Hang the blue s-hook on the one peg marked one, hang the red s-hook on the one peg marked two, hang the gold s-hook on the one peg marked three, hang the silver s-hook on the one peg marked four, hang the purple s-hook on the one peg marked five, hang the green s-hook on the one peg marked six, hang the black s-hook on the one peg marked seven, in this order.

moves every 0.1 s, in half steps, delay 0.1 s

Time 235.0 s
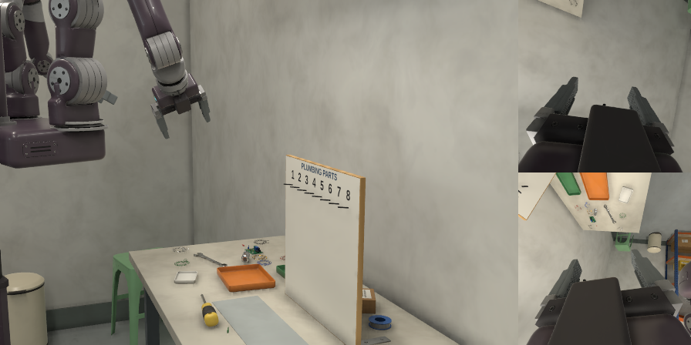C509 R455532605510573567410535476094e415430580 L375520734570549552441499581094e331432670

hold
B501498496
B505493487
R502500499 B509487475
B513481463
B517474451
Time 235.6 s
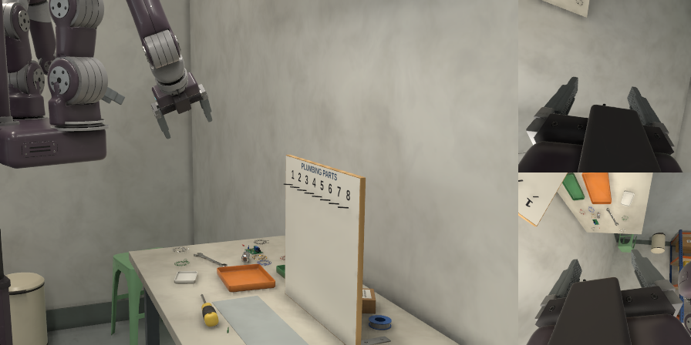C509 R458531596515573566408536482094e419430574 L389520730574549547447499585094e341432670

R509502498 L509498498 B520469442
B522465434
B524462428
B525460424
B525460424
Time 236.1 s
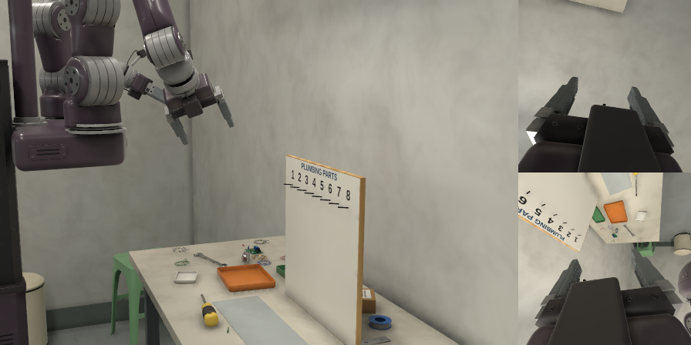C509 R473531562531573561407535506094e428430552 L439520710583549527470499595094e376432664

B524460425
B523461428
B522465434
B520469442
B516475452
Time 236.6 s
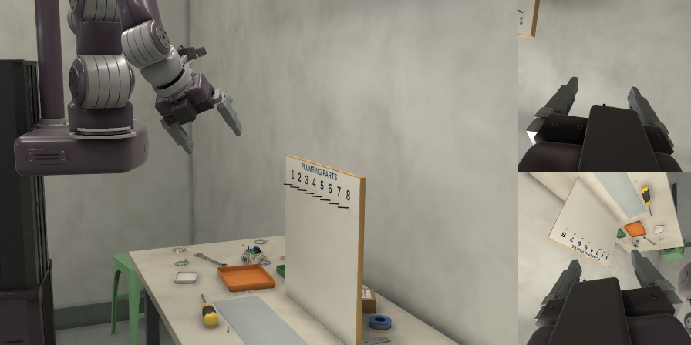C509 R478532524546573551411535529094e431430526 L482520675587549505495499600094e410432648

B513481462
B509487475
B505493488
hold
hold
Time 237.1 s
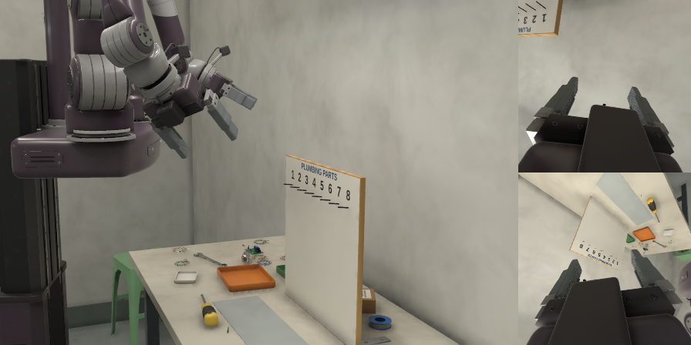C509 R476532513550573547414535537094e430430518 L494520663587549498503499600094e419432641

hold
hold
hold
hold
R500504500 L500504500
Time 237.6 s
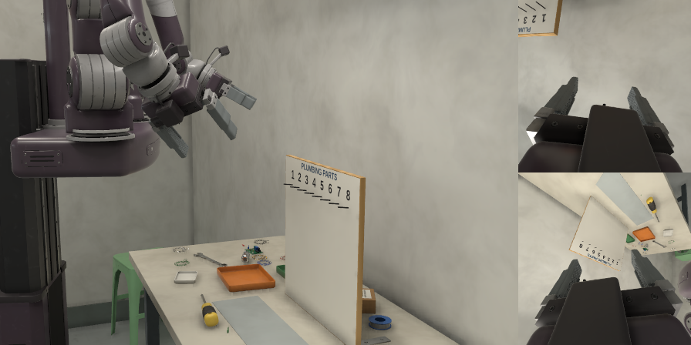C509 R476532513550573547414535536094e430430518 L493520663587549498503499600094e419432641

R498512501e500514500 L498514501e500514500
R500524503e500528503 L500526503e497528497
R500536503e498538501 L498538501e499538498
R500546500e503544495 L500546500e505542506
R500550500e503546492 L500550500e507546508
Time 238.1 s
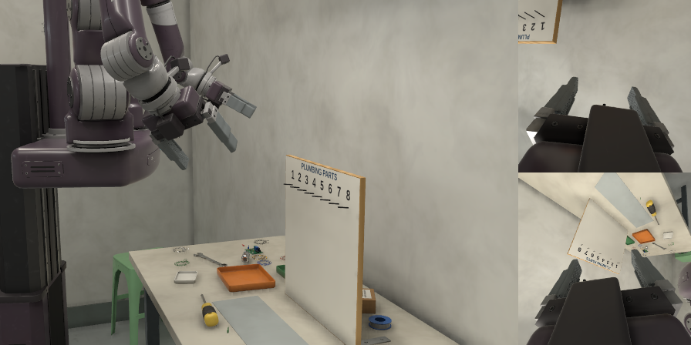C509 R476540513550573547414535536094e431438517 L493528663587549498503499600094e420439642

R500548500e503544495 L500548500e504546505
R500542500e500542500 L500542500e500542500
R498540501e500542503 L498540501e499542498
R498540501e500542503 L498540501e499542498
R500538500e500542503 L500540503e499542498
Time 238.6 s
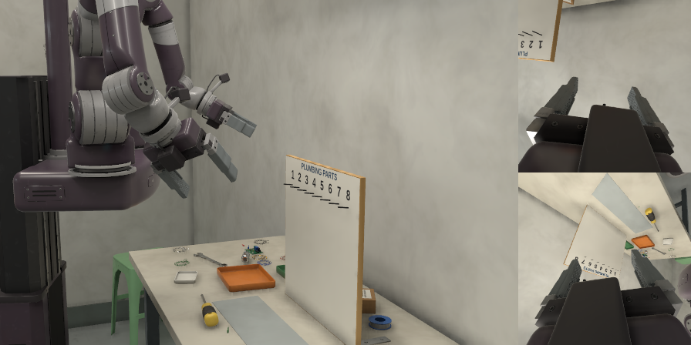C509 R476552513550573547414535536094e431450517 L493541663587549498503499600094e420451642

R500542500e500544500 L501544502e500544500
R501544502e500544500 L500544500e500544500
R500544503e500544500 L500544500e499544498
R498542501e500542500 L498542501e499542498
R497540500e498542501 L498540501e499540498
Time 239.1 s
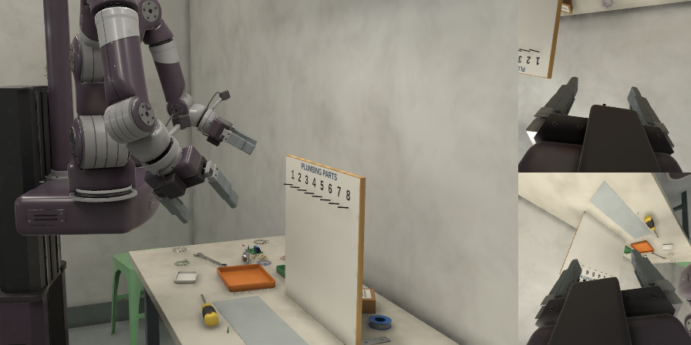C509 R476564513550573547414535536094e431461517 L493553663587549498503499600094e420463642

R500538500e498542504 L500538500e497540497
R500530500e495538510 L500532500e493538492
R500520500e495528510 L500520500e492526491
hold
hold
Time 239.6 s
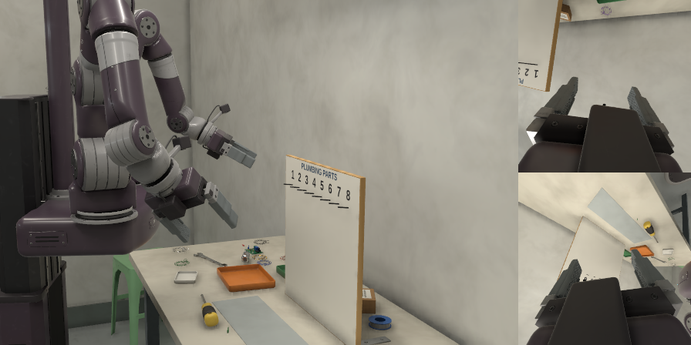C509 R476571513550573547414535536094e430470518 L493560663587549498503499600094e419471641

hold
hold
hold
R495502494493502504500 L502506511497496503460
R490502485483504507500 L507514523492488507460
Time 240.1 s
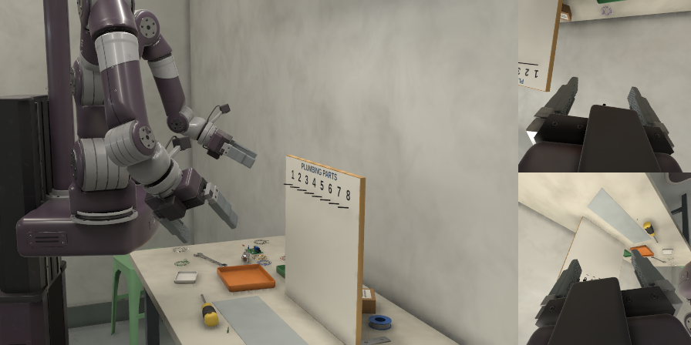C509 R476571512549575545414535536094e430469519 L494560664587550498502500600076e420471641

R482504470469506514500 L513524539485478510460
R473506457456510520500 L519536555479470516470
R464506444442514525500 L523548565475460520500
R459504435436516527500 L524558570470454524500
R454500426437516526500 L520566565467448523500
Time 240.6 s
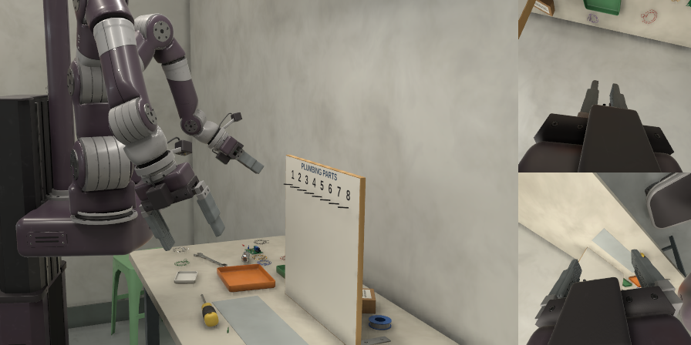C509 R468573500536593504411533530094e423465535 L499571679577563511471519594024e430474650

R451498420445516525500e481498533 L518570556467446523500e565520541
R450498416459514520500e495502507 L513572545470446524500
R445496410471512515500 L512576538470446524500
R437498407481510514500 L508580525467444523500
R432500405488510513500 L503582516467442523500
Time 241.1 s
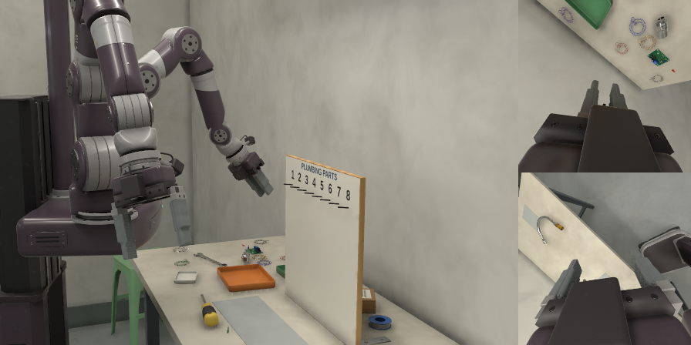C509 R454572477519593469409529530094e422465536 L503592691552583520426533559024e448483660

R430498405491512514500 L498584504469442525500
R430498405491512511500 L498588494469442525500
R435498414489510509500 L494588481470440526500
R444498427491508508500 L493586471470442526500
R457498448494506505500 L494576466473448524500
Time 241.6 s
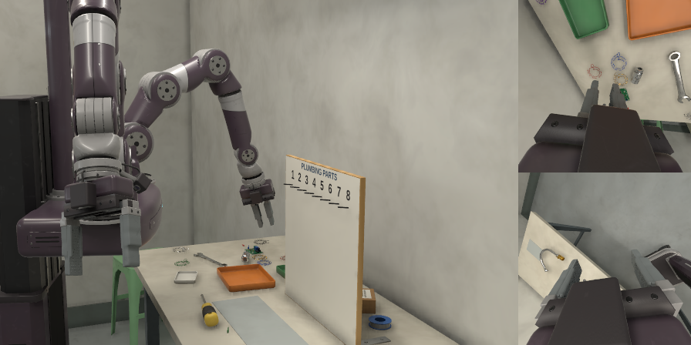C509 R439572454509591461410524536094e423467523 L503617687521597513402521501024e466497665

R469498468495504504500 L492566464477454520500
R481498485 L492548473485466516500
L495528483489480509500
L498512491495492504500
hold
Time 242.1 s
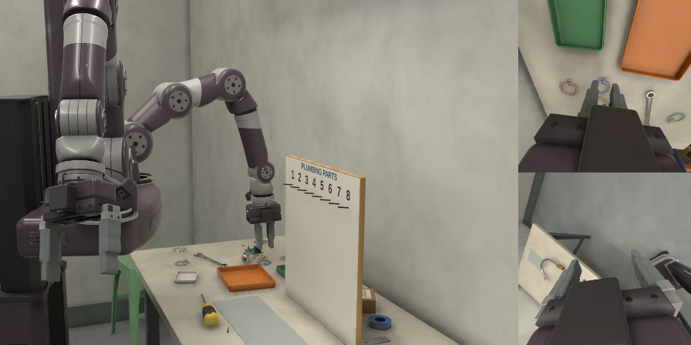C509 R435572450507591459410524537094e423468520 L502629681506600503404506473024e474508666

hold
hold
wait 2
L497496500
hold
L498498501
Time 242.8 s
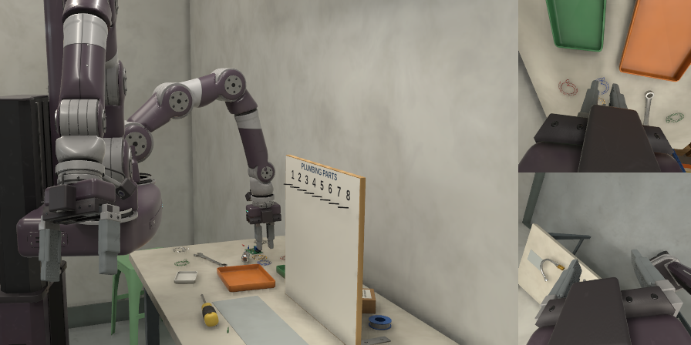C509 R435572450507591459410524537094e423468520 L502628681506600503404506473024e474507666

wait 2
L499514498498506501500
L500530497498510504500
L502544496497516505500
L505552496495518507500
L503546497497512505500
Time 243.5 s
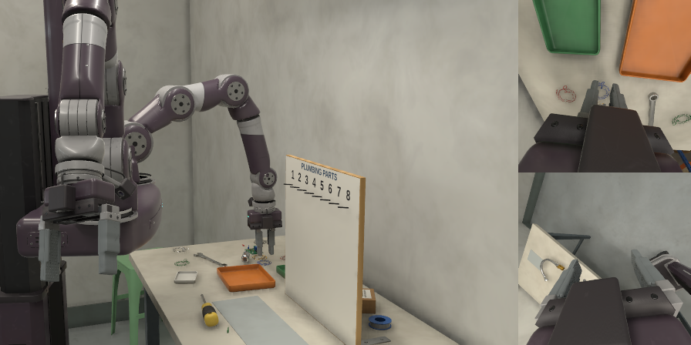C509 R435572450507591459410524537094e423468520 L502636680502600501402502482024e477516668

L500532497498506501500
R497498500 L499520498
L497512500
hold
hold
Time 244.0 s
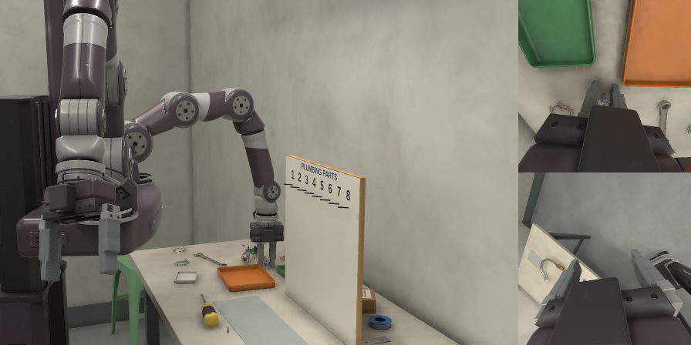C509 R435572450507591459410524537094e423468520 L503643680501600500401501486024e479521668

hold
L497506500
L497510500
hold
hold
hold
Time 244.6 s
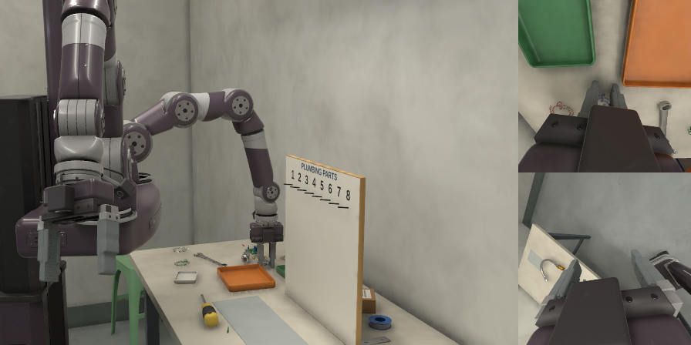C509 R435572449507591459410524537094e423468520 L503643680501600500401501486024e479521668

L497504500
L497498500498502501490
hold
hold
hold
hold
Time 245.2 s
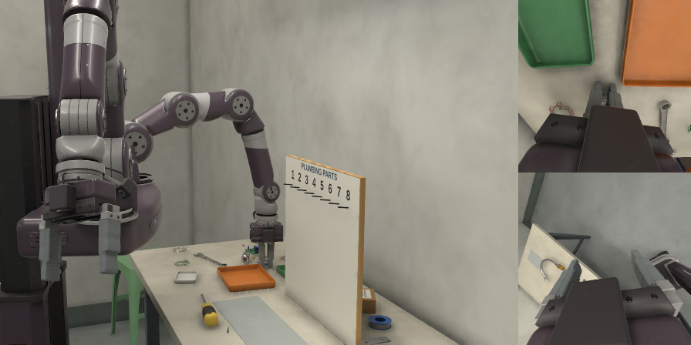C509 R435572450507591459410524537094e423468520 L503643680500600500401500487014e479521668

L500498500500500500486
hold
L498496501
L498490501
L499480498
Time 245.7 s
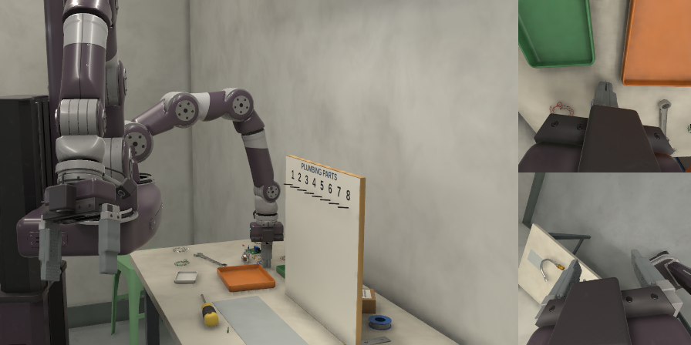C509 R435572450507591459410524537094e423468520 L503642680500600500401500487001e479520668

L499466498
L497458500
L498472501
L498490501
hold
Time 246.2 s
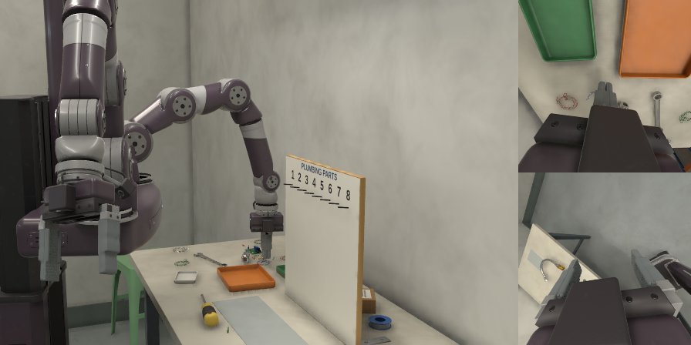C509 R435572450507591459410524537094e423468520 L503635680501600500401501487001e477514667

hold
hold
hold
L499498498
L499492498
L497484500502498499500
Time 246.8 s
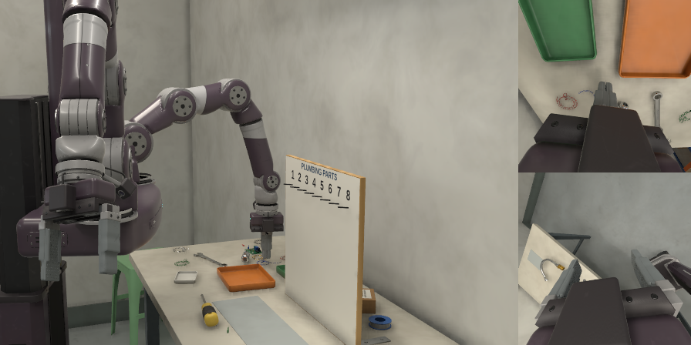C509 R435572450507591459410524537094e423468520 L503635680500600500401500487000e477514667

L497474500502498496500
L500462500503498495500
L497448500503496492500
L497436500505496490500
L497422500506496489500
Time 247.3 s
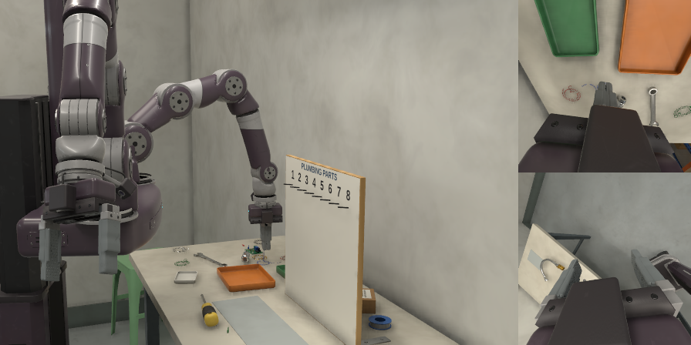C509 R435572450507591459410524537094e423468520 L502625680506600503401506484000e472503664

L496414498505494488500
L495404497505494485500
L492398497507494483500
L490396495508494485500
L489400488505494485500
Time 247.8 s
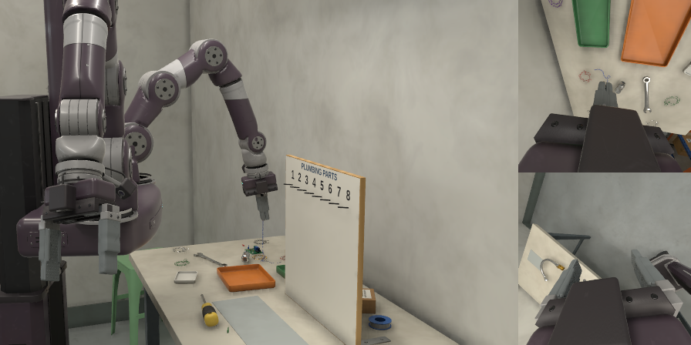C509 R435572450507591459410524537094e423468520 L501600679520598510404521480000e456482656

L486410478502494485500
L482422468499494487500
L480434456499494490500
L477444446496494490500
L475456432493496492500
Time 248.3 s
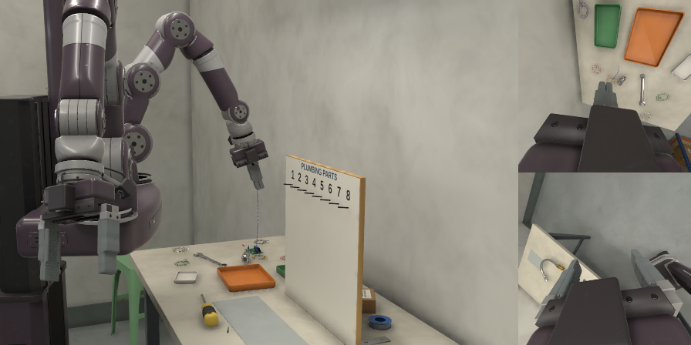C509 R435572450507591459410524537094e423468520 L497578670532594514409534475000e436469644

L471466419490496495500
L473476409488496495500
L479484401486496496500
L487490397487496498500
L494490396486496499500
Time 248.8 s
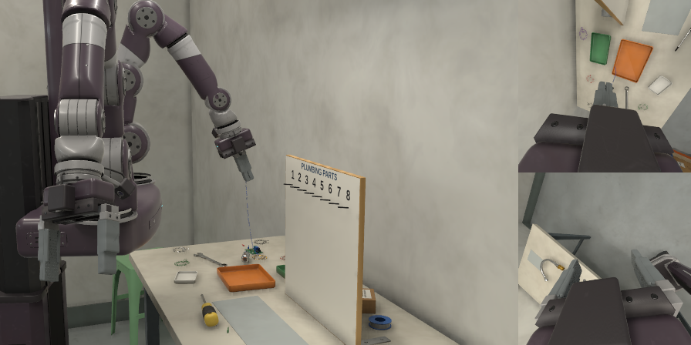C509 R435572450507591459410524537094e423468520 L490570647537593507413537468000e422465635

L502490397486496499500
L510490396487498498500
L520490402486498496500
L530492413486496499500
L536494426489496499500
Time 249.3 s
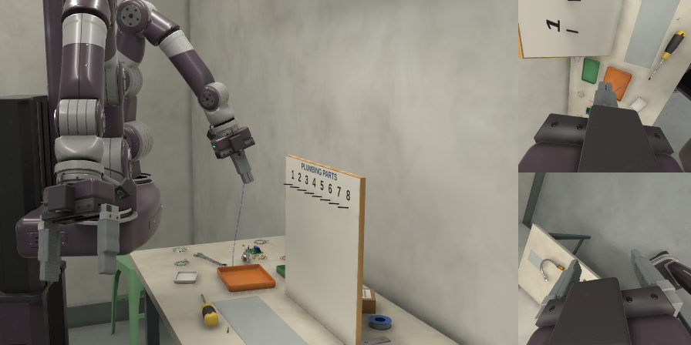C509 R435572449507591459410524537094e423468520 L493567620539592499415536461000e423466631

L539494439490498498500
L536496453490498498500
L532496467490498498500
L530498479
L525498492494500500500
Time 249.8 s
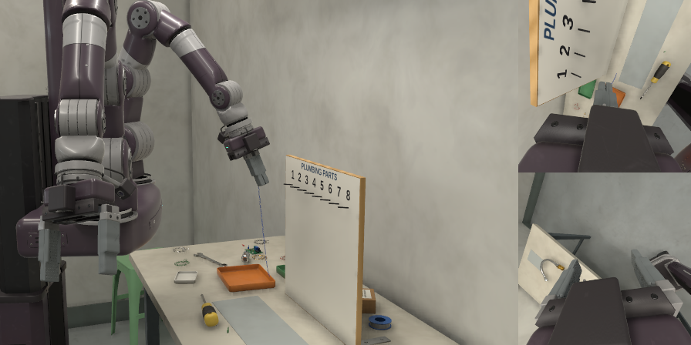C509 R435572449507591459410524537094e423468520 L502566607540591493417533456000e431467627

L518498500
L512498505
L507498505499498498500
hold
hold
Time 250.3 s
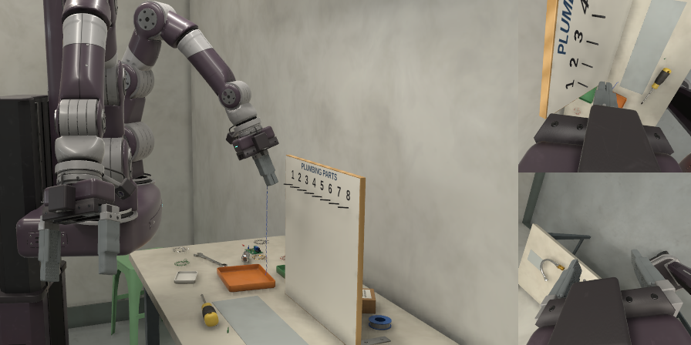C509 R435572449507591459410524537094e423468520 L506566606540591491417532454000e433468627

hold
hold
hold
L513498502
L525498502500502500500
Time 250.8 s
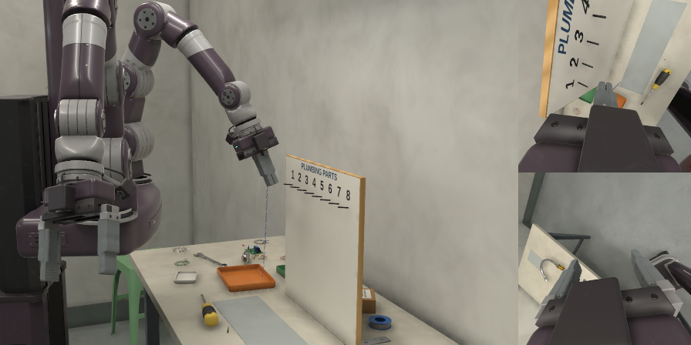C509 R435572449507591459410524537094e423468520 L506566606541591491417533454000e434468627

L529500506
L528500510
L521502511499500498500
L515502511
L514502509
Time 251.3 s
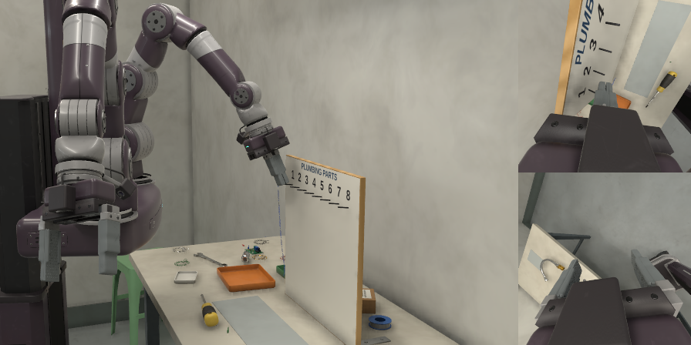C509 R435572449507591459410524537094e423468520 L513566608540591491417532455000e439470627

L512500508
L511500506
L511500506
hold
hold
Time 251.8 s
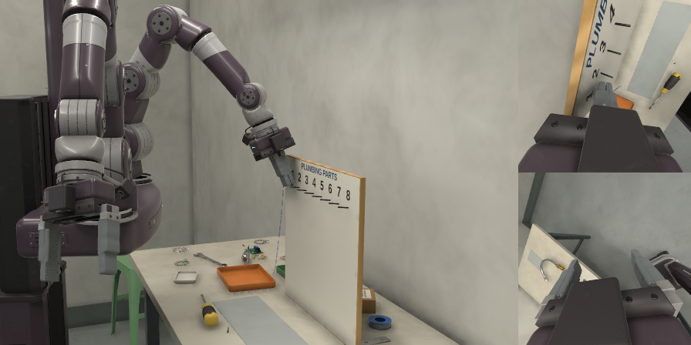C509 R435572449507591459410524537094e423468520 L517567609541591491417532455000e441470627

hold
hold
hold
hold
L498498501500500500510
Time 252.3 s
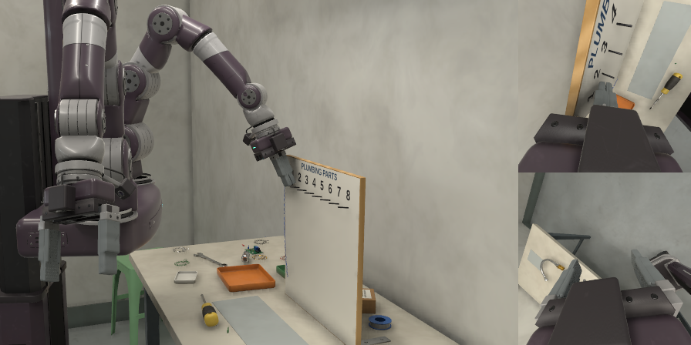C509 R435572449507591459410524537094e423468520 L517567609541591491417533455000e441470627

L498498501500500500508
hold
hold
hold
L499496498
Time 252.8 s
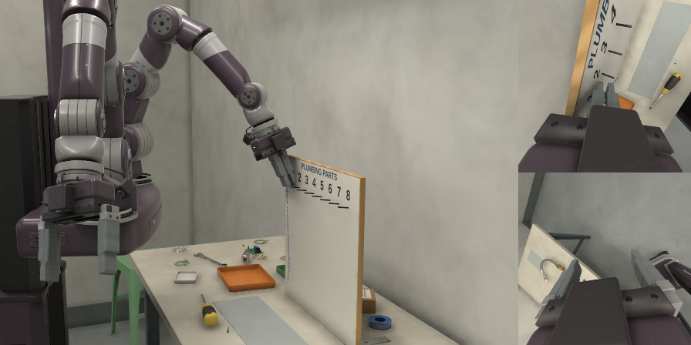C509 R435572449507591459410524537094e423468520 L517567609541591491417533455007e441470627

L497492497
L490484495
L479478492500500500517
L459476483
L440476478
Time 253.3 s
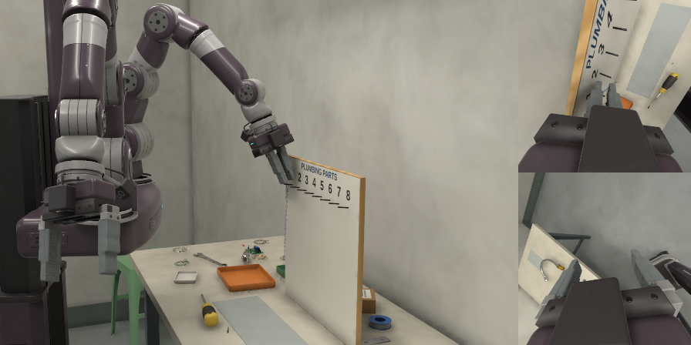C509 R435572449507591459410524537094e423468520 L514563607541591491417533455024e435468627

L435480477
L440484481
L464490489
hold
hold
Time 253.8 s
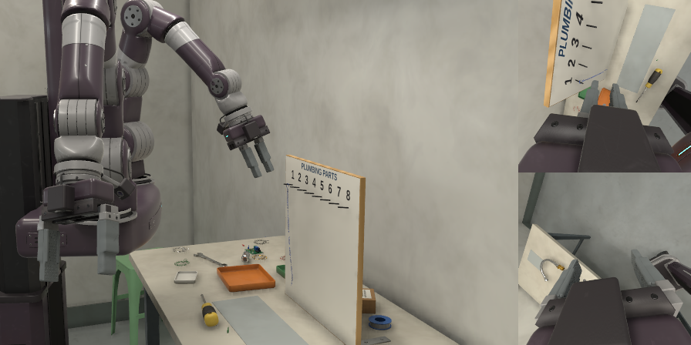C509 R435572449507591459410524537094e423468520 L500559602541591491417533455024e425466629

hold
hold
hold
hold
L498500501
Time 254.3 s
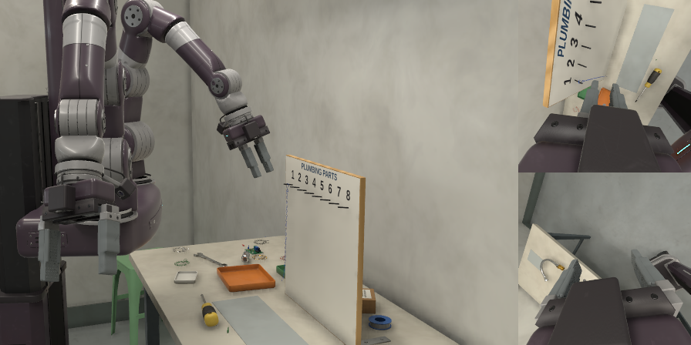C509 R435572449507591459410524537094e423468520 L501559602541591491417533455024e425466629

hold
L495504510
L490508519501500502500
L482518537504500505500
L474530558507500508500
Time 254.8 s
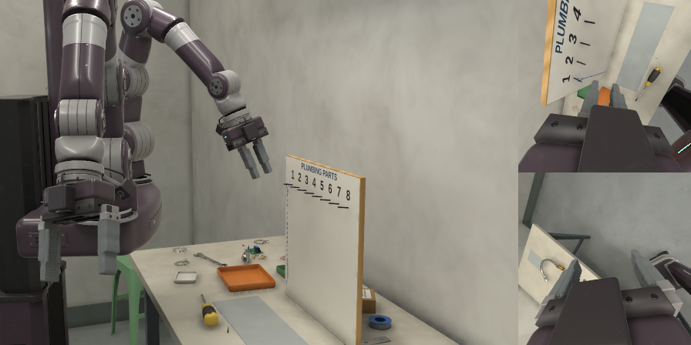C509 R435572449507591459410524537094e423468520 L499560605540591491416532455024e425466629

L465538576508502509500
L457544588508502509500
L457548594509502511500
L461548595509500511500
L477550592509500511500
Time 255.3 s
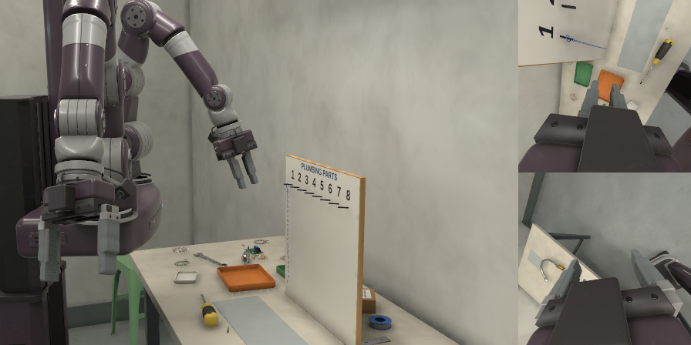C509 R435572450507591459410524537094e423468520 L489572626532595497413528459024e425466633

L496554589508502509500
L519554585507502508500
L537556585505502506500
L549558582507502505500
L553558584505502503500
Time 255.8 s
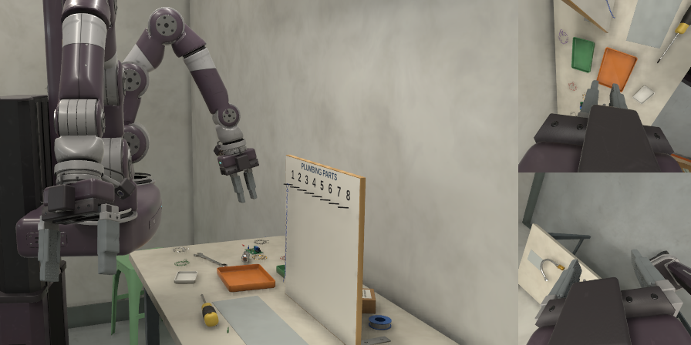C509 R435572450507591459410524537094e423468520 L493587649524597501410523462024e445474642

L554558583505502503500
L554558583505502503500
L554556580505502503500
L554556580505502503500
L554558580504502502500
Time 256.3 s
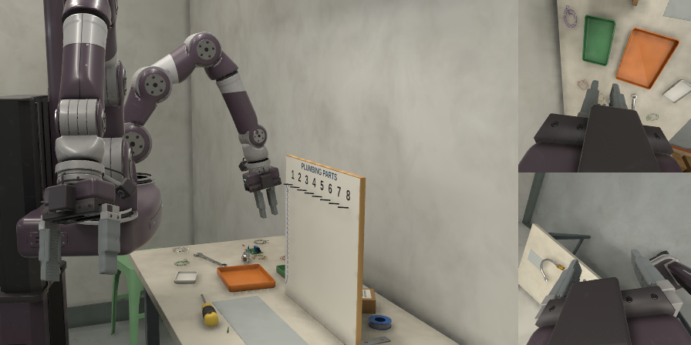C509 R435572450507591459410524537094e423468520 L508603670520598504408520465024e463490656

L554556580504502502500
L551558573505502503500
L543562564505502503500
L532562549506502500500
L519558531506502500500
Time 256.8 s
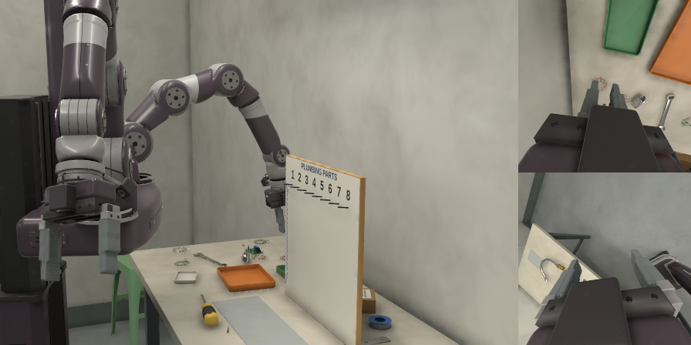C509 R435572450507591459410524537094e423468520 L521620690516599506407517468024e474510667

L510546515
L504530505
L500516500
L498504501500500500500
hold
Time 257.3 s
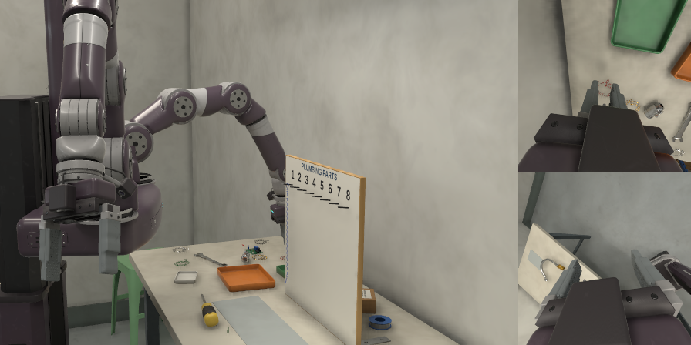C509 R435572450507591459410524537094e423468520 L523629692515599508407517469024e477517668

hold
L499514498498500504500
L499530496495502512500
L499544496492504518500
L500552497490504519500
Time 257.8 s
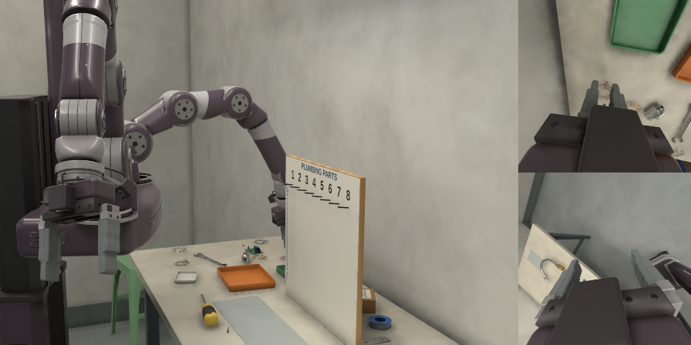C509 R435572450507591459410524537094e423468520 L523633692509599505405510469024e480524669

L499546498493502514500
L499532498497500505500
L499518498498500501500
L497510500
L497508500
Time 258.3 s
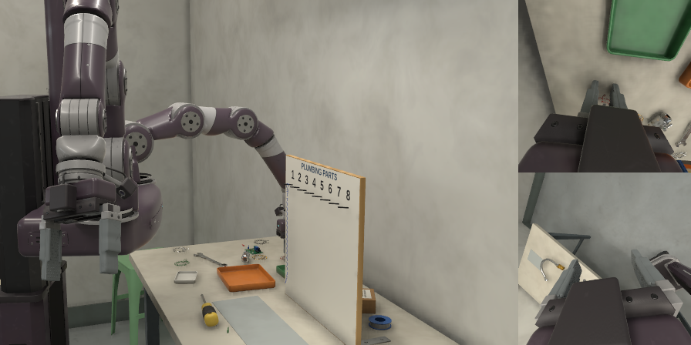C509 R435572450507591459410524537094e423468520 L523643692500600500405500470024e482534670

hold
hold
L494502500500504500500
L494498500500506500490
L494496500
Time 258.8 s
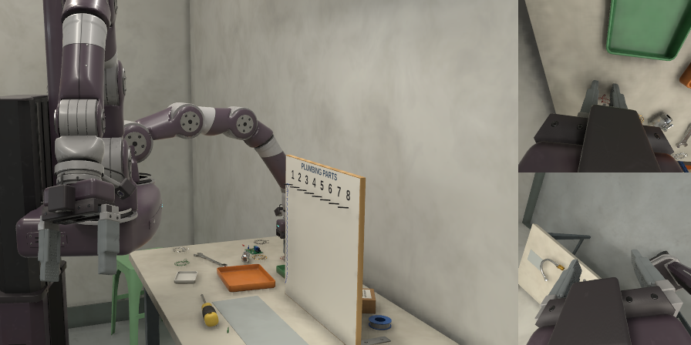C509 R435572450507591459410524537094e423468520 L523643692501600500404501472024e481534670

L494496500500502503500
hold
hold
hold
L498498501500500500486
hold
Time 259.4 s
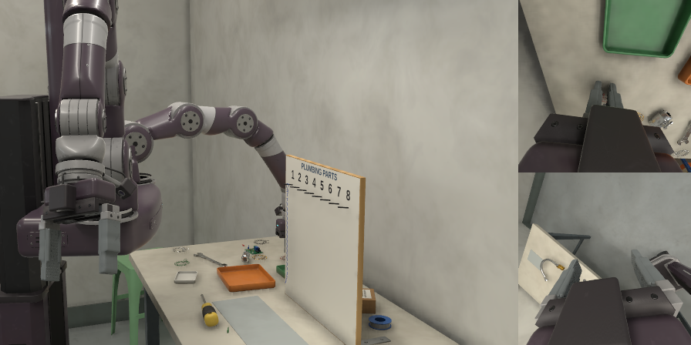C509 R435572450507591459410524537094e423468520 L523642692500600500404500473014e481534670

hold
L499498498
L499494498
L497486500
L497472500
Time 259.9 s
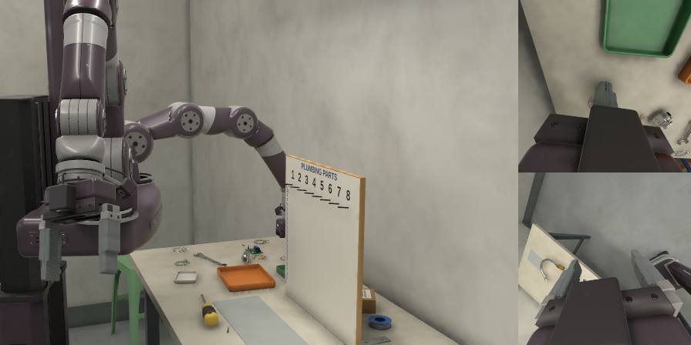C509 R435572450507591459410524537094e423468520 L523642692500600500404500473001e481532670

L500460500
L500464500
L497480500
hold
hold
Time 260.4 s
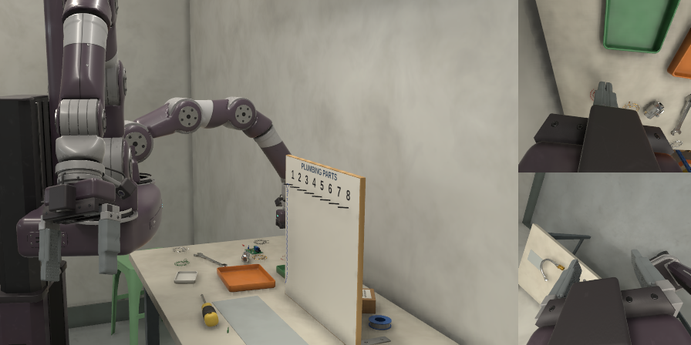C509 R435572450507591459410524537094e423468520 L523635692500600500404500473001e480527669

hold
hold
hold
L500492500500500497500
L500484500502500496500
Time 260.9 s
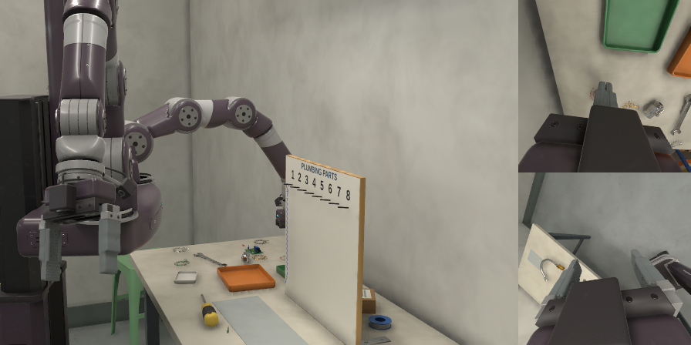C509 R435572450507591459410524537094e423468520 L523635692500600500404500473001e480526669

L497470500503500492500
L497458500505498490500
L497444500507498486500
L500432500508498482500
L497420500510498481500
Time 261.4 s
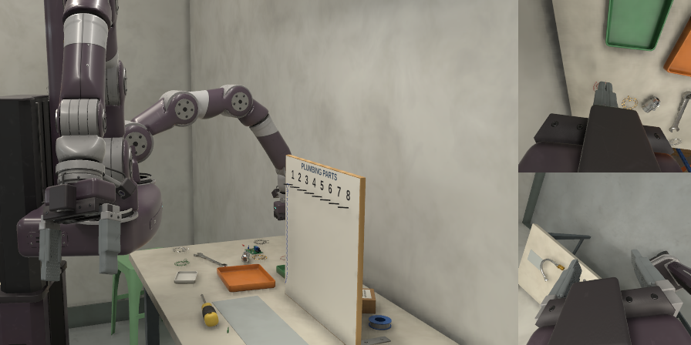C509 R435572450507591459410524537094e423468520 L523624692510599505404511473001e476513667

L497406500511498479500
L496398498510498478500
L493390495510496478500
L489394491508496479500
L484402485505498482500
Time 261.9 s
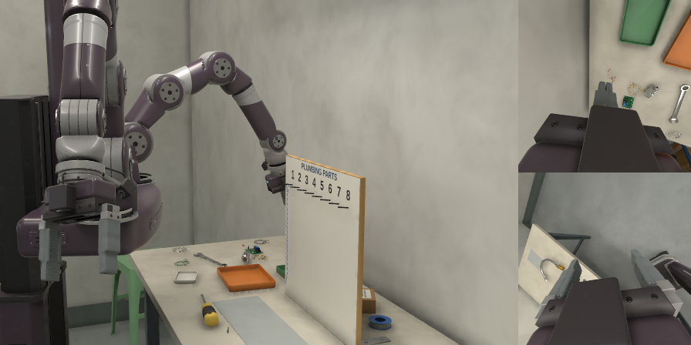C509 R435572450507591459410524537094e423468520 L522597691530594516410534472001e462490660

L478412474504498486500
L471422464501498489500
L463436452498498494500
L458448443495498497500
L453462432492498499500
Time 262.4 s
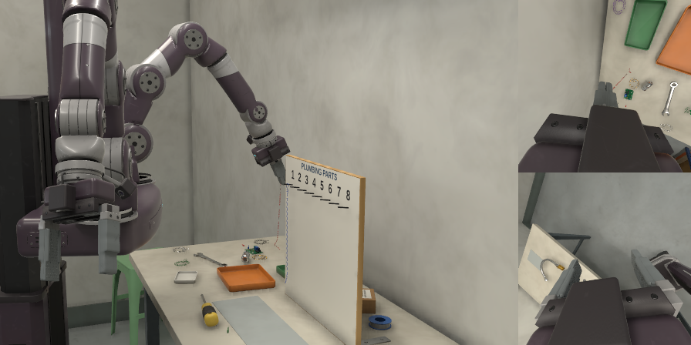C509 R435572450507591459410524537094e423468520 L514576681541590518415544471001e444475649

L446472420490500501500
L442482413489500502500
L439488407487498503500
L442492404486500505500
L448492402486500505500
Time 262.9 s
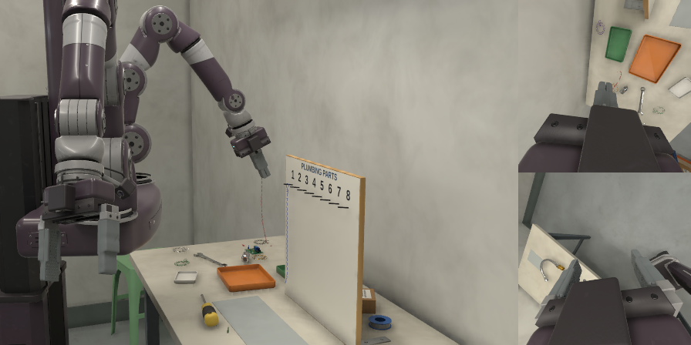C509 R435572450507591459410524537094e423468520 L499570659541591511416542466001e428468638

L458492401487500503500
L469492402489500502500
L481492400489500502500
L491492396489500502500
L504492395489500502500
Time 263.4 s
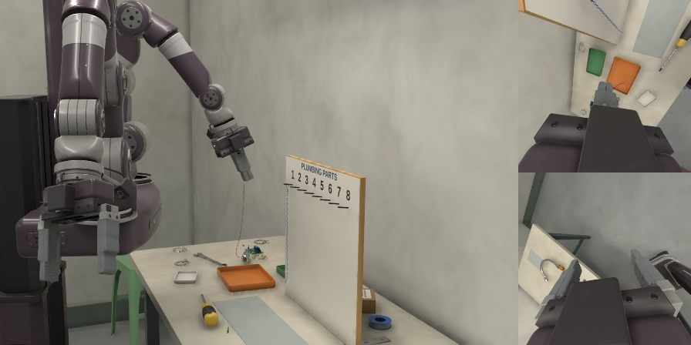C509 R435572450507591459410524537094e423468520 L490568632540592503416538462001e418466633

L517494395490498501500e526498485
L530494401490498501500e541500477
L540494409489500499500e544504475
L542494423490500498500e541508474
L541496437493500498500e540508476
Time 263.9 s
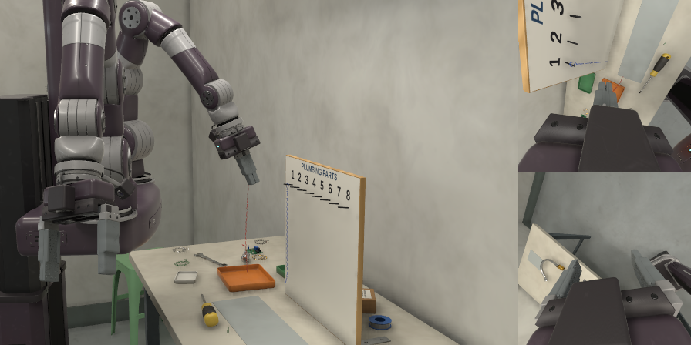C509 R435572449507591459410524537094e423467520 L497566606540592496416535457001e427467627

L540496452493500498500e537508478
L536496463493500498500e531508484
L531498478494500500500e525508489
L526498490e520506493
L520498498e513504497
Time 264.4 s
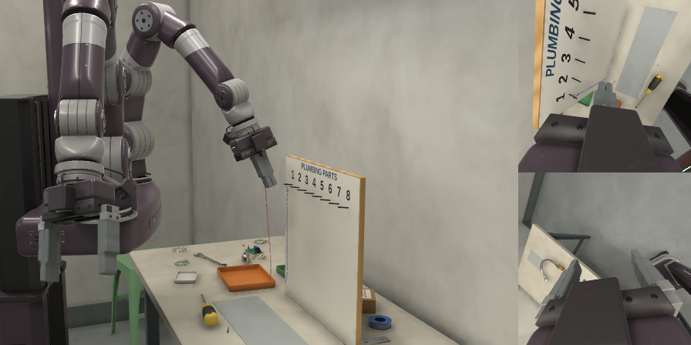C509 R435572449507591459410524537094e423467520 L507565595541591492417533455001e435469623

L514498504499500498500e508502501
Le504500502
L501500504499500498500
hold
hold
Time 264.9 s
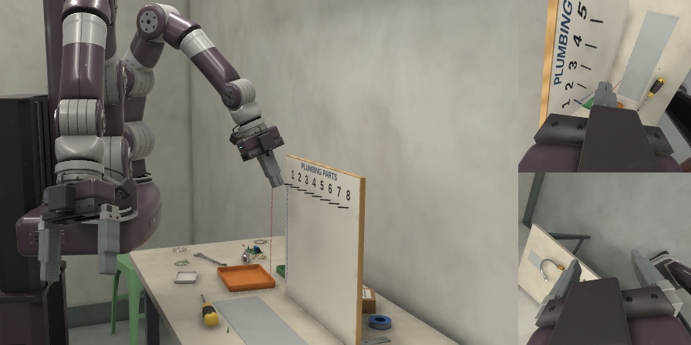C509 R435572449507591459410524537094e423467520 L509565595541591491417533455001e436470623

L498498501
hold
hold
hold
L512502508498498501500
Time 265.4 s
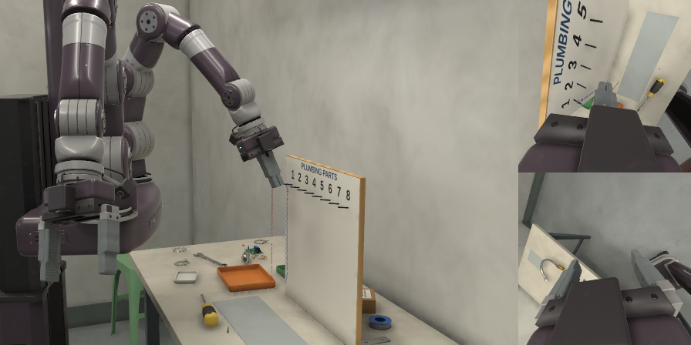C509 R435572449507591459410524537094e423467520 L509565595541591491417533455001e436470623

L526504512
L532504512
L530502513
L523502514
L516502512
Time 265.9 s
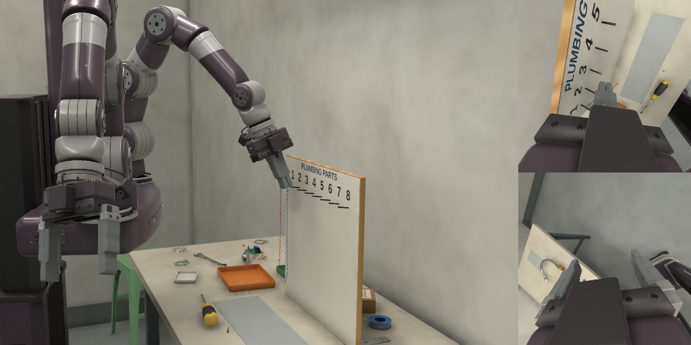C509 R435572449507591459410524537094e423467520 L516566598540591491417532454001e441471623

L515500511
L515500508
L512502508
L511500506
hold
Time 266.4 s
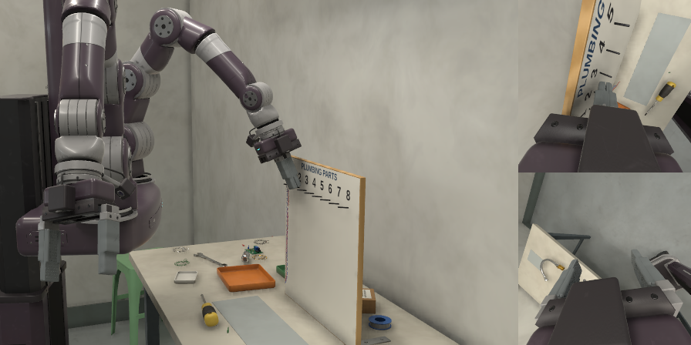C509 R435572449507591459410524537094e423467520 L520567600541591491417533454001e444473623

hold
hold
hold
hold
L498498501500500500510
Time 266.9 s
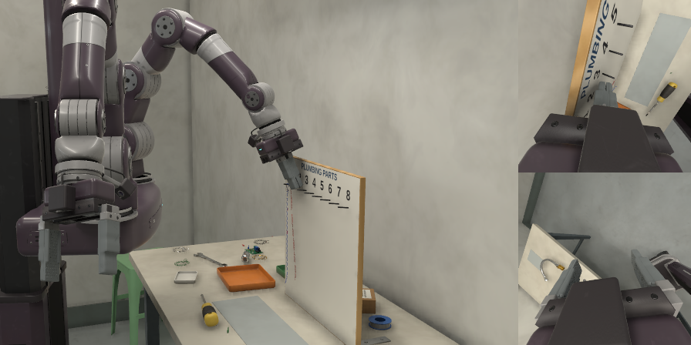C509 R435572449507591459410524537094e423467520 L520567600541591491417533454001e444473623

L498498501500500500508
hold
hold
hold
hold
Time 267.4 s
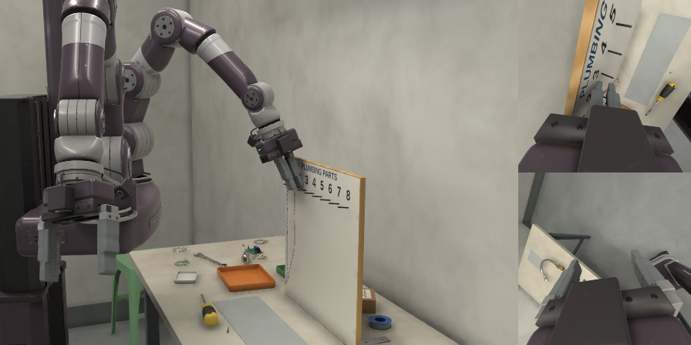C509 R435572449507591459410524537094e423467520 L520567600541591491417533454010e444473623

hold
L500496500
L497492497
L490486495
L481480493500500500517
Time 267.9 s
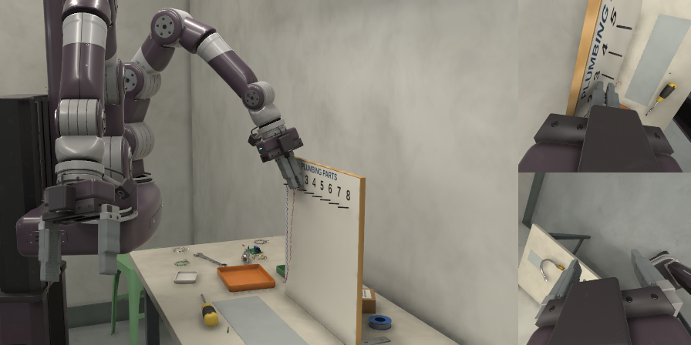C509 R435572449507591459410524537094e423467520 L520565599541591491417533454007e443472623

L460476485
L440476478
L433478479
L440482481
L463490488
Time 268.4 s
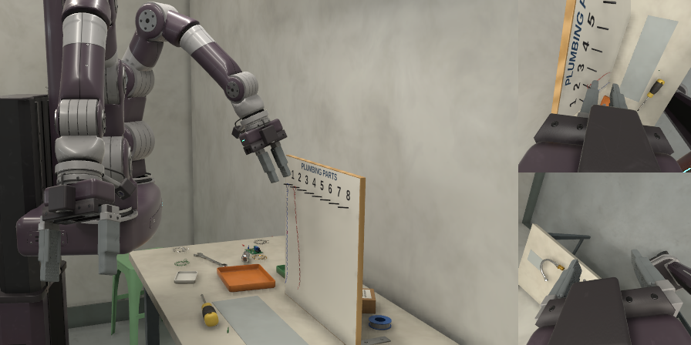C509 R435572449507591459410524537094e423467520 L507560594541591491418533454024e431468624

hold
L498500501
hold
hold
hold
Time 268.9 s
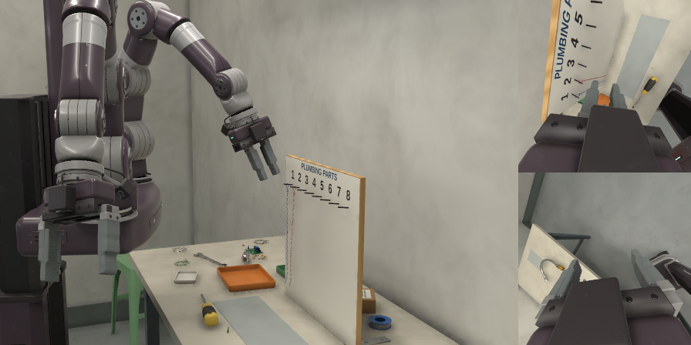C509 R435572449507591459410524537094e423467520 L504559593541591491417533454024e430468624

hold
hold
L495506512500500503500
L489512523500498503500
L480522541501496504500
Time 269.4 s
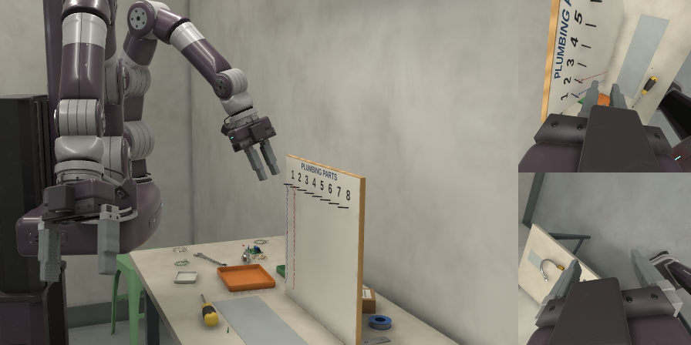C509 R435572449507591459410524537094e423467520 L504560594540591491417532454024e430467625

L471532560501496507500
L464540574502494511500
L460544585503492513500
L459546589504492510500
L457550591505492512500
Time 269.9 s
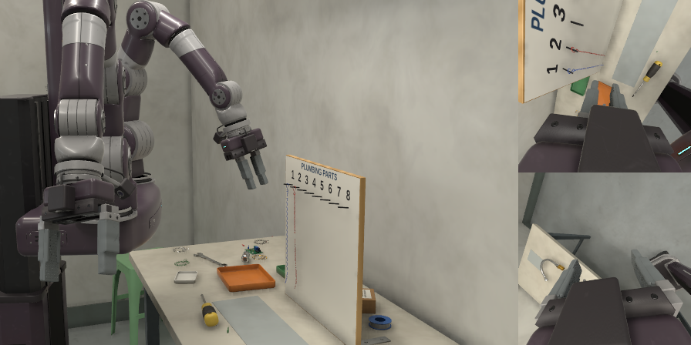C509 R435572449507591459410524537094e423467520 L495570612532594494417526450024e429467630

L459548589505492512500
L463548588505492512500
L474548589504492510500
L487548588504492507500
L503550591504492505500
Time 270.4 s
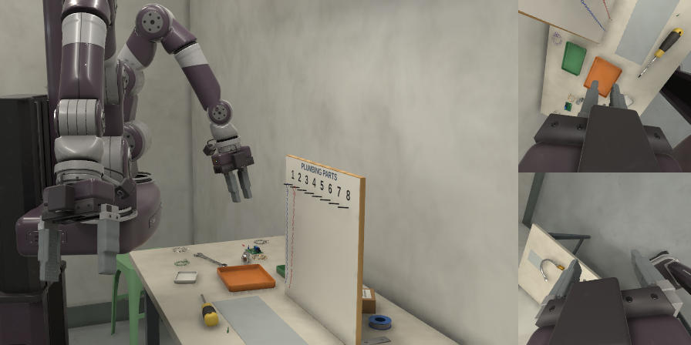C509 R435572449507591459410524537094e423467520 L486583636524597499419519445024e436470636

L517550592503492503500
L525550592503492503500
L528550593501492502500
L528552593503492500500
Re500502500 L528550590503492500500e551544559
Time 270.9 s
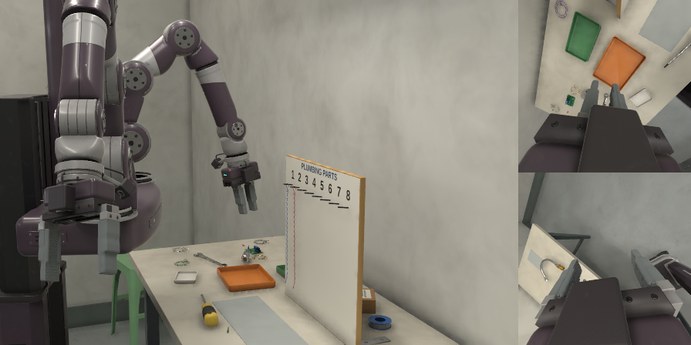C509 R435572450507591459410524537094e423467520 L492597660521598501422517439024e450482649

L528550590503492500500
L531550590503492500500
L531550590503494500500
L528550587503494500500
L526554578503492500500
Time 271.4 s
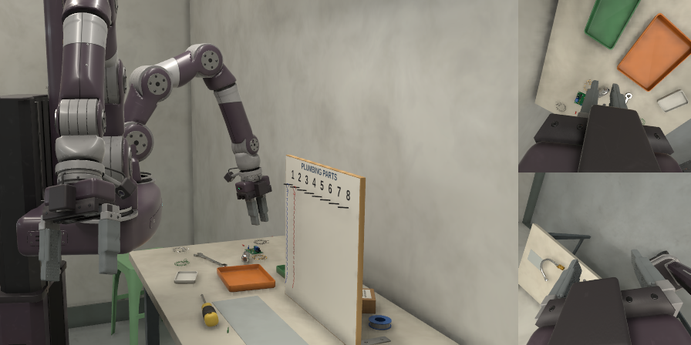C509 R435572450507591459410524537094e423467520 L500611684519598503426516435024e461496666

L521558567503492500500
L515556548503494500500
L510552526502494499500
L505540512
L500526503
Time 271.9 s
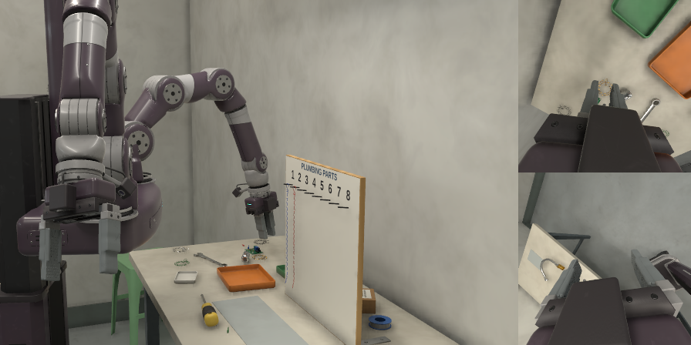C509 R435571450507591459410524537094e423467520 L504626697518598504430516430024e466510674

L500512500
L500502500
hold
hold
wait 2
L500498497
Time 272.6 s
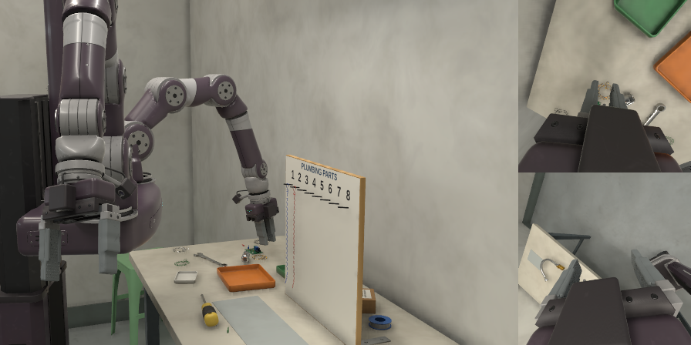C509 R435572450507591459410524537094e423467520 L504629697518598505430516430024e466511675

hold
L500498500
hold
hold
L499514498497498505500
L500530497494496511500
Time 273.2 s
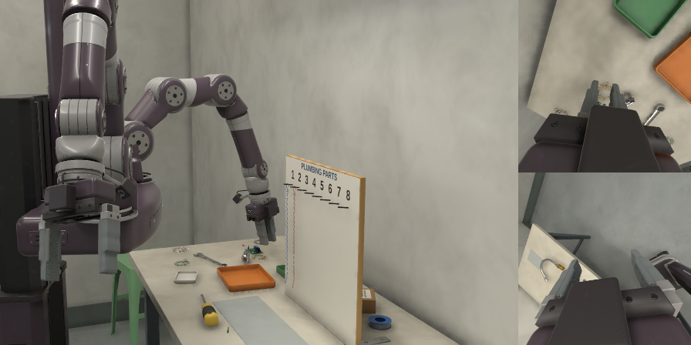C509 R435572450507591459410524537094e423467520 L504630697517598504430515430024e467512675

L502546499489496515500
L502552499486498518500
L500546497491498514500
L500532497497498505500
L499520498
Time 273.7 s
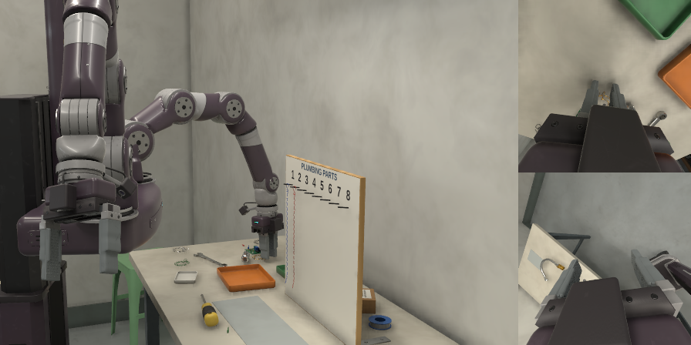C509 R435571450507591459410524537094e423467520 L505642697505600495431500428024e473525678

L499510498
L500506500
hold
hold
L497502500
L496498501498500501490
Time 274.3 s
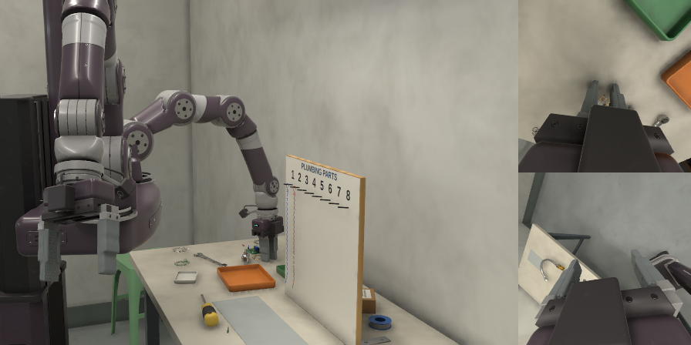C509 R435572450507591459410524537094e423467520 L505643697505600496431501427024e473526678

L496496501
hold
hold
L499498498499502498486
hold
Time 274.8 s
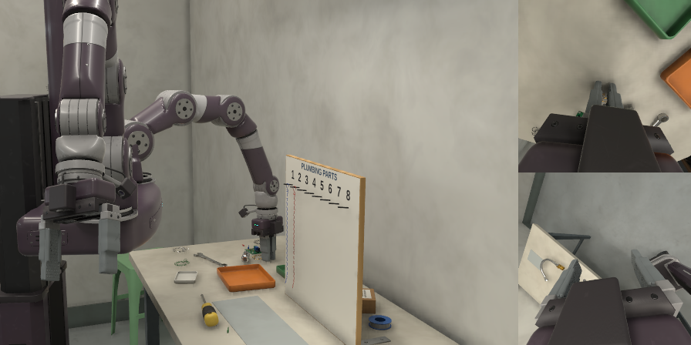C509 R435571450507591459410524537094e423467520 L505642697504600495431500428002e472526678

L500498500
L498490501
L498480501
L497466500
L497458500
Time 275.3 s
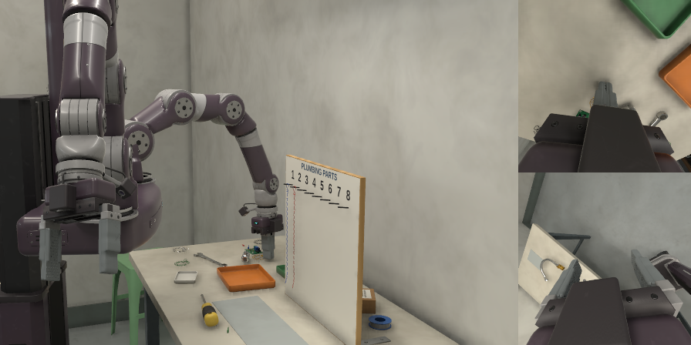C509 R435572450507591459410524537094e423467520 L505640697505600495431500428000e472522678

L497470500
hold
hold
hold
hold
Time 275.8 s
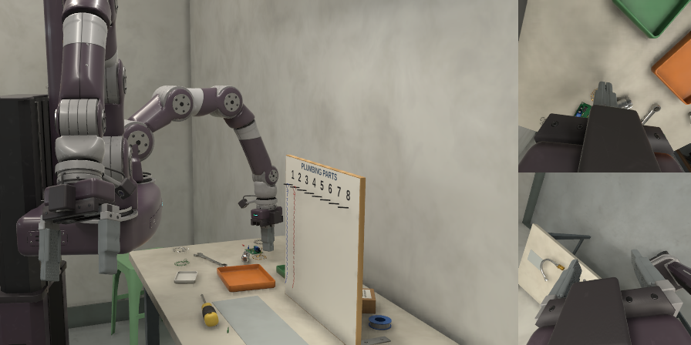C509 R435572450507591459410524537094e423467520 L504635697505600495431500428000e471519677

L500492500502500499500
L500484500503500497500
L499472498506500495500
L497460500508502493500
L497448500509502492500
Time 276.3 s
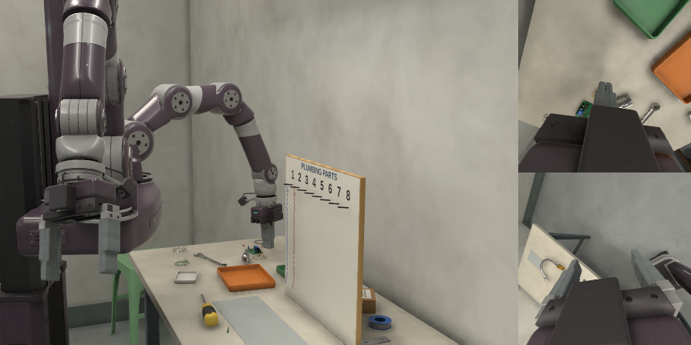C509 R435572450507591459410524537094e423467520 L505630697508600498431504428000e469514675

L497436500511502491500
L497420500514504488500
L497410500515506487500
L496402498517504485500
L493394495517504485500
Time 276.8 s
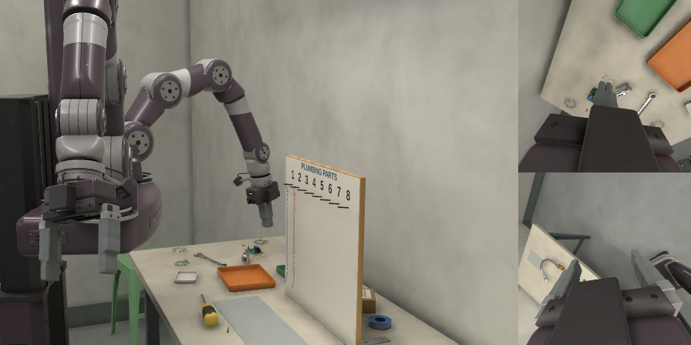C509 R435572450507591459410524537094e423467520 L504610697519598510430521432000e460494667

L491396492515506487500
L488400486512506487500
L486412475508506491500
L484424464506506492500
L481436451502506493500
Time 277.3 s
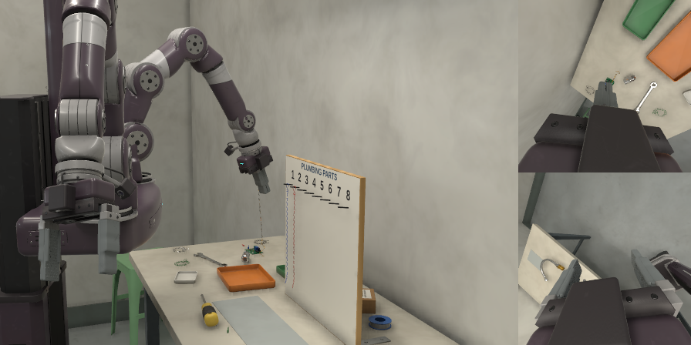C509 R435572450507591459410524537094e423467520 L501584692532593521430537439000e443477654

L477446438498506494500
L477458425496508495500
L476470415495508497500
L474482403490508498500
L473488396487508498500
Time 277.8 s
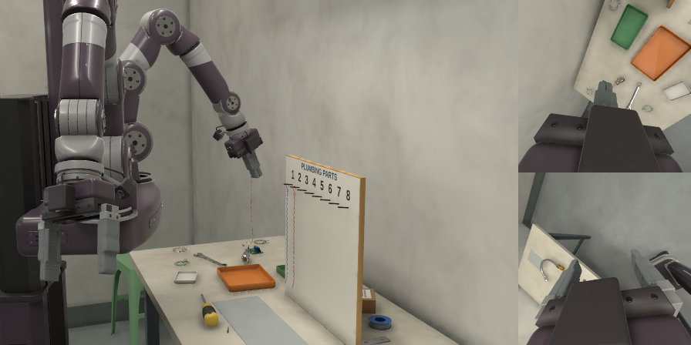C509 R435572450507591459410524537094e423467520 L495572673538591517429541443000e428469641

L474492392487508498500
L479492391489508499500
L484492391490510498500
L493492392490510498500
Re500502500 L501492392492508499500e494492490
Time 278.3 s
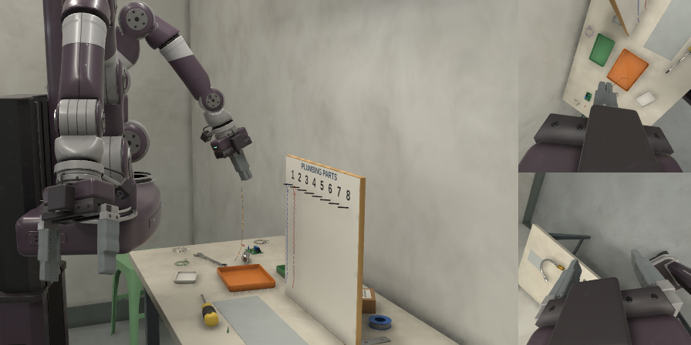C509 R435572450507591459410524537094e423467520 L489570644542591507426538445000e417467634

L508492391493508501500
L515494393493508501500
L523494392493508501500
L527494391493508501500
L532494394494508500500
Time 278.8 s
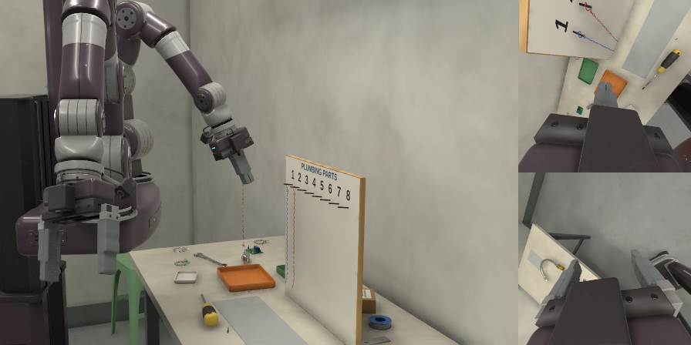C509 R435572450507591459410524537094e423467520 L493567615542591500422536448000e422467630

L537496403494508500500
L541496413496508501500
L543494428496506501500
L544494440494506500500
L538496456494506500500
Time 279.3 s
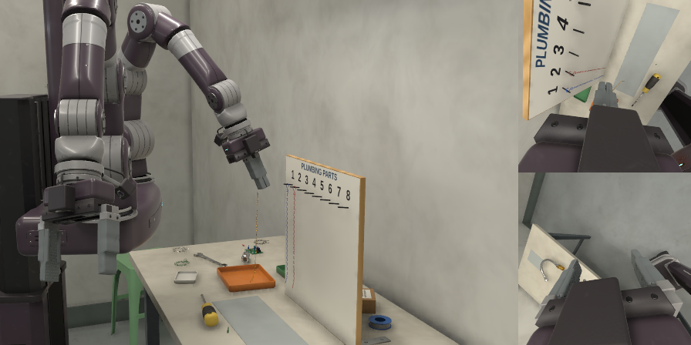C509 R435572449507591459410524537094e423467520 L503566592541591495419534452000e433470621

L535498467497504500500
L531498481497504500500
L525498492
L518498500499502498500
L512498505
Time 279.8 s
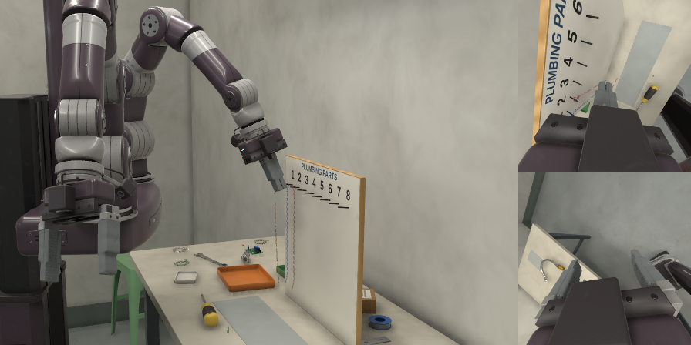C509 R435572449507591459410524537094e423467520 L511565585540591492417533454000e439472618

L507498505
hold
hold
hold
hold
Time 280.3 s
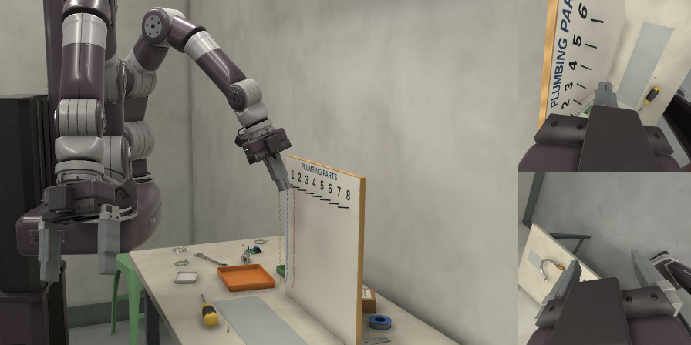C509 R435572449507591459410524537094e423467520 L513565586541591492417533454000e440473618

hold
L497500505
hold
hold
L500498503
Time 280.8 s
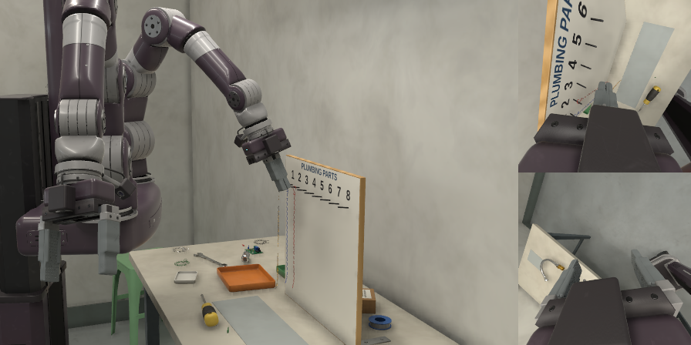C509 R435572449507591459410524537094e423467520 L513565586541591492417533454000e440472618

hold
hold
hold
hold
hold
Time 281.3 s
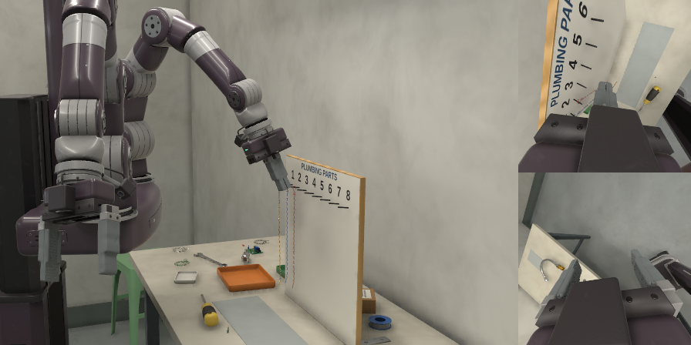C509 R435572449507591459410524537094e423467520 L513565586541591492417533454000e440472618

hold
L514502507
L526504512498502501500
L530504513
L529504515
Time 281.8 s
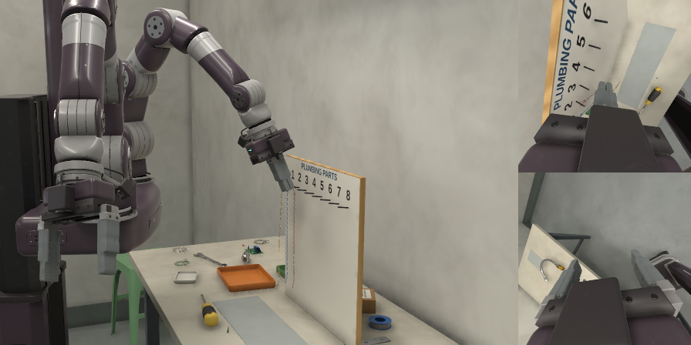C509 R435572449507591459410524537094e423467520 L516566587540591491417532455000e443474618

L525502513
L518502511
L515500511
L514500509
L512500508
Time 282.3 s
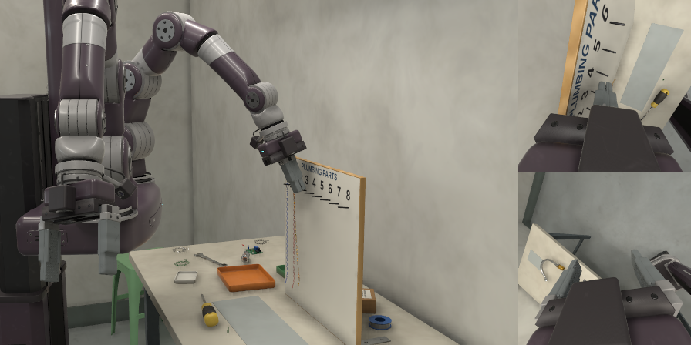C509 R435572449507591459410524537094e423467520 L522567590540591491417532455000e447475619

L508500506
L504500505
hold
hold
hold
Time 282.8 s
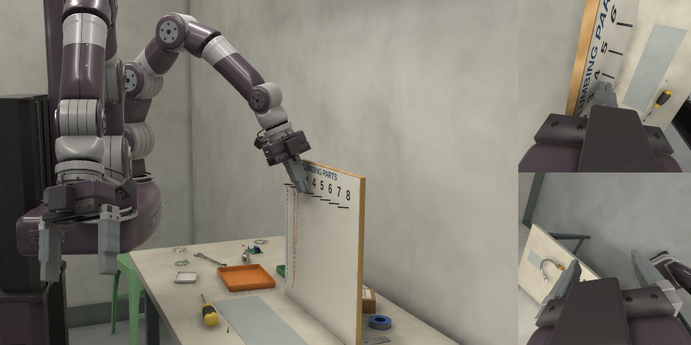C509 R435572449507591459410524537094e423467520 L524567591540591491417532455000e448476619

hold
hold
hold
L500498503500500500510
L500498503500500500508
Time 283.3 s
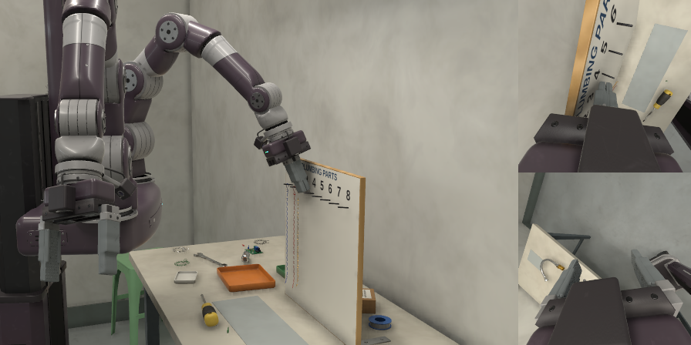C509 R435572449507591459410524537094e423467520 L524567591540591491417532455000e448476619

hold
hold
hold
hold
L498498501
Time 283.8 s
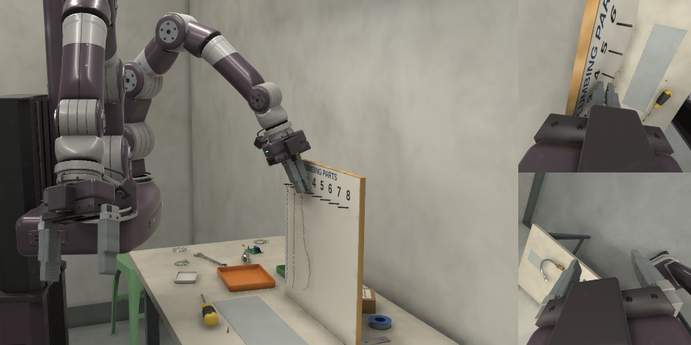C509 R435572449507591459410524537094e423467520 L524567591540591491417532455007e448476619

L499494498
L496488495
L488480492
L468476488500500500517
L446476481
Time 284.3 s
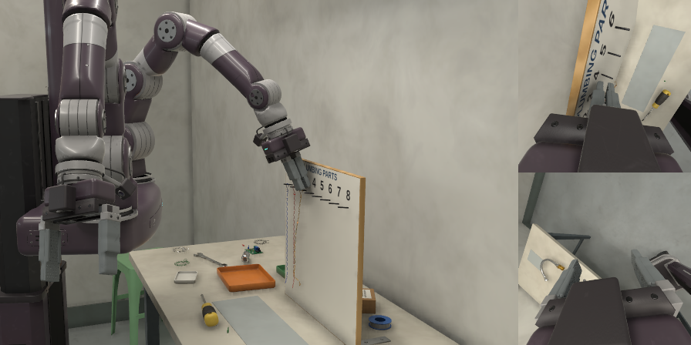C509 R435572449507591459410523537094e423467520 L522564589540591491417533455008e444474619

L435478477
L435480477
L453486486
L479494494
L496500501
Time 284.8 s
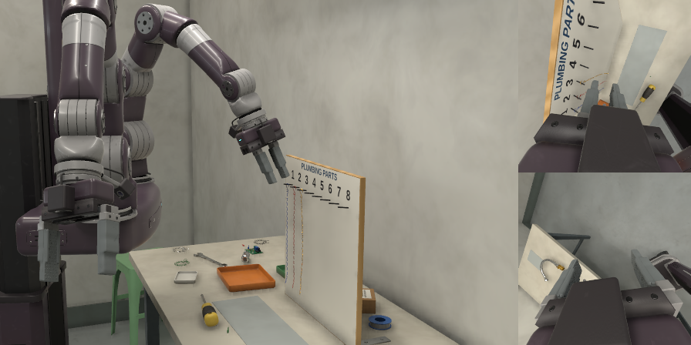C509 R435572449507591459410524537094e423467520 L508559583541591491417533455024e435470620

hold
hold
hold
hold
hold
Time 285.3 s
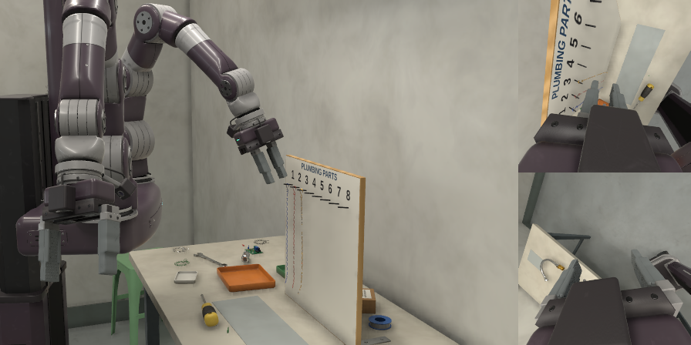C509 R435572449507591459410524537094e423467520 L508559583540591491417532455024e435470620

L495504512498498501500
L488510526498494501500
L477516547497490503500
L469524565495486504500
L462530581495480507500
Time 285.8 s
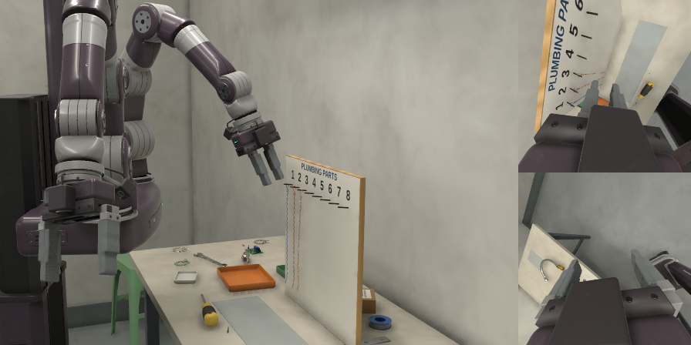C509 R435572449507591459410524537094e423467520 L505562590539592491419530450024e432469623

L457536591497478508500
L456538595495476507500
Re500502500 L454538596495476507500e489492523
L454538596497476508500
L456538595498476510500
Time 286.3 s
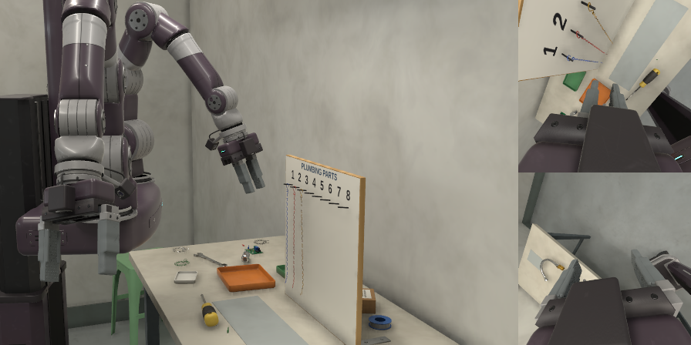C509 R435572449507591459410524537094e423467520 L493572615535593494430522433024e427467630

L454538596498478510500
L454538596496478511500
L455538598498476513500
L454538599499476514500
L454540596502476514500
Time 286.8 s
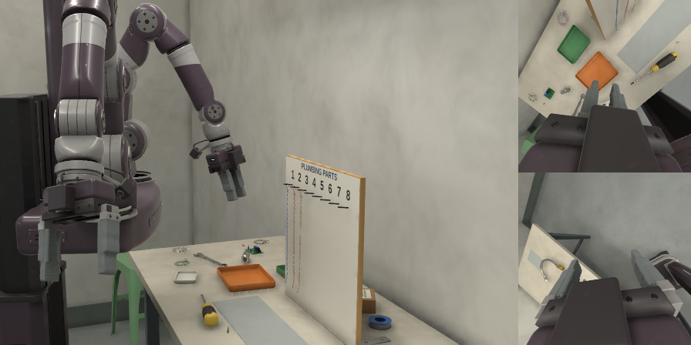C509 R435572450507591459410524537094e423468520 L481583640527596497444513418024e428470637

L453542598502474514500
L455540598502476514500
L454540596502476514500
L453542598503476516500
L453542598505474514500
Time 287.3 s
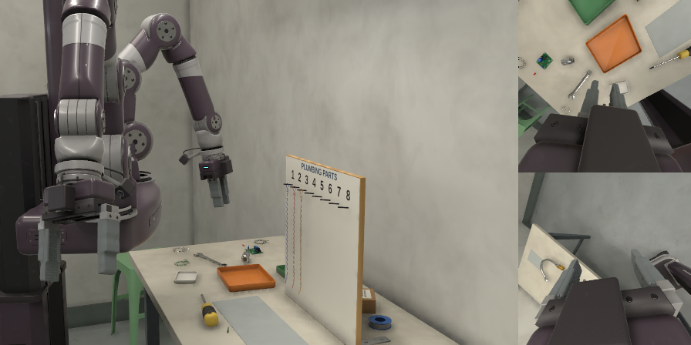C509 R435572450507591459410524537094e423468520 L469593666515599501462506408024e435475650

L454540596505474512500
L456538595504476507500
L457538596504476505500
L457538596504476502500
L457540596503476497500
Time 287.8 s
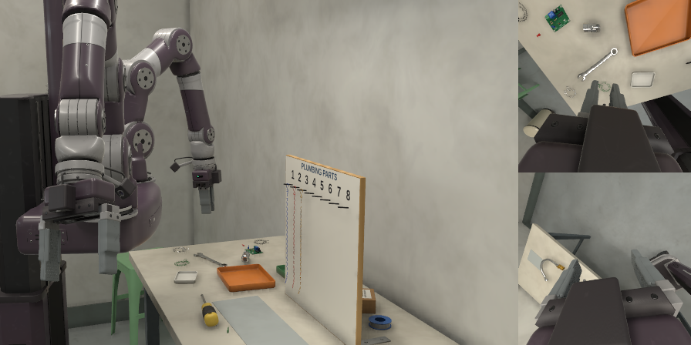C509 R435572450507591459410524537094e423468520 L457604692507600504484505401024e437484670

L458540595503476495500
L458538595503476495500
L460538594503476497500
L465544584503476497500
L471550570502478496500
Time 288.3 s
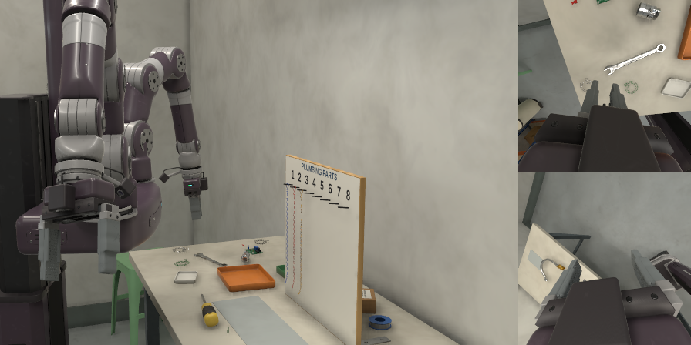C509 R435572450507591459410524537094e423468520 L445615717510599506507506400024e429496687

L480552550502480496500
L488550532502484496500
L495538515503490497500
L498526504502494499500
L501512502502496499500
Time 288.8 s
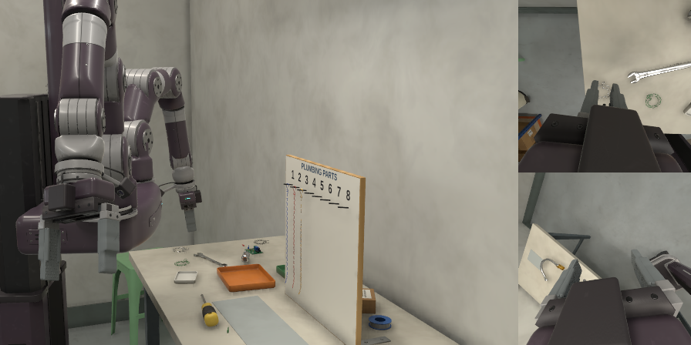C509 R435571450507591459410524537094e423468520 L441627727513599508521505402024e427508694

hold
hold
hold
hold
L503500497
hold
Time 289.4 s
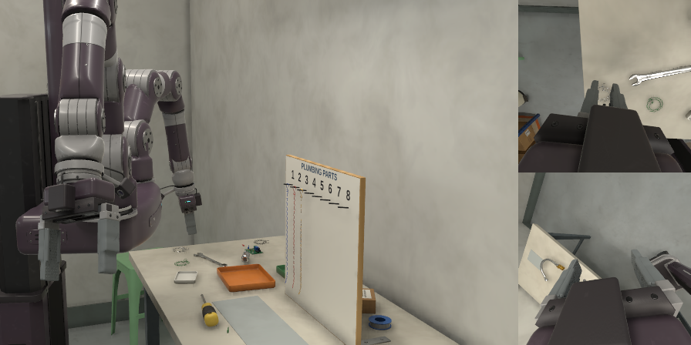C509 R435571450507591459410524537094e423468520 L441628727513599509523506403024e427508694

L503498497
hold
hold
hold
L497514500497502503500
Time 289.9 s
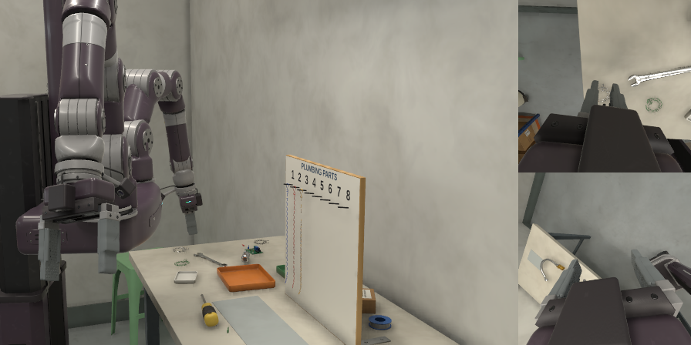C509 R435571450507591459410524537094e423468520 L442628727513599509523506403024e427508694

L498530501495502504500
L498546501493504504500
L500554500491504505500
L500546500
L500532500498502501500
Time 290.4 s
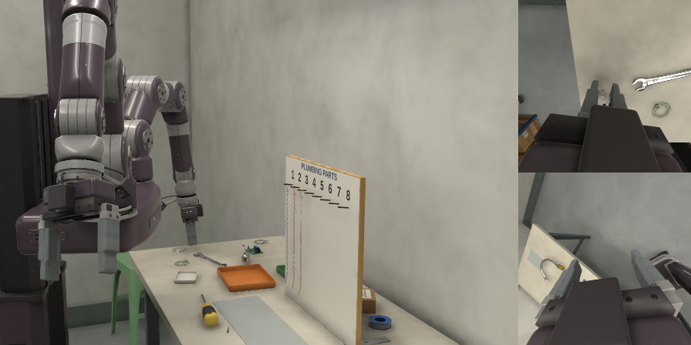C509 R435571450507591459410524537094e423468520 L441640727509600502520500402024e429519700

L499520498
L499512498
hold
hold
hold
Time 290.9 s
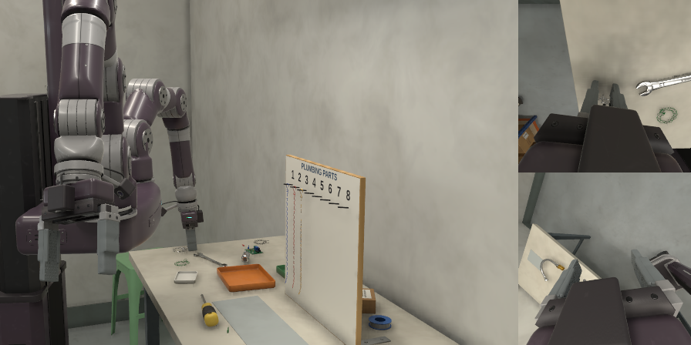C509 R435572450507591459410524537094e423467520 L441643727509600503519501402024e429521701

L500504500498494501500
L498502501498486501500
L498500501499484498500
L497498500499486498500
L497496500500492500490
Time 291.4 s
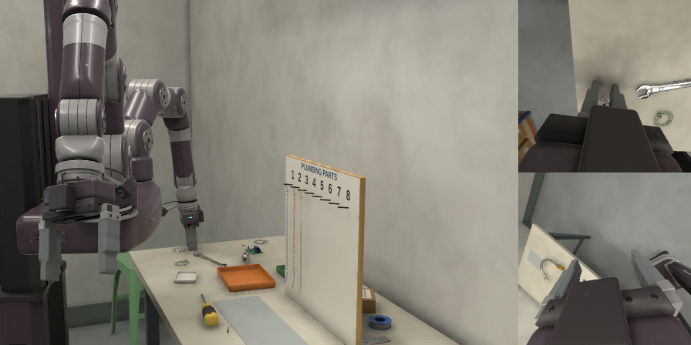C509 R435572450507591459410524537094e423468520 L441643727509600503529500404024e429521701

hold
L500498500
hold
L500498500500500500486
hold
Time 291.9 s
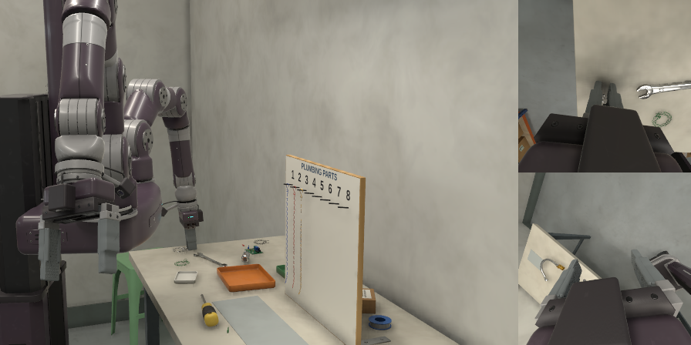C509 R435571450507591459410524537094e423468520 L441642728509600503530500405000e429521701

hold
hold
L500494497
L500486497
L499474498
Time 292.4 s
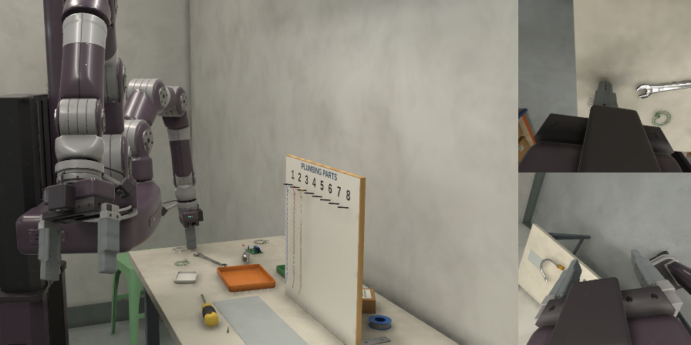C509 R435571450507591459410524537094e423468520 L441641727509600503530500405000e429519700

L499462498
L499464498
L499480498
hold
hold
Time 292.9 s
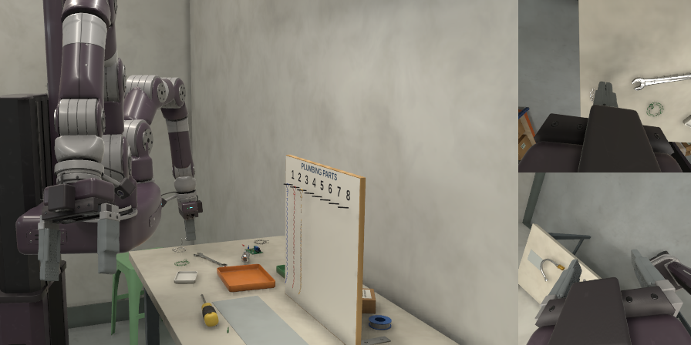C509 R435572450507591459410524537094e423468520 L440635727509600503530500405000e429514699

hold
hold
hold
L500492500
L500484500503502500500
L500472497506504500500
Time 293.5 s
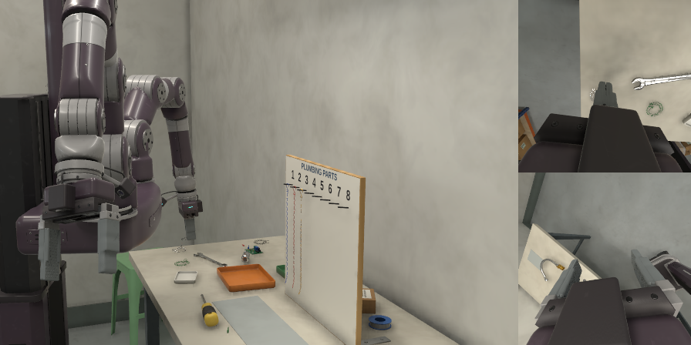C509 R435571450507591459410524537094e423468520 L440633728509600504529501404000e429512698

L500460497506506500500
L499444498507510502500
L499432498510512502500
L499418496513514502500
L498406494514516504500
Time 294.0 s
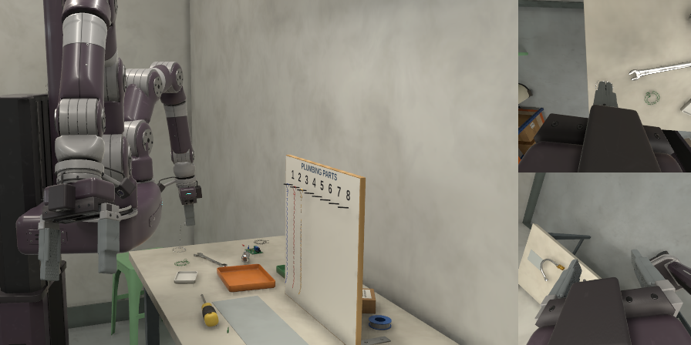C509 R435571450507591458410524537094e423468520 L440617727508599512520510403000e427498690

L496396493517518504500
L498392491518518503500
L500396484517518501500
L503402476515520502500
L509414465513520502500
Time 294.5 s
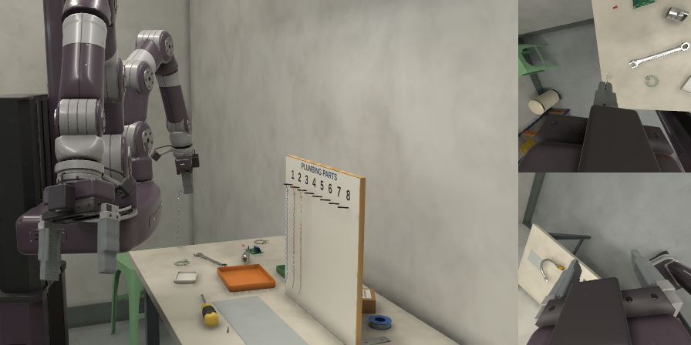C509 R435572450507591459410524537094e423468520 L440589723509596527503527404000e423478669

L516426454510520499500
Re500502500 L521440442509520498500e484460421
Re500504500 L527452431505520496500e486462430
L536466420502520496500
L541478411499522496500
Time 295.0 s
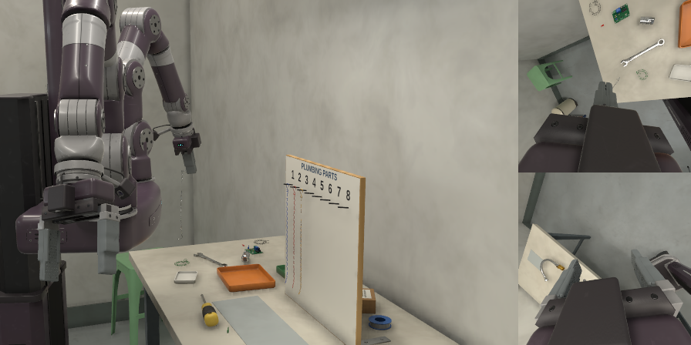C509 R435572450507591459410524537094e423468520 L446574706517593532487535407000e418467647

L546486401496522495500
L551490397493522495500
L551494394493522495500
L552494393490522495500
L552494393489522494500
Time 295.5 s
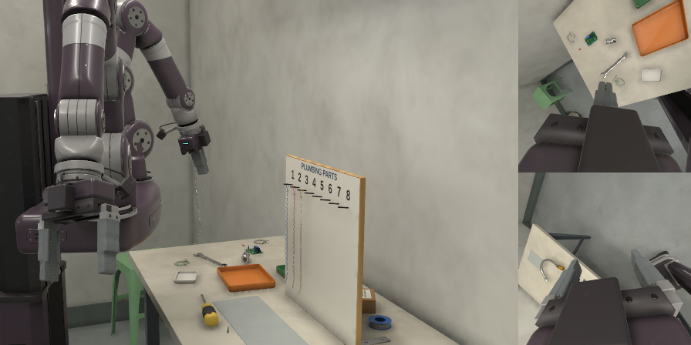C509 R435572450507591459410524537094e423468521 L459571679526593525469533410000e411465633

L554496392488522495500
L555494390488524495500
L554494389488524495500
L550494387486524493500
L550494387486524493500
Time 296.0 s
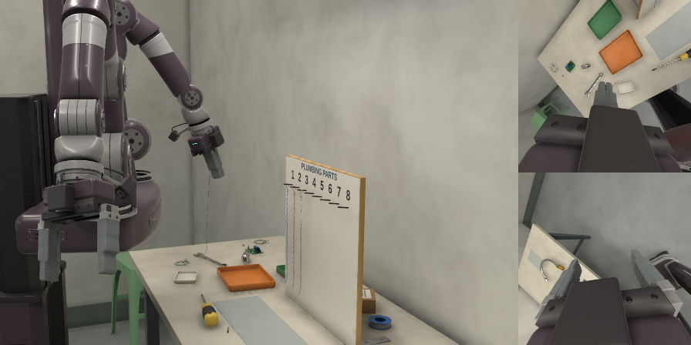C509 R435572450507591459410524537094e423468521 L472570650534594511453527416000e408464633

L551494386486524493500
L550494387486522493500
L550494387489522494500
L550494387492522494500
L548494388495522494500
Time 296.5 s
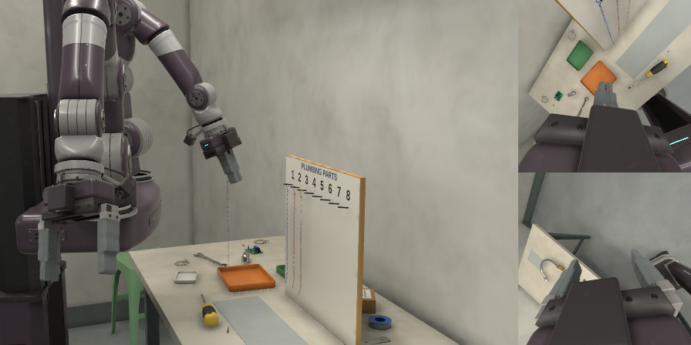C509 R435572450507591459410524537094e423468521 L486568621539592497438524425000e417465633

L547494390498522494500
L547496392499522496500
L548496394500520497500
L549496401504520499500
L551496413506520498500
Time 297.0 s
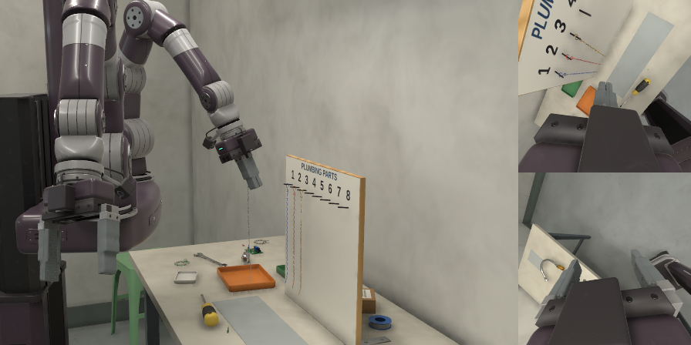C509 R435572450507591459410524537094e423468521 L499566593540591492426528438000e431468623

L552496425506518498500
L549496441504516499500
L545496455503514497500
L540498467503512497500
L534498481502508499500
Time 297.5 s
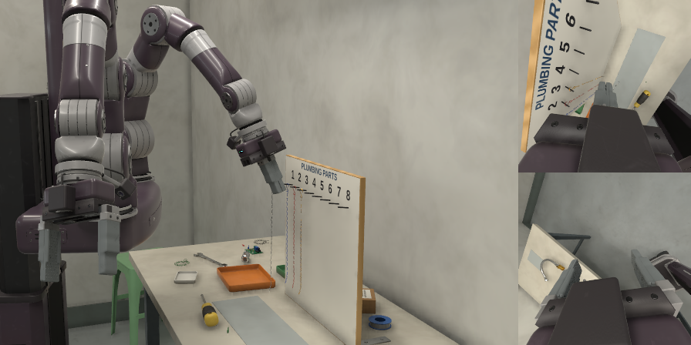C509 R435572449507591459410524537094e423468521 L511565577540591492419531451000e442472614

L527498492502506499500
L521498500502506499500
L514498504
hold
hold
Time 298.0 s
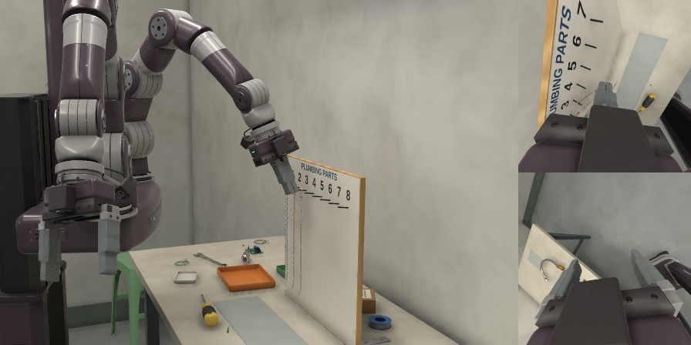C509 R435572450507591459410524537094e423468521 L517565577540591491417532454000e445474613

hold
hold
hold
L498500504
L497500505
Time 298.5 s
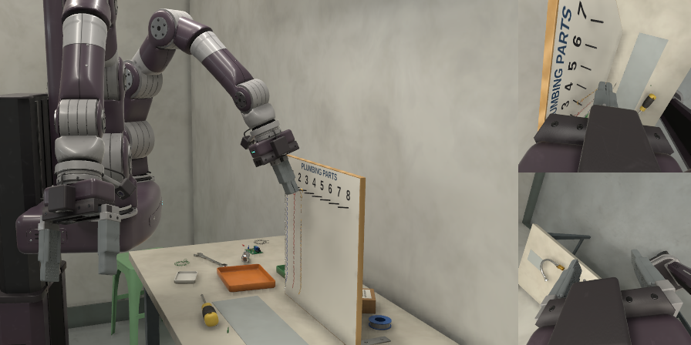C509 R435572449507591459410524537094e423468521 L516565577540591491417532454000e445474613

hold
L498498501
hold
hold
hold
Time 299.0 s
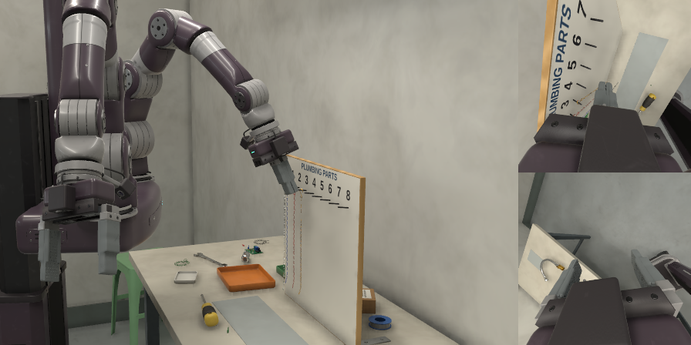C509 R435572449507591459410524537094e423468521 L516565577540591491417532454000e445474613

hold
hold
Re498510510 L512500508e503514503
L526500512
L530502513500502500500
L530502513
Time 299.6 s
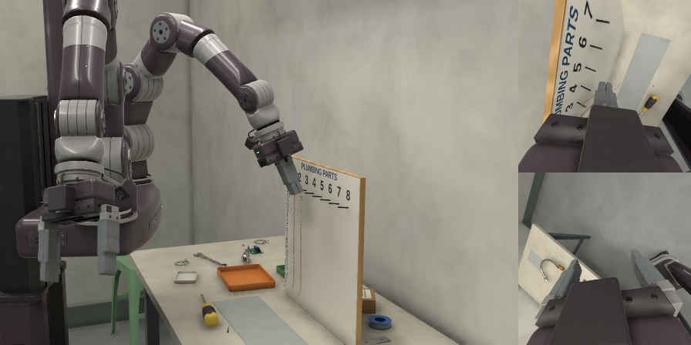C509 R435571450507591459410524537094e423469522 L521565578540591491417532455000e447476613

L523504511
L518502511
L514500509
L514500509
L512500508
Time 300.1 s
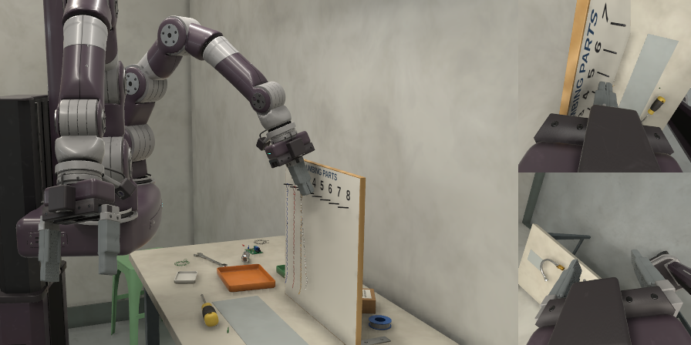C509 R435572449507591459410524537094e423469522 L526567581540591491417532455000e451478614

L508500506
hold
L500498503
hold
hold
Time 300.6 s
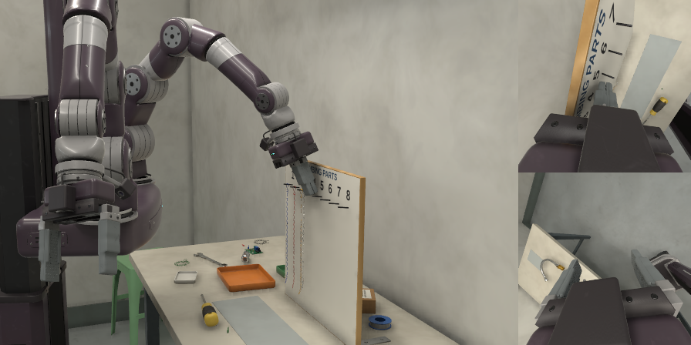C509 R435572449507591459410524537094e423469522 L528567581540591491417533455000e451479614

hold
hold
L498498501500500500510
L498498501500500500508
hold
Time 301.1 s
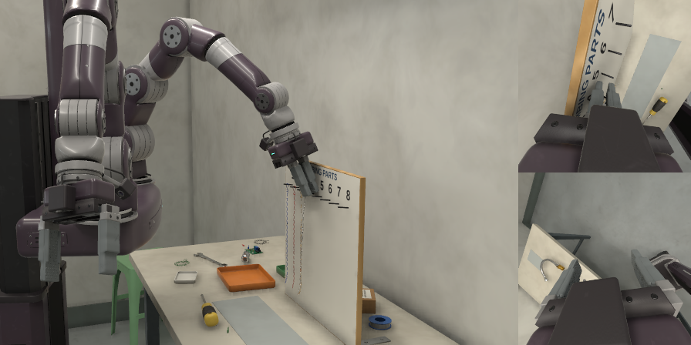C509 R435572449507591459410524537094e423469522 L527567581540591491417532455007e451479614

hold
L500500503
L500496500
L499492498
L493486495
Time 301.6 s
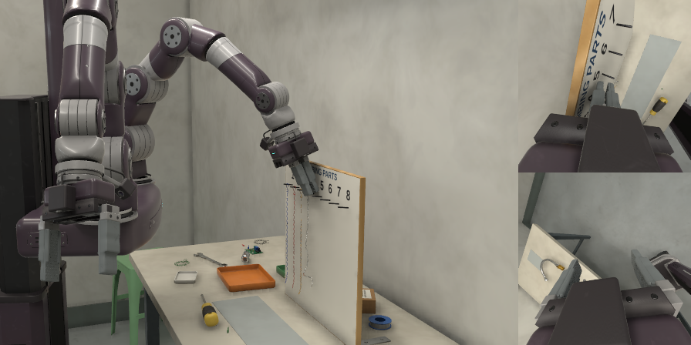C509 R435572449507591459410524537094e423469522 L528566581540591491417533455007e451479614

L485480492500500500517
L467478487
L445476479
L432478477
L436480479500500500500
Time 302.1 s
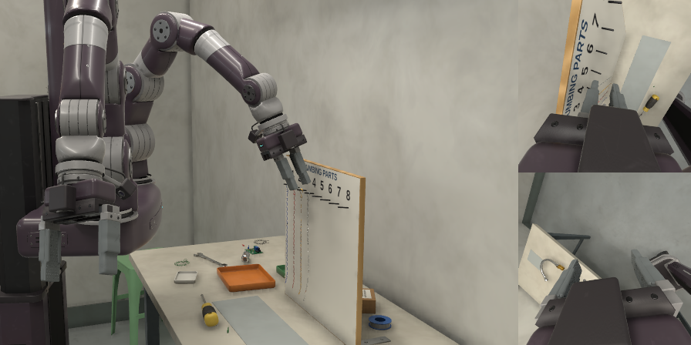C509 R435572449507591459410524537094e423469522 L517560576541591491417533455024e443474614

L456488486
L480496496
hold
hold
hold
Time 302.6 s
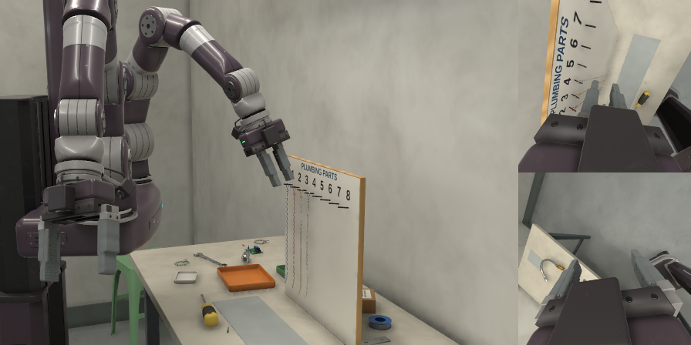C509 R435572449507591459410524537094e423469522 L511559574541591491417533455024e439473614

L498498501
hold
hold
hold
L495504512
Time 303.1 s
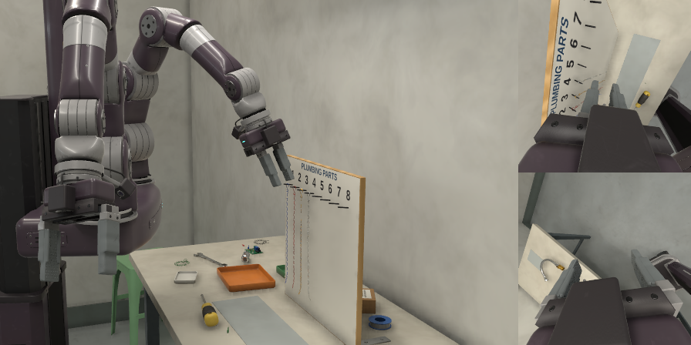C509 R435572449507591459410524537094e423469522 L511559574541591491417533455024e439473614

L488508526500498503500
L479516545501498504500
L470526563501498507500
L462532581502496509500
L459536592502494511500
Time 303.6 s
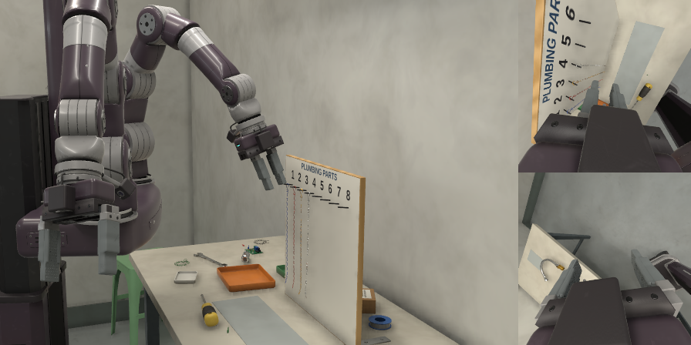C509 R435572449507591459410524537094e423469522 L505565587536593493416529454024e436471620

L457538594503496513500
L457538594505496512500
L457538594504494510500
L456540595505494512500
L456538595505496512500
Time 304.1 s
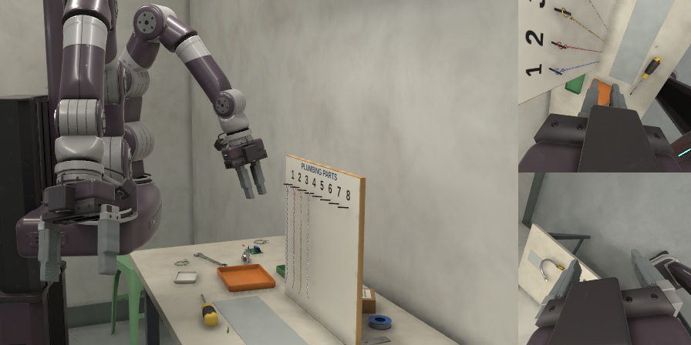C509 R435572449507591459410524537094e423469522 L494576612527596496416522450024e433470628

L460538594505496512500
L469538589504494510500
L483538581501494507500
L511540567498496504500
L542542551496496501500
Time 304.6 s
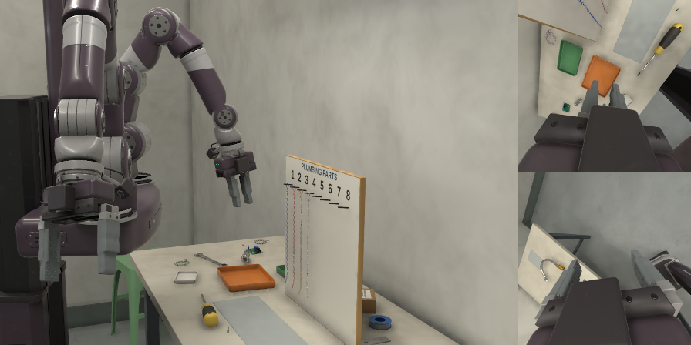C509 R435572450507591459410524537094e423469522 L489586634520598497416515447024e439472635

L570544537492496499500
L589542526490496495500
L596542522489496494500
L598542520488498492500
L599540519486498491500
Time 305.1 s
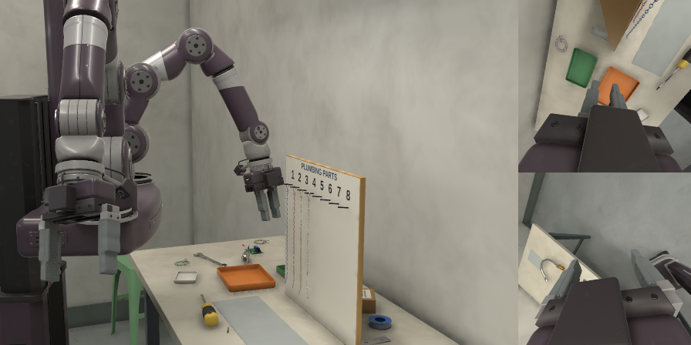C509 R435572450507591459410524537094e423469522 L511598642522597488418512443024e459486642

L599542519486496491500
L599540519486496493500
L601540518486496493500
L601540518486496491500
L598542520486496491500
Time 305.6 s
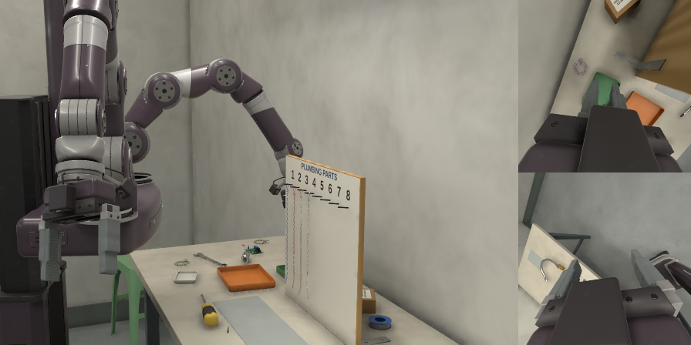C509 R435572450507591459410524537094e423469522 L538610647527593477421508440024e476506649

L587546517488498492500
L573550513488498492500
L552552508488496492500
L531548505489496494500
L514536501
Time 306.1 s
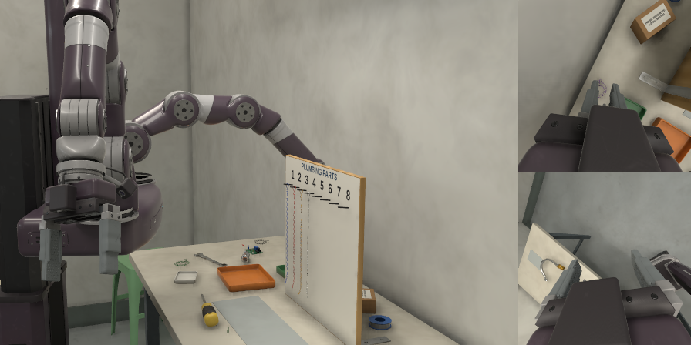C509 R435572450507591459410524537094e423469522 L555624650532589468422504437024e485528655

L504524499496500495500
L500512497
hold
hold
L498498501
L500500500
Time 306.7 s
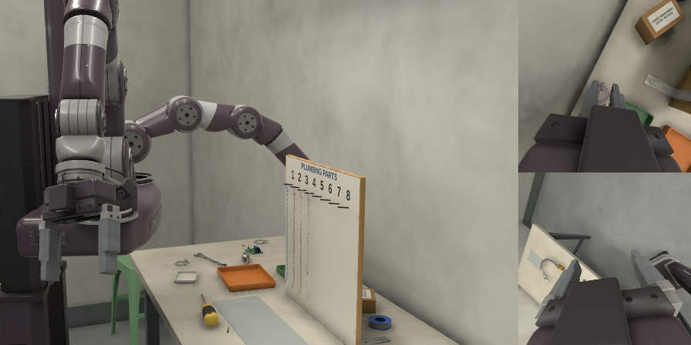C509 R435572450507591459410524537094e423469522 L555627650533588466423505437024e485532655

L505512496
L509526489503502500500
L517542485504504499500
L518552484504506499500
L514546488
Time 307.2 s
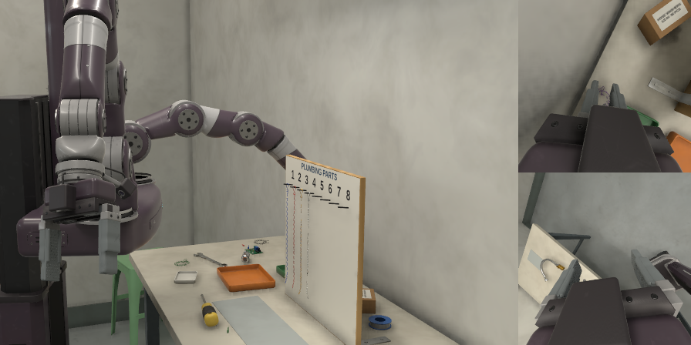C509 R435572450507591459410524537094e423469522 L558634647532589467421506439024e487542653

L505534493
L500520497
L500512500
hold
hold
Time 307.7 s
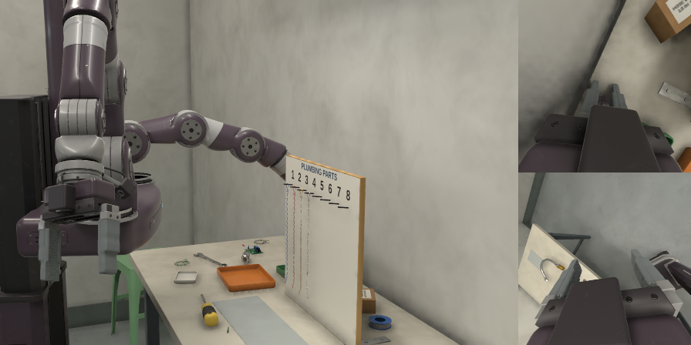C509 R435572450507591459410524537094e423469522 L560641646532589467420506440024e488548652

hold
hold
L497504503
L495498504502502499490
hold
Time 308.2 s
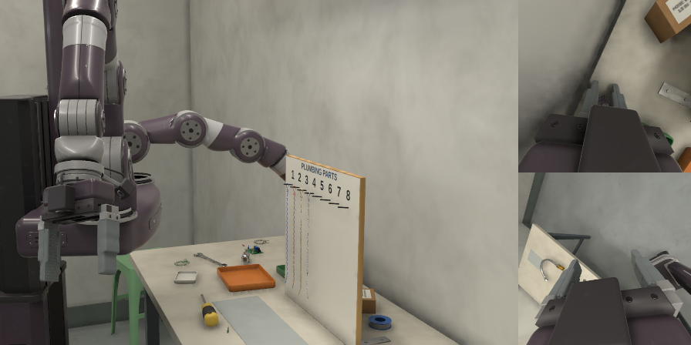C509 R435572450507591459410524537094e423469522 L560641646532589467420506440024e488547653

L494498502
hold
hold
hold
L500498500500500500486
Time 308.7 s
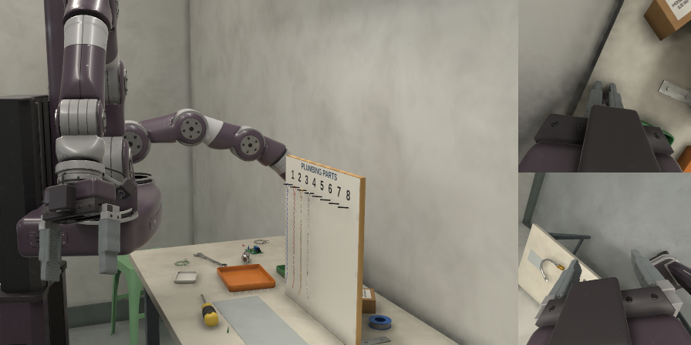C509 R435572450507591459410524537094e423469522 L559641647532589467420507440014e488547653

hold
hold
hold
L498492501
L497484503
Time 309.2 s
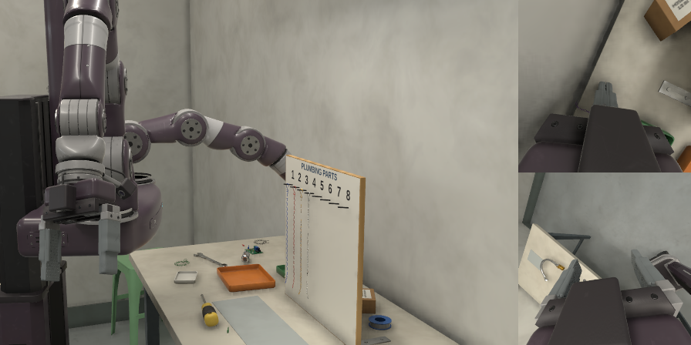C509 R435572450507591459410524537094e423469522 L559640647532589467420507440000e488546653

L495474504
L493462504
L495462504
hold
L497496500
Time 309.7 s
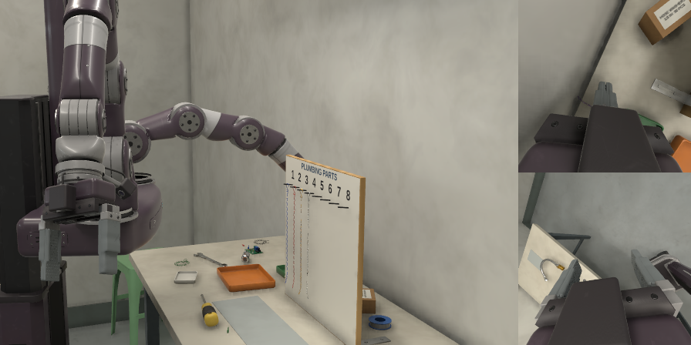C509 R435572450507591459410524537094e423469522 L558633647532589468420507440000e487539653

L497498500
hold
hold
L498498501
hold
L498496501
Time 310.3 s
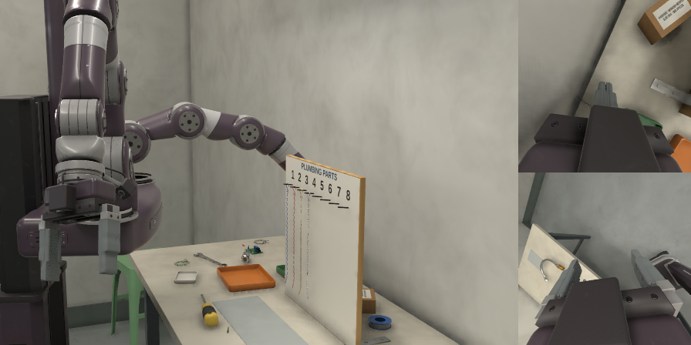C509 R435572450507591459410524537094e423469522 L558633647532589467420507440000e487539653

L496490501502500499500
L494482500505500496500
L492468499508498493500
L487456498512498492500
L482442497518498490500
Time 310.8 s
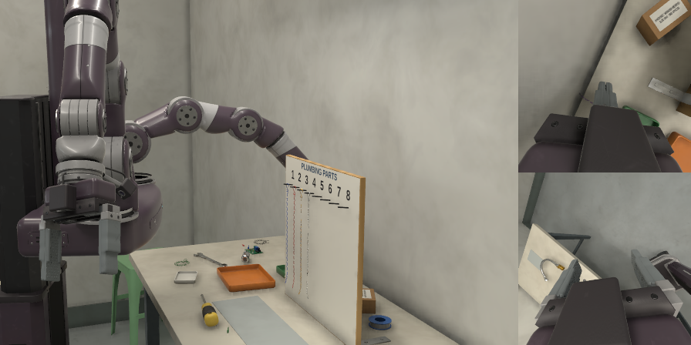C509 R435572450507591459410524537094e423469522 L557627647536589473421514440000e485530651

L479430497521496487500
L477418499522496486500
Re500502500 L475406498525496486500e462400469
Re500504500 L472396498525496486500e457396469
Re500504500 L469394498521498487500e451400471
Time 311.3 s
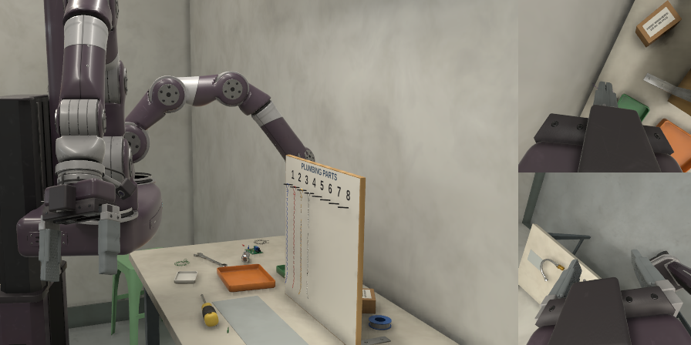C509 R435572450507591459410523537094e423469522 L551604647549587493427537443000e475504643

L465396496518498490500
L459404496513498494500
L451418495510500499500
L439430495507502502500
L430444493504502505500
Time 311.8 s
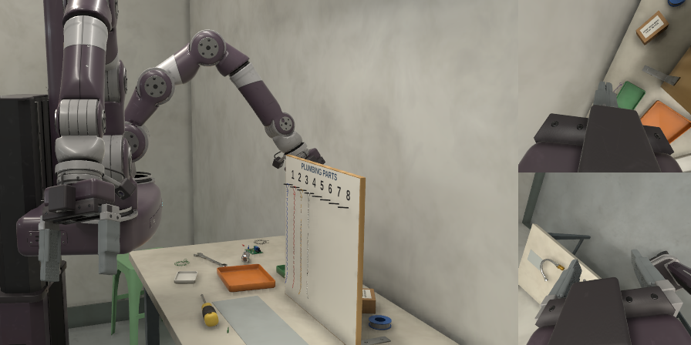C509 R435572450507591459410524537094e423469522 L539579645554584503430548447000e460480638

L420456491501502507500
L407468488501502510500
L399478488501502513500
L393486485499502514500
L394492479498502513500
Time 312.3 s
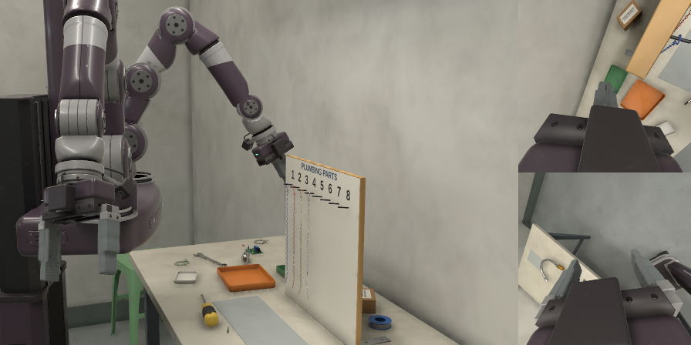C509 R435572450507591459410524537094e423469522 L514571641547588503425542449000e441469636

L400494474498504513500
L416496465498504513500e434490489
Re500498497 L433496455498502510500e443496486
L451494444498502507500e457496487
L470492433498504507500e478496487
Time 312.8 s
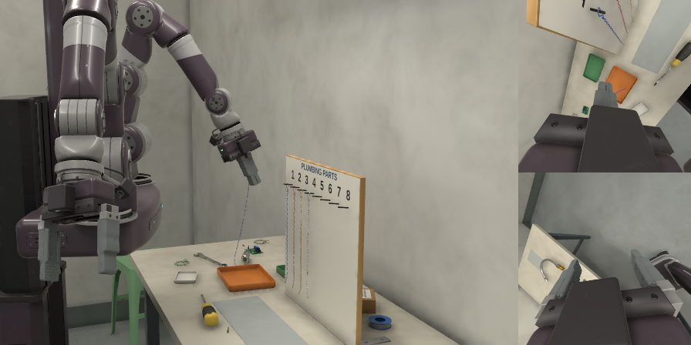C509 R435571450507591459410524537094e423469522 L493570630541591501421536450000e424465633

L489494421497504505500e497500484
L510496411497504503500e514504480
L523496402496504501500e529508472
L532494394e536510465
Re500500500 L537492390494504500500e539514460
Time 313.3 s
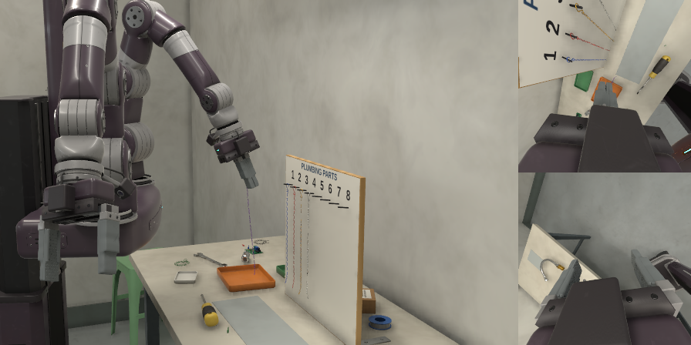C509 R435572450507591459410524537094e423470522 L496568605539592498419533452000e428467627

L538492392
L539492396496504498500
L545492402495504497500
L545492415495504497500
L544494429496504498500
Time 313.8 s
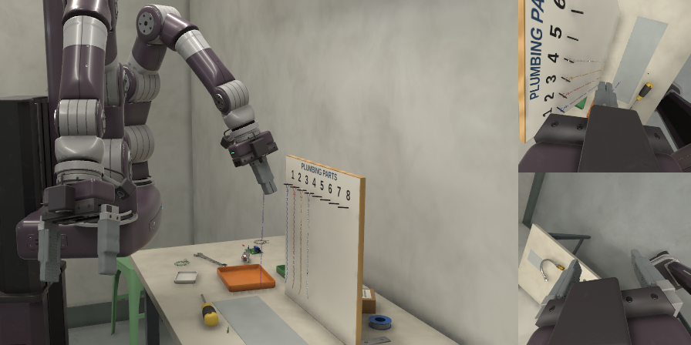C509 R435572449507591459410524537094e423469522 L507566578539592494418533454000e439472614

L543494443496504498500
L540496454
L536496468496502498500
L532496482
L524496494497502497500
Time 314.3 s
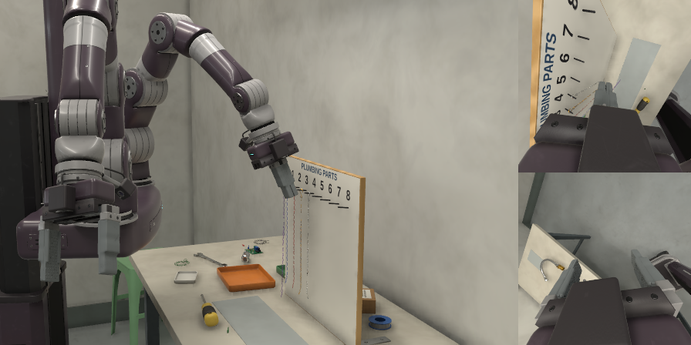C509 R435572449507591459410524537094e423469522 L517565567540591491417532455000e447477608

L517498501
L511498504
hold
hold
hold
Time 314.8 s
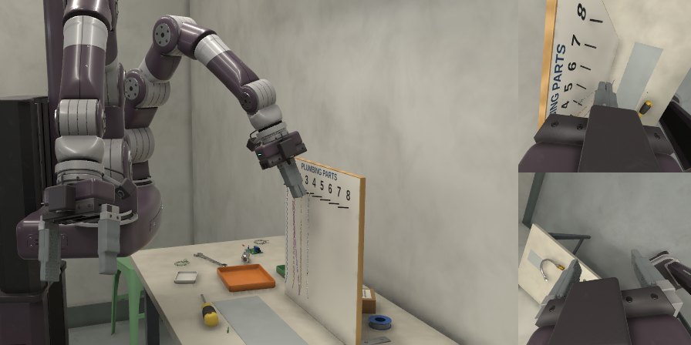C509 R435572449507591459410524537094e423469522 L520565567540591491417532455000e448478608

hold
hold
hold
L512500508
L526502512500498500500
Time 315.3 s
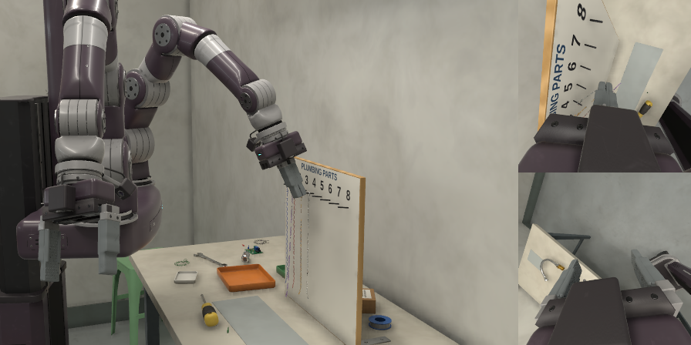C509 R435572449507591459410524537094e423469522 L521565568541591491417533455000e449478608

L532502515
L529502515
L522502513
L516500512
L514500509
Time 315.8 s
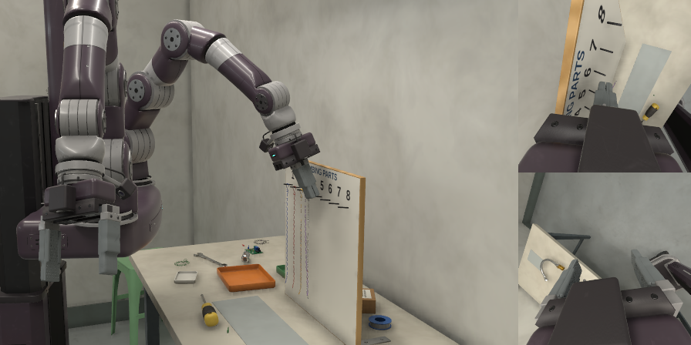C509 R435572449507591459410524537094e423469522 L528566571540591491417532454000e453481608

L514502509
L512500508
L508500506
L504500505
hold
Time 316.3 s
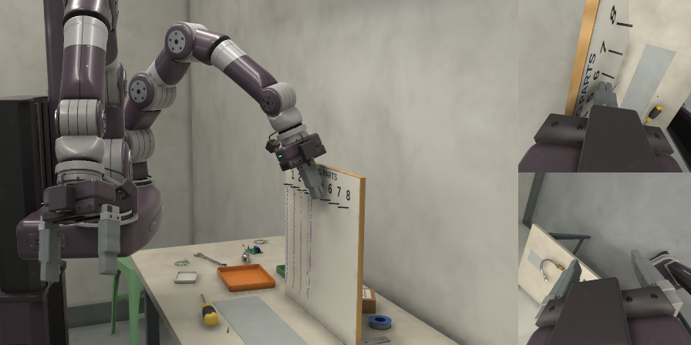C509 R435572449507591459410524537094e423469522 L531567572541591491417532455000e455482608

hold
hold
hold
hold
L498498501500500500510
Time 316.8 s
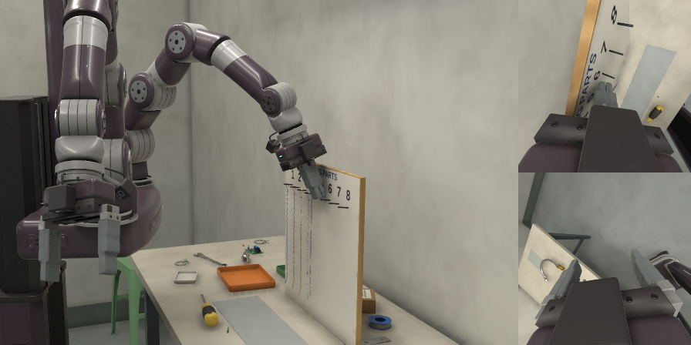C509 R435572449507591459410524537094e423469522 L531567572541591491417533454000e455482608

L498498501500500500508
hold
hold
hold
hold
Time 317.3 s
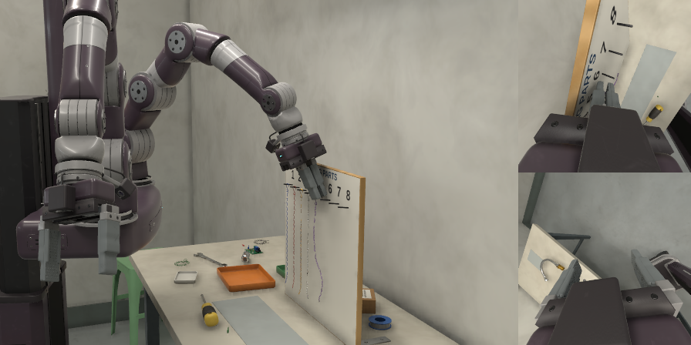C509 R435572449507591459410524537094e423469522 L531567572540591491417532455007e455482608

hold
L500496500
L499492498
L492484494
L484478490500500500517
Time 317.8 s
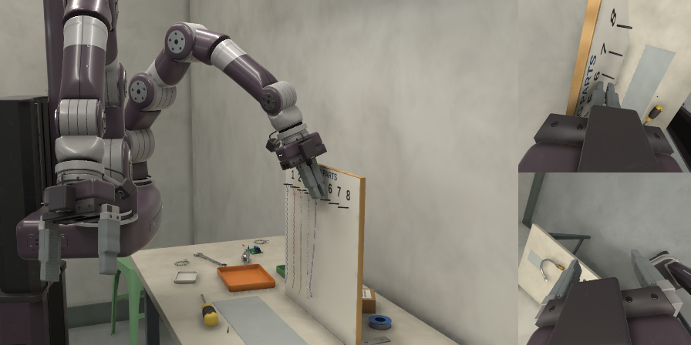C509 R435572450507591459410524537094e423469522 L531565571541591491417533454007e454482608

L461476486
L440476481
L432478477
L438482478
L461488486
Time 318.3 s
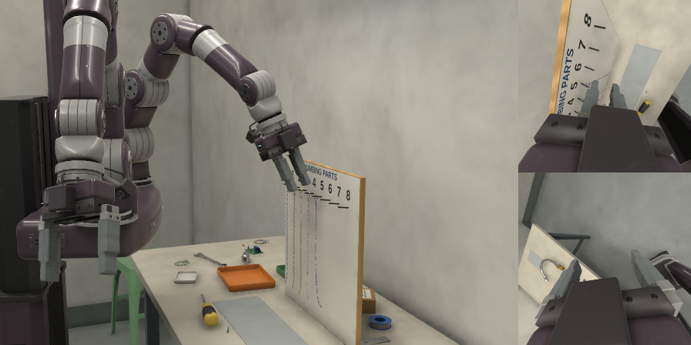C509 R435572449507591459410524537094e423469522 L517560565541591491417533454024e445476608

L485496498
hold
L500500503
hold
hold
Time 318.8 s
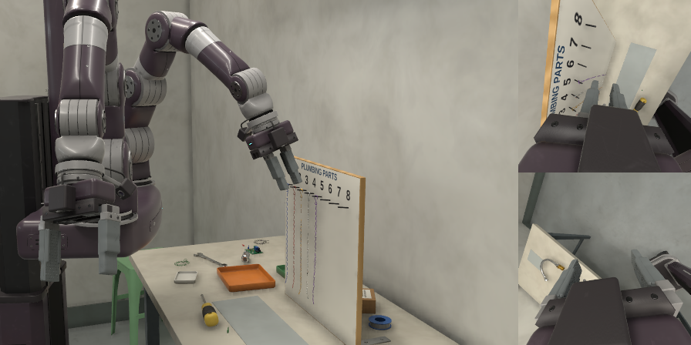C509 R435572450507591459410524537094e423469522 L515559565540591491417532454024e444476609

hold
L494504511494496502500
L484512522488488505500
L471522539481478512500
L458532555473468518500
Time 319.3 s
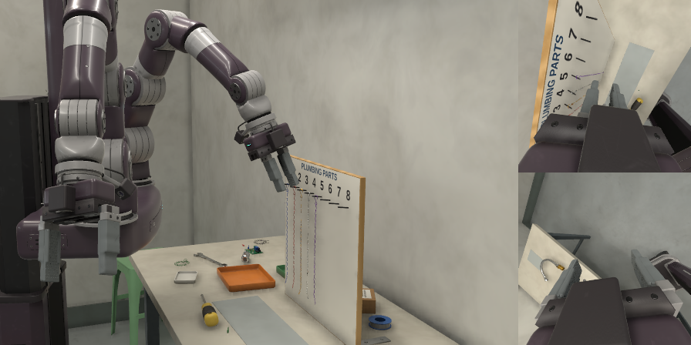C509 R435572449507591459410524537094e423469522 L512562569537592487420525445024e442474612

L446542569467460523500
L440548577467456529500
L439548583467452532500
L442546583470452532500
L448542586477452528500
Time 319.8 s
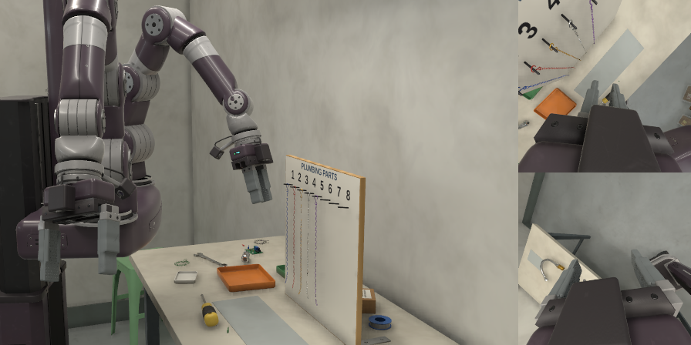C509 R435572449507591459410524537094e423469522 L497575589522593471449486415024e439471624

L456540592484454524500
L464536598490452519500
L469532604498452515500
L473530609502452511500
L476530609504452510500
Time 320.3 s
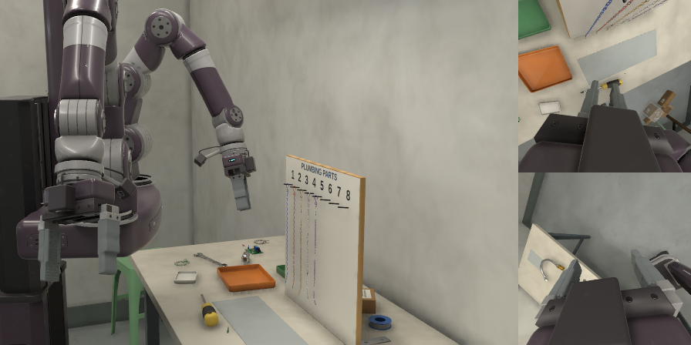C509 R435572450507591459410524537094e423469522 L487584617521594471494472404024e438472634

L477530610502450509500
L476530612504450507500
L476530609502452506500
L476530609502450506500
L477530610502450506500
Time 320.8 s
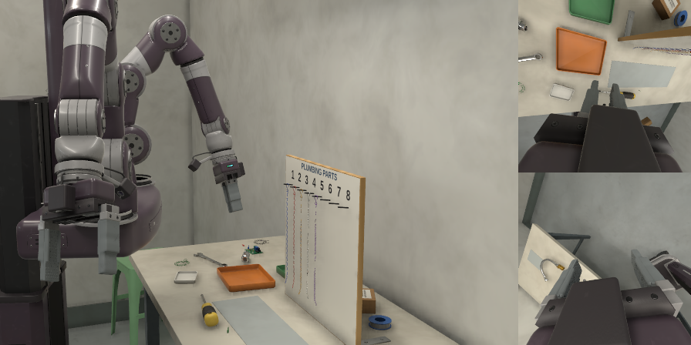C509 R435572450507591459410524537094e423469522 L481592646526595482539473412024e438476645

L480528611501450504500
L479528609501452502500
L479530609501452502500
L476530606498452501500
L469530601500454503500
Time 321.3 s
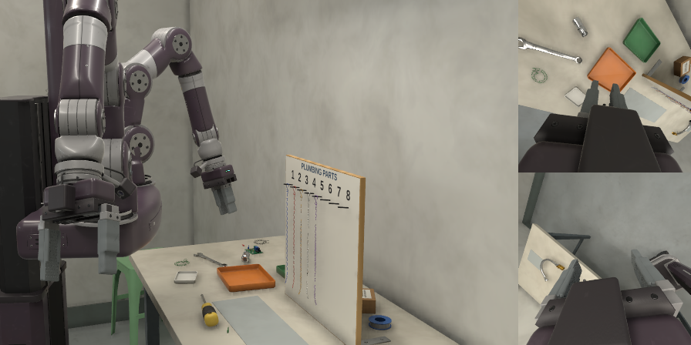C509 R435572450507591459410524537094e423469522 L474601676530595492574472439024e438482660

L455534588501462507500
L439540573501468513500
L421544553502476517500
L411548541500482521500
L413554531500484524500
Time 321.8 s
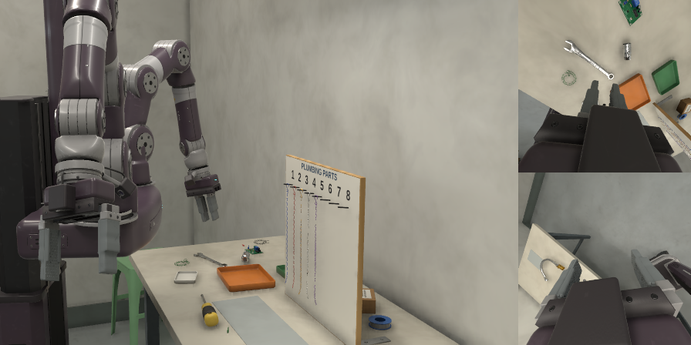C509 R435572450507591459410524537094e423469522 L455612694519598498591482463024e434489676

L423560525503484524500
L446558518503488521500
L465554512503490519500
L484542506502494514500
L495528504502496509500
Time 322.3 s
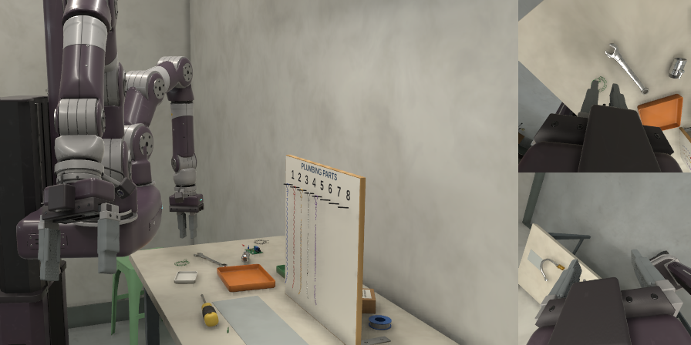C509 R435571450507591459410524537094e423469522 L441627698502600500596498473024e436500689

L501514502
hold
hold
hold
hold
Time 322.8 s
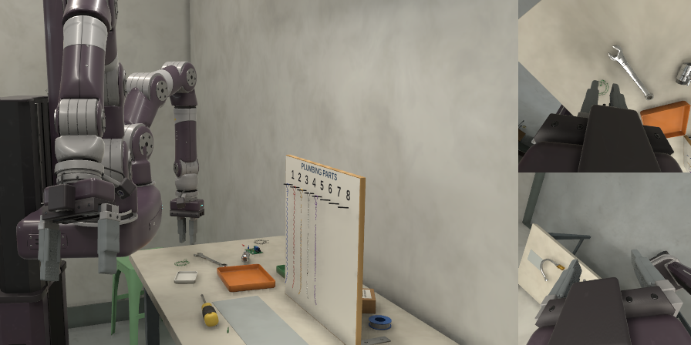C509 R435571450507591459410524537094e423469522 L441629698500600501597500474024e438502689

hold
hold
L503500500
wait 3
L499512498
L499530498500502500500
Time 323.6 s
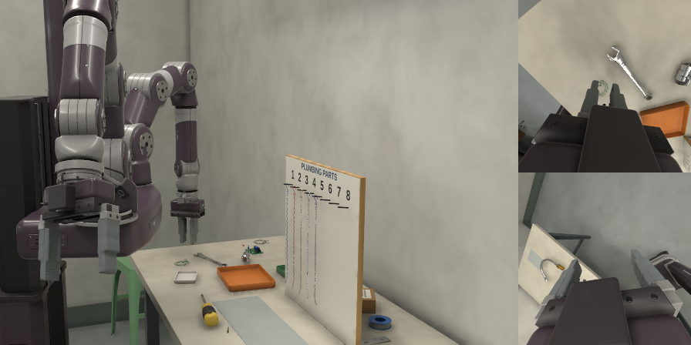C509 R435571450507591459410524537094e423469522 L442629698500600501597500474024e438504689

L498544501498504501500
L498552501498504501500
L498546501
L498532501
L500518500
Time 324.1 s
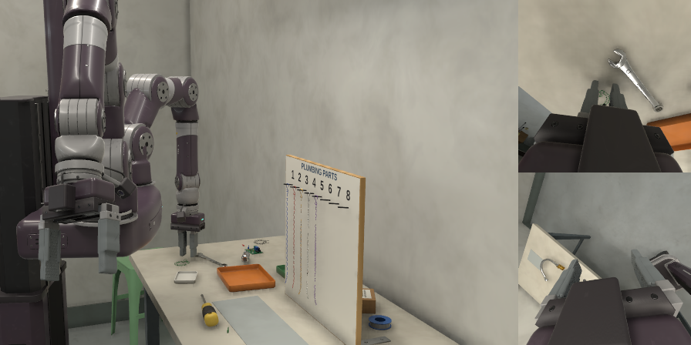C509 R435571450507591459410524537094e423469522 L441641698499600499596500472024e438516691

L500510500
L500506500
L500504500
hold
hold
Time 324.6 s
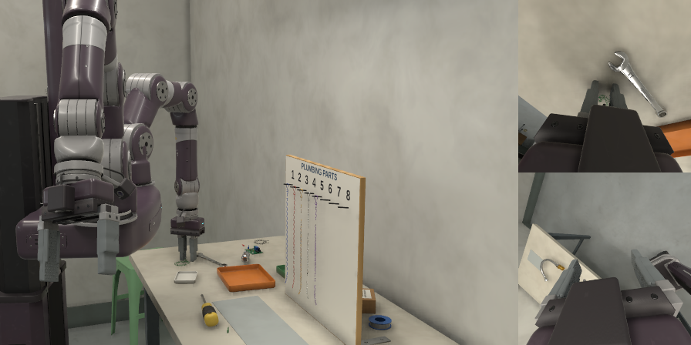C509 R435572450507591459410524537094e423469522 L441643698500600500596500472024e438517690

L500490500
L502476496500502500476
L508478482
L513488467
L518498460500498500500
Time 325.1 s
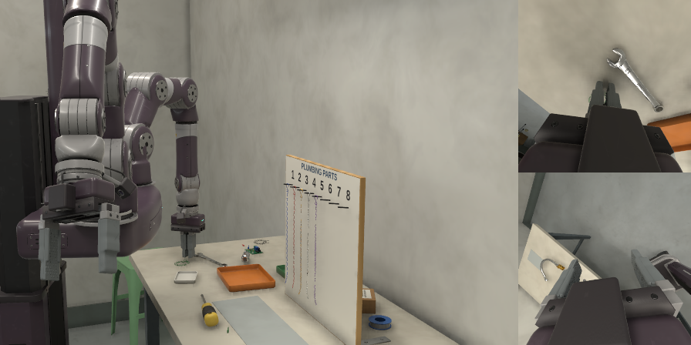C509 R435571450507591459410524537094e423469522 L443640696500600500596500471000e439513687

L518506463
L510512478
L503512492
L500508500
L500504500
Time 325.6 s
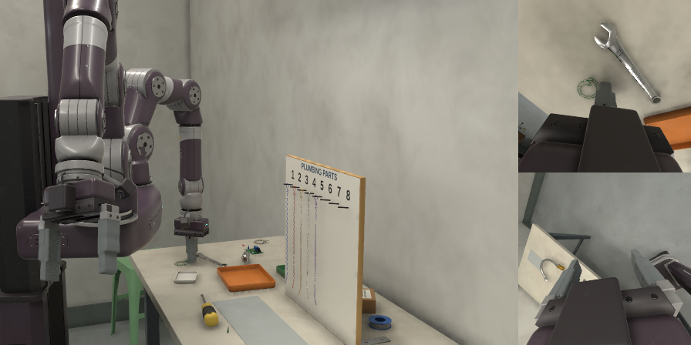C509 R435572450507591459410524537094e423469522 L446642690500600500596500472000e441516682

L502502496
L503500492
L504500489
L504500486
L505500485
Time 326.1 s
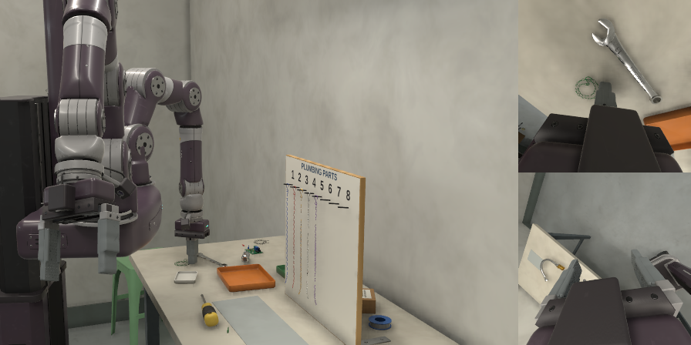C509 R435572450507591459410524537094e423469522 L446642688500600500596500472000e442516680

L505498485
L505490490
L500482500498500501524
L488480526
L477486547
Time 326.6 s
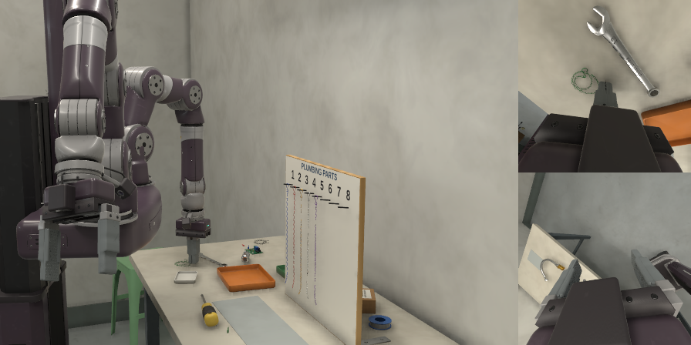C509 R435572450507591459410524537094e423469522 L447640686500600500596500472024e442513681

L471498558
L472508556500500500500
L484516536
L495520512
L500518500
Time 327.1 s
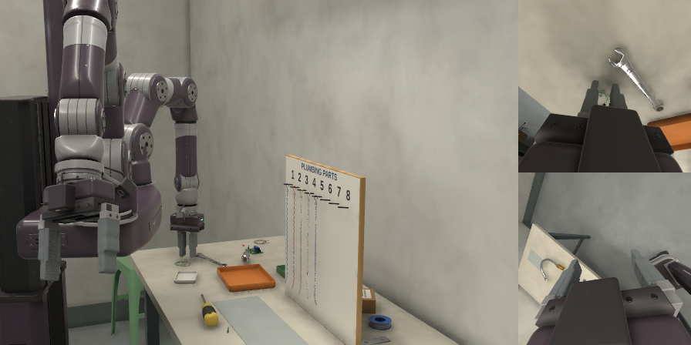C509 R435571450507591459410524537094e423469522 L441641698500600499596500472024e438515691

L502512499
L502506499
L500504500
hold
hold
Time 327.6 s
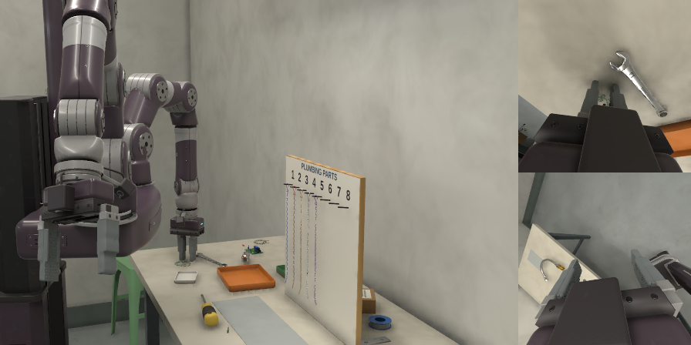C509 R435572450507591459410524537094e423469522 L441643698500600500596500472024e438517691

L500500497500502500500
L499496496500504500490
L498496494
hold
hold
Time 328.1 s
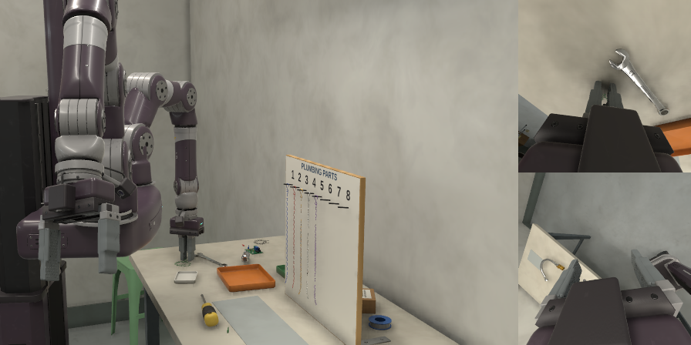C509 R435571450507591459410524537094e423469522 L441643697500600500595500470014e437516690

L502498499500500500493
hold
hold
hold
hold
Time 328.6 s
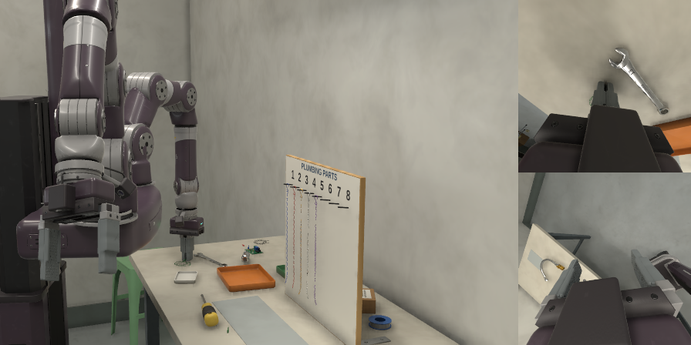C509 R435571450507591459410524537094e423469522 L441643697500600500595500470004e437516690

hold
hold
hold
hold
hold
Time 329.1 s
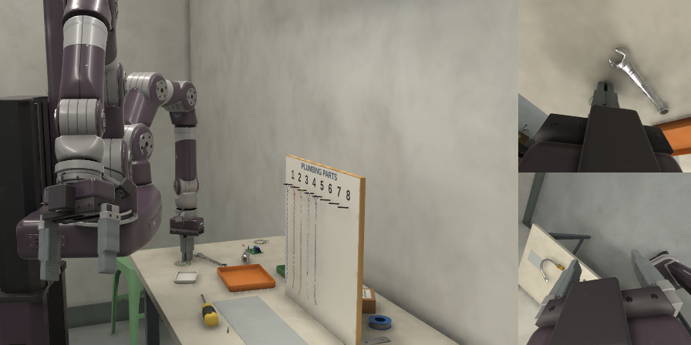C509 R435571450507591459410524537094e423469522 L441643697500600500595500470004e437516690

hold
hold
hold
hold
hold
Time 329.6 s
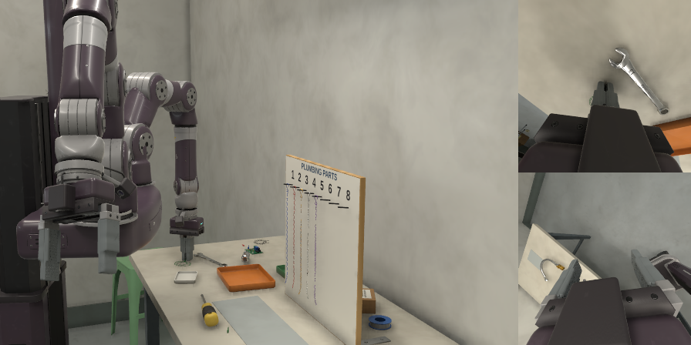C509 R435571450507591459410524537094e423469522 L441643697500600500595500470004e437516690

L500500503
L501500504
hold
hold
L500498500500500500495
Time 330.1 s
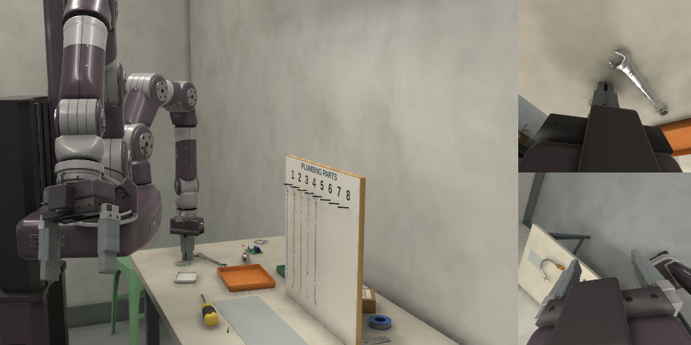C509 R435571450507591459410524537094e423469522 L441643698500600500595500470004e438516690

hold
hold
hold
L500498500
L500490500
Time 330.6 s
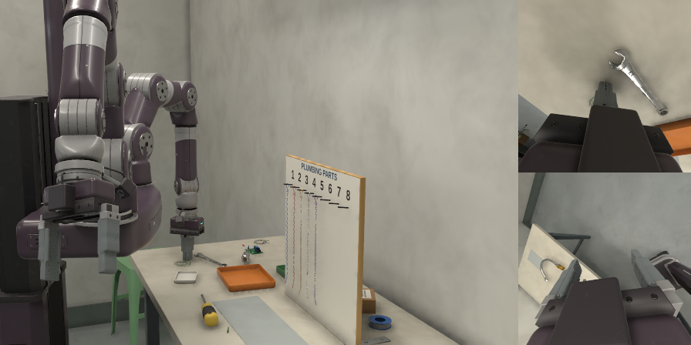C509 R435571450507591459410524537094e423469522 L441643698500600500595500470000e438516690

L499480498
L499468498
L500460500
L500472500
hold
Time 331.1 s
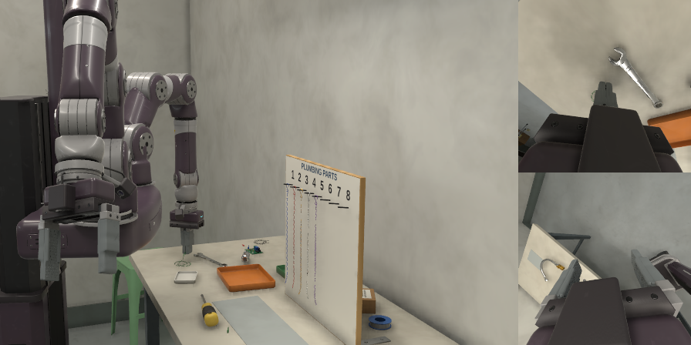C509 R435572450507591459410524537094e423469522 L441635698500600500595500470000e437509690

hold
hold
hold
hold
L500492497497502500500
L500484497495504497500
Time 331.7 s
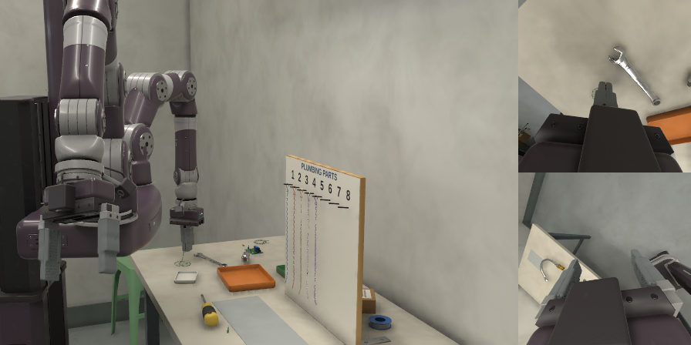C509 R435572450507591459410524537094e423469522 L441635698500600500595500470000e438508691

L500474497493508495500
L500460497493512495500
L500448494495516497500
Re500502500 L499436493497520497500e495438497
L499422493500524497500
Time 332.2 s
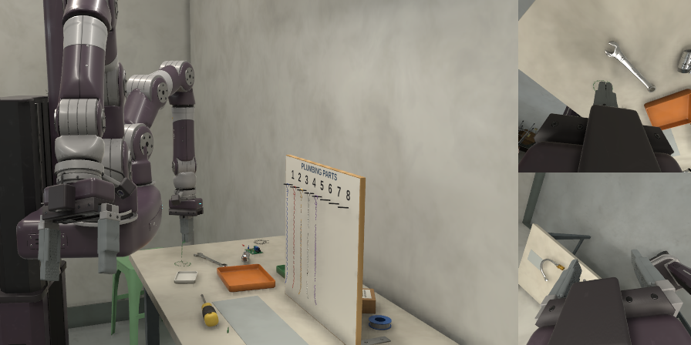C509 R435572450507591459410524537094e423470522 L441624697503600494591495460000e435496691

L498410494503528497500
L494402490506530498500
L494396487507532499500
L495398483510534502500
L497404479511534504500
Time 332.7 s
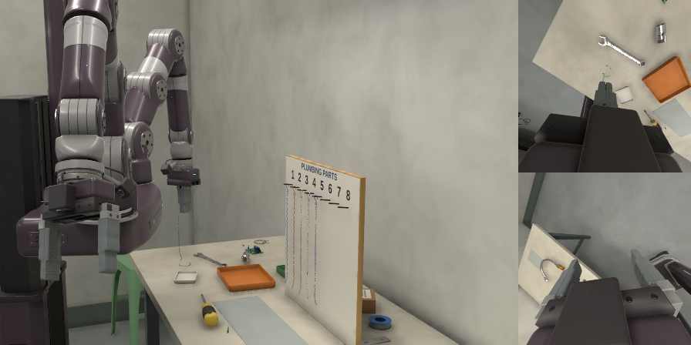C509 R435571450507591459410524537094e423470522 L440598695504600499577496436000e428474670

L503414470508532503500
L513424460505532503500
L519438446501534502500
L524450436498534501500
L532462427498534501500
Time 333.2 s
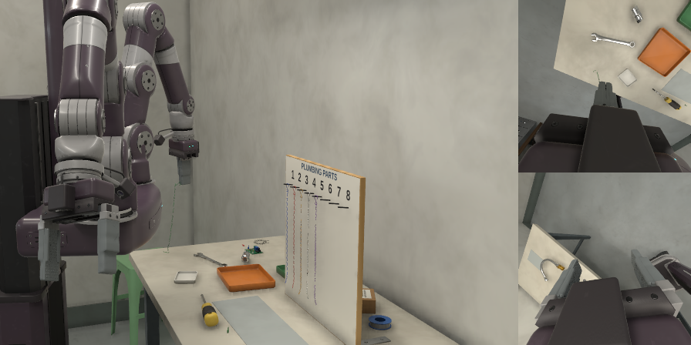C509 R435572450507591459410524537094e423470522 L443578683503600505553503415000e419464644

L541474419497534500500
L547484411496534498500e468508454
Re500498497 L551490407496534498500
L553494403496534498500e485502489
Re502494493 L553494403496534498500e496502498
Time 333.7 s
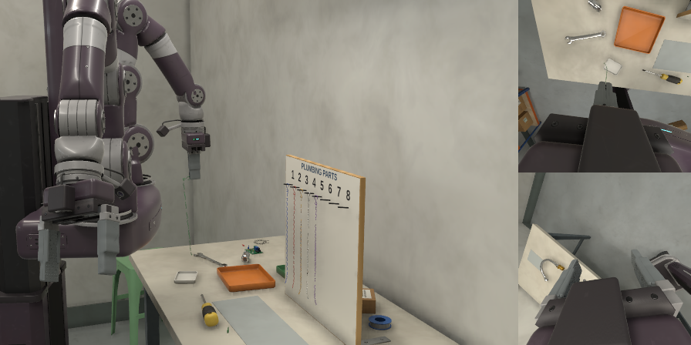C509 R435571450507591459410524537094e423470522 L455572660504600504525503403000e412464634

L555494401496536498500e505504503
L555492401496536498500e522498504
L555494401494534500500e533500498
L553494403494532500500e540502491
L555494401494534500500
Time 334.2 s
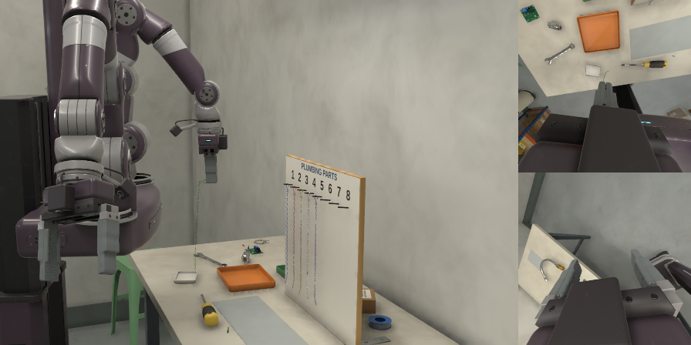C509 R435572450507591459410524537094e423469522 L469571633504600502493503400000e419465633

L555494401496534498500
L555494401496534498500
L555494401495534497500
L555494401495534494500
L555494401495534491500
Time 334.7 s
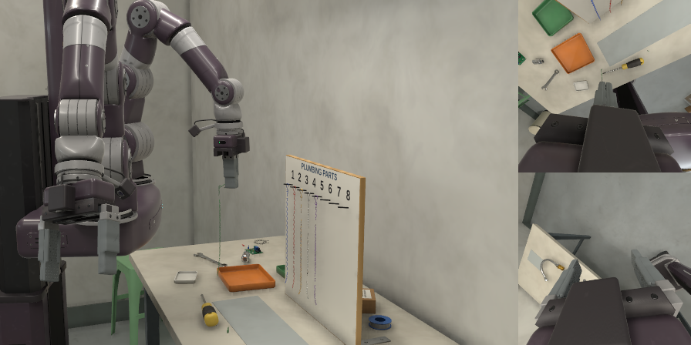C509 R435572449507591459410524537094e423469522 L484569607505600500462502407000e433467625

L555494401496534490500
L555494401498534486500
L556494403498534483500
L557492404498534480500
L560492410500534479500
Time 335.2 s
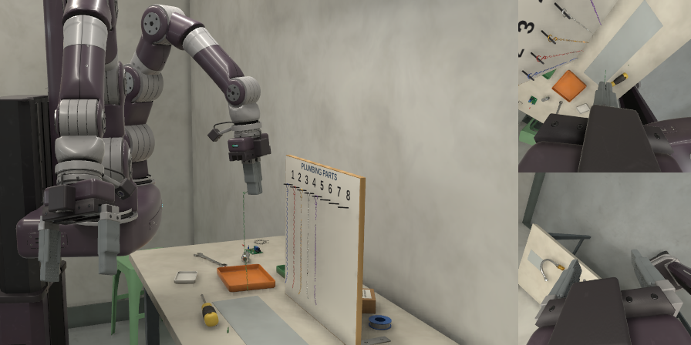C509 R435572449507591459410524537094e423469522 L499567580516599497436508424000e442473613

L561492417500532479500
L561494430501530477500
L557494444503528479500
L551494458503524482500
L545494469501520483500
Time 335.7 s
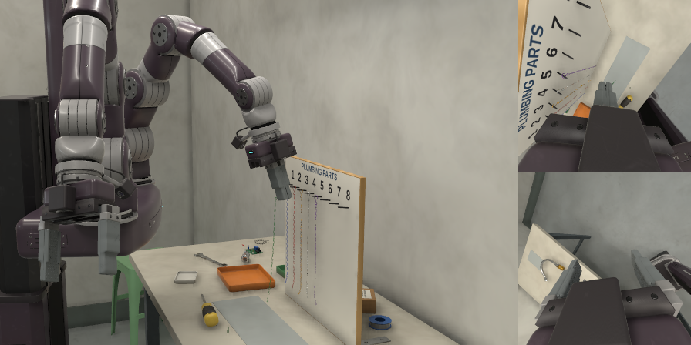C509 R435572449507591459410524537094e423469522 L514566561532595494420523445000e449480603

L538496480501516486500
L530496489502510490500
L523498499502508493500
L514498504
L505498506500502497500
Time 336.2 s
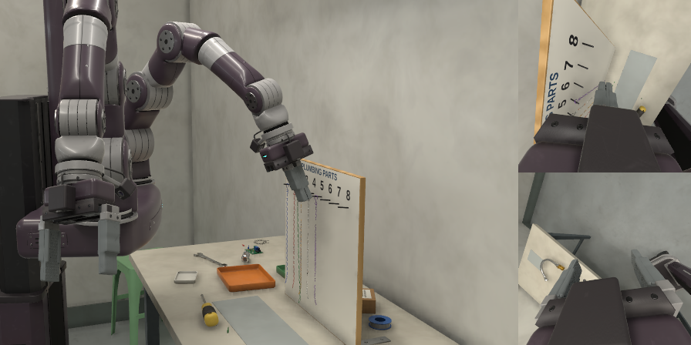C509 R435572449507591459410524537094e423469522 L523565557540591492417532455000e452482602

hold
L498498501499500498500
hold
hold
hold
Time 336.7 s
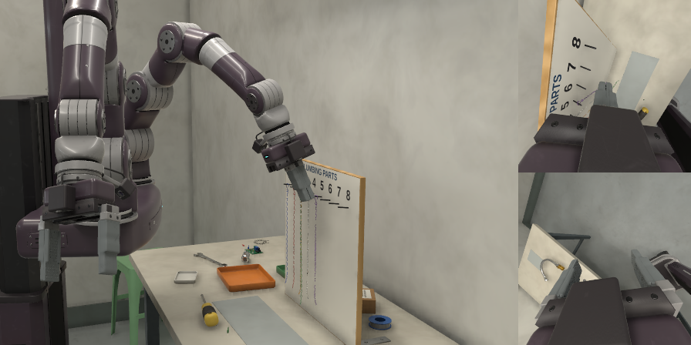C509 R435572449507591459410524537094e423469522 L524565557541591491417533455000e452482602

hold
L498498504
hold
hold
L497498503
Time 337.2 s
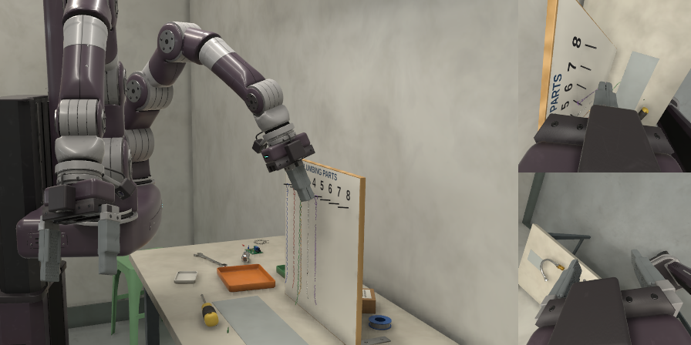C509 R435572449507591459410524537094e423469522 L524565558541591491417533455000e452482602

hold
hold
hold
hold
hold
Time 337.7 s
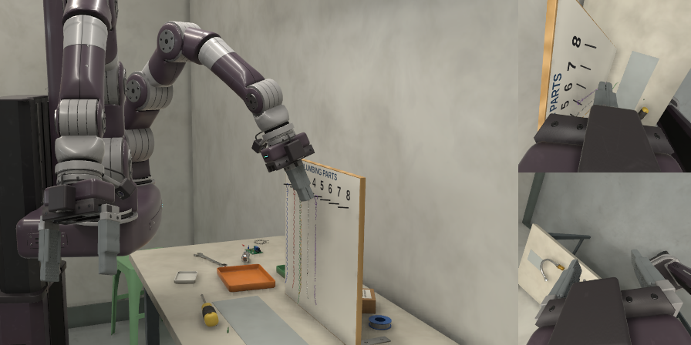C509 R435572449507591459410524537094e423469522 L523565558541591491417533455000e452482602

L512500508
L526502512
L530504513
L529504515
L523502514
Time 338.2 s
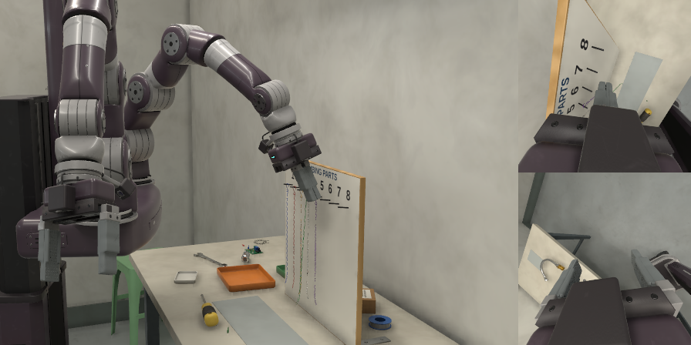C509 R435572449507591459410524537094e423469522 L529566560540591491417533455000e455484602

L518502511
L514500509
L512500508
L512500508
L509500508
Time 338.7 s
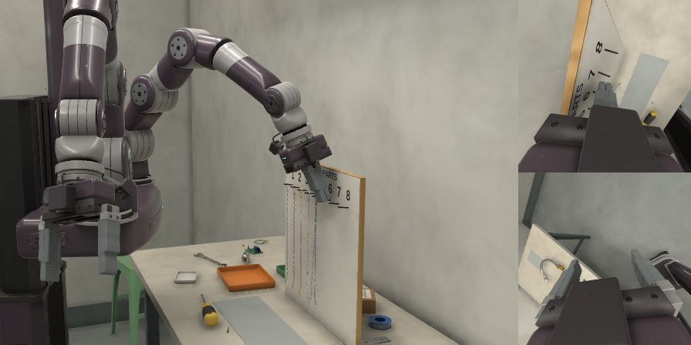C509 R435572449507591459410524537094e423469522 L534567562541591491417533455000e458486603

hold
L500498503
hold
hold
hold
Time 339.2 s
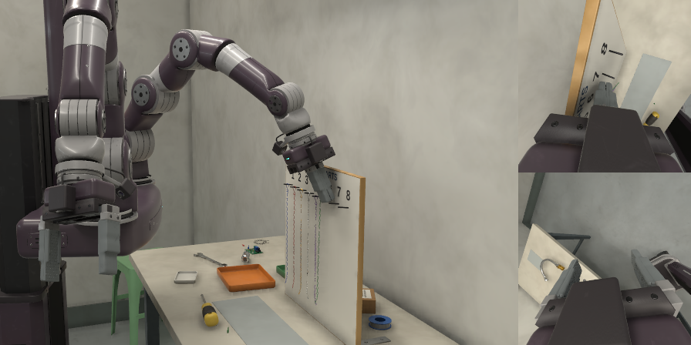C509 R435572449507591459410524537094e423469522 L535567563541591491417533455000e459486603

hold
hold
L498498501500500500510
L498498501500500500508
hold
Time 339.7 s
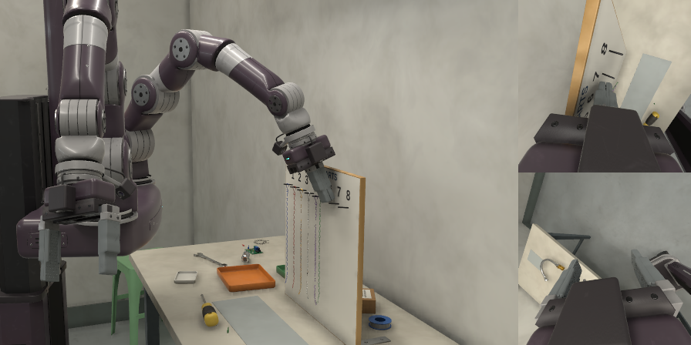C509 R435572449507591459410524537094e423469522 L534567562540591491417533455010e459486603

hold
hold
hold
L498496501
L499492498
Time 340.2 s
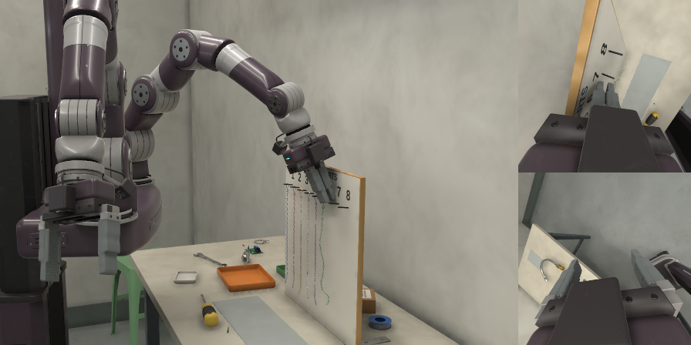C509 R435572449507591459410524537094e423469522 L535567562541591491417533455006e459486603

L495486494
L486482491
L468476488500500500518
L446476481
L433476479
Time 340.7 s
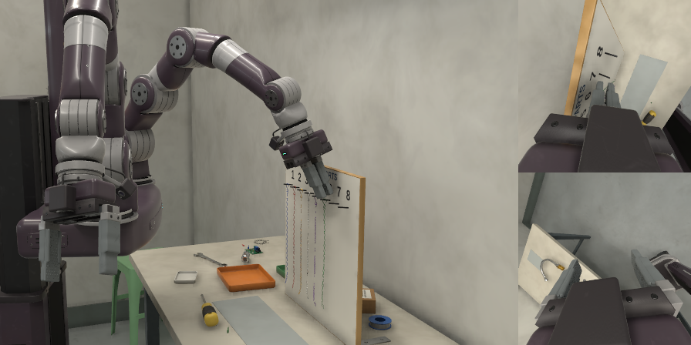C509 R435572449507591459410523537094e423469522 L530562560541591491417533455024e454483602

L433480479
L451488484
L478494493
hold
L500500503
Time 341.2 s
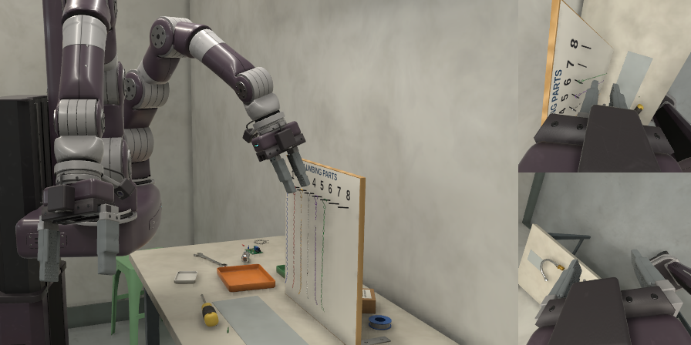C509 R435572449507591459410524537094e423469522 L518559555541591492417533455024e448479602

hold
hold
hold
hold
L495502512
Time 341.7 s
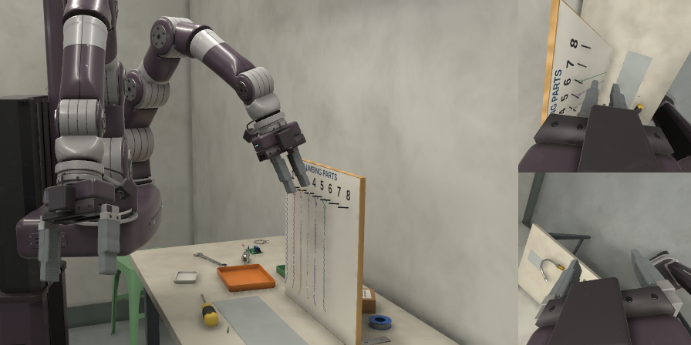C509 R435572449507591459410524537094e423469522 L518559555540591491417533455024e448479602

L488506526498496501500
L477514550498492504500
L469520570498490507500
L462524587498488510500
L455528598498486510500
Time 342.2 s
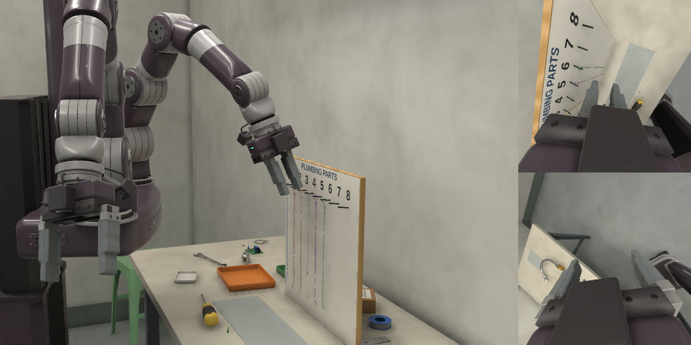C509 R435572449507591459410524537094e423469522 L513563567538592492419529450024e444475610

L454530602498484510500
L454530602499484511500
L454530602499484511500
L457530602499486511500
L455530603501484510500
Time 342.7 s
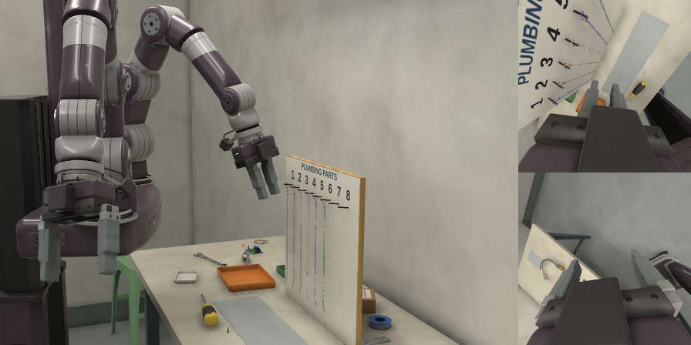C509 R435572449507591459410524537094e423469522 L501571594530595495424521438024e438470622

L455530603501484510500
L452532603501484510500
L454530602501484510500
L458530601501484510500
L462530602502484509500
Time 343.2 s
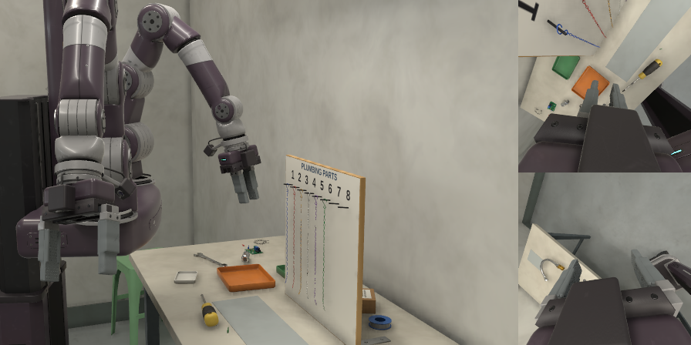C509 R435572450507591459410524537094e423469522 L489580621522597497433514427024e435469631

L474530603501484504500
L486532605500484503500
L503530606499484498500
L514530607499484493500
L520532610499484493500
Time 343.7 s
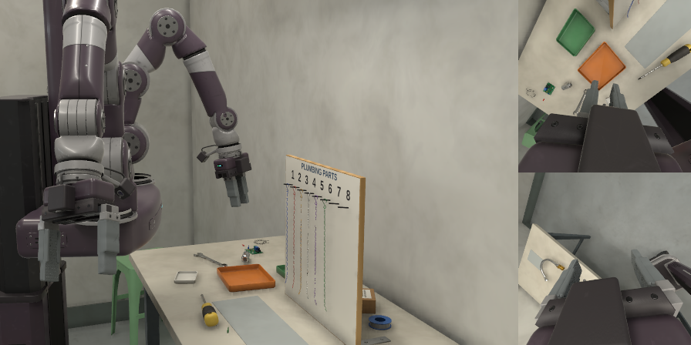C509 R435572450507591459410524537094e423469522 L486588649521598498444511418024e440473643

L520534610499484493500
L521534609498484491500
L523532608498484491500
L521530606498484491500
L523530608498484491500
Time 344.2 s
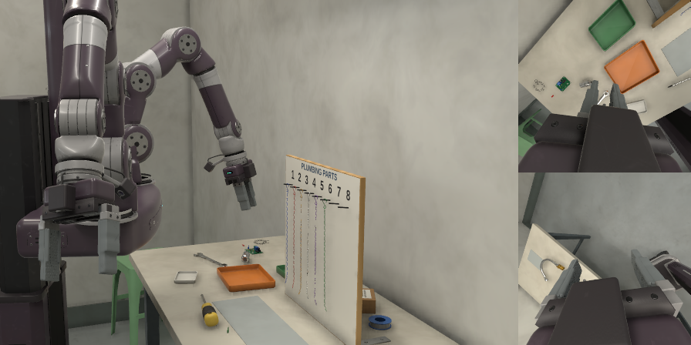C509 R435572450507591459410524537094e423469522 L491597678528596498457511410024e446485660

L523530608496486493500e518546569
L523530608495486491500e518546572
L523530608495484491500
L523530608496484490500
L524530606496484490500
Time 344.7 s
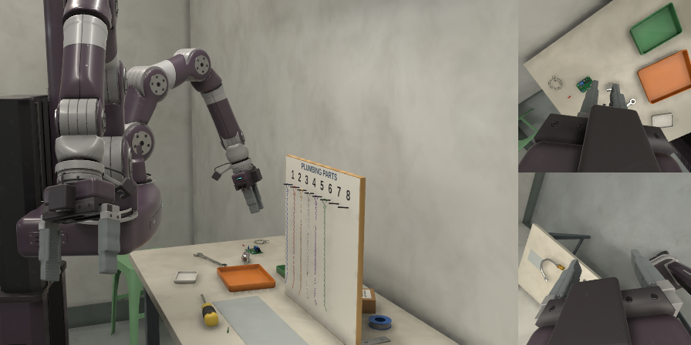C509 R435572450507591459410524537094e423469521 L497606707534594497470508405024e449498679

L523530608495484491500
L523528608495486491500
L523530608495486491500
L521536596495486491500
L517544580496486493500
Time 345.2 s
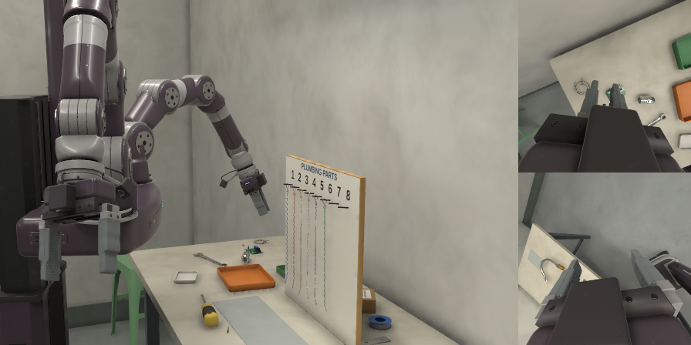C509 R435571450507591459410524537094e423469521 L503614735541591496483503401024e451519695

L513548558496486493500
L509546535496488493500
L505536517
L502524506502496496500
L500512500
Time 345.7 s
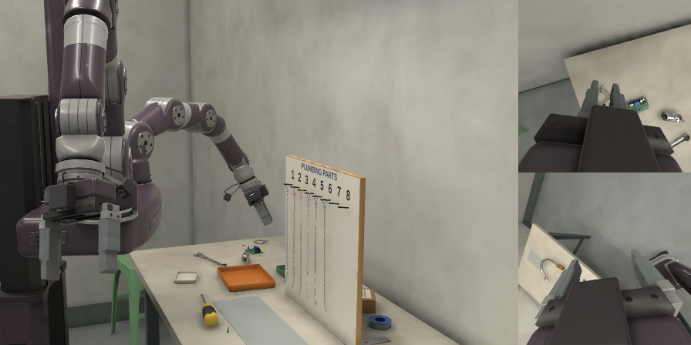C509 R435571450507591459410524537094e423469521 L505626747546589496492500400024e451534701

hold
hold
L502498499
hold
L502498499
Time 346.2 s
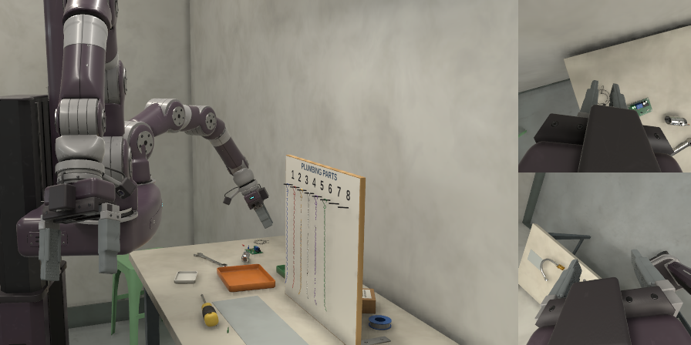C509 R435571450507591459410524537094e423469521 L505627747547588497493500400024e451535701

L502498496
hold
hold
hold
L504512499498502501500
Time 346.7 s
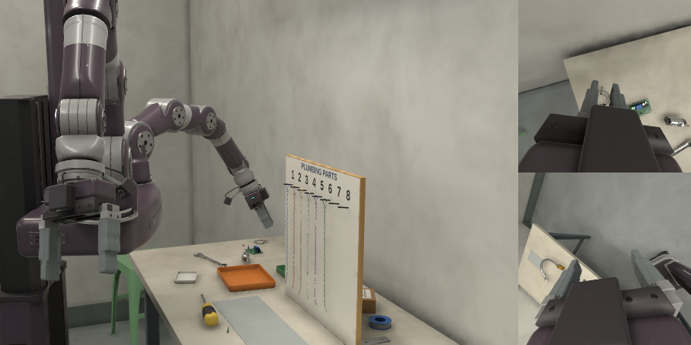C509 R435571450507591459410524537094e423469521 L506627746547588497493500400024e451534700

L509528498
L513544497500504503500
L516554497501506504500
L511546498
L504532499500500500500
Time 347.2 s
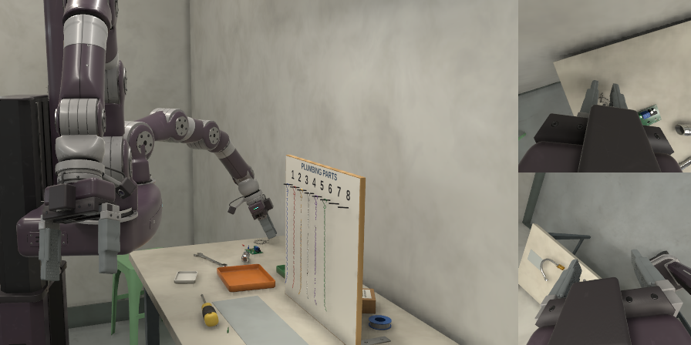C509 R435571450507591459410524537094e423469521 L509639746544590495489499401024e453548701

L502520499500500500500
L499512498
L499510498
hold
hold
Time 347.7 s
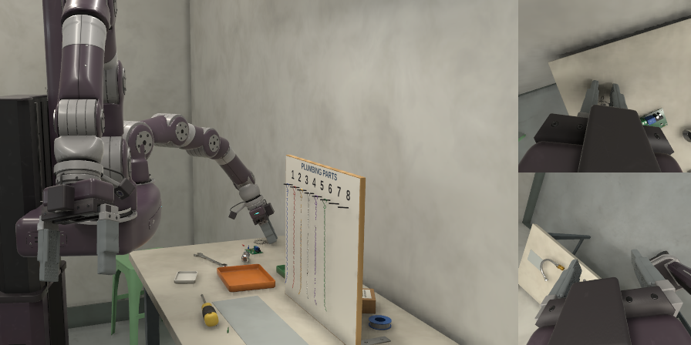C509 R435572449507591459410524537094e423469521 L509641746544590495489500401024e453551700

L494502500
L492496499498502501490
L492496499
hold
hold
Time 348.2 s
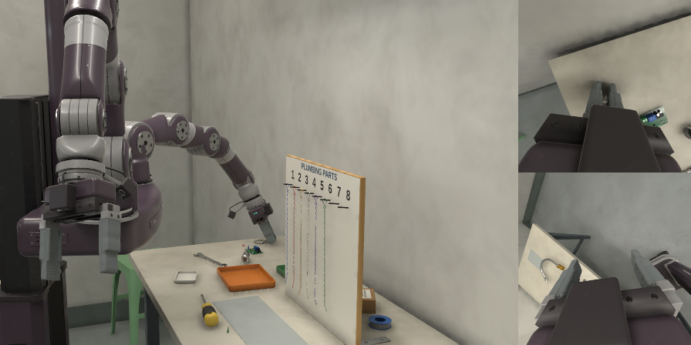C509 R435571450507591459410524537094e423469522 L508641746543590494488499401014e453550701

L499496498500500500486
hold
L499496498
L499488498
L497478500
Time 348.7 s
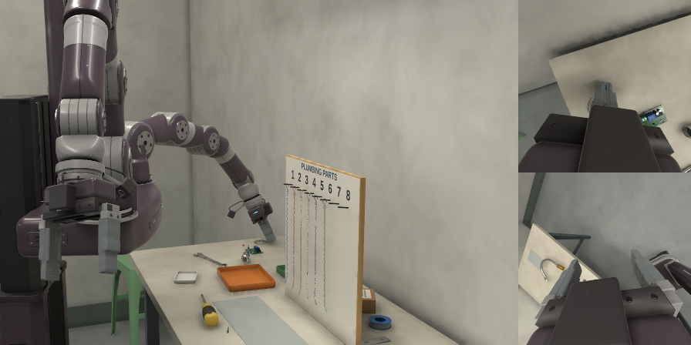C509 R435571450507591459410524537094e423469521 L508640746543590494488499401000e453549701

L494466500
L494458500
L496470498
hold
hold
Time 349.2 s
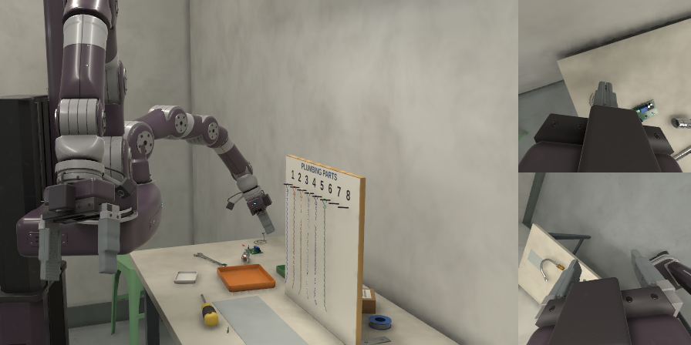C509 R435571450507591459410524537094e423469521 L507633746543590494488499401000e452542701

hold
hold
hold
L497496500
hold
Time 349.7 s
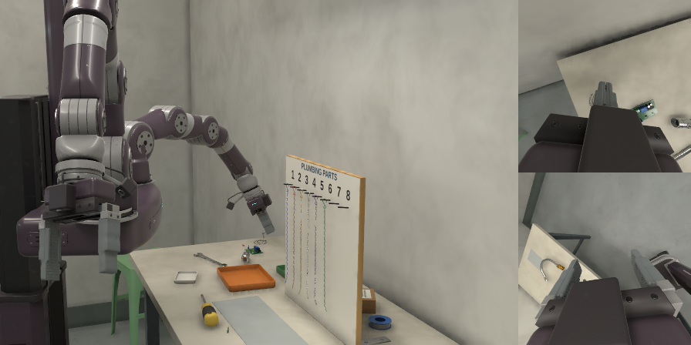C509 R435571450507591459410524537094e423469521 L507633746543590494488499401000e452542701

hold
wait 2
L499492498503500500500
L497484497506500500500
L496472498511500501500
L497460500515502502500
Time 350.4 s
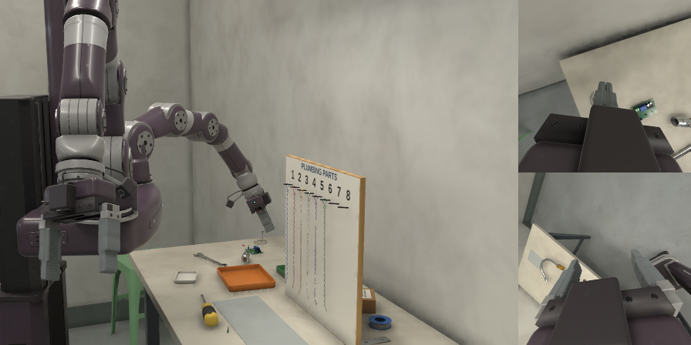C509 R435571450507591459410524537094e423469521 L506630746543590498489504401000e452537700

L497444500521502506500
L496432501525502507500
L493420501529502506500
L492408499534502508500
L490398498534504508500
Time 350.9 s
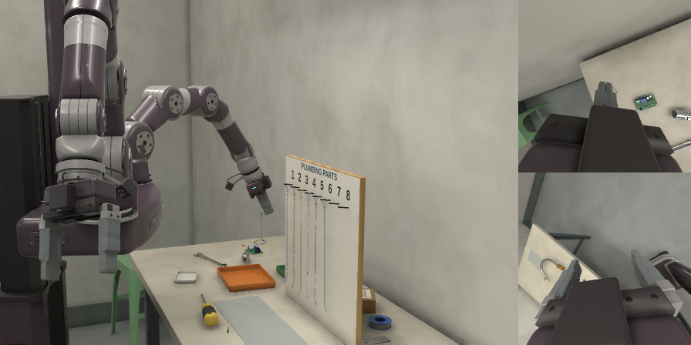C509 R435571450507591458410524537094e423469522 L505611747538590521486528405000e452514691

L490392495531504508500
L488394489526506509500
L488402481522506507500
L486414469515508505500
L486424457510510505500
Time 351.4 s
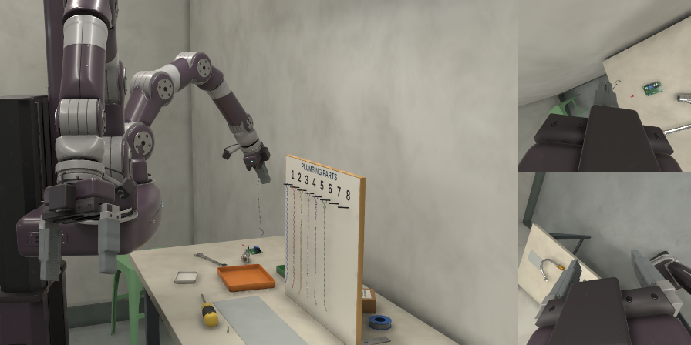C509 R435571450507591458410524537094e423469522 L502584743536585539479548415000e448492678

L484438442504510505500
L483450429498510504500
L483464417495512504500
L482478407494512505500
L483486395491512505500
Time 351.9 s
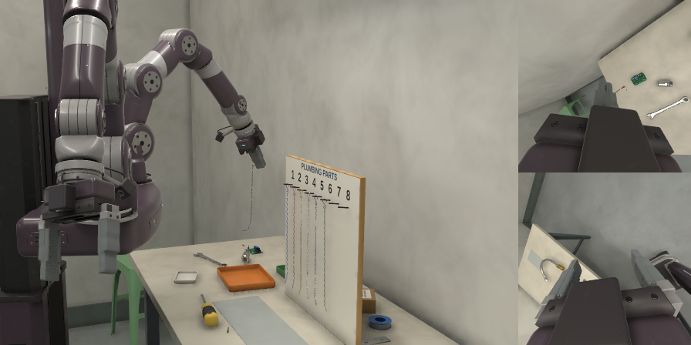C509 R435572450507591459410524537094e423469522 L498572722537586536469548418000e440479662

L483492390488512505500
L482496388488514505500
Re500502500 L482498388488514505500e475472453
L483498387488514505500
L483496387490514504500
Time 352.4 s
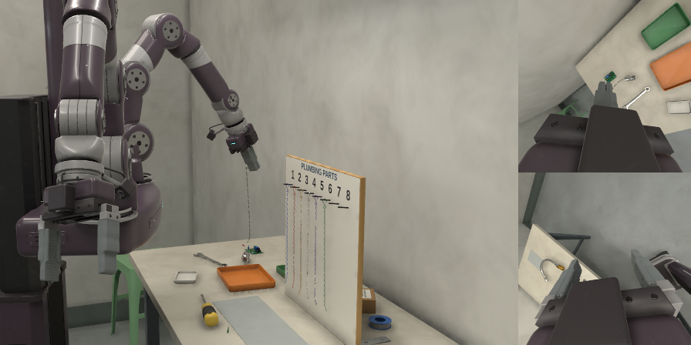C509 R435572450507591458410524537094e423469522 L493571692537590525457540419000e432471648

L483496390489512502500
Re500502500 L482496388489514502500e468482461
L482496385489514502500
L483496387489514502500
L487496389490514504500
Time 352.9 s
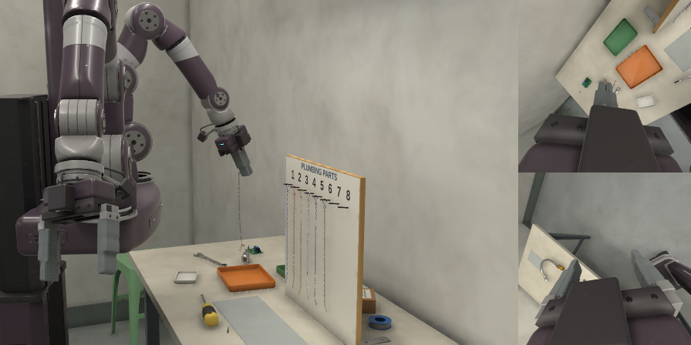C509 R435572450507591459410524537094e423469522 L488570662538591513447533422000e422467637

L492496388490514504500
L497496388490514501500
L503494388492514499500
L510496390493514501500
L518496391496512501500
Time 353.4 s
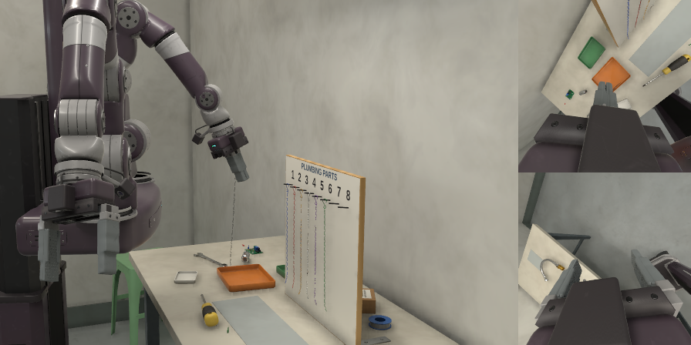C509 R435572450507591459410524537094e423469522 L488569633539592503438529427000e417466633

L524496391496512501500
L530496391497514500500
L534498393497514500500
L537498393499512498500
L539496393499512498500
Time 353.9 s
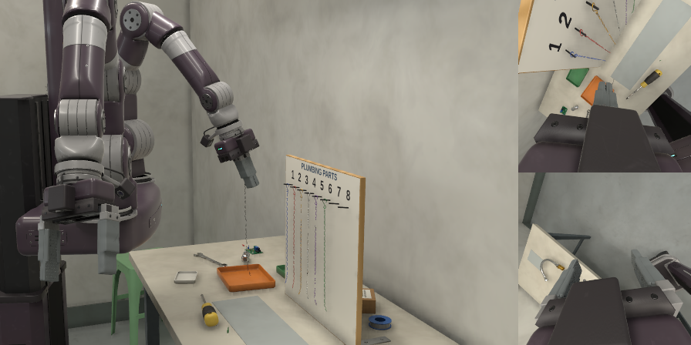C509 R435572450507591459410524537094e423469522 L496568603539592499430529434000e427469627

L539496396499512498500
L539496396499512498500
L539496396499512498500
L539494396499512498500
L539496399500512497500
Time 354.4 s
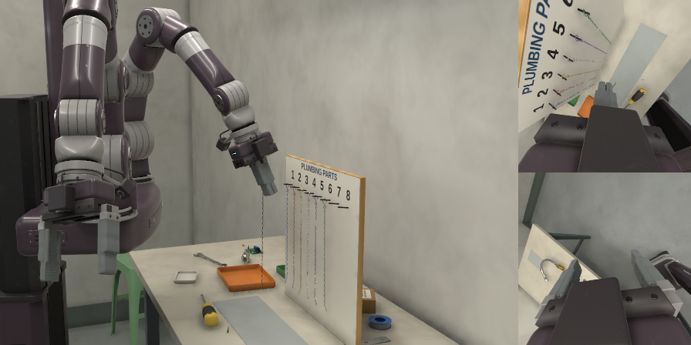C509 R435572449507591459410524537094e423469522 L506567575539592496424530442000e439474613

L543496404499512496500
L544496414499512496500
L544496429500510497500
L545496442500510497500
L541496456499508498500
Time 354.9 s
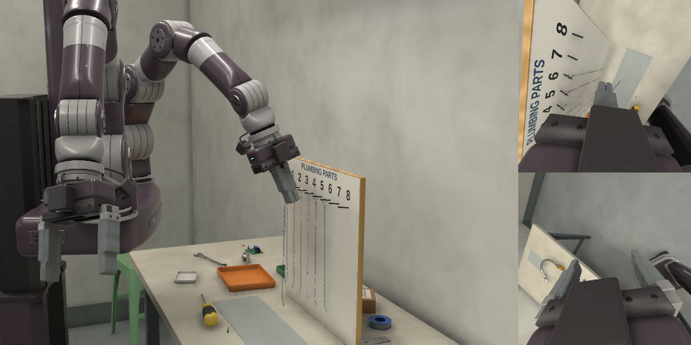C509 R435572449507591459410524537094e423469522 L518566553540591493419532451000e449483600

L536498468499506498500
L533498479499506498500
L527498492500504497500
L520498501
L511498504499502498500
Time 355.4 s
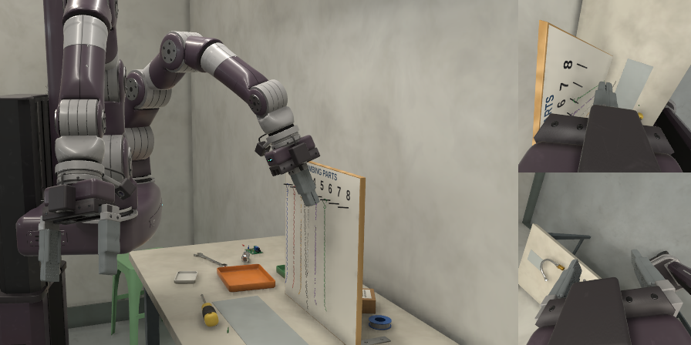C509 R435572449507591459410524537094e423469522 L526565548541591492417533454000e454488596

L505498503
hold
hold
hold
hold
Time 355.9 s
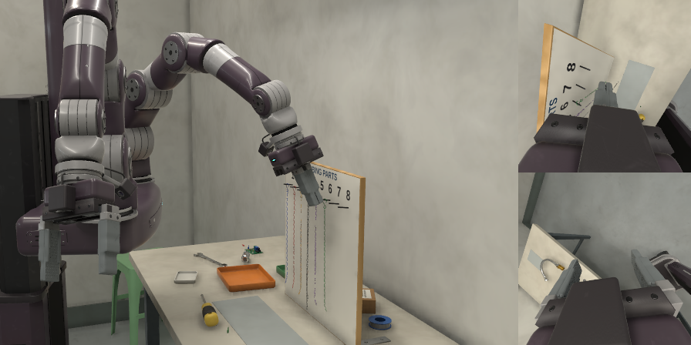C509 R435572449507591459410524537094e423469522 L527565548541591491417533455000e455488596

hold
L498498504
L497498505
hold
hold
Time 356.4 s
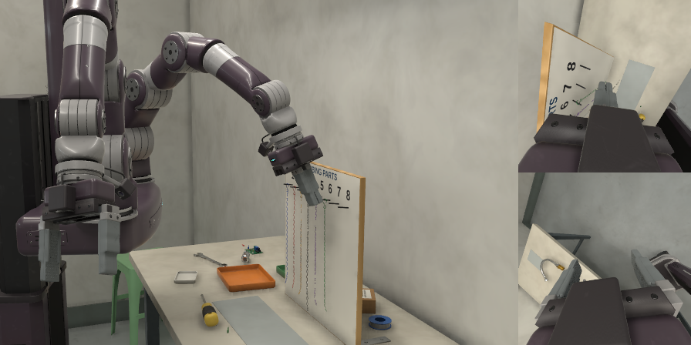C509 R435572449507591459410524537094e423469522 L527565549541591491417533455000e455488597

hold
hold
hold
hold
hold
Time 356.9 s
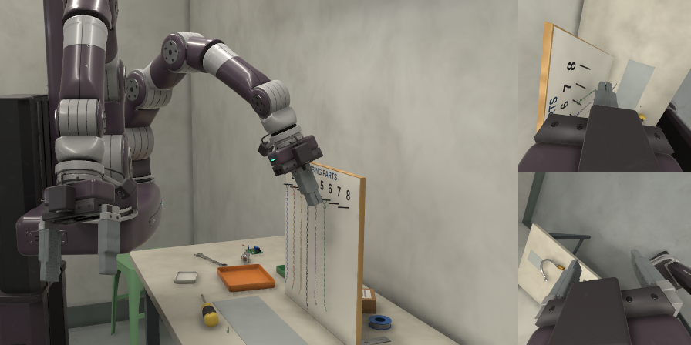C509 R435572449507591459410524537094e423469522 L527565549541591491417533455000e455488597

hold
L514500507
L526502512
L532502515
L530502513
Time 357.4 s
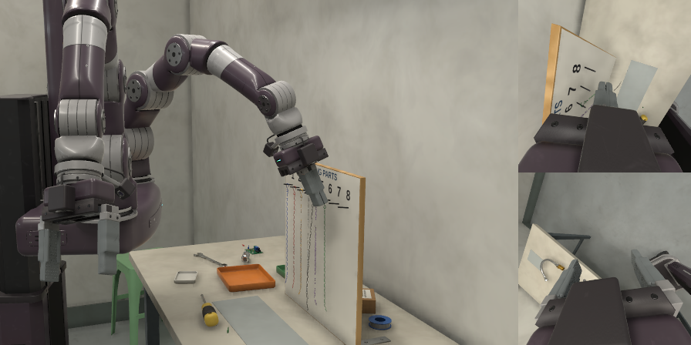C509 R435572449507591459410524537094e423469522 L531566550541591491417533455000e458490597

L523502511
L518502511
L515502511
L514500509
L511498506
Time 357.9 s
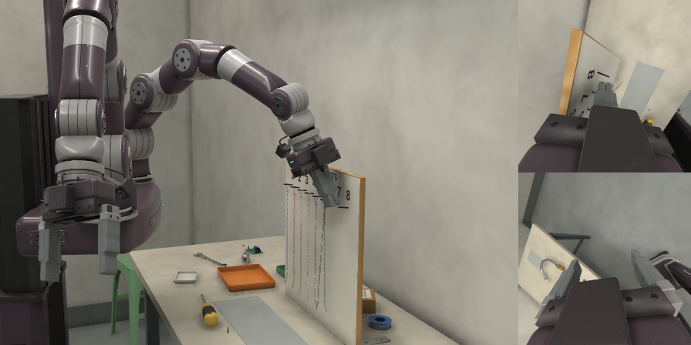C509 R435572449507591459410524537094e423469522 L537567553541591491417533455000e461493597

L508500506
hold
L500498503
hold
hold
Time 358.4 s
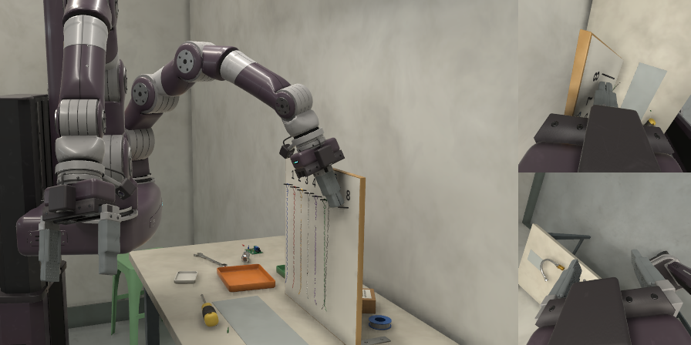C509 R435572449507591459410524537094e423469522 L539567553541591491417533455000e462493597

hold
hold
L498498501500500500510
L498498501500500500508
hold
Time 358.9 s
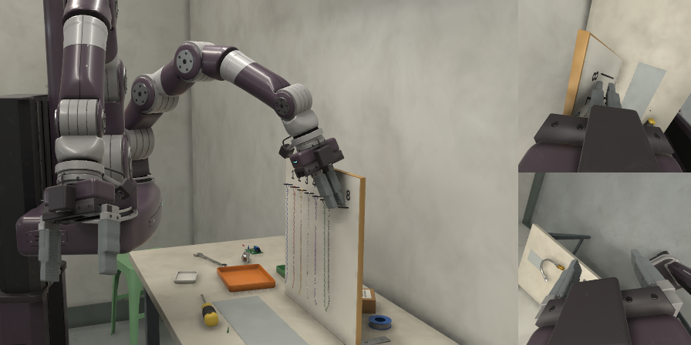C509 R435572449507591459410524537094e423469522 L538567553541591491417533455007e462493597

hold
hold
L500496500
L499492498
L495484494
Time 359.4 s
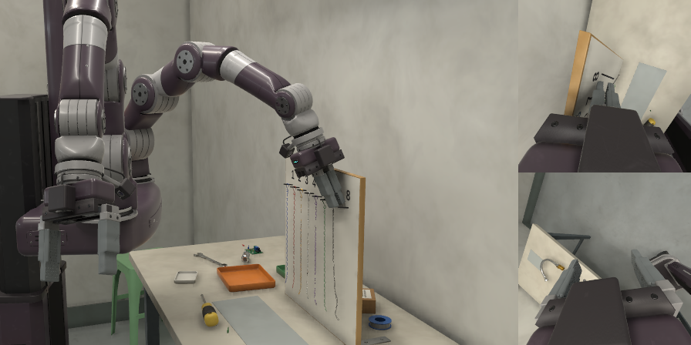C509 R435572450507591459410524537094e423469522 L538566553541591491417533455007e462493597

L485480492500500500517
L465480488
L447480482
L429484477
L421486474500500500540
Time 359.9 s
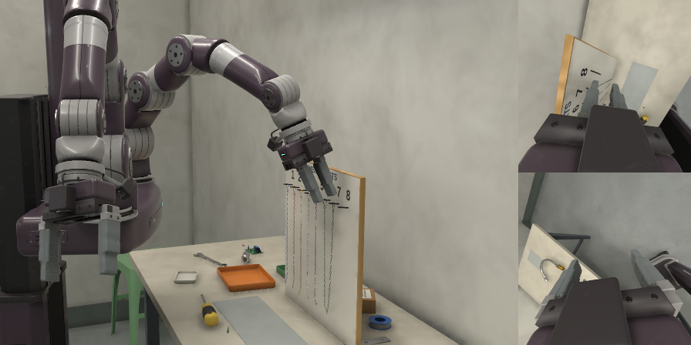C509 R435572450507591459410524537094e423469522 L528562548541591491417533455024e455488597

L417490472500500500540
L418490471501500502540
L427492474
L438492478
L460494487
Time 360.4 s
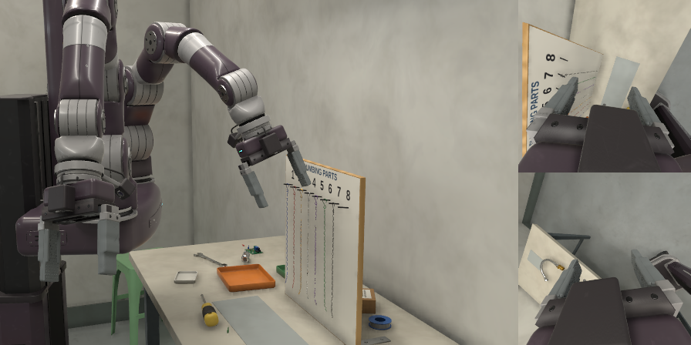C509 R435572449507591459410524537094e423469522 L508559540541591491417533455094e443482595

hold
hold
hold
L500500503
hold
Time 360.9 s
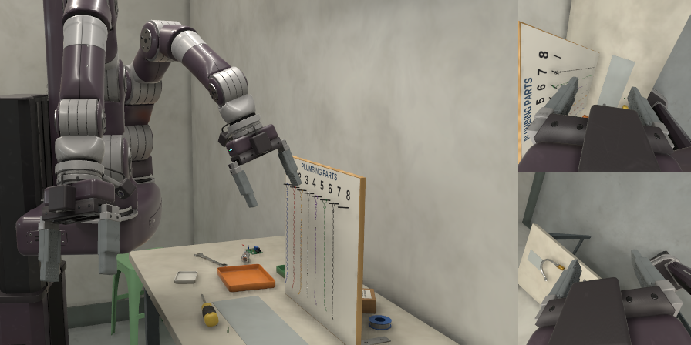C509 R435572449507591459410524537094e423469522 L506559539540591491417533455094e443482595

hold
hold
hold
hold
hold
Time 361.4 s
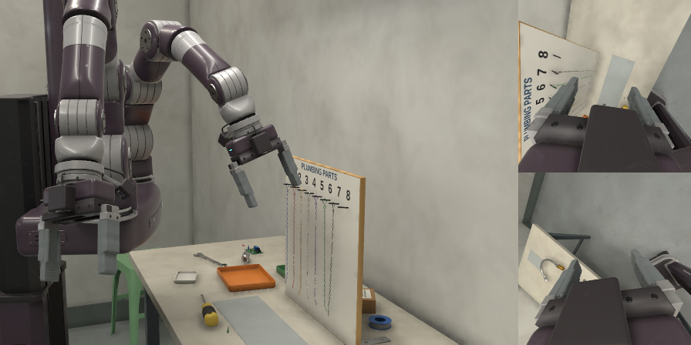C509 R435572449507591459410524537094e423469522 L506559539540591491417533455094e443482595

hold
hold
hold
hold
hold
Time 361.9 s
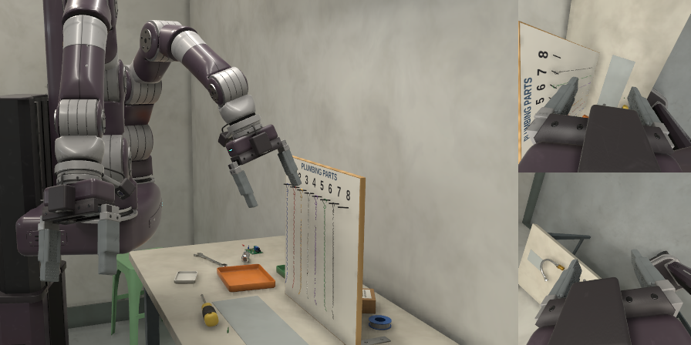C509 R435572449507591459410524537094e423469522 L506559539540591491417533455094e443482595

hold
hold
hold
hold
hold
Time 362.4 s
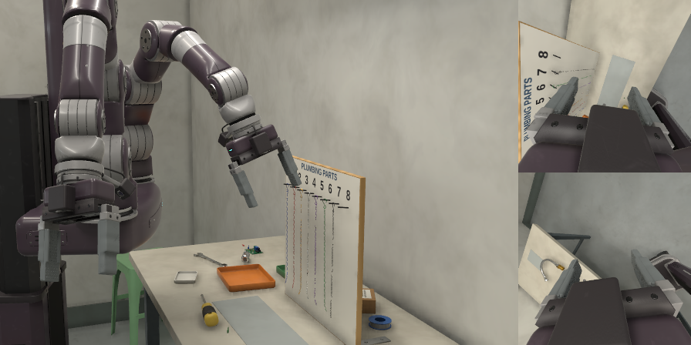C509 R435572449507591459410524537094e423469522 L506559539540591491417533455094e443482595

hold
hold
hold
hold
hold
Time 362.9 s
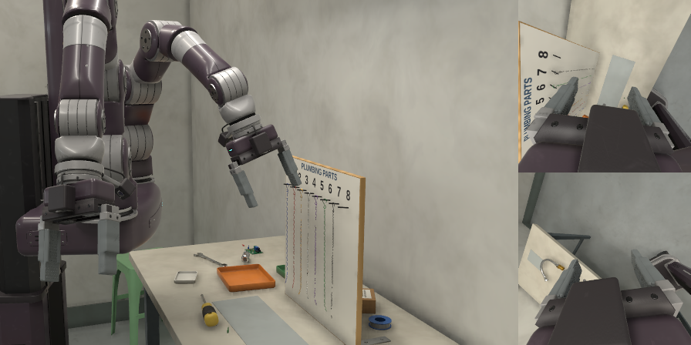C509 R435572449507591459410524537094e423469522 L506559539540591491417533455094e443482595

done
